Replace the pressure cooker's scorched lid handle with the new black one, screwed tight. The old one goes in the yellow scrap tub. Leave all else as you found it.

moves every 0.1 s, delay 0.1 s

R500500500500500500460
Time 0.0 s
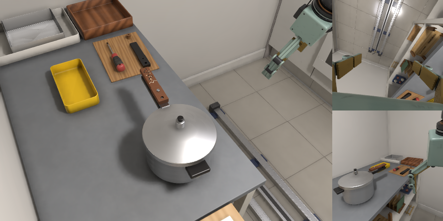C549 R606668452484596524427505432176e667492381

R500498500499505501460
R500494500498512503460
R500489500497522506460
R500484500496530509460
R500482500495536510460
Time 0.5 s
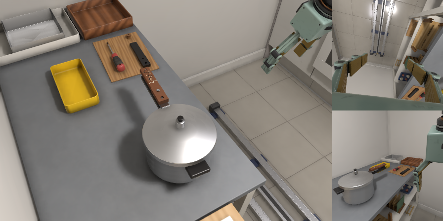C549 R606665452483595525414498449138e668491380

R500481500495538511460
R500481500494538511460
R500481500494538511460
R500482501494537511462
R499483500494536511500
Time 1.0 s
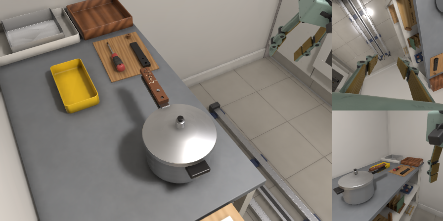C549 R606655452482595527404478515068e673486375

R500485500495531510500
R500489500496523508500
R500493500498514505500
hold
hold
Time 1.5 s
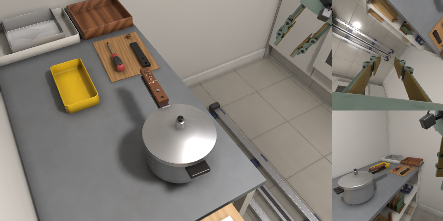C549 R606649452481594528423467555051e677483371

hold
hold
B501500502
B505500506
B512500511
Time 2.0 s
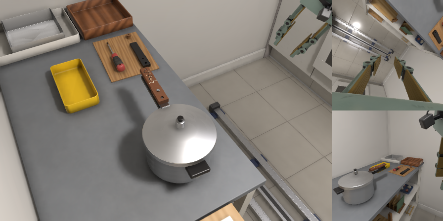C549 R605649452481594528423468555051e677482371

B518500517
B524500523
B530500529
B536499535
B541498540
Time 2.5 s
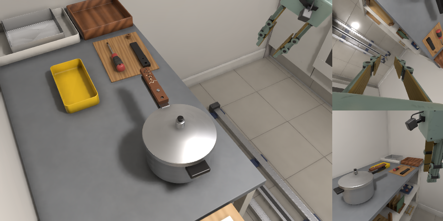C549 R589649451478594527419467548051e668482375

B546496545
B552494549
B557492553
B561490556
B565486560
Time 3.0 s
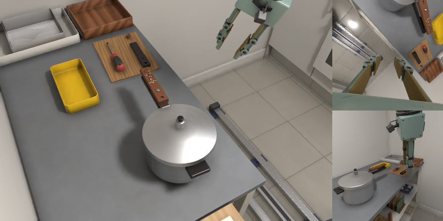C549 R555649448474594523412468534051e646482385

B568482562
B570478564
B571475566
B571471567
B570467568
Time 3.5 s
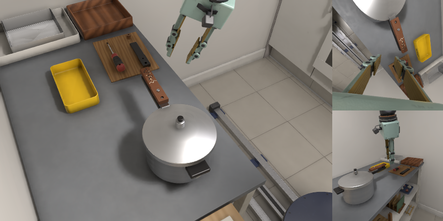C549 R516649440470594517406468513051e619483399

B568464568
B566461567
B563458566
B559457564
B554457562
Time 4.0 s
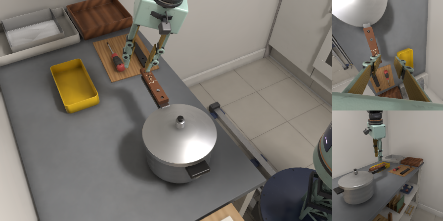C549 R485649429467594510406468490051e595483413

B549456560
B544457557
B540458553
B534461549
B530464545
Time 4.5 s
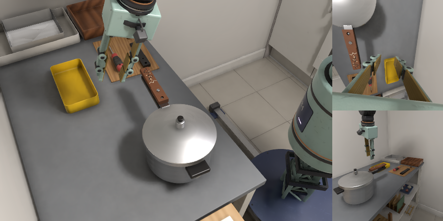C549 R469649416466594503410468471051e578483423

B525467540
B520471535
B516475529
B513480523
B510485518
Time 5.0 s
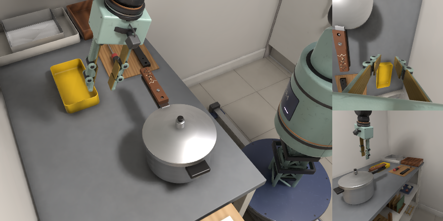C549 R463649408466594498414468460051e570482429

B506490512
B502495506
hold
hold
hold
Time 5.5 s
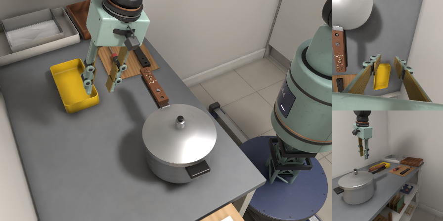C549 R462649406466594496415468457051e568482430

hold
hold
R500500507498508499500
R500500515497516499500
R500501524495525498500
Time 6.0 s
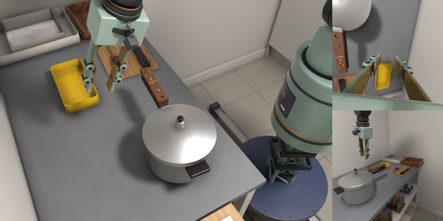C549 R462649407466594497412468464051e568482430

R501502529494531498500
R500504532494535499500
R501505533494536500500
R501507532495536500500
R501508532495535500500
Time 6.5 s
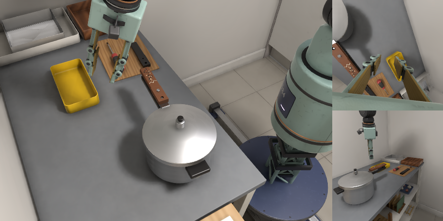C549 R463651423469595505408468521051e566483435

R500510530496535501500
R500511530496535502500
R501512529496535503500
R501514529496535503500
R501514528496534504500
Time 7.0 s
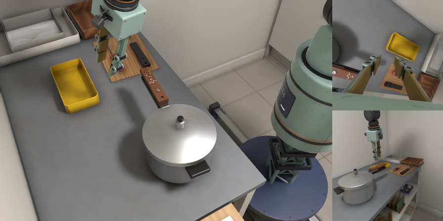C549 R463657438472595514439471574051e562485438

R500514527497533504500
R500514527497533505500
R500514527497533505500
R501514527498532506500
R501513527498532507500
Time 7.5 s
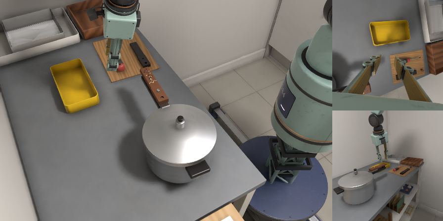C549 R463664452476594522493476597051e555489441

R500515527498533507500
R500514527498533508500
R500514526498532508500
R501514527498532509500
R500515528499532510500
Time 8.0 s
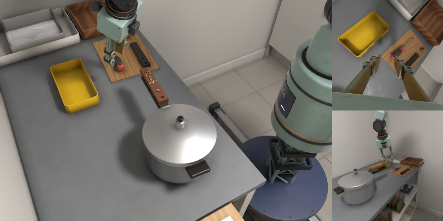C549 R463671466479593530550484585051e548494445

R501515528499533510500
R501517527499532511500
R500520526499530511500
R501521517500520508500
R500522507501510504500
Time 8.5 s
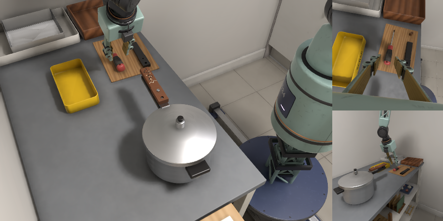C549 R464680480482590538589499545051e539501449

R500514501501503501500
R500506500
hold
hold
R499507502
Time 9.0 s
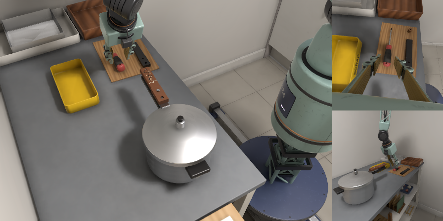C549 R464685481482590540591500541051e535505449

R499513505
R497520508
R497521509
R496518508
R497515507
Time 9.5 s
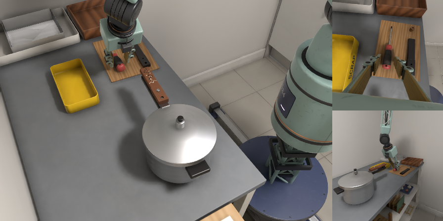C549 R463693484482590540591500541051e530510451

R498508504
hold
hold
hold
R500500500500500500460
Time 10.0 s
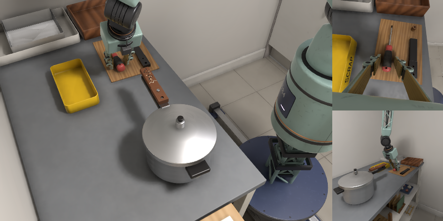C549 R462696486482590540591500541051e527513452

R500500500500500500460
R500500500500500500460
hold
R500500500500500500460
hold
hold
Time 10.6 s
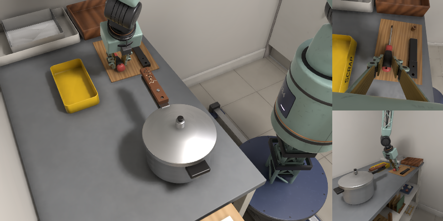C549 R462696486482590540591500541032e527513452

hold
R500491501496501499500
R499481502491501498500
R498476503488501498500
R497478503488501498500
R497481503489502498500
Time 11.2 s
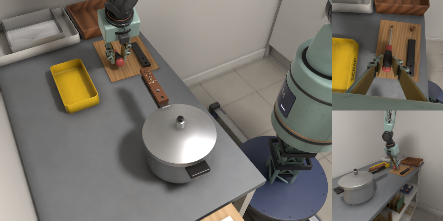C549 R461689486485594530592502540032e532508457

R498480503489502498500
R497481503489501498500
R498481503489501498500
R498481503488502498500
R498482502486502497500
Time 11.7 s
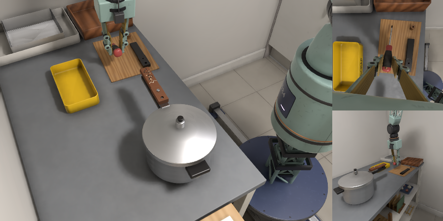C549 R461680488489599513593505536032e539502466

R498481502484502497500
R498481502483502497500
R498477506479503495500
R496473509473503493500
R493472514468503492500
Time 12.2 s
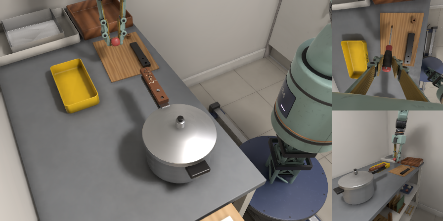C549 R460669489496599485595508530032e543501479

R493474516467504492500
R492479519467504491500
R493483522468504491500
R492489523469503491500
R493493522470503491500
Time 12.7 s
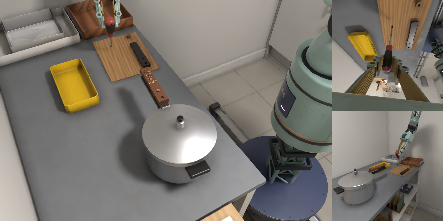C549 R456658498509578437598506520032e535518506

R493501520474503492500
R495509517478502493500
R497514511484502495500
R499515505
R501510501
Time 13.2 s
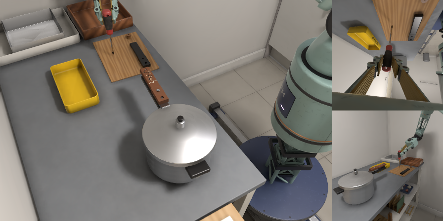C549 R453660506515549414599500517032e524548528

R501504500
hold
hold
R499502501501499500504
R499503501
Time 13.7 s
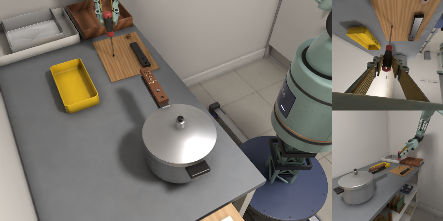C549 R454662506514548413599500516032e523551529

R500504500502500500500
R500505499505501501500
R500504499509501502500
R500504499514500502500
R500503498518499503500
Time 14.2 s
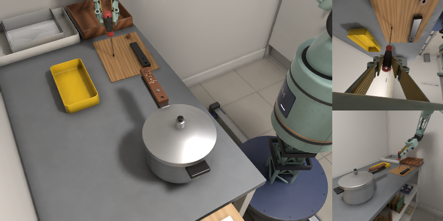C549 R454662507513554417599500515033e524548528

R500503497520500503500
R500502497520500503500
R501502498520500503500
R501502498520499503500
R500502498519499503500
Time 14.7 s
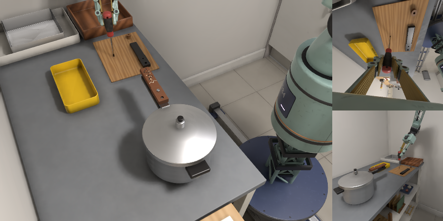C549 R454662505509579439599500515031e530528514

R500502498519500502500
R500502498519500502500
R501502497520500503504
R501503497520499503500
R501503496520500503500
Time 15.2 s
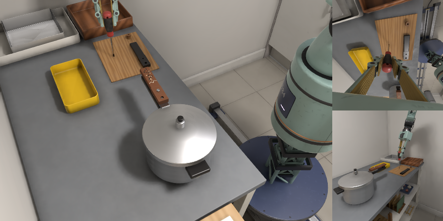C549 R454661504505595468599501516031e537512498

R500504496519500502500
R500504497519500502500
R500504498516500502500
R500505498511500502500
R500505499506499501500
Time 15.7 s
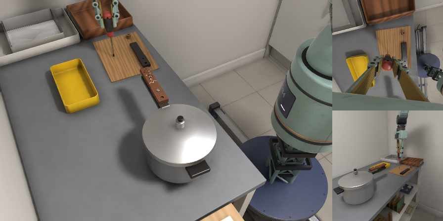C549 R454661503500600497599500516031e542503482

hold
hold
hold
R501494500500501500490
R502482498
R507469487500506500500
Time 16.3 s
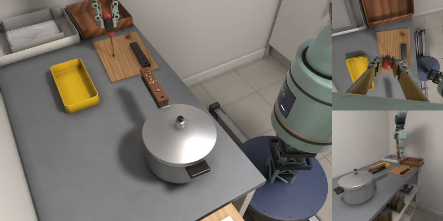C549 R454661503500600500599500516031e543501480

R513464476500511500500
R518464467501515499500
R520464464500516498500
R521465462500517498500
R521466463499517498500
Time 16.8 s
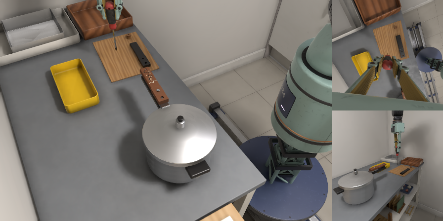C549 R461644490499600501600501497030e555490471

R521466462499517499500
R520467462499517499500
R522468461499518498500
R523471459499518498500
R523475457499518499500
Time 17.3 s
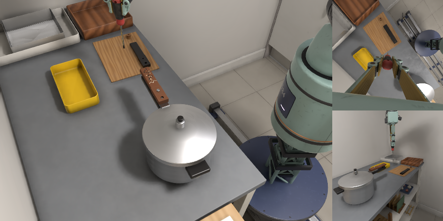C549 R472627471499600502594501466030e572479459

R524479455499518499500
R525483454499518499500
R526488453498518498500
R526492452498517498500
R526496452499517499500
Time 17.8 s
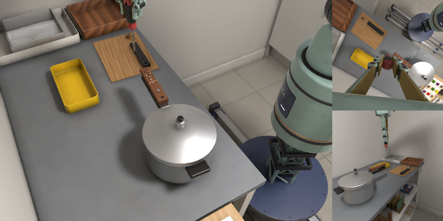C549 R485617448500600503579502438030e586472450

R527498451499517499500
R527500452499517499500
R525502454498517499500
R523505458498515499500
R515512471498510499500
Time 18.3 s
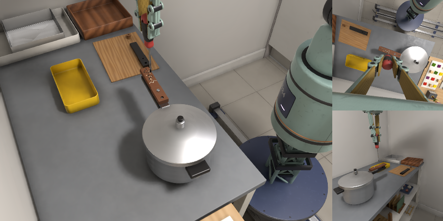C549 R498616424500600504556503417030e596469441

R507516486
R501513497
R500505500498501499500
hold
hold
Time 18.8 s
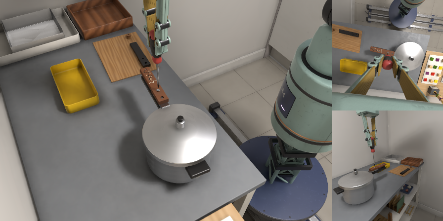C549 R502621417502600502548501412030e595469439

R498506500
R498511500500497500500
R498510499500482500500
R500503499500466500500
R501501500500458501500
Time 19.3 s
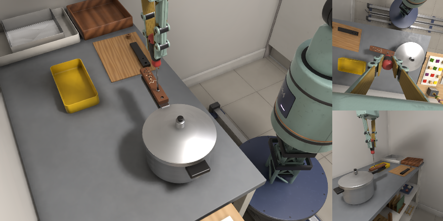C549 R502624416502600502556500417031e593470438

R500501500501457500500
R500501500500457500500
R500501500501457500500
R500501500500458501500
R500501500500458501500
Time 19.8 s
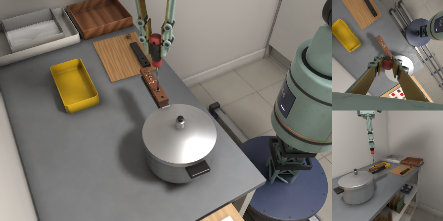C549 R502624416500600502598500479030e594470438

R500501500500458501500
R500501500500458501500
R500501500500458501500
R499501501500458501500
R499501500500458500500
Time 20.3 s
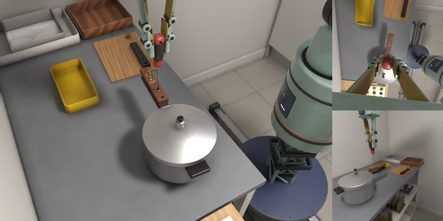C549 R502624416498600501586501552030e595469439

R500501500500459501500
R500501500500459501500
R500501500500459501500
R499501501500459501500
R499501500500460501500
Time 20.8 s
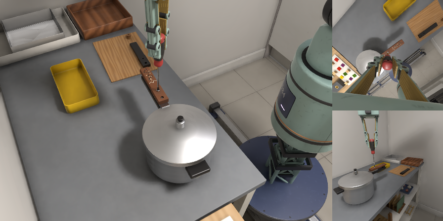C549 R502624416498600500528501596030e596469439

R499501500500460501500
R499501500500459501500
R499501501500459501500
R499501501499459501500
R499501501500459500500
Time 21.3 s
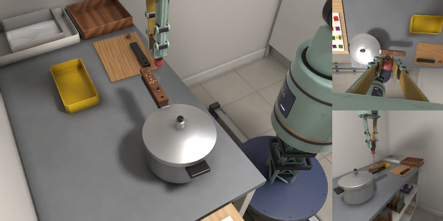C549 R502624417499600499456501590030e595469440

R499501500500459501500
R500501500500459501500
R500501500500458501500
R499501500500458500500
R499501500500458500500
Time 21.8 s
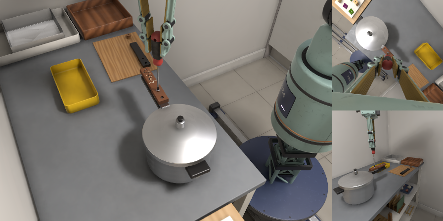C549 R502624417500600497407501536030e595469440

R499501500500458500500
R500501500500458501500
R499501499500457501500
R499501500500458501500
R500498500500472500500
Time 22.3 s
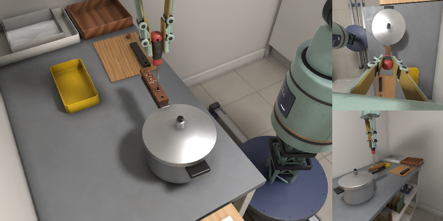C549 R502624417502600499407502462030e593470440

R500494500500490501500
R500494500500514501500
R501496501500532501500
R500500501500542500500
R501500500500543499500
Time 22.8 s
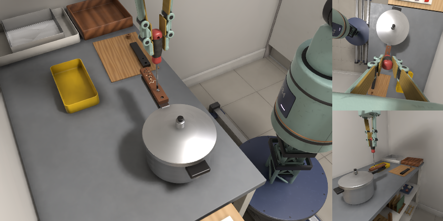C549 R502622417501600499409501459030e595469440

R500500500500542500500
R500500500500542500500
R501500500500542500500
R500500500500542500500
R500500499500542500500
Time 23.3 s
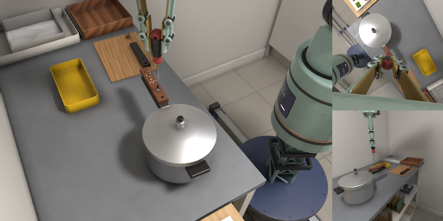C549 R502622417500600498406501534030e595469440

R500499499500541500500
R501499500500541500500
R501499500500541500500
R500500500500541500500
R500500500500540500500
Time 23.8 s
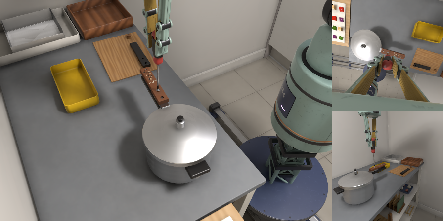C549 R502622417499600498454501589030e597469440

R500500500500540500500
R500499499500541500500
R500500499500541501500
R500500499500541500500
R500500500500541500500
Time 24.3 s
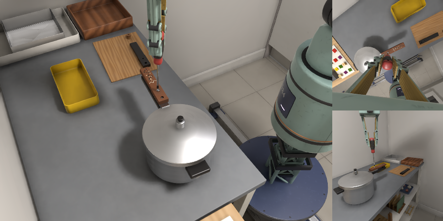C549 R502622417498600500525501597030e597469440

R499499500500541500500
R500500500500541500500
R500500499500541500500
R500500499500542500500
R499499499500542500500
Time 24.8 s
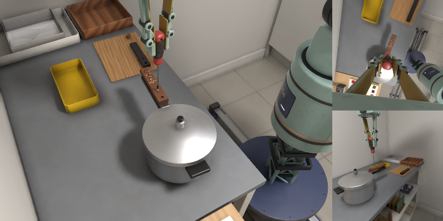C549 R502622416498600501584501555030e597469439

R500499500500542500500
R500500500500542500500
R500501500500542500500
R499500500500542500500
R499500500500542500500
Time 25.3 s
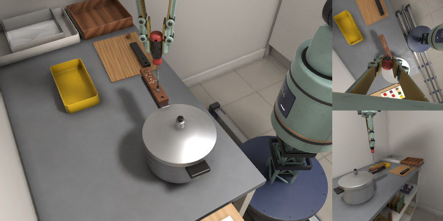C549 R502622416500600502598501482030e595469439

R500500500500543500500
R500500500500543500500
R500500500500542500500
R500500500500530500500
hold
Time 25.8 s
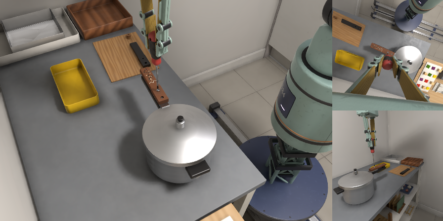C549 R502622416501600502559501419030e594470438

R500499500
R500499500500500500500
hold
hold
R500503501
R500506501
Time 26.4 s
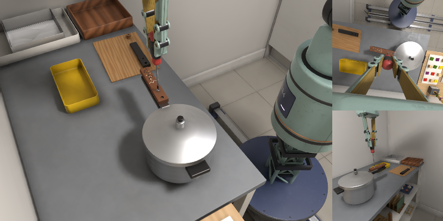C549 R502622416502600502549501413030e594470439

R500506501500486500500
R500502500500469500500
R501501500500459501500
R501501500500457501500
R500501500501457500500
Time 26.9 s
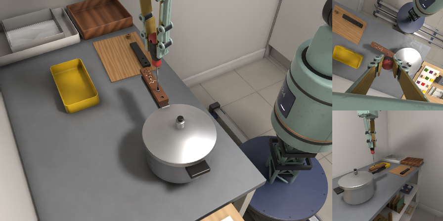C549 R502624416501600502576501435030e593470438

R500501500501458500500
R500501500501458500500
R501501500500458501500
R500501500500458500500
R499501500501458500500
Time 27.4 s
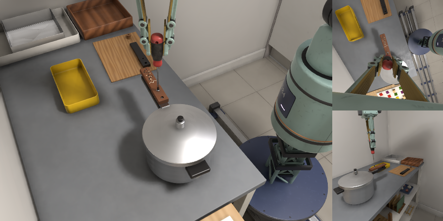C549 R502624416498600502600501506030e595469439

R500501500501458500500
R501501501500458501500
R500501501500458500500
R499501500501459500500
R500501500501459500500
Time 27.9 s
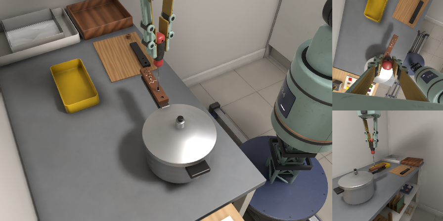C549 R502624417498600500568501573030e596469439

R500501500501459501500
R500501501500459500500
R500501501500459500500
R500501501500459500500
R500501501500459501500
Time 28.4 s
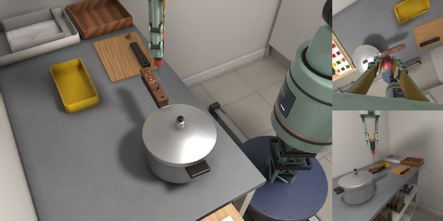C549 R502624417498600499502501600030e596469440

R500501500500460500500
R499501500501460500500
R500501500500459500500
R500501501500459500500
R499501501500459500500
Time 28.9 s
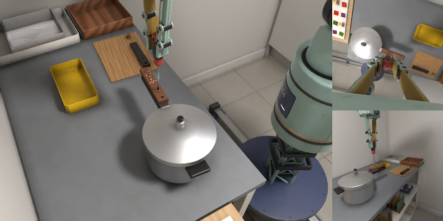C549 R502624417499600498434501575030e595469440

R499501500501458500500
R499501499501457500500
R500501500500458500500
R500501500500458501500
R500501500500458500500
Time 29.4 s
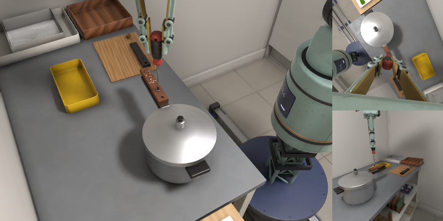C549 R502624417501600498401501510030e594470440

R499501499501457500500
R499501500501457500500
R500498500500468500500
R500495500
R500494500500510500500
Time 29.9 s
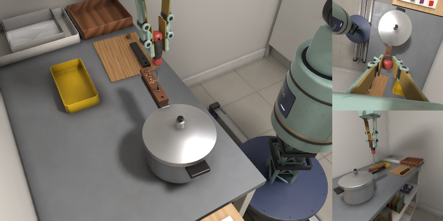C549 R502624417502600499418501442030e593470440

R501496500500530500500
R500499501500541500500
R500500500500543500500
R500500500500542500500
R501499500500542500500
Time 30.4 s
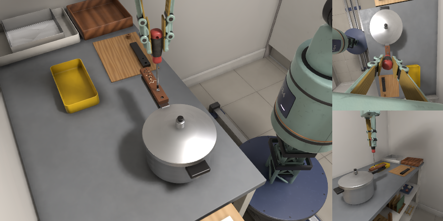C549 R502622417501600498401501486030e595469440

R501500500500542500500
R500500500500542500500
R500500500500542500500
R500499500500541500500
R501499499500540500500
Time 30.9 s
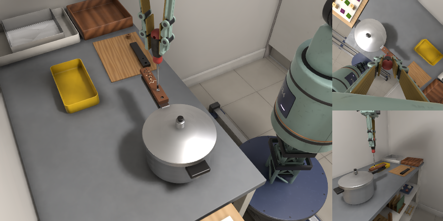C549 R502622417499600498419501558030e596469440

R501499499500541500500
R500500500500541500500
R500500500500541500500
R500500500500541500500
R500499500500541500500
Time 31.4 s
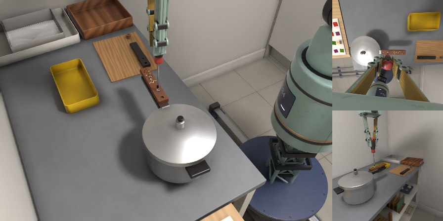C549 R502622417498600499478501598030e597468440

R500499500500541500500
R500500499500540500500
R500500499500540500500
R500500499500541500500
R500500500500541500500
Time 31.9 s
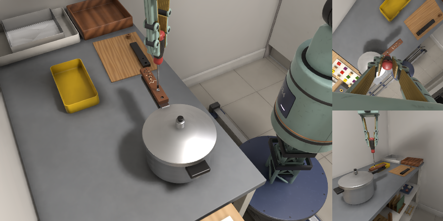C549 R502622417498600500549501587030e597468440

R499500500500541500500
R499500500500542500500
R500499499500542500500
R500500499500542500500
R500500500500542500500
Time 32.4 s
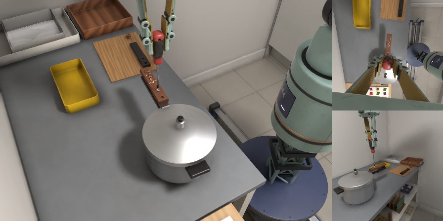C549 R502622417498600502595501530030e596469439

R499500500500542500500
R500500500500543500500
R500500500500542500500
R500500500500542500500
R500500500500543500500
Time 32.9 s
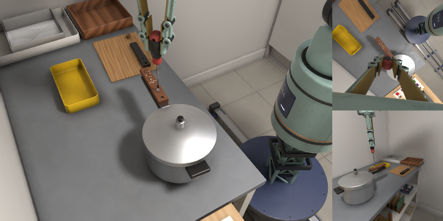C549 R502622416500600503590501456030e595469439

R500500500500544500500
R499500500500533500500
R499499500500516500500
hold
hold
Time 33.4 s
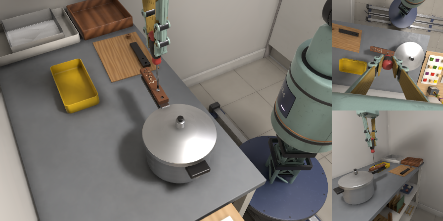C549 R502622416502600502549501413030e594470439

R500500500
R500504500
R500507500500497500500
R500506500500483500500
R501502500500467500500
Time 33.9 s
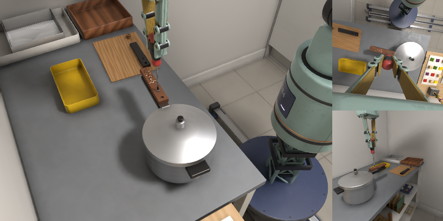C549 R502624416502600502552501415030e593470438

R501501500500458501500
R501501500500457500500
R500501500501457500500
R500501500501458500500
R501501500501458500500
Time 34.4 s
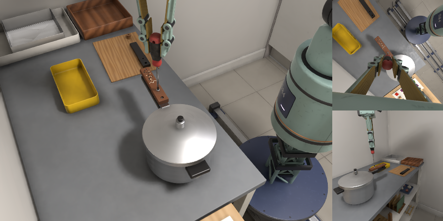C549 R502624416500600502596501472030e594470438

R500501501500458500500
R500501501500458500500
R500501500501458500500
R500501500501458501500
R500501500501458500500
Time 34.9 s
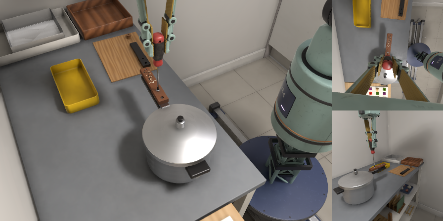C549 R502624416498600501589501545030e596469439

R500501501500459500500
R500501501500459500500
R500501500501459501500
R500501500501459501500
R500501500500460501500
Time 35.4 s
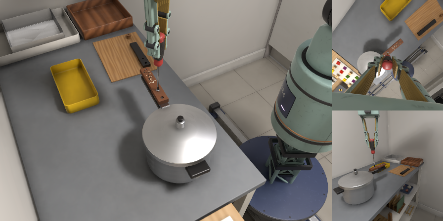C549 R502624417498600500535501594030e596469440

R500501501500459500500
R500501501500459500500
R500501500500459500500
R500501501500460501500
R500501501500460500500
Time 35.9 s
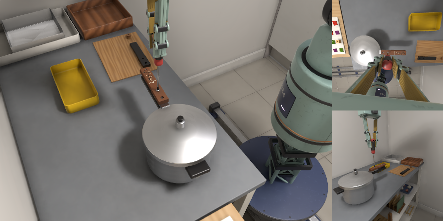C549 R502624417498600498463501593030e596469440

R499501501500459500500
R499501500500459500500
R500501500500459501500
R500501500501458501500
R499501500501457500500
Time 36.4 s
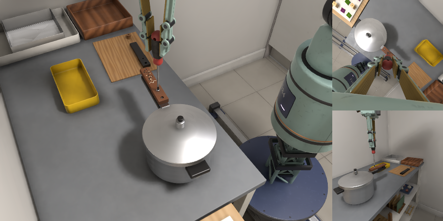C549 R502624417500600497410501544030e595469440

R499501500500458500500
R499501500500458500500
R500501500500457501500
R500501499501456500500
R499500499501458500500
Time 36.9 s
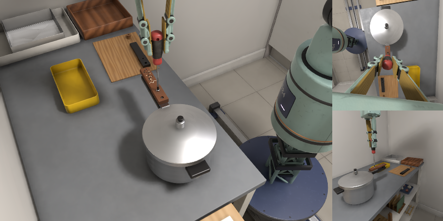C549 R502624417502600498405501469030e594470440

R500497500500472500500
R500494501499491500500
R500494501499515500500
R500497500500533500500
R501500500501542500500
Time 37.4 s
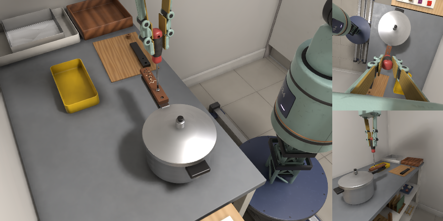C549 R502622417502600498412501453030e594469440

R501500500501542500500
R501500500500542500500
R500500500500542500500
R500500500500542500500
R500499500500542500500
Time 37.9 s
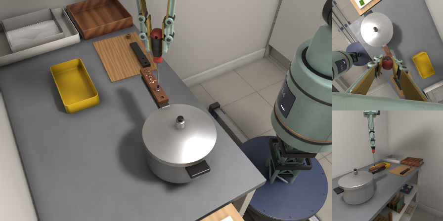C549 R502622417500600498404501526030e595469440

R501499500500542500500
R501499499500541500500
R500500499500540500500
R500500500500541500500
R500500500500541500500
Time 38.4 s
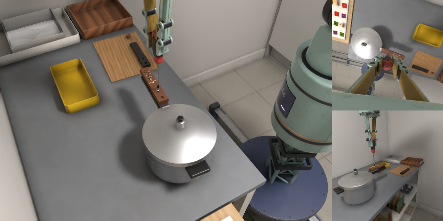C549 R502622417499600498447501585030e597469440

R500499500500541501500
R500499499500541501500
R501500499500541500500
R500500499500540500500
R500500500500540500500
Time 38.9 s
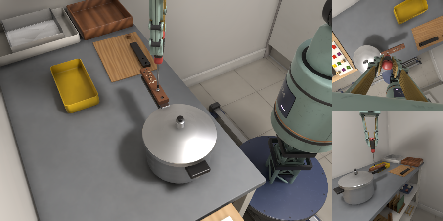C549 R503622417497600500518501598030e598468440

R500499500500541500500
R500500499500541500500
R499500499500541500500
R499500499500541500500
R500500500499542500500
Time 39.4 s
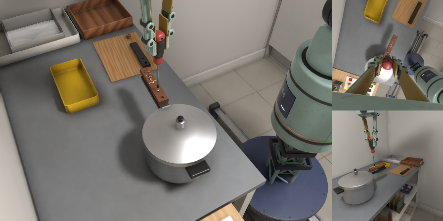C549 R502622416498600502579501561030e597469439

R500500500499542500500
R500499500500542500500
R499499500500542500500
R499500500500542500500
R499500500500542500500
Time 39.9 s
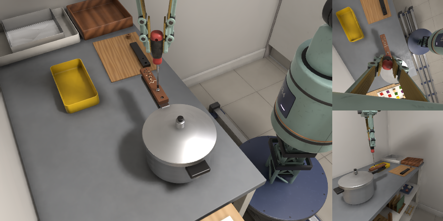C549 R502622416499600502599501490030e596469439

R500500500500543500500
R500500500500543500500
R500500501500543500500
R500500500500542500500
R500500500500529500500
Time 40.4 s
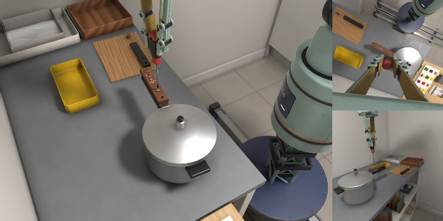C549 R502622416501600502564501423030e595469439

R500500500500513500500
hold
hold
R500503500
R499507500500497500500
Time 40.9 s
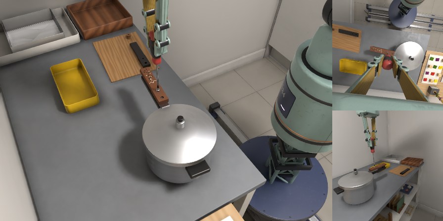C549 R502622416502600502549501413030e594470439

R499506500500483500500
R500502500500467500500
R501501500500458501500
R501501500501457501500
R500501500501458500500
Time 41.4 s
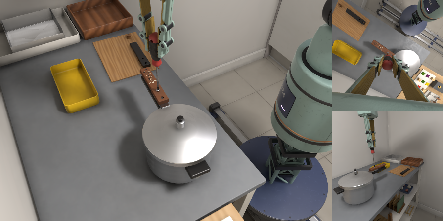C549 R502624416500600502583501444030e594470439

R500501500501458500500
R500501500501458500500
R501501500501457501500
R500501500501458500500
R500501501500458500500
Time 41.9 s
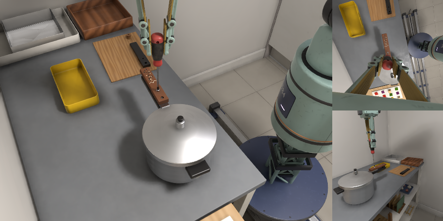C549 R502623416498600502599501517030e595469439

R500501501500458500500
R500501501501458501500
R500501500501458501500
R499501500501459500500
R500501501500459500500
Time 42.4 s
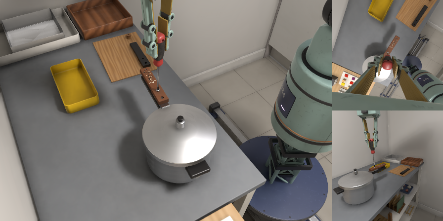C549 R502623416498600500560501580030e596469439

R500501500500459501500
R500501500500459501500
R500501500501460501500
R499501501500460500500
R500501501500459500500
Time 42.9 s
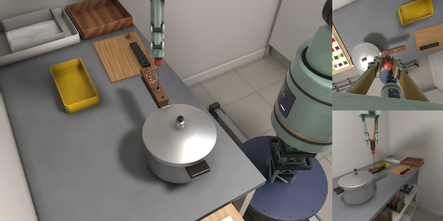C549 R502623416498600499492501600030e596469440

R500501501500459500500
R500501500500459501500
R500501500500459501500
R499501500500459500500
R498501500501459500500
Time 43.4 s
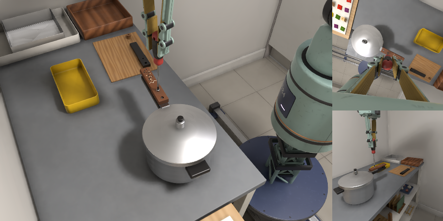C549 R502623417499600497427501568030e596469440

R499501500500458500500
R500501501500458501500
R500501500500458501500
R499501500500458500500
R499501500500457500500
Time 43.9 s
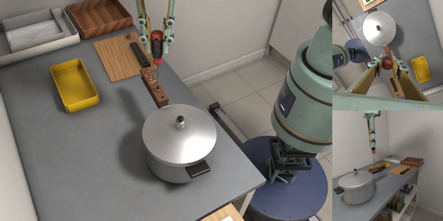C549 R502623417501600498400501500030e594469440

R499501500500456500500
R500500499500458501500
R500497499501472501500
R500494500500491500500
R501494501500514500500
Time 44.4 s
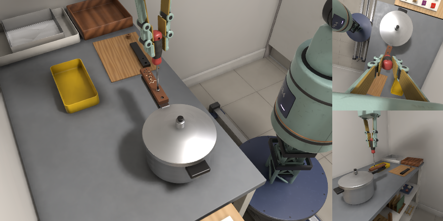C549 R502623417502600499420502440030e593470439

R501497501499533501500
R500500500500542500500
R500500500500543500500
R500500500500542500500
R501499500500542500500
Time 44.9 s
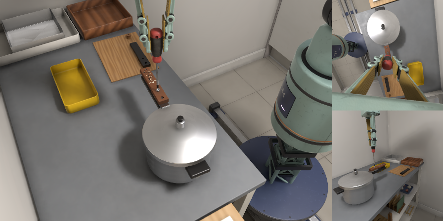C549 R502622417501600498400501497030e595469440

R501499500500542500500
R500500499500542500500
R500500499500542500500
R500500499500541500500
R501499500500540500500
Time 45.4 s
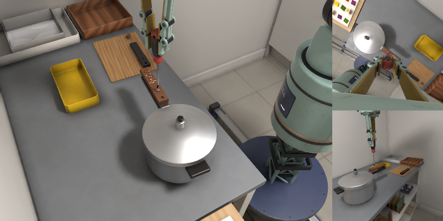C549 R502622417499600498425501566030e596469440

R501499500500541500500
R500499500500541500500
R500500500500541500500
R500500499500540500500
R500500499500541500500
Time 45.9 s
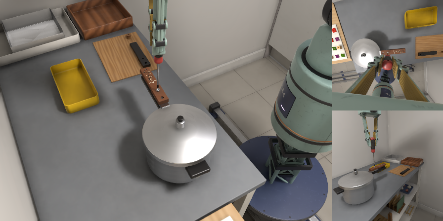C549 R502622417498600499488501599030e597468440

R500500499500541500500
R500500500500541500500
R500499500500541500500
R500499499500541500500
R499500499500541500500
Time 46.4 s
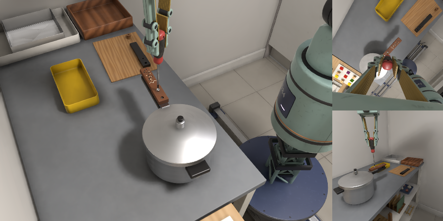C549 R502622417498600501558501581030e598468440

R499500499500541500500
R500500500500542500500
R500500500500542500500
R500500500500542501500
R499500500500542500500
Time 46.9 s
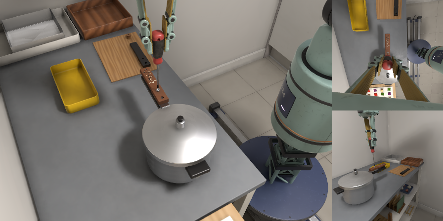C549 R502622416499600502598501520030e596469439

R500500500500542500500
R499500500500542500500
R500500500500542500500
R500500500500543500500
R500500500500544500500
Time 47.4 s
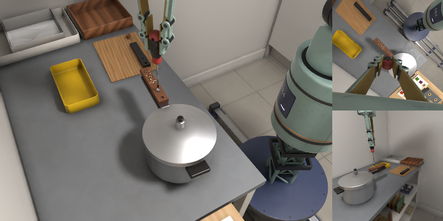C549 R502622416500600503585501447030e595469438

R499500500500543500500
R499499501500529500500
R499500501500512500500
hold
R500500499500501501500
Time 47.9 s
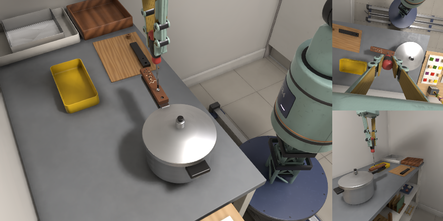C549 R502622417502600502549501413030e594470439

hold
hold
R501503500
R501506501500497499500
R501506500500483500500
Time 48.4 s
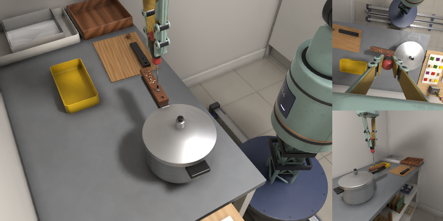C549 R502622416501600502549501413030e594470439

R501502500500467500500
R501500500500458500500
R500500500500456500500
R500500500500458499500
R501500500501458500500
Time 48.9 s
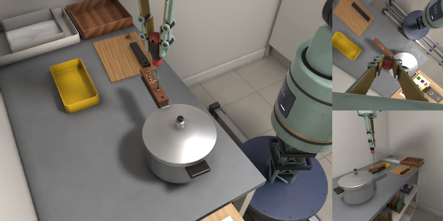C549 R502623416500600502591501458030e595469438

R501500500500458500500
R500500500500458500500
R500500500501458499500
R500500500501458499500
R501500500500458500500
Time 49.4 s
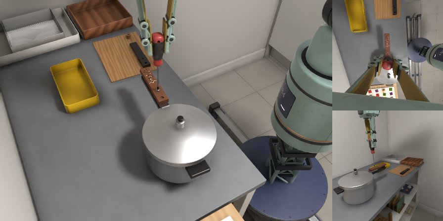C549 R502623416498600502595501531030e596469439

R501500501500458500500
R500500500500458500500
R500500500501459499500
R500500500500459499500
R501500501500459500500
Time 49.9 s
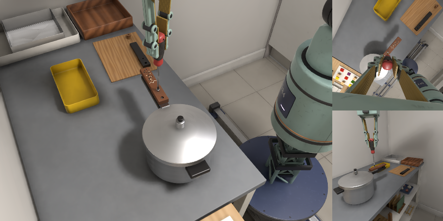C549 R502623416498600500549500587030e596469439

R501500501500459500500
R500500500500460500500
R499500500500460499500
R500500500500459500500
R500500501500459500500
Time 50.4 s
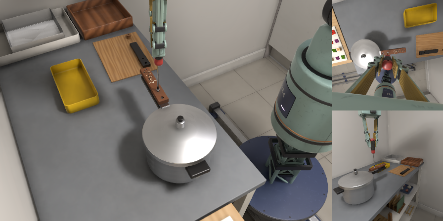C549 R502623417498600499478501598030e596469440

R500500501500459500500
R500500501500460500500
R500500500500459500500
R500500500500458500500
R499500500500458499500
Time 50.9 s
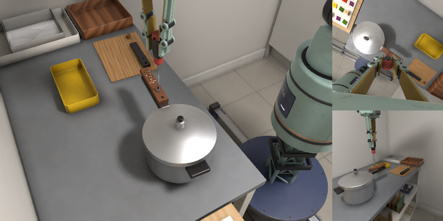C549 R503623417499600498418501557030e596469440

R499500500500458499500
R500500500500458500500
R501500500500458500500
R500500499500457499500
R499500499500457499500
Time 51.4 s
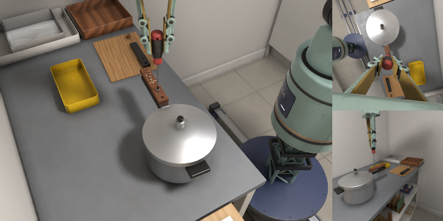C549 R502623417501600498401501485030e595469440

R500500500500458499500
R501497500499472500500
R501494500499491499500
R501493500500514499500
R499497501500532500500
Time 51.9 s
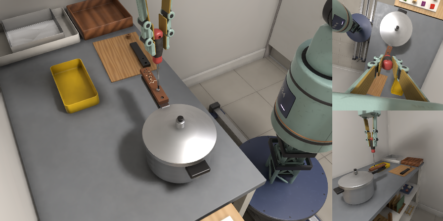C549 R502622417502600499418501443030e594469440

R500500500500542500500
R500500500500543500500
R501500500500542500500
R501499500501541500500
R501500500500541501500
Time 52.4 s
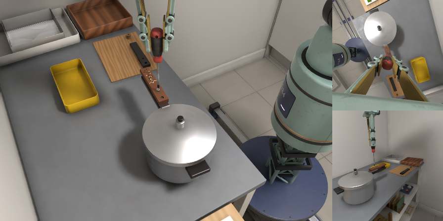C549 R502621417501600498401501512030e595469440

R500500499500542500500
R500500500500542500500
R500499500500541500500
R501499500500540500500
R501499500500541500500
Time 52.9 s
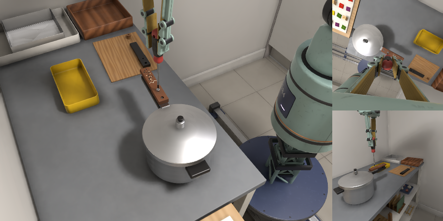C549 R503621417499600498435501576030e597469440

R500500500500541500500
R500500500500541500500
R500500500500541500500
R500499499500541500500
R500500499500541500500
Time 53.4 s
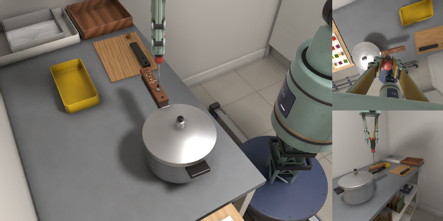C549 R503621417498600499503501600030e598468440

R500500499500541500500
R500500500500541500500
R500499500500540500500
R500499500500541500500
R499500499500541500500
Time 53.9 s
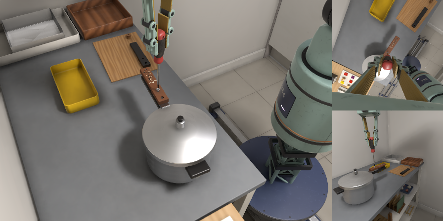C549 R503621417498600501569501572030e598468440

R499500499500542500500
R500500499500542500500
R500500500500542500500
R499500500500542500500
R499500500500542500500
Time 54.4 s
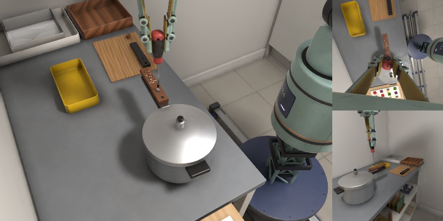C549 R502621416499600502600501505030e597469439

R500500500500542500500
R500500500500542500500
R500500500500543500500
R500500500500544500500
R500500500500542500500
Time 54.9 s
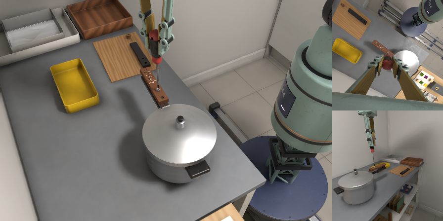C549 R502621416501600502575501434030e595469439

R499500500500529500500
R499500500500513500500
hold
R500499500
hold
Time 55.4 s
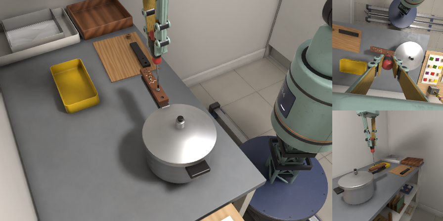C549 R502622416502600502549501413030e594470439

hold
R500504500
R500507501500498500500
R500506500500483500500
R500502500500467500500
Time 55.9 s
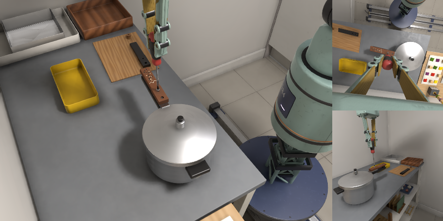C549 R502623416502600502551501414030e594470438

R501501500500458500500
R500500500500457500500
R501500500500457500500
R501500500501458500500
R500500500501458500500
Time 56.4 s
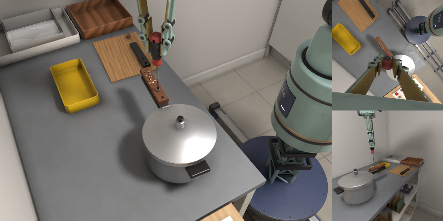C549 R502623416500600502596501472030e595469439

R500500500500458500500
R500500500500458500500
R501500500500458500500
R500500500501458500500
R500500500500458500500
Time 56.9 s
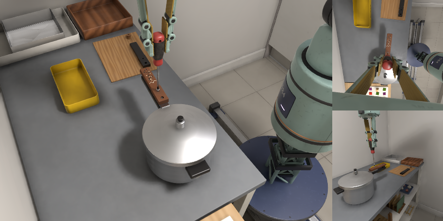C549 R502623416498600502589501545030e596469439

R500500501500459500500
R500500501500459500500
R500500500500459500500
R500500500501459500500
R501500500500460501500
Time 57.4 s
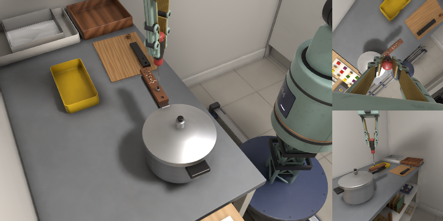C549 R502623417498600500535501594030e596469440

R500500501500460500500
R500500501500459500500
R500500500500459500500
R500500500500460501500
R500500500500460500500
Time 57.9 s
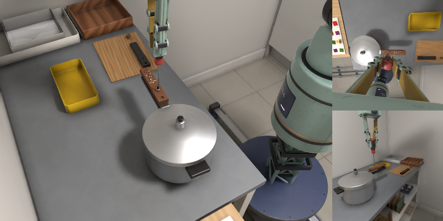C549 R503623417498600498463501593030e597469440

R499500501500459500500
R500500501500459500500
R500500500500459500500
R499500499501458500500
R499500499501457500500
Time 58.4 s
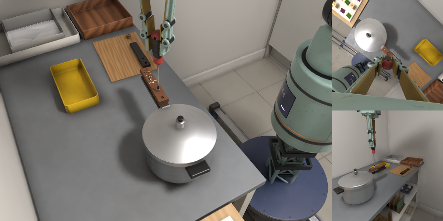C549 R502623417500600497410501545030e596469441

R500500500500458500500
R500500501499458500500
R500500501500457500500
R499500500500457500500
R499500499501459500500
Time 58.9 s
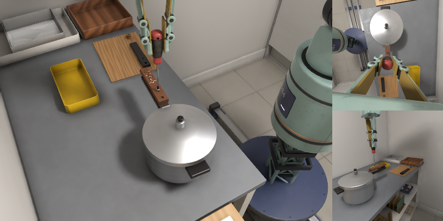C549 R502623417501600498405501470030e594469440

R500497499501472500500
R500494500500490500500
R501493501500514500500
R500497501499532500500
R500500500500542500500
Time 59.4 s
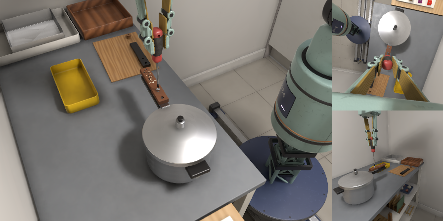C549 R502621417502600499412501453030e595469440

R500500501500543500500
R501499500500542500500
R501500500500541500500
R501500500500541500500
R501500499500542500500
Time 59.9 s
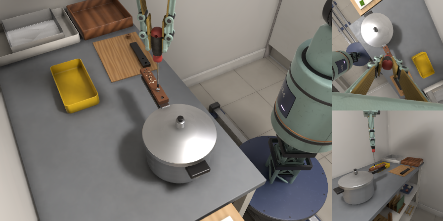C549 R502621417500600498404501527030e596469441

R501499500500542500500
R500499499500541500500
R500500500500541500500
R500500500500541500500
R500499500500541500500
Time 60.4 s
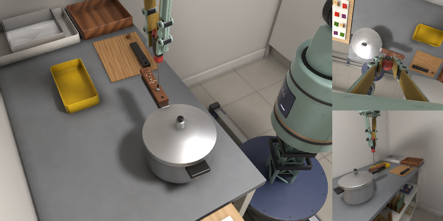C549 R503621417499600498447501585030e597468441

R500499499500540500500
R500500499500540500500
R500500500500541500500
R500500500500541500500
R500500499500541500500
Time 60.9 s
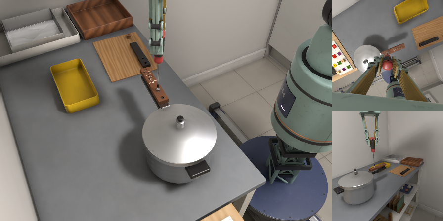C549 R503621417498600499518501598030e598468440

R500500499500541500500
R500499500500541500500
R500499500500541500500
R500500499500541500500
R500500499500542500500
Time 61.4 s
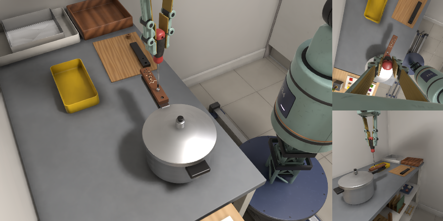C549 R503621417498600501579501561030e598468440

R500500500500542500500
R499499500500542500500
R499500500500542500500
R499500499500542500500
R500500500500542500500
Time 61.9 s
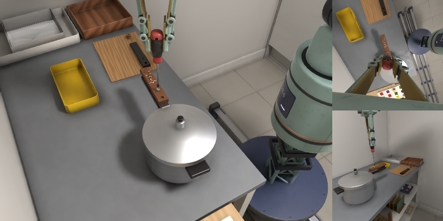C549 R502621416499600503599501490030e596469439

R500500500500543500500
R500500501500543500500
R500500500500543500500
R500500500500542500500
R499500500500529500500
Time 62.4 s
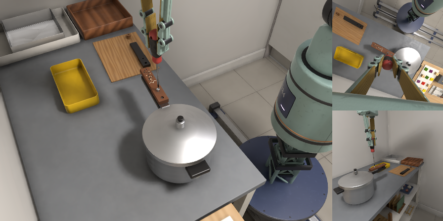C549 R502621416501600502564501423030e595469439

R499500500500513500500
hold
hold
R500503500
R499507500500497500500
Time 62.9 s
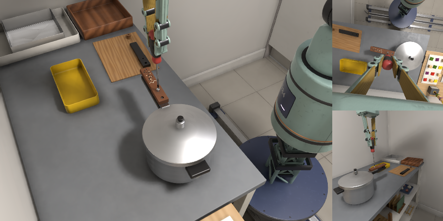C549 R502621416502600502549501413030e594469439

R499506500500483500500
R500502500500467500500
R501501500500458501500
R501500500500457501500
R500500500501457500500
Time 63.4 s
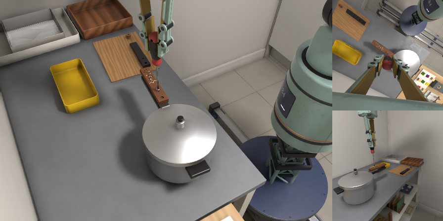C549 R502623416500600502583501444030e594470438

R500500500501458500500
R500500500501458500500
R501500500500457501500
R500500500500457500500
R500500500501459500500
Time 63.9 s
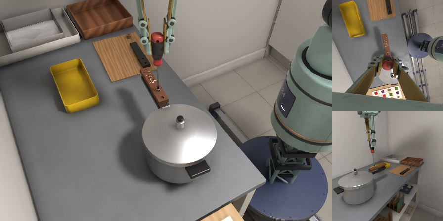C549 R502623416499600502598501517030e596469439

R499500500501459500500
R500500501500459501500
R500500501500459501500
R500500500500459501500
R500500500501459501500
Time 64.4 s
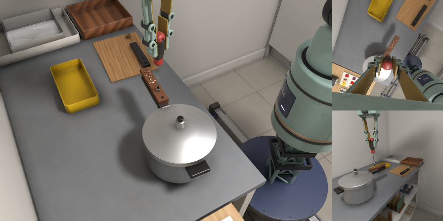C549 R502623417498600500561501579030e596469439

R500500500500459501500
R500500501500459501500
R499500501500459500500
R499500500500460501500
R499500500500459501500
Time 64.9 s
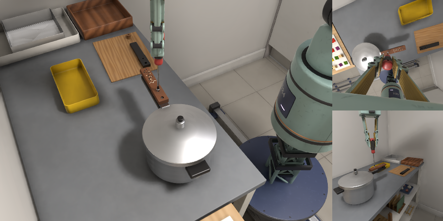C549 R502623417498600499492501600030e596469440

R500500500500459501500
R500500501500459501500
R499500501500459501500
R500500501500459500500
R499500500500459500500
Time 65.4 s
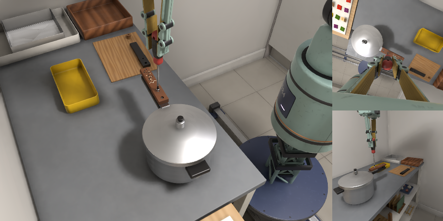C549 R502623417499600498427501568030e596469440

R499500500500458500500
R500500500500458500500
R500500500500458500500
R500500500500458501500
R499500500500458501500
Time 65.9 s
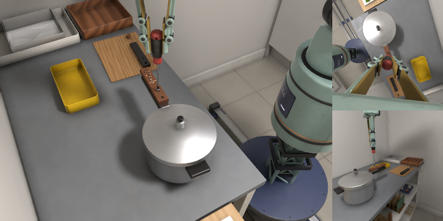C549 R502623417501600498400501500030e595469440

R499500499500457500500
R499500499500456500500
R500500500500456500500
R500500500500456501500
R500500500500456500500
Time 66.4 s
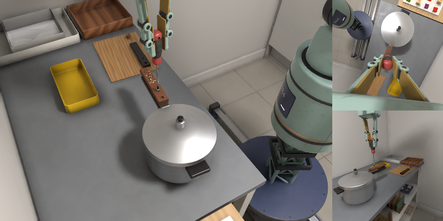C549 R502623417502600499429501430030e593470440

R500500500500457500500
R500500500500457500500
R500499500500461500500
R500495499500477500500
R500493500
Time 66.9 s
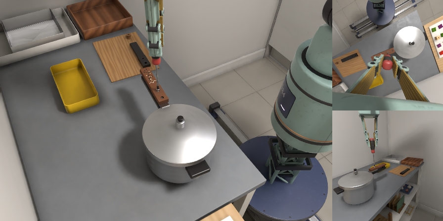C549 R502623417502600501494501400030e593470439

R500494500500499500500
hold
hold
hold
R500489500
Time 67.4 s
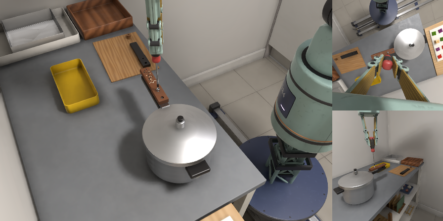C549 R502621417502600501497501400030e594470439

R499479502500503500500
R495480512502516501500
R488491522504529503500
R484498528505537504500
R484499529506539505500
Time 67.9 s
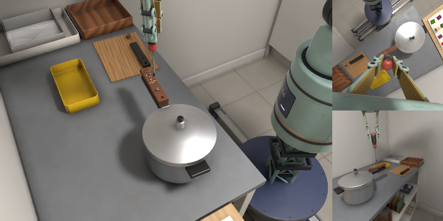C549 R499614422501600503469503405030e597468441

R484502529506540506500
R484505529506540507500
R484507528505540508500
R484509527505540508500
R484512528505539509500
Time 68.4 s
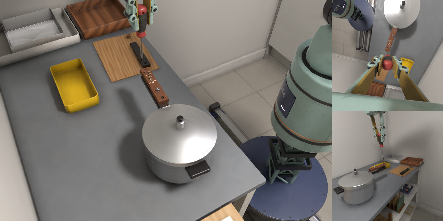C549 R490616437496599512414503449030e593470443

R484515528505539510500
R485516527504538511500
R485517526503537511500
R486518525503536511500
R486518524502536512500
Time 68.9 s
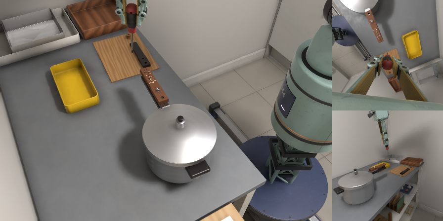C549 R482624451492597521402489514030e585472444

R486518524502535512500
R486517525502534513500
R486517525501534513500
R486518524501534514500
R486517524501533514500
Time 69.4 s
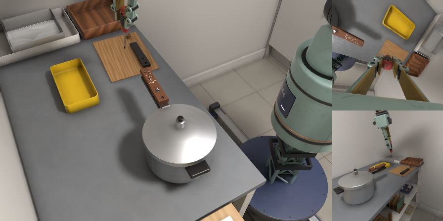C549 R475633464488595529433470568030e577476446

R486518524501532515500
R487517525500532515500
R488517524500531515500
R487517523500530515500
R487517523500530516500
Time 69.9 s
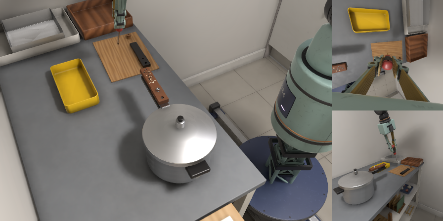C549 R468642476484592537489461591030e567481448

R487517524499530516500
R487517524499529517500
R488517523499528517500
R488516523499528517500
R488516523498527517500
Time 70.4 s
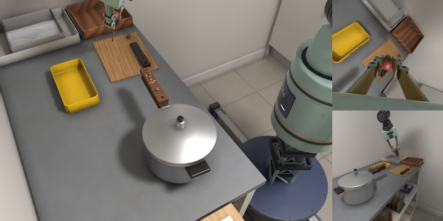C549 R462650488480588544546469583030e558487451

R488517523498527518500
R489518522498527518500
R489521521498525518500
R489524520498523517500
R493525514498517512500
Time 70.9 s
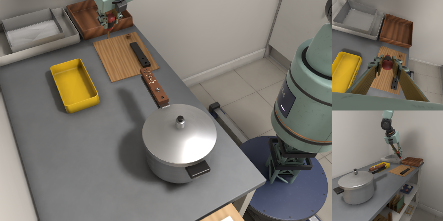C549 R456660500477583550585492552030e548494455

R497525507499508507500
R499518502
hold
hold
hold
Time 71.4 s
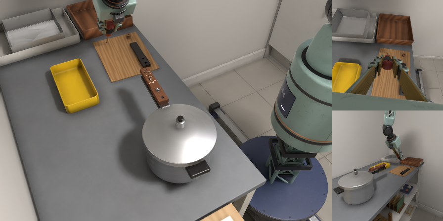C549 R454668503475582552591501542030e540500456

R504507492498501498504
R507515484497501497500
R509523478496500497500
R510528478495500497500
R510532480494500498500
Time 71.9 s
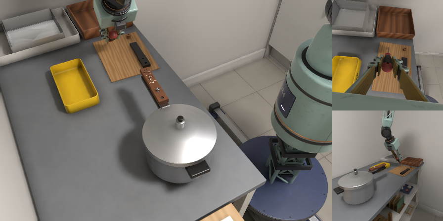C549 R457675496478584549591500541031e538502454

R508534483494500498500
R506534487494500498500
R505532490495500497500
R503528493495500498500
R502521495496500499500
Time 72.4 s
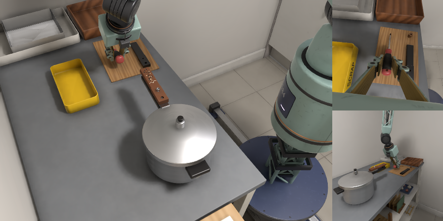C549 R461691489481588543591499541031e530510453

R501512498
hold
hold
hold
R500500500500500499519
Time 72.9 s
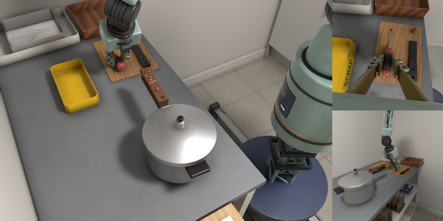C549 R461696488482590540591500541031e527513454

hold
hold
hold
hold
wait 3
R502489497
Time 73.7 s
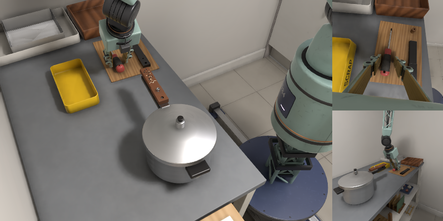C549 R461696488482590540591500541050e527513454

R504477492
R509464483498500500500
R513460475496500499500
R518458468494500497500
R521460464493500496500
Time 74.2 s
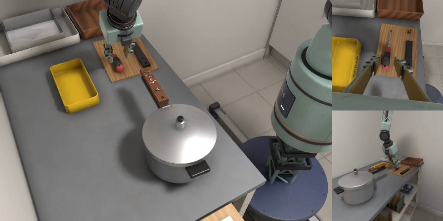C549 R464683482482591538591501541050e537503451

R522462462492500495500
R523462461492501495500
R523463461491501495500
R523466459491500495500
R525470457491500495500
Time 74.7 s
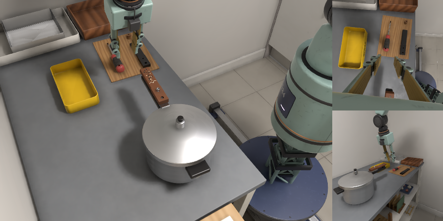C549 R475663463487595527591501541050e557488445

R526475455491500494500
R528481452490500494500
R528487451490500494500
R529493449490501495500
R530498449490501495500
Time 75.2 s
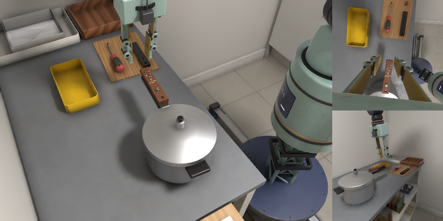C549 R489651440493599514591501541050e572479440

R529503451490500495500
R526506455491500495500
R517514469493500496500
R508520485
R503516496
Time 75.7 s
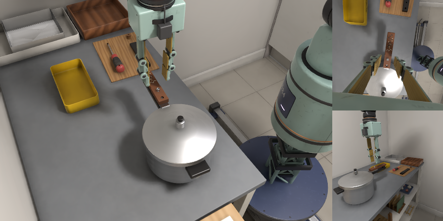C549 R502652417498600503591501541050e576477434

hold
R501500500
hold
hold
hold
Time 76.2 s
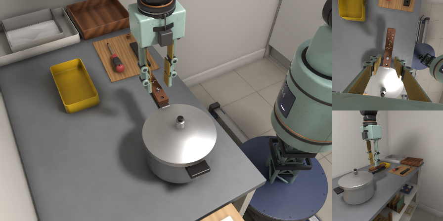C549 R502657416500600500591500541050e573479434

R499507500500500500476
R499514501
R500512501
hold
R500499500
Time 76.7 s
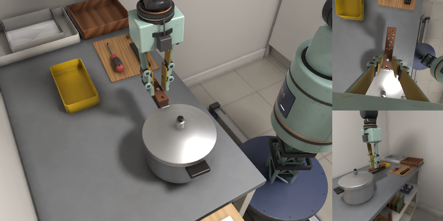C549 R502660417500600500591500541028e570481433

hold
hold
hold
hold
hold
hold
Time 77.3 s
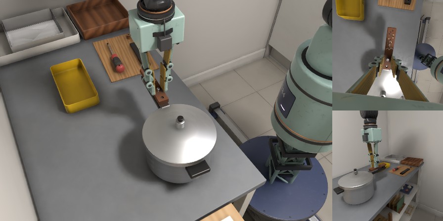C549 R502660417500600500591500541026e570481433

R500500500500500500474
hold
hold
hold
hold
hold
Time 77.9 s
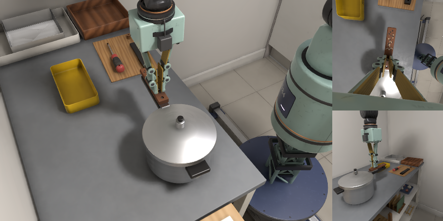C549 R502660417500600500591500541009e570481433

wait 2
R500499500
R500496500
R500494500
R500493500
R500494500
R500494500
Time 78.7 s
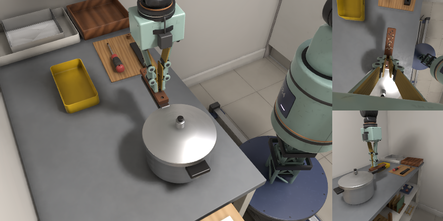C549 R502658417500600500591500541009e572480434

R500495500
R500495500
R500496500
hold
hold
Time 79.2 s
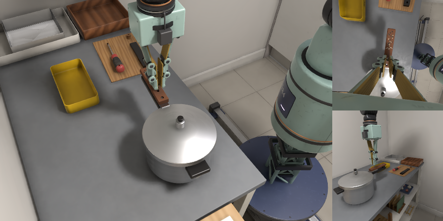C549 R502656417500600500591500541009e574479434

hold
R499493505
R498486512
R495484528
R491489543
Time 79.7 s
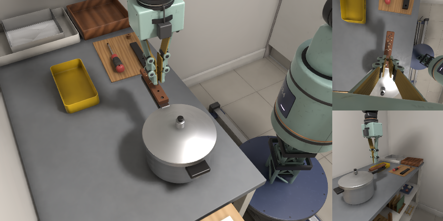C549 R502652420500600500591500541009e576478436

R488493552
R488494554
R488497555
R488503555502500500500
R489511553
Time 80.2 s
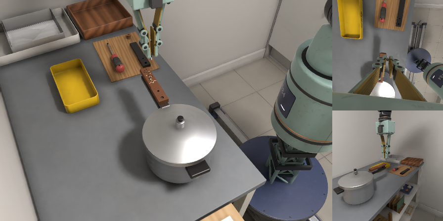C549 R496649446500600498591501541009e576477449

R489518551
R489525549
R490531546
R490536543
R491538541
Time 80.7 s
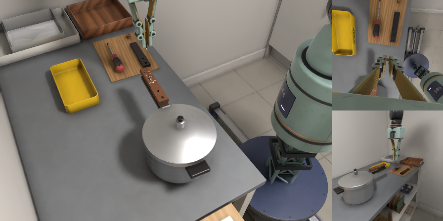C549 R490660472501600498591500541009e565483462

R491538540
R491538540
R492538537
R493538533
R495534521
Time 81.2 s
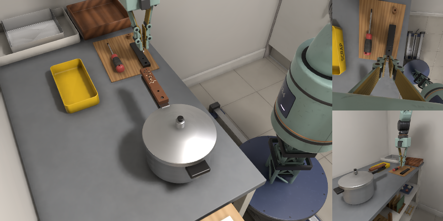C549 R486679492501600498591500541009e549495476

R498526510
R499515502
hold
hold
hold
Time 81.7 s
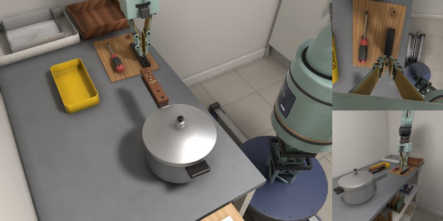C549 R485688496500600500591500541009e542502480

hold
R500503499
R500505499
R500506500
R500506500
R500506500
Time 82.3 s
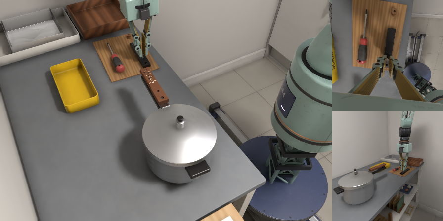C549 R485690496500600500591500541009e541503480

R500507499
R500506500
R500506500
R500504500
hold
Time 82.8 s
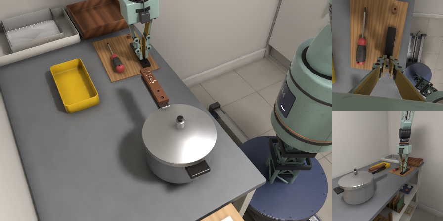C549 R485693495500600500591500541009e539505481

hold
R500500500500500500517
hold
hold
hold
hold
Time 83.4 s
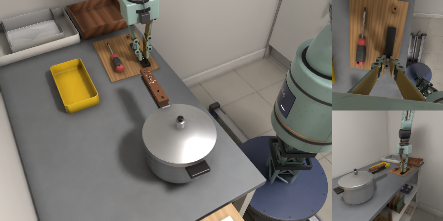C549 R485693495500600500591500541022e539505481

hold
hold
hold
hold
hold
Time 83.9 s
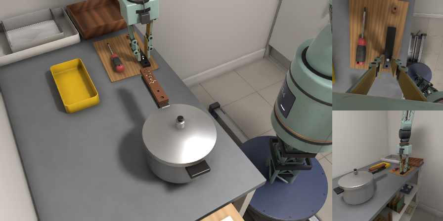C549 R485694495500600500591500541026e539505481

hold
hold
hold
hold
hold
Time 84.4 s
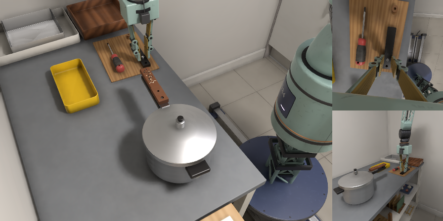C549 R485694495500600500591500541026e539505481

R500489500500500500525
R501477497501500501500
R503466486503500502500
R505463473505500502500
R506460464507499502500
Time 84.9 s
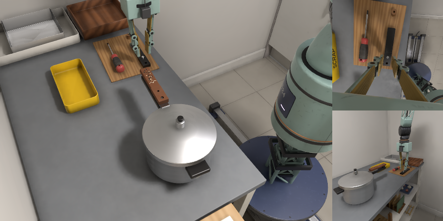C549 R486686494499600501591501541038e544499478

R508459462507499503500
R508460462507500503500
R508461462507500502500
R508462460507500502500
R508465459507500502500
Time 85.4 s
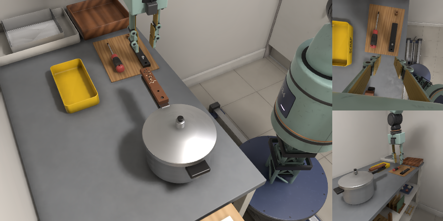C549 R489665475493599514591501542051e562484458

R509469456507500502500
R509475452507500502500
R510482449507500502500
R510489447507500503500
R511495446506500502500
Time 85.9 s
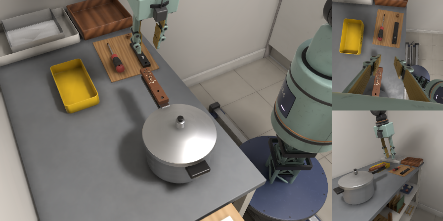C549 R494650451487595528591500542051e577477440

R511499446506500502500
R510506449505500502500
R509512454505500502500
R506519471
R503521487
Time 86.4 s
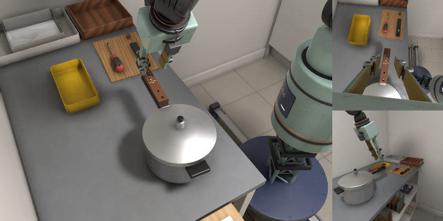C549 R499650425481590540591501542051e578479421

R500516499
hold
hold
hold
R499508504
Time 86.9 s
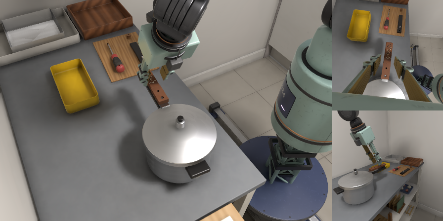C549 R500656422482590540591500542051e574482417

R498514507
R497518508
R497515506
R498509504
hold
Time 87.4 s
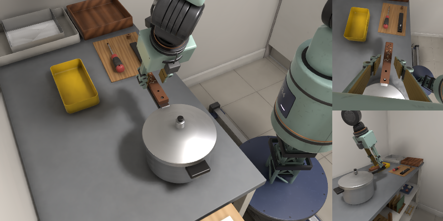C549 R499662424482590539591500541051e569485416

hold
hold
R500500500500500500460
R500500500500500500460
R500500500500500500460
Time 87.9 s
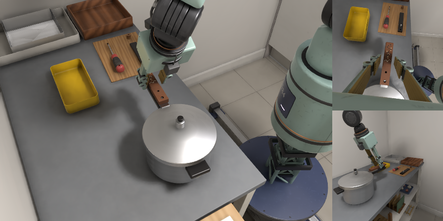C549 R498663425482590539591500542051e568485416

hold
R500500500500500500460
hold
hold
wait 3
R500489500
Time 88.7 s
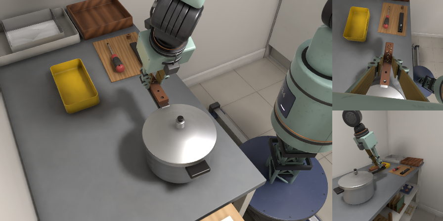C549 R498663425482590539591500542031e568485416

R498479501
R485477507
R468484514
R454494519
R451500521
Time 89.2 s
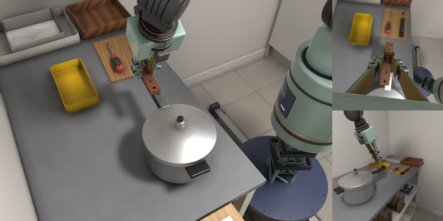C549 R490655429483591539591499541031e571483421

R449507521
R450511522
R451515521
R451516521
R452517521
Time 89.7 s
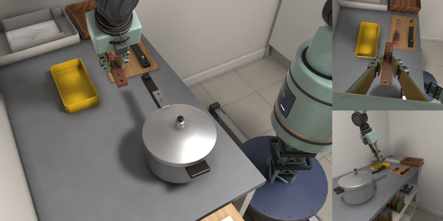C549 R465660439485591539591498541031e554492426

R452517521
R451517521
R450517520
R451517520
R452519520
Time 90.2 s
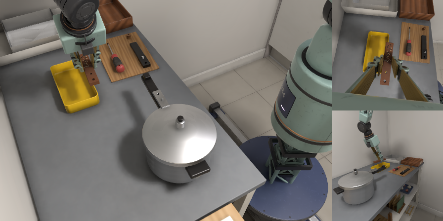C549 R440668450485591539591498541031e536506431

R458524518
R466530515
R480530508
R492525503
R500513499
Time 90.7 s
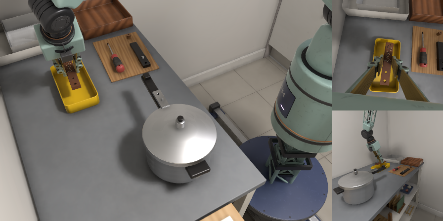C549 R423682457484591539591499541031e521521435

R501505498
hold
R500500500
hold
hold
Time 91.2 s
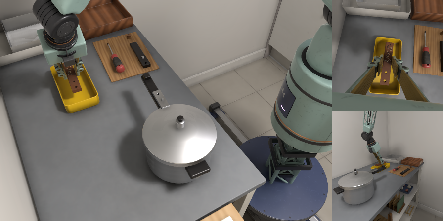C549 R423684457482590539591500542031e520523435

R500508499
R500516499
R500524500
R501525500
R501522500
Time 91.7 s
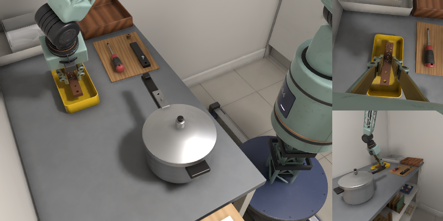C549 R423691457482590540591500541031e517526434

R500517500
R500508500
hold
hold
hold
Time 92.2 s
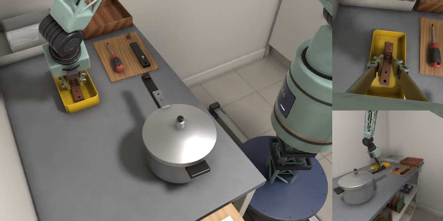C549 R423697457482590539591500542031e514531434

R500500500500500500510
hold
hold
hold
hold
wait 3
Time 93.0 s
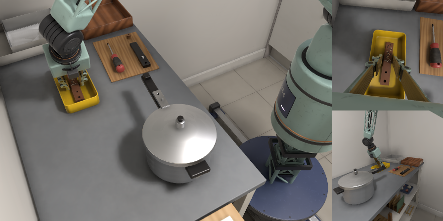C549 R423697457482590539591500542041e514530434

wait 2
R500488500
R501475501
R505460503
R511456508
R525463519
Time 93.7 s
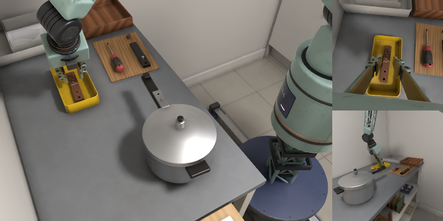C549 R425686458481590539591501542041e519524435

R538475529
R545489534
R547495535499500498500
R547501535
R547505536
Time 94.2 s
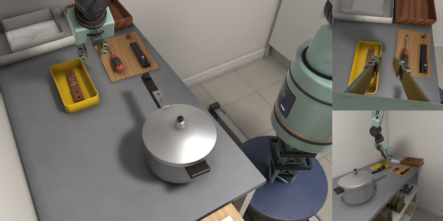C549 R445676473481590538590501543041e532508444

R547508536
R547508536500502498500
R547508536
R546509535500501498500
R544512533500501498500
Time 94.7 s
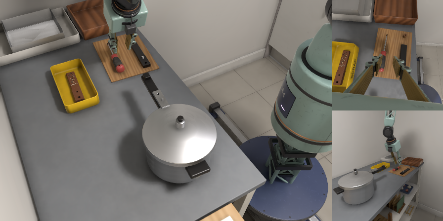C549 R469680491481591537591501542041e541500456

R539517530
R526521519500501498500
R512523509
R503517501
hold
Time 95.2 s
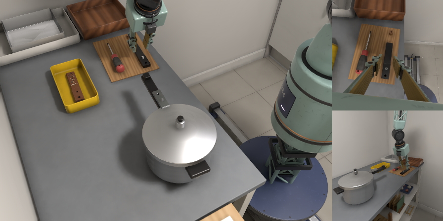C549 R482689501483591536591501542041e540501465

hold
hold
R498507503500500500511
R497514506
R496518508
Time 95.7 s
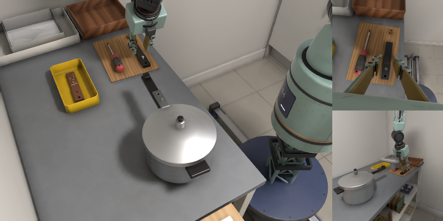C549 R482691502483591537591500541041e538503465

R496515506
R498508503
hold
hold
hold
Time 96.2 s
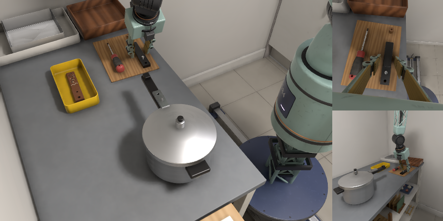C549 R481696504483591537591500541052e533508467

R499500500500500500460
R500500500500500500460
R500500500500500500460
hold
R500500500500500500460
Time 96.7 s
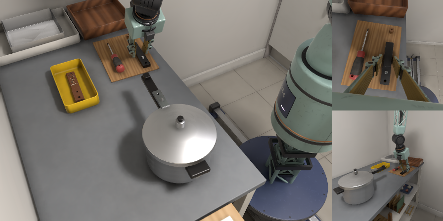C549 R481696504483591537591500541034e533508467

hold
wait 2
R500489500
R500476498
R503463487
R504458475
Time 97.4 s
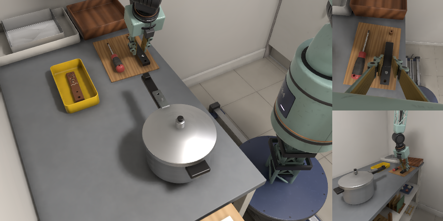C549 R481692504483591537591500541031e537504467

R506457466
R506457463
R506458462
R507458461
R507462458
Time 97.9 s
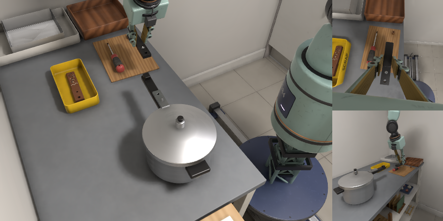C549 R483670488482591538591500542031e554489454

R508466455
R508474451
R509481448
R509490445
R509496443
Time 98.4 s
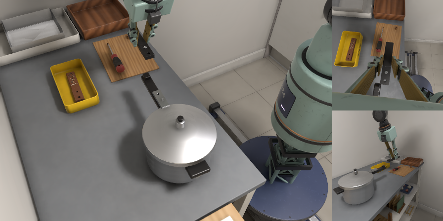C549 R487654464482591538591500541031e569480441

R510503444
R510507449
R510510460
R509511473498499499500
R506509487
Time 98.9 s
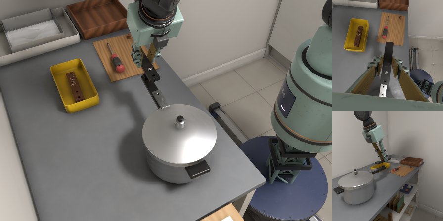C549 R492655438482591539591500541031e571481427

hold
hold
hold
hold
R503502491
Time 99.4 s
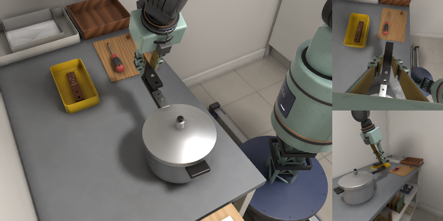C549 R494657435483591537591500542031e571482426

R507503483
R511505477
R511506477
R507509484
R503510493
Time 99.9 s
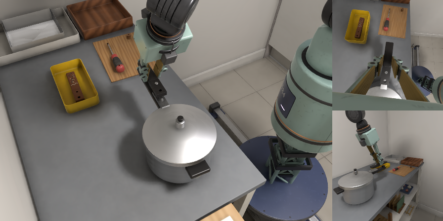C549 R497659427482591538591500542031e571483420

R501510499
R501508500
R500505500
hold
R500501500
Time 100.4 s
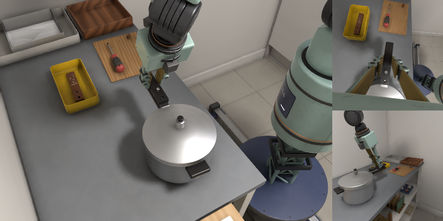C549 R498663425483591537591500542031e569484418

hold
R500501500500501500521
hold
R500501500500500500500
hold
hold
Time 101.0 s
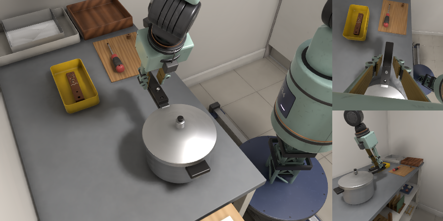C549 R498663425483591537591500541048e568485418

hold
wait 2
R501490497
R501479498
R494474510
R483478526
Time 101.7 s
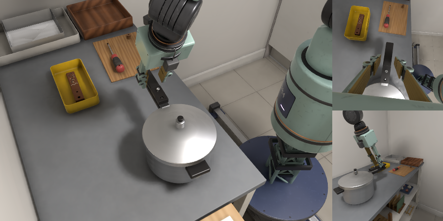C549 R499659424483591537591500542052e571483419

R474485540501501500500
R471489545
R470496547
R470503548
R471512547502501501500
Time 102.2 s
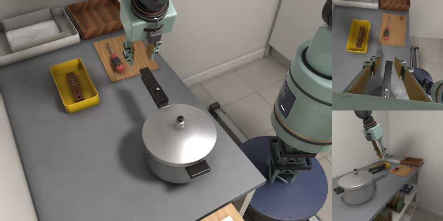C549 R487652443484592537591500541052e570481431

R472521544
R474530540503500502500
R476534538
R478537536502500503500
R478538535502501502500
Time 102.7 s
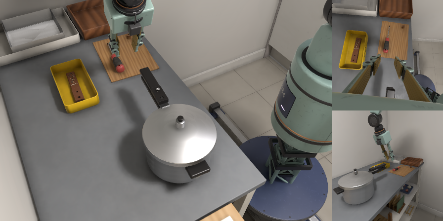C549 R473663464484591538592499540052e554490441

R480538533
R481538528502500502500
R489534518
R495527507
R499514501
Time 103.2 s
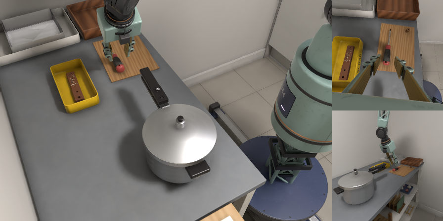C549 R464682479484590540592499539052e537503448

hold
hold
hold
R499507503
R498514506
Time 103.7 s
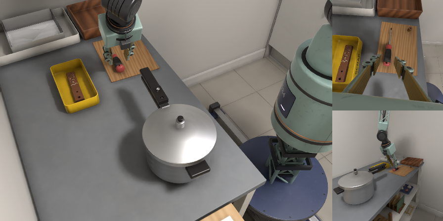C549 R463685480483590540592500539052e534506448

R497520509
R496521509
R496518509
R497516507
R498508504
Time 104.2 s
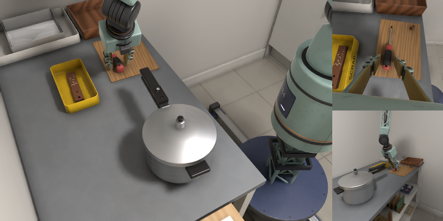C549 R462694484483590540592500539052e528512450

hold
hold
hold
R500500500500500500460
R500500500500500500460
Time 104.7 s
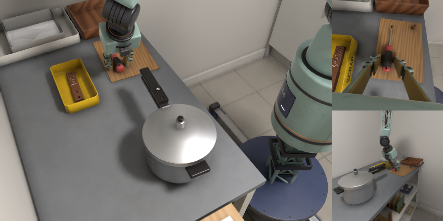C549 R461696485483590540592500539052e526514451

R500500500500500500460
R500500500500500500460
R500500500500500500465
hold
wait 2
R500491501495500499500
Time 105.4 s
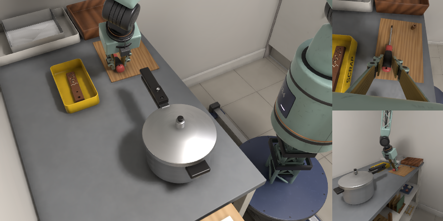C549 R461696485483590540592500539032e526514451

R499481502491501498500
R499475504488501498500
R497478503488501498500
R497480503488502498500
R497479503488502498500
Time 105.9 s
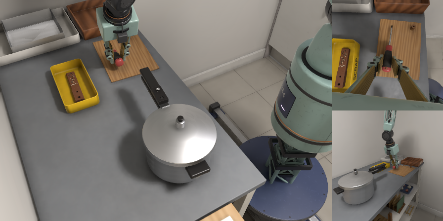C549 R461688486486595528593503538032e533507458

R498480503489501498500
R498480503488501498500
R499481502487502498500
R498481502485502498500
R499481502484502497500
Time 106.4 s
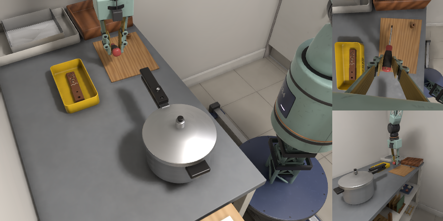C549 R460678487490599509594506534032e540501468

R498480503482502496500
R497476506477503495500
R496473510471504494500
R495472514467504493500
R493476517467504492500
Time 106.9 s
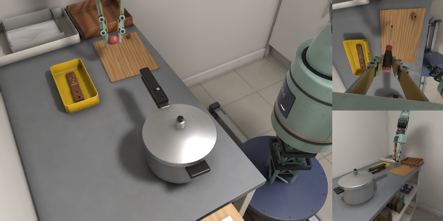C549 R459667489498597477596509526032e542503484

R493480520467503491500
R493485522468503491500
R493491523469503491500
R494496522471503492500
R495503519475503493500
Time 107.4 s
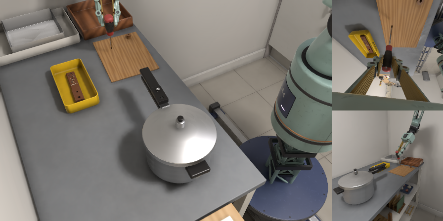C549 R456657499509572431598505517032e532526513

R496510515479502494500
R498514508486501496500
R500515503
R501509500499501499500
hold
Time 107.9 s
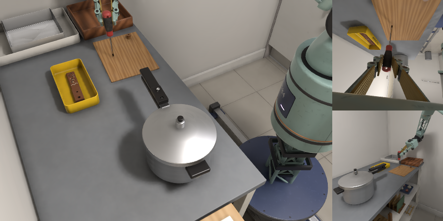C549 R454662506513547413599500515032e523551529

hold
R500504500501500500504
R501505500
R501505500505500501500
R500505499509500501500
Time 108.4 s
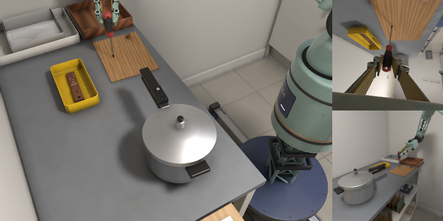C549 R454662506512547413599500513032e523551530

R500504497515499501500
R500504497518499502500
R501503497520500503500
R501502498520500503500
R501502498521500503504
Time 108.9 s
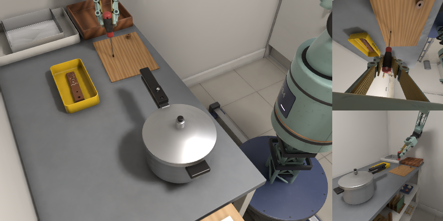C549 R454662505510566425599500514031e527536521

R500502498520500502500
R501502497520499502500
R501502497520499502500
R500502497520500502500
R500503497520500502500
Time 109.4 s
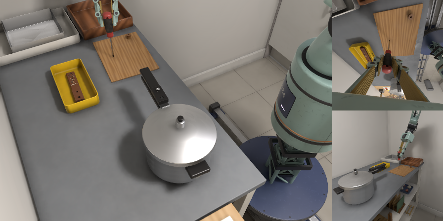C549 R454662504506588453599500514031e535517504

R500503497519500502500
R501503497520500503500
R501504497520500503500
R500504497519500503500
R500504498515500502500
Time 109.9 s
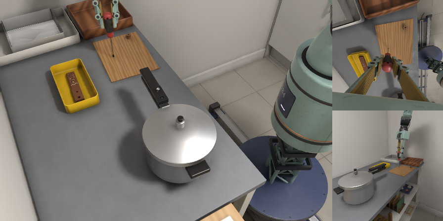C549 R454662502502599483599500514031e540505487

R500504498511500501500
R500504499507500500500
R500504500
hold
R501504500500500500500
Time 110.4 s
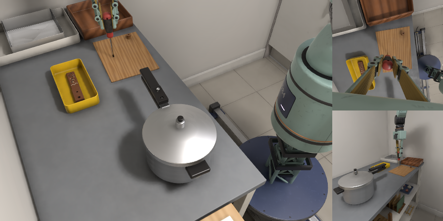C549 R454662502500600500599500514031e542502479

R501502500500500500490
R501493499
R501482498500497500500
R504472491500485500500
R508471484500472499500
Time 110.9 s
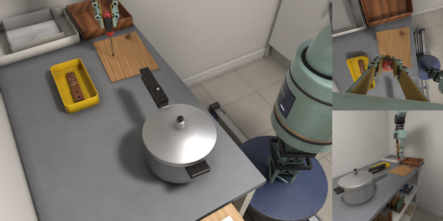C549 R454659501500600500599500515030e544500479

R511474478500464499500
R512477477500462499500
R511478477499461499500
R511479477499461498500
R511478477499460498500
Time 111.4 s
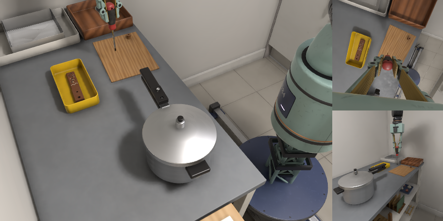C549 R459646491499600501573500569030e553491471

R512478476499460499500
R512478476499460499500
R513479476499461499500
R512479476499461499500
R513479476499460499500
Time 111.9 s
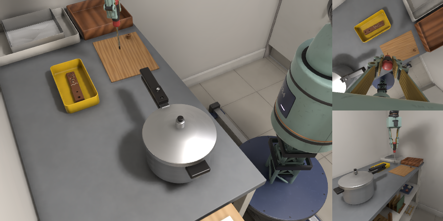C549 R466634479500600501510499600030e563484464

R513479476499460499500
R513480476499461499500
R513481476499461499500
R514483475499460498500
R515486474499460498500
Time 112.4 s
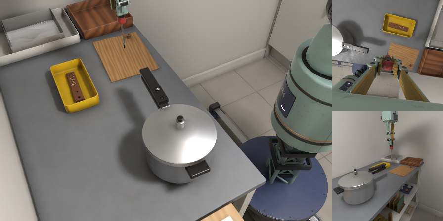C549 R472624467500600501442500582030e573478458

R515487474499461499500
R515488474499461499500
R516489474498461499500
R516492473498460499500
R516493473498460499500
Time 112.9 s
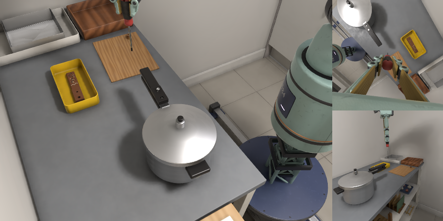C549 R480617453501600501403501524030e582474452

R517495472499460499500
R517497472499461499500
R517498472499461499500
R517499472498461498500
R517500472498460498500
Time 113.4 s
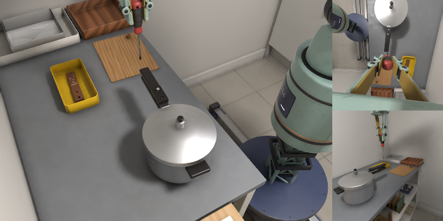C549 R489615439501600501411501454030e589471447

R517499472498460499500
R518499471498460499500
R517500472498461499500
R515502473498462499500
R515504475498465499500
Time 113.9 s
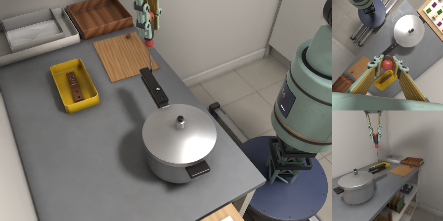C549 R498615424502600501463502407030e595469442

R510510483498476499500
R505516491499488499500
R501514498499496499500
hold
hold
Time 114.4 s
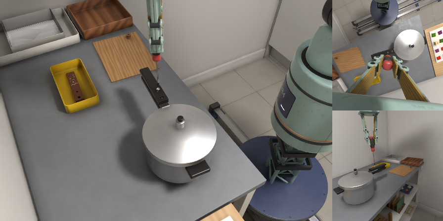C549 R502620417503600501500501400030e595469439

hold
R499507499
R498512499500503500500
R498510499500518500500
R499503501500533500500
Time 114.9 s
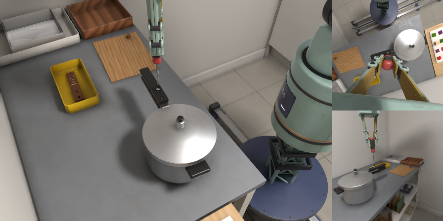C549 R502623416503600500498500400031e593470439

R500502501500542500500
R500502501500544500500
R501502501500544500500
R501502501500544500500
R500502500500544500500
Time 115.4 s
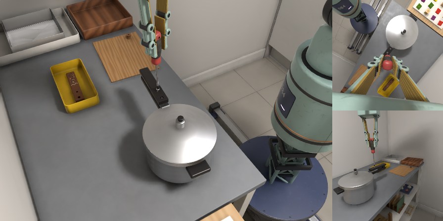C549 R502623417502600498435500424030e593470440

R500502500500544500500
R501502500500544500500
R501502500500543500500
R501502500500543500500
R501502499500543500500
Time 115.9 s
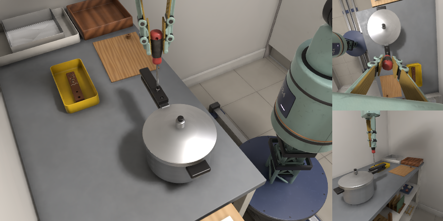C549 R502623417500600497400500492030e595469440

R501502500500543500500
R500502500499542499500
R500502500499542499500
R500502500499542500500
R501502499500542500500
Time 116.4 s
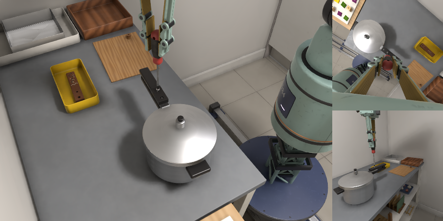C549 R502623417499600498422500563030e596469440

R500502499500541500500
R500502499499541500500
R501502500499541500500
R501502499499541500500
R500502499500541500500
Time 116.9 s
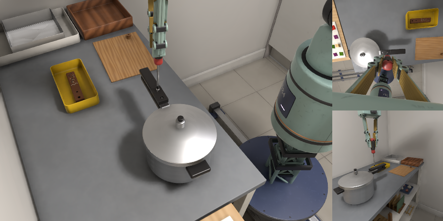C549 R502623417498600500485500599030e596469440

R500502499500541500500
R500502499499541500500
R500502500499541501500
R500502499499542501500
R499502499500542500500
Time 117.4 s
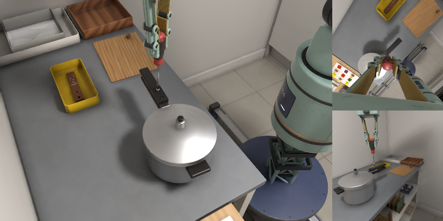C549 R502623417498600501555500584030e596469439

R499502499500542500500
R499502499499542500500
R500502500499542501500
R500502500499543501500
R500501500500540501500
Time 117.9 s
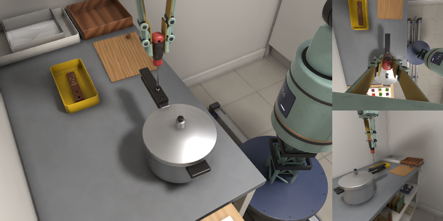C549 R502623416500600503597500524030e595469438

R499498500500526500500
R499495500500507500500
R500495500500485501500
R501497500500468501500
R501500500500459500500
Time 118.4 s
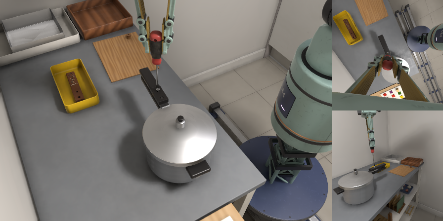C549 R502622416500600503600500495030e595469438

R500500500500458500500
R500500500500459500500
R501499500500459500500
R500500500500459500500
R500500500500459500500
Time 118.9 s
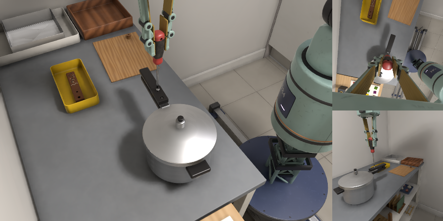C549 R502622416498600502577501563030e597469439

R500499501500459500500
R500499501500459500500
R500499501500459500500
R500500500500459500500
R500500500500460500500
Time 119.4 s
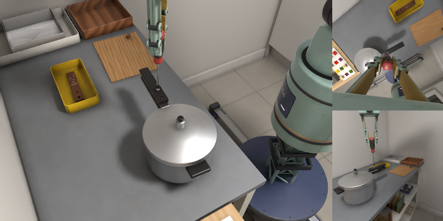C549 R502622417497600500514501599030e598468440

R500500500500460500500
R500500501500459500500
R500500501500459500500
R500500501500459500500
R499500500500459500500
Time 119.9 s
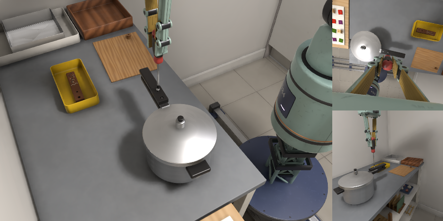C549 R502622417498600498445501583030e597468440

R499500500500458500500
R500500500500458500500
R500500500500458500500
R500499500500458501500
R499500500500458500500
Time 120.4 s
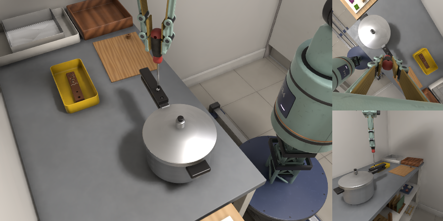C549 R502622417500600497403501523030e596469440

R500500500500458500500
R499500500500457500500
R500500500500456500500
R500500500500456500500
R500500499500456500500
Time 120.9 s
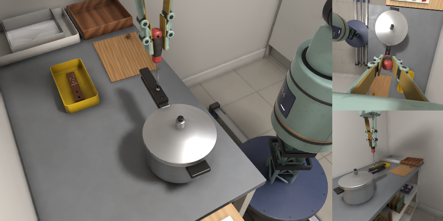C549 R502622417502600498414500449030e594469440

R500499499500456500500
R500500499500456501500
R499500500500457501500
R500499500500460500500
R500499500500474500500
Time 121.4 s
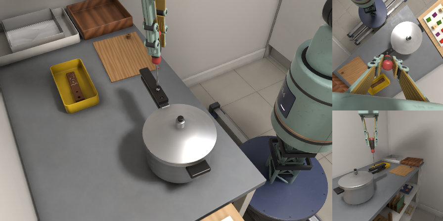C549 R502622416502600499475500403030e594470439

R500500500500490500500
hold
R499500500500500500500
hold
R500503500
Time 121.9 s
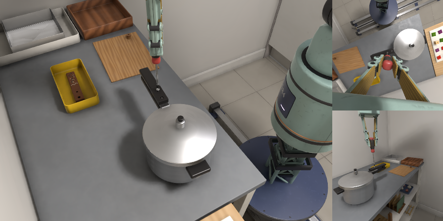C549 R502622416502600500499500400030e594470439

R500506500500502500500
R500505501500517500500
R500502501500533500500
R500501501500543500500
R500501501500544500500
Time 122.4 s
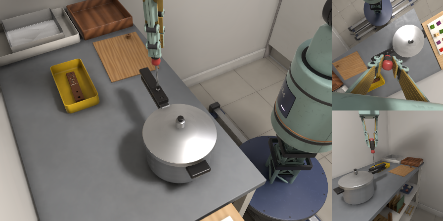C549 R502623417503600499476500403030e593470439

R500501501500544500500
R501501500500544500500
R501501500501544500500
R501501500501543500500
R501501500500543500500
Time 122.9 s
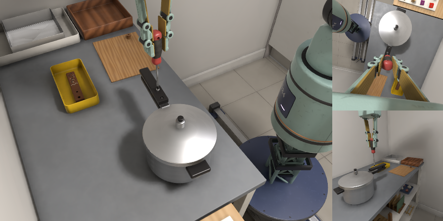C549 R502623417501600498414500449030e594470440

R500501500499543500500
R500501500500543499500
R500501500500542499500
R501501500500542500500
R501501500499542500500
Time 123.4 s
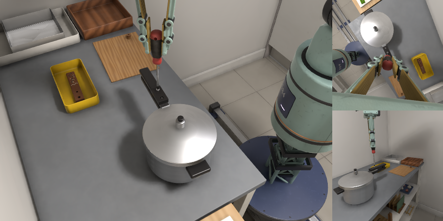C549 R502623417500600498403500523030e595469440

R500501499500542500500
R499501499500541500500
R500501499500540500500
R500501500499541500500
R500501500499541500500
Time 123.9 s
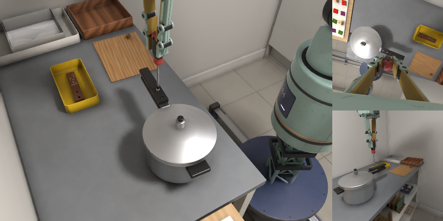C549 R502624417498600499444500583030e596469440

R500501500500541501500
R500501499500541501500
R500501499500541500500
R500501500499541500500
R500501500499541501500
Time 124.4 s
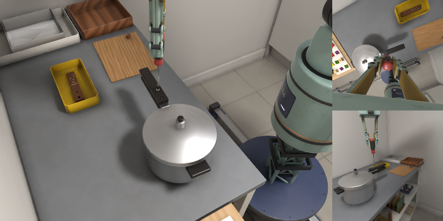C549 R502624417498600501515500599030e596469439

R500501500500541501500
R499501499500540500500
R499501499500541500500
R500501500499542500500
R500501499500542501500
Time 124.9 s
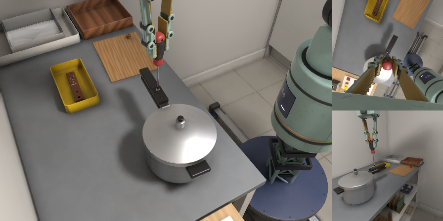C549 R502624416499600502577500564030e595469439

R499502499500542500500
R499502499500542500500
R499501500499539500500
R500498500499525501500
R500495500500507501500
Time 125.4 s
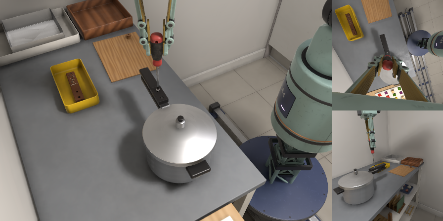C549 R502624416501600503600500494030e594470438

R500494500500485500500
R500497500500468500500
R500500500500459500500
R500500500500457500500
R501499500500458500500
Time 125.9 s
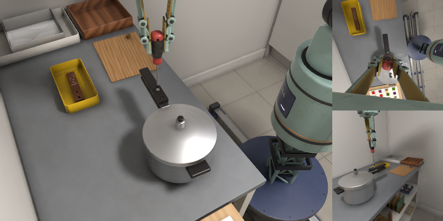C549 R502622416499600502597500523030e596469439

R501499500500459500500
R500500500500459500500
R500500501500459500500
R500500501500459500500
R500499501500459500500
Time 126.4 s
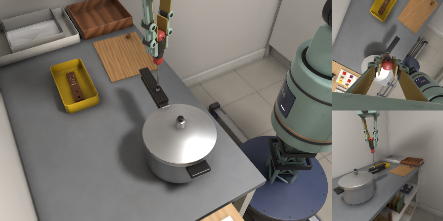C549 R502622416498600501555500583030e597469439

R500499500500459500500
R500500500500460500500
R500500500500460500500
R500500501500459500500
R500500501500459500500
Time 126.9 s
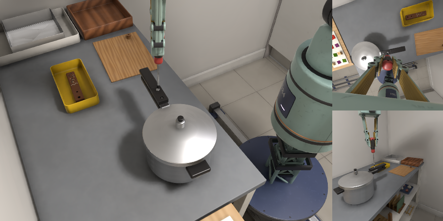C549 R502622417497600499486500599030e597468440

R500500501500459500500
R499500500500459500500
R499499500500459500500
R499499500500459500500
R500500501500458500500
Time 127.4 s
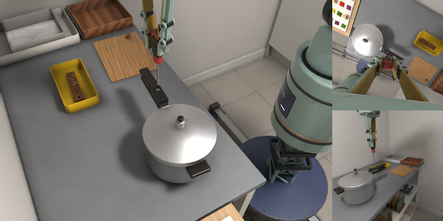C549 R502622417499600498423500563030e597469440

R500500500500458500500
R500500500500458500500
R500500500500458500500
R499500500500457500500
R499500500500457500500
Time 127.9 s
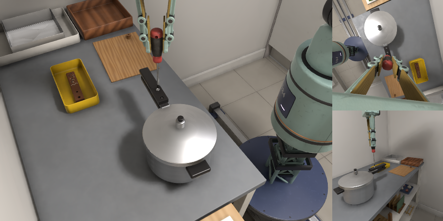C549 R502622417501600497400500493030e595469440

R500500499500457500500
R500500499500456500500
R500500500500456500500
R500500500500456500500
R500500500500457500500
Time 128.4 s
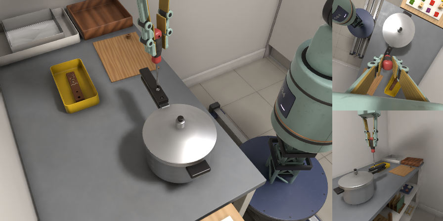C549 R502622417502600499434500425030e594470440

R500499500500456500500
R499499500500459500500
R499499500500474500500
R500500499500490500500
hold
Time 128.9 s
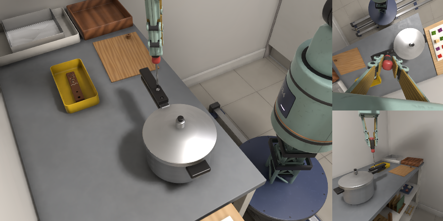C549 R502622417503600500497501400030e593470439

R500500500
hold
R500503500
R500506499500502500500
R499505499500517500500
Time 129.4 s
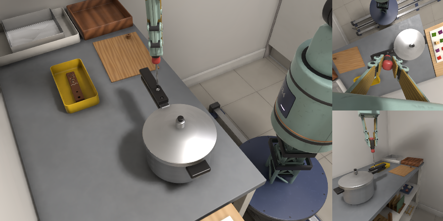C549 R502622417503600500499500400030e593470439

R500502500500533500500
R500501500500543501500
R500501500500544501500
R500501501499544500500
R500501501499543500500
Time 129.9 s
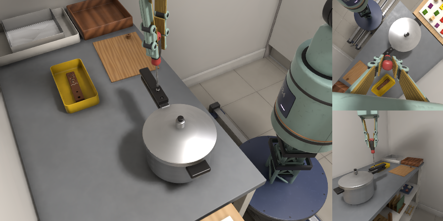C549 R502624416502600500447501415030e593470439

R500501501499544500500
R500501500500544500500
R500501500500544500500
R500501500500542500500
R501501500500542501500
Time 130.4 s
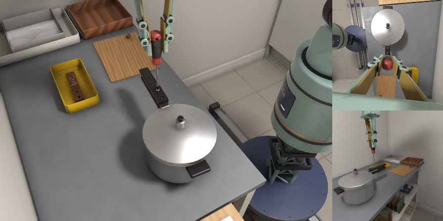C549 R502624417501600498402501478030e594470440

R500501500500542500500
R500501500500542500500
R500501500500542500500
R500501499500542501500
R501501500500542501500
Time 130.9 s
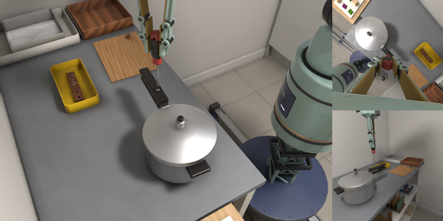C549 R502624417500600498414501551030e595469440

R500501500500541500500
R500501500499541500500
R500501500499541500500
R500501500500541500500
R500501500500540500500
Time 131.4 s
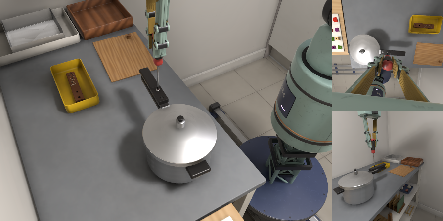C549 R502624417498600499471500596030e596469440

R501501499500540500500
R501501500499541501500
R500501499500541500500
R500501499499541500500
R500501499499541500500
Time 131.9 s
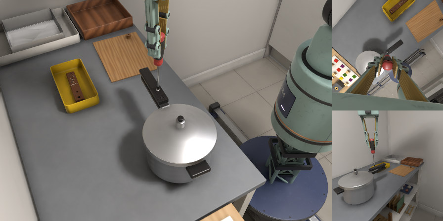C549 R502624417498600501542500591030e596469439

R500501500499541501500
R500501499499542500500
R499501499500542500500
R499501499500542500500
R500501499499542500500
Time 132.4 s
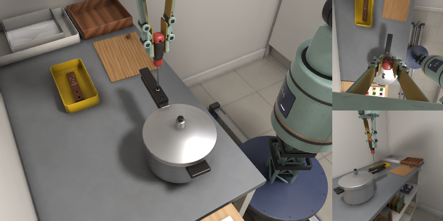C549 R502624416499600503593500538030e595469438

R499501500499540500500
R500498500499525501500
R500494500499507501500
R500494500500485501500
R500497500500468500500
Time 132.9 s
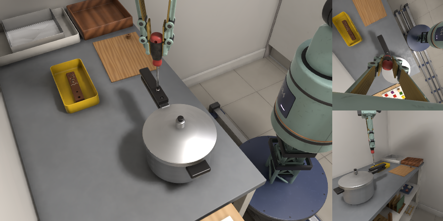C549 R502623416500600502599500487030e595469438

R500500500500459500500
R500500501500458499500
R501499501500458500500
R500500500500458500500
R500499500500459500500
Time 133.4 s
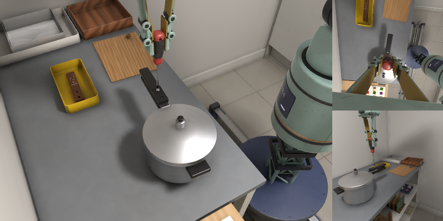C549 R502622416498600502586500551030e596469439

R499499500500459500500
R500500501500459500500
R500500501500459500500
R500500501500460500500
R500500500500460500500
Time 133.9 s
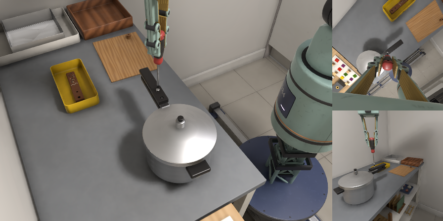C549 R502622417498600500529500596030e597469440

R500500500500459500500
R499499500500459500500
R499499501500459500500
R500500501500459500500
R500500500500460501500
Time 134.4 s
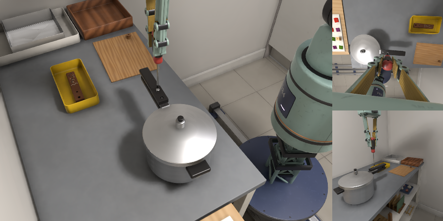C549 R502622417498600499457500590030e597469440

R499500500500459501500
R499499500500458500500
R499500500500458500500
R500500500500458500500
R500500500500458500500
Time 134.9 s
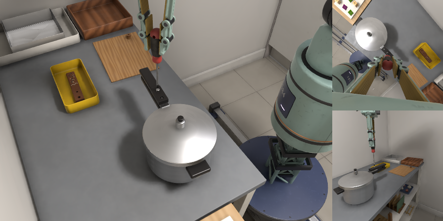C549 R502622417499600497407500538030e596469440

R500500499500458500500
R500500499500458500500
R500500499500457500500
R500500500500456500500
R500500500500456500500
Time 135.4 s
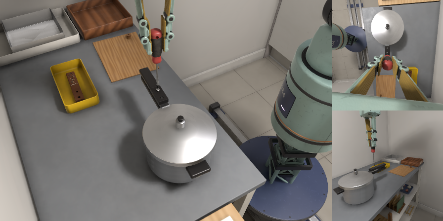C549 R502622417501600497407500463030e595469440

R500500500500457500500
R500500499500457500500
R500500499500456500500
R500499500500456500500
R500499500500459501500
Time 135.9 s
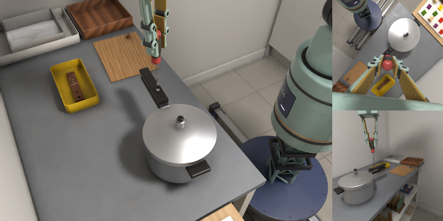C549 R502622416503600499460500408030e593470439

R500500500500474500500
R500500500500490500500
hold
R500499500500500500500
R500500500
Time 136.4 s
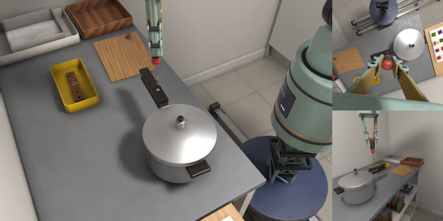C549 R502622416503600500499500400030e593470439

R500503500
R500506500500503500500
R500505501500517500500
R500501501500533500500
R500500501500542500500
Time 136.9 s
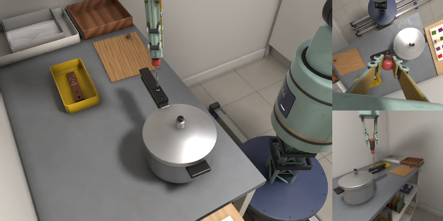C549 R502624416503600500490500401030e592470439

R500500500500543500500
R500500500500543500500
R500500500500544500500
R500500501500544500500
R500500501500544500500
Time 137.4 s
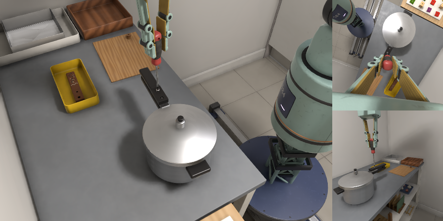C549 R502624417502600498424500436030e593470440

R501500500500543500500
R500500500500542500500
R500500500500542500500
R500500500500542500500
R500500500500542500500
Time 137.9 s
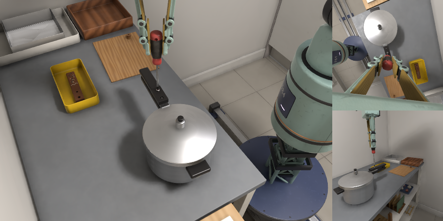C549 R502624417500600498400500507030e594469440

R500500500500542500500
R500500500499542500500
R501500500499541501500
R501500500500541501500
R501500500500541500500
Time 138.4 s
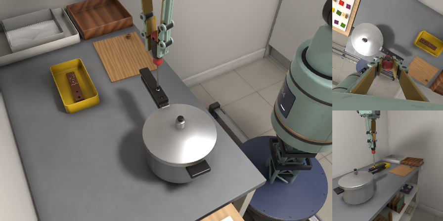C549 R502624417498600498432500573030e596469440

R500500500499541500500
R500500500499541500500
R500500499500541500500
R500500499500541500500
R500500500499540500500
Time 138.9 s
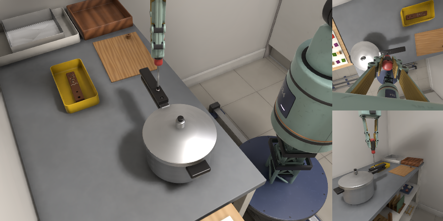C549 R502624417497600500499500600030e596469440

R500500500499540501500
R500500500499541501500
R500500499500541500500
R500500499500541500500
R500500499499542500500
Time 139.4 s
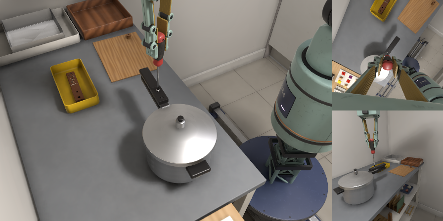C549 R502624417498600502566500575030e596469439

R500501499499542500500
R499501499499542500500
R499501499499542500500
R499500499499540500500
R500497500499526501500
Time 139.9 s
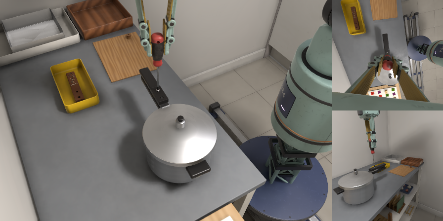C549 R502624416500600503600500509030e594470438

R500494500499507501500
R500494500500484501500
R500497500500468500500
R500500500501460500500
R501500501501459500500
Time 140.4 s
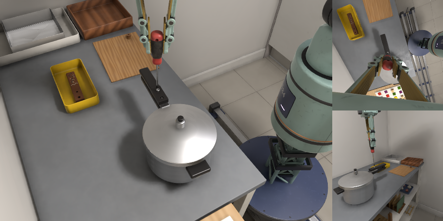C549 R502622416499600502600501509030e596469439

R501499500500458500500
R500499500500458500500
R500499501500459500500
R500500501500460500500
R500500501500460500500
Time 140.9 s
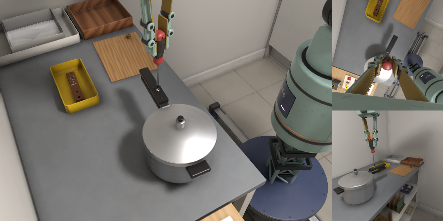C549 R502622417498600501567501574030e597469439

R500500500500459500500
R500500500500459500500
R500500501500459500500
R500500501500459500500
R500499501500459500500
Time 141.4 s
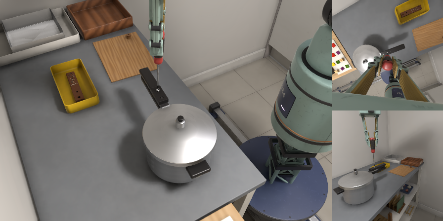C549 R502622417497600499500501600030e597468440

R499499500500460500500
R499500500500460500500
R499500500500459500500
R500500500500459501500
R500499500500459501500
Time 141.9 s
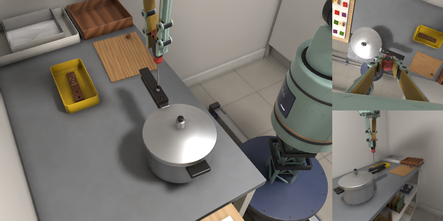C549 R502622417499600498433501574030e596469440

R499500500500458500500
R499500500500457500500
R499500500500458500500
R500499500500458500500
R500500500500458500500
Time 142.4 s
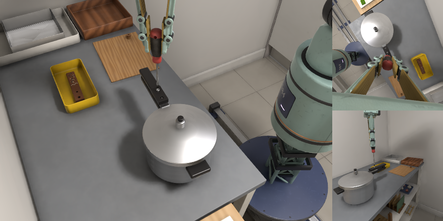C549 R502622417500600497400500508030e595469441

R500501499501457500500
R500500499500456500500
R500500499500456500500
R500500500500456500500
R500500500500457500500
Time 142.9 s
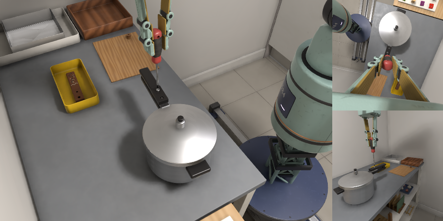C549 R502622417502600498423500436030e594470440

R500499500500456500500
R500499500500456500500
R500499499500459500500
R500500499500474501500
hold
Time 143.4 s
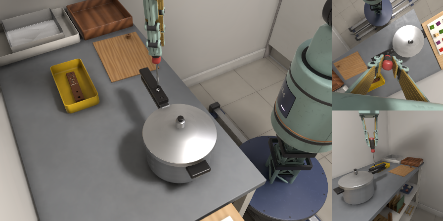C549 R502622417503600500490500401030e593470439

hold
R500499500499500500500
hold
hold
R500504501
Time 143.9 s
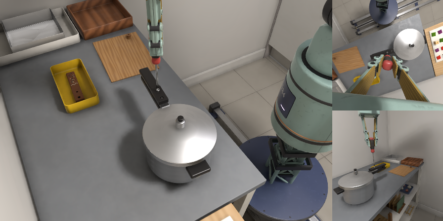C549 R502622416502600500499500400030e594470439

R501508501501502500500
R500507501501517500500
R500502500500533500500
R500501501500542500500
R500501501500544500500
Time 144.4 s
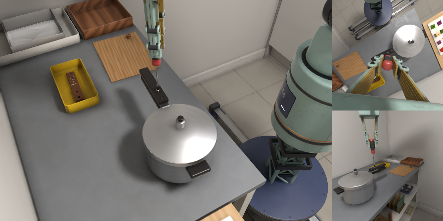C549 R502624417502600500476500403030e593470439

R501501501500544500500
R501501501500544500500
R500501500500544500500
R500501500501544499500
R500501500501543499500
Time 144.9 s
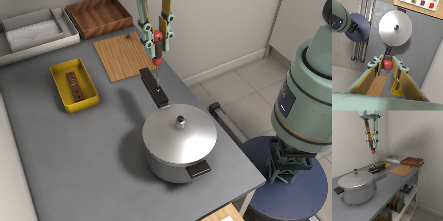C549 R502624417501600497414499449030e594470440

R501501500500543500500
R501501500500543500500
R500501500500542500500
R499501500500542499500
R500501500500542500500
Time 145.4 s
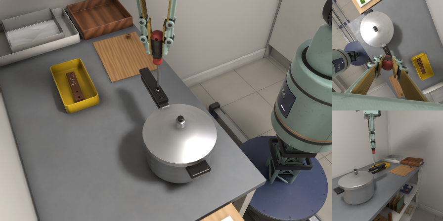C549 R502624417499600497403500523030e595469440

R500501500500542500500
R501501500500541500500
R500501500500541500500
R501501500500541500500
R500501500500541500500
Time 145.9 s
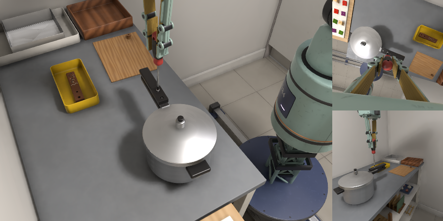C549 R502624417498600498444501583030e596469440

R500501500500541500500
R500501500500541500500
R500501500501541500500
R500501500501540500500
R500501500500541500500
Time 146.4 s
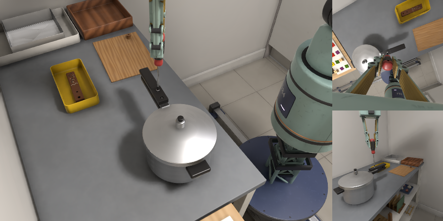C549 R502624417498600500514501599030e596469440

R500501500500541500500
R500501500501541500500
R500501500501541500500
R500501500501542500500
R500501500500542500500
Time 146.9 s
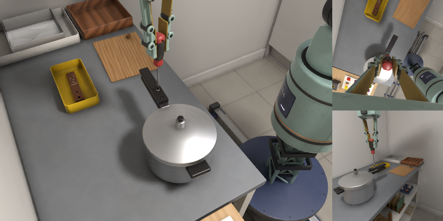C549 R502624417498600501577500563030e595469439

R500501499501542500500
R500501500501542500500
R500501500500539500500
R500498500500525500500
R500494500500507500500
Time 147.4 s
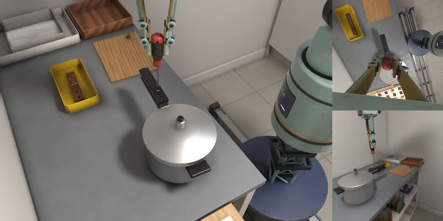C549 R502624417500600502600501495030e595469438

R500494499501485500500
R500497500501468500500
R500500500500459500500
R500500501500458500500
R500499501500458500500
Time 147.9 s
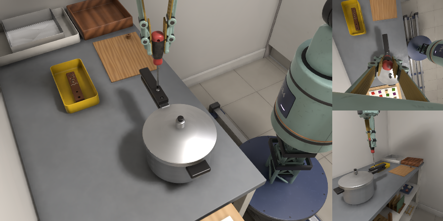C549 R502623416499600503597500524030e596469439

R500500500500458500500
R500500500500459500500
R500500500500459500500
R500499500500459500500
R500499501500459500500
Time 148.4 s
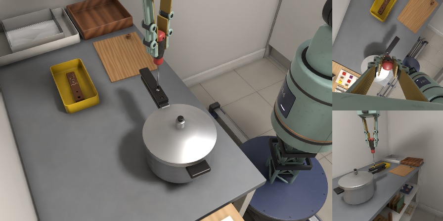C549 R502623417497600501555500583030e597469439

R500500501500460500500
R500500501500460500500
R500500500500459500500
R500499500500459500500
R500500500500460500500
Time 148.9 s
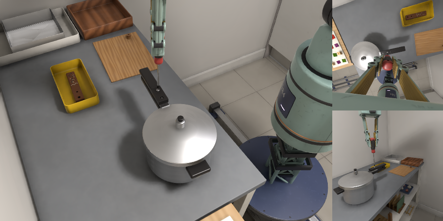C549 R502623417497600499485500599030e597468440

R500500501500460500500
R499500501500459500500
R499500500500459500500
R499500500500458500500
R500500500501458500500
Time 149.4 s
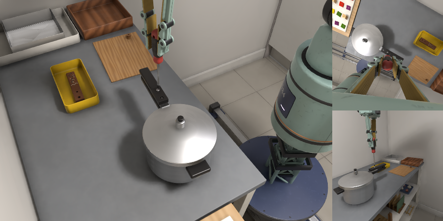C549 R502623417499600497423501564030e596469441

R500499500500458500500
R500499499500458500500
R499500499500458500500
R499500499500457500500
R500500500500457500500
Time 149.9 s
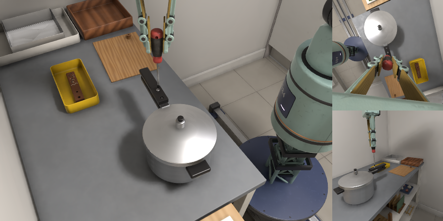C549 R502623417501600497400500493030e595469440

R500500500500457500500
R500500500500456500500
R500500499500456500500
R500500500500456500500
R500500500500456500500
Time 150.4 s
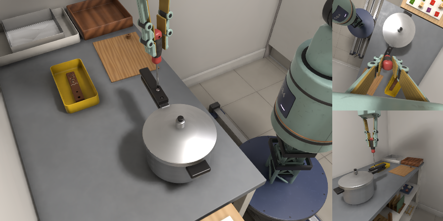C549 R502623417502600499434501425030e594470440

R500500500500456500500
R500499500500459500500
R500499500500474500500
hold
hold
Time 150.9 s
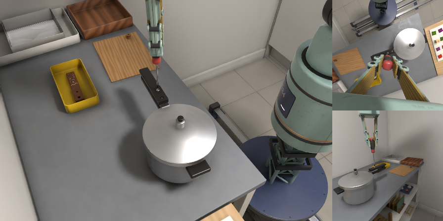C549 R502623417503600501498501400030e593470439

R500500500499500500500
hold
hold
R499503499
R499506499501502500500
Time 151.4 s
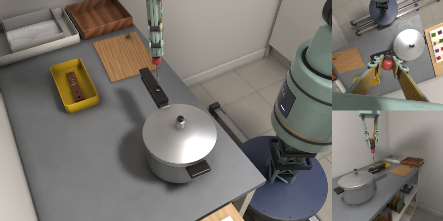C549 R502623417503600500499500400030e593470439

R499505499501517500500
R500502500500533500500
R500501501500542501500
R500500501500544500500
R500500501500544500500
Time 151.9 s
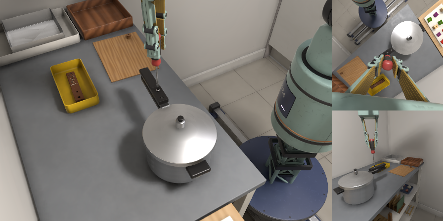C549 R502624416503600499461500408030e592470439

R500500501500544500500
R500500500500544501500
R500500500501543500500
R500500500501543500500
R500500500500543500500
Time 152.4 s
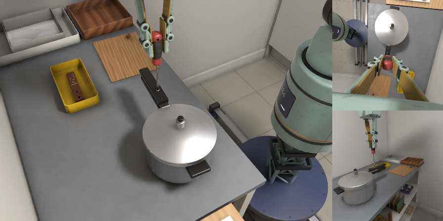C549 R502624417501600498407500463030e593470440

R501500500500542500500
R500501500500542500500
R500501500500542500500
R500501500500542500500
R500501500500541500500
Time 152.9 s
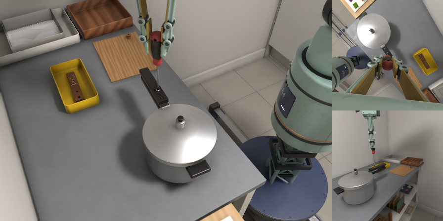C549 R502624417499600498407500537030e595469440

R500501500500541500500
R500501500500541501500
R500501500499541501500
R500501500500541501500
R501501500500541500500
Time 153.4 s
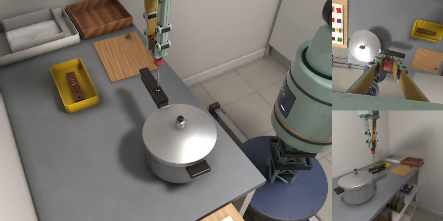C549 R502624417498600499457500590030e595469440

R501501500500541500500
R501501500500541500500
R500501500500540500500
R500501499500540500500
R500501499500541500500
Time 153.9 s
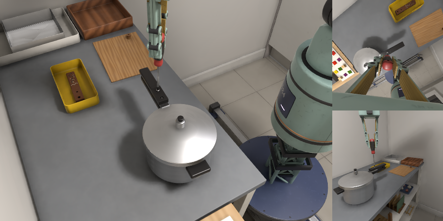C549 R502624417497600501528500596030e596469439

R500501499500541500500
R500501500500541500500
R499501500499542500500
R500501500499542500500
R500501499500542500500
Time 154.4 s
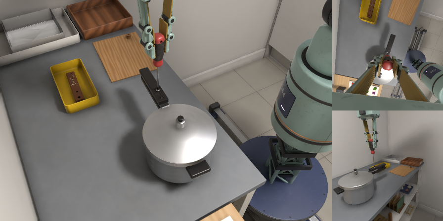C549 R502624417499600502586500552030e595469438

R499501499500542500500
R499500499500540501500
R500497500499525501500
R500494500499507501500
R500494500500485501500
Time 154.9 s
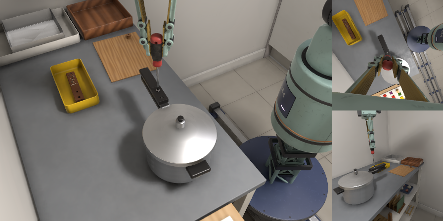C549 R502624416501600503599500487030e594470438

R500497500500468500500
R500500500500459500500
R500500500500458500500
R500499500500458500500
R500500500500459500500
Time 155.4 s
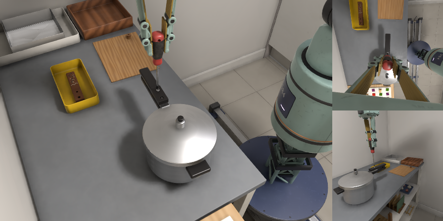C549 R502623416499600502592501538030e596469439

R500500501500459500500
R500500501500459500500
R500499500500459500500
R500499500501459500500
R500500501500460500500
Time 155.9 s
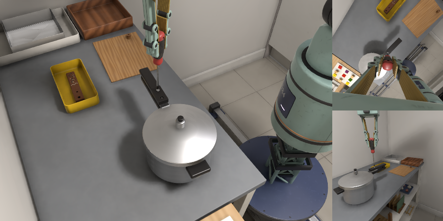C549 R502623416498600501542501591030e597469439

R500500501500459500500
R500500501500459500500
R500499500500460500500
R500500500500460500500
R500500500500459500500
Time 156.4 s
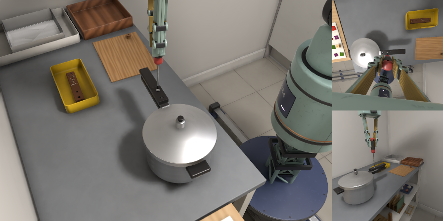C549 R502623417497600499471500596030e597469440

R499500500500459500500
R499499501500459500500
R499500500500459500500
R500500500500458500500
R500500499500458500500
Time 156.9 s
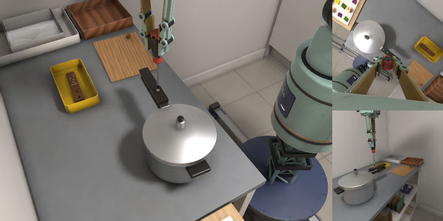C549 R502623417499600497414500551030e596469440

R500500500500458500500
R499500500500458500500
R499500500500458500500
R500500499500458500500
R500500499500458500500
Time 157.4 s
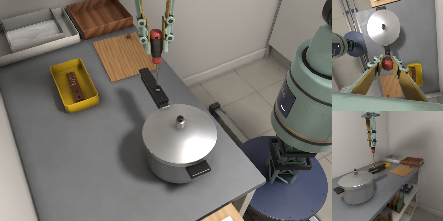C549 R502623417501600497402500478030e594469440

R500500500500457501500
R500499500500457500500
R501499500500457500500
R500500499500456500500
R500500500500456500500
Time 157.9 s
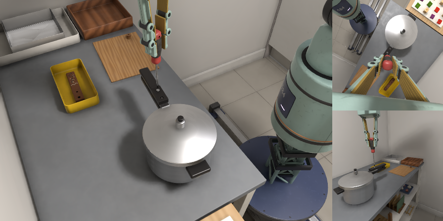C549 R502623416502600499445500417030e594470440

R500500500500458500500
R500499500500472500500
R500500500500488500500
hold
hold
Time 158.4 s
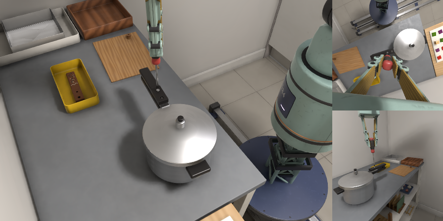C549 R502623416503600500499500400030e593470439

R500502500
R499505500500503500500
R499505500500518500500
R500502500500534500500
R500500501500542501500
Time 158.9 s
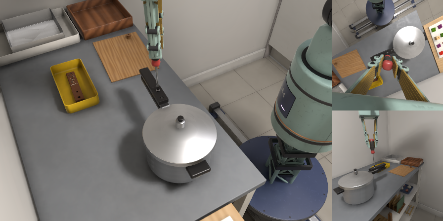C549 R501624416503600500482500402030e592470439

R500500501500543501500
R500500501500543500500
R500500500500543500500
R500500500500543500500
R500500500500543500500
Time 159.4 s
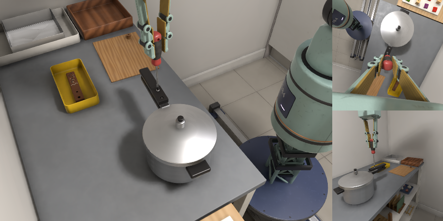C549 R502624417502600498419500442030e593470440

R500500500500543500500
R500500500500542500500
R501500500500542501500
R500500500500541500500
R500499500499541500500
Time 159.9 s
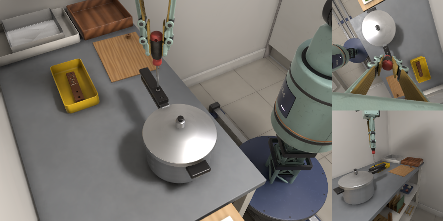C549 R502625417500600498401500514030e594469440

R500500500499541500500
R501499500500542501500
R501500500500541500500
R500500500500529500500
R500500500499513500500
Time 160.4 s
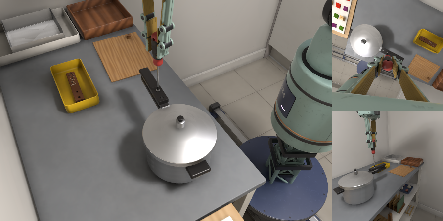C549 R502624417498600499436500577030e596469440

R500500500
hold
R500500500500501500500
R500500500500510500500
R500500500500523500500
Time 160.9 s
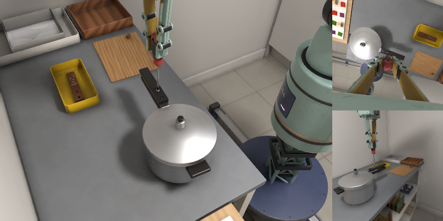C549 R502624417498600499441500581030e596469440

R500500500499532500500
R500500500499535500500
R500500499500535500500
R500500499500534500500
R500500499500534500500
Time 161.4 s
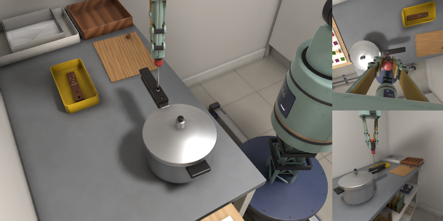C549 R502625417498600500495500600030e596469440

R500500500499534501500
R500500500499534501500
R500500499499534501500
R500500499499535500500
R500500499499535500500
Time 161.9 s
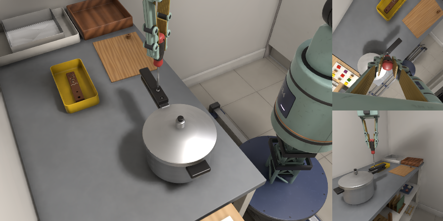C549 R502625417498600501553500585030e596469439

R500499499499535500500
R500499499499535501500
R500499499499529501500
R499499500499520500500
R499499500499514500500
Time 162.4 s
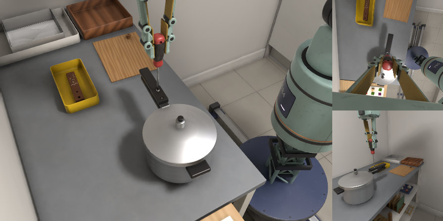C549 R502625416499600502590500544030e595469438

R500500500500496500500
hold
hold
hold
hold
R500500500500510500500
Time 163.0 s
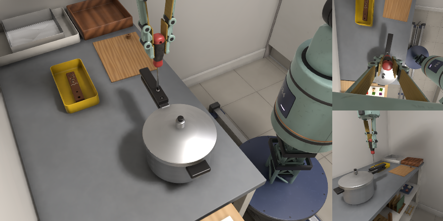C549 R502625416499600502589500546030e595469438

R500500500500519500500
R500500500500515500500
R500500500500507500500
hold
hold
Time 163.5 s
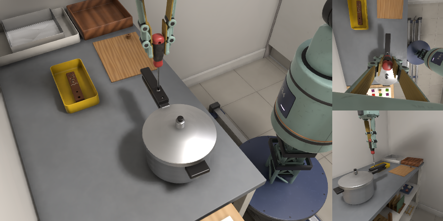C549 R502625416500600502595499531030e594470438

R500500500500498501500
R500499500500494501500
R500499500500494501500
R499496500
R499487500
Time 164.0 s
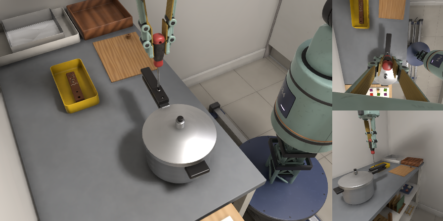C549 R503624416499600502593500536030e595469438

R497478504501500501500
R490477519503500501500
R481482535506500502500
R475489546508499503500
R473494549510499504500
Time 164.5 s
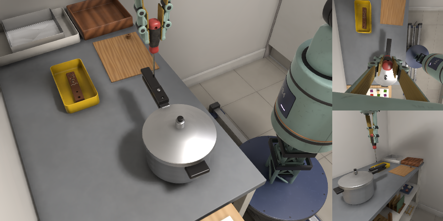C549 R498616423497600505593501536030e598468441

R473504549511499505500
R473513548511499505500
R475522546511500505500
R476527543510500504500
R477531542510499504500
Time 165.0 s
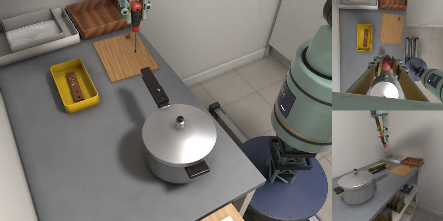C549 R485619448491598519593501538030e590471444

R476531542510499505500
R477531542510499505500
R477531541509499505500
R477532541509499504500
R478532541509499504500
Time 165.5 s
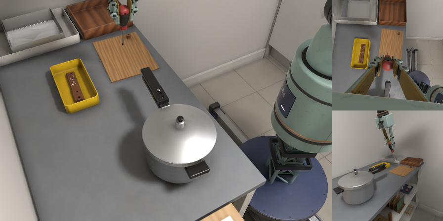C549 R473634469486593533592500539030e574478447

R478532541509499504500
R477532541510499505500
R477532541509499505500
R478533540509499504500
R481535537508499504500
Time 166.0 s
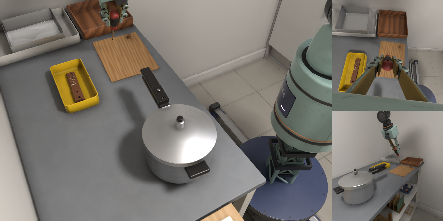C549 R461651490481587545592500539030e555488452

R483536530507499504500
R490532518505499503500
R496526507
R500515500
hold
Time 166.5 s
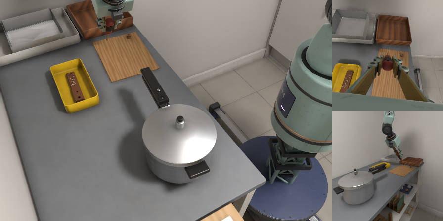C549 R454667503477582553592500540030e540500456

hold
R500500500
hold
hold
R503506492498500499504
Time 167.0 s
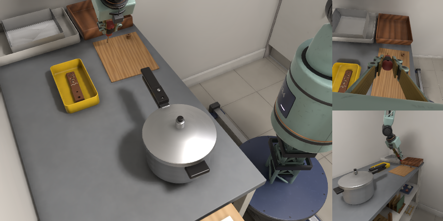C549 R454668503477582553591500541030e539501456

R507514485496500498500
R509523479495500498500
R510528478495500497500
R509532480494500497500
R509534483494499497500
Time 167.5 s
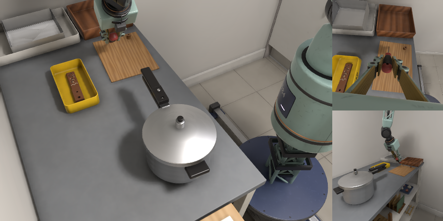C549 R457676496478585549591500541031e536504454

R507533487494499498500
R505532490495500498500
R503527494496500499500
R502521496496500499500
R501512498
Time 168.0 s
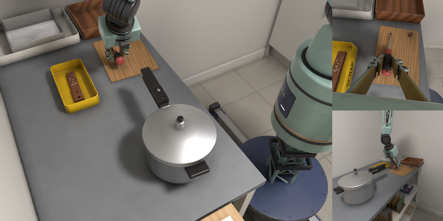C549 R460693489481589543591499541031e528512453

hold
hold
hold
R500500501500500500519
hold
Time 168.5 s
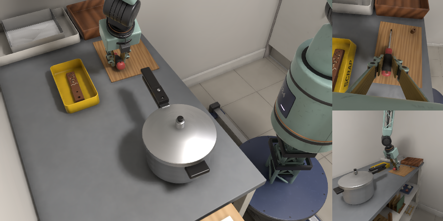C549 R461696489482590540591500541030e527513454

hold
hold
hold
hold
hold
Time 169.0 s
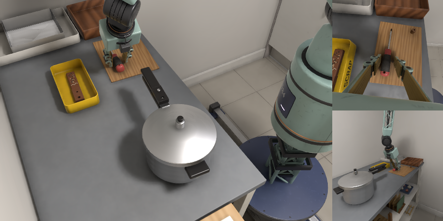C549 R461696489482590540591500541050e527513454

hold
R502488496
R505476492
R511461490
R518455492
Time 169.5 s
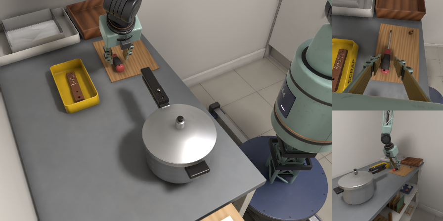C549 R462689487481590540591500541050e530510453

R524449495
R527448499
R526449501
R522451501
R517459500
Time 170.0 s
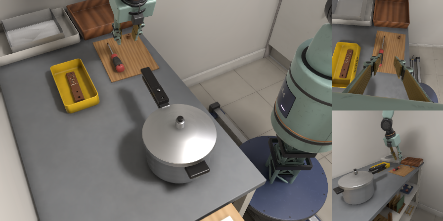C549 R474663485480589540591501542050e552491452

R511472500
R506486501
hold
hold
hold
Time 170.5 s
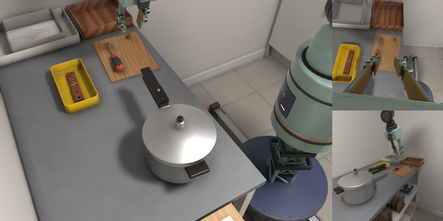C549 R478653485481590540591501541050e565483452

hold
hold
hold
hold
hold
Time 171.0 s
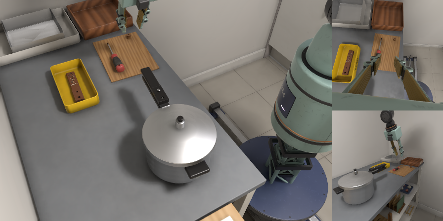C549 R478653485482590540591500541050e564483452

hold
hold
hold
hold
hold
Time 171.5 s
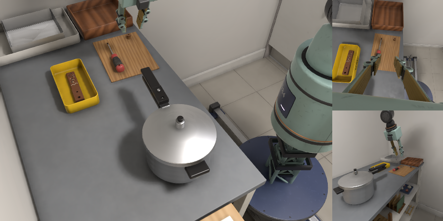C549 R478653485482590540591500541050e564483452

done
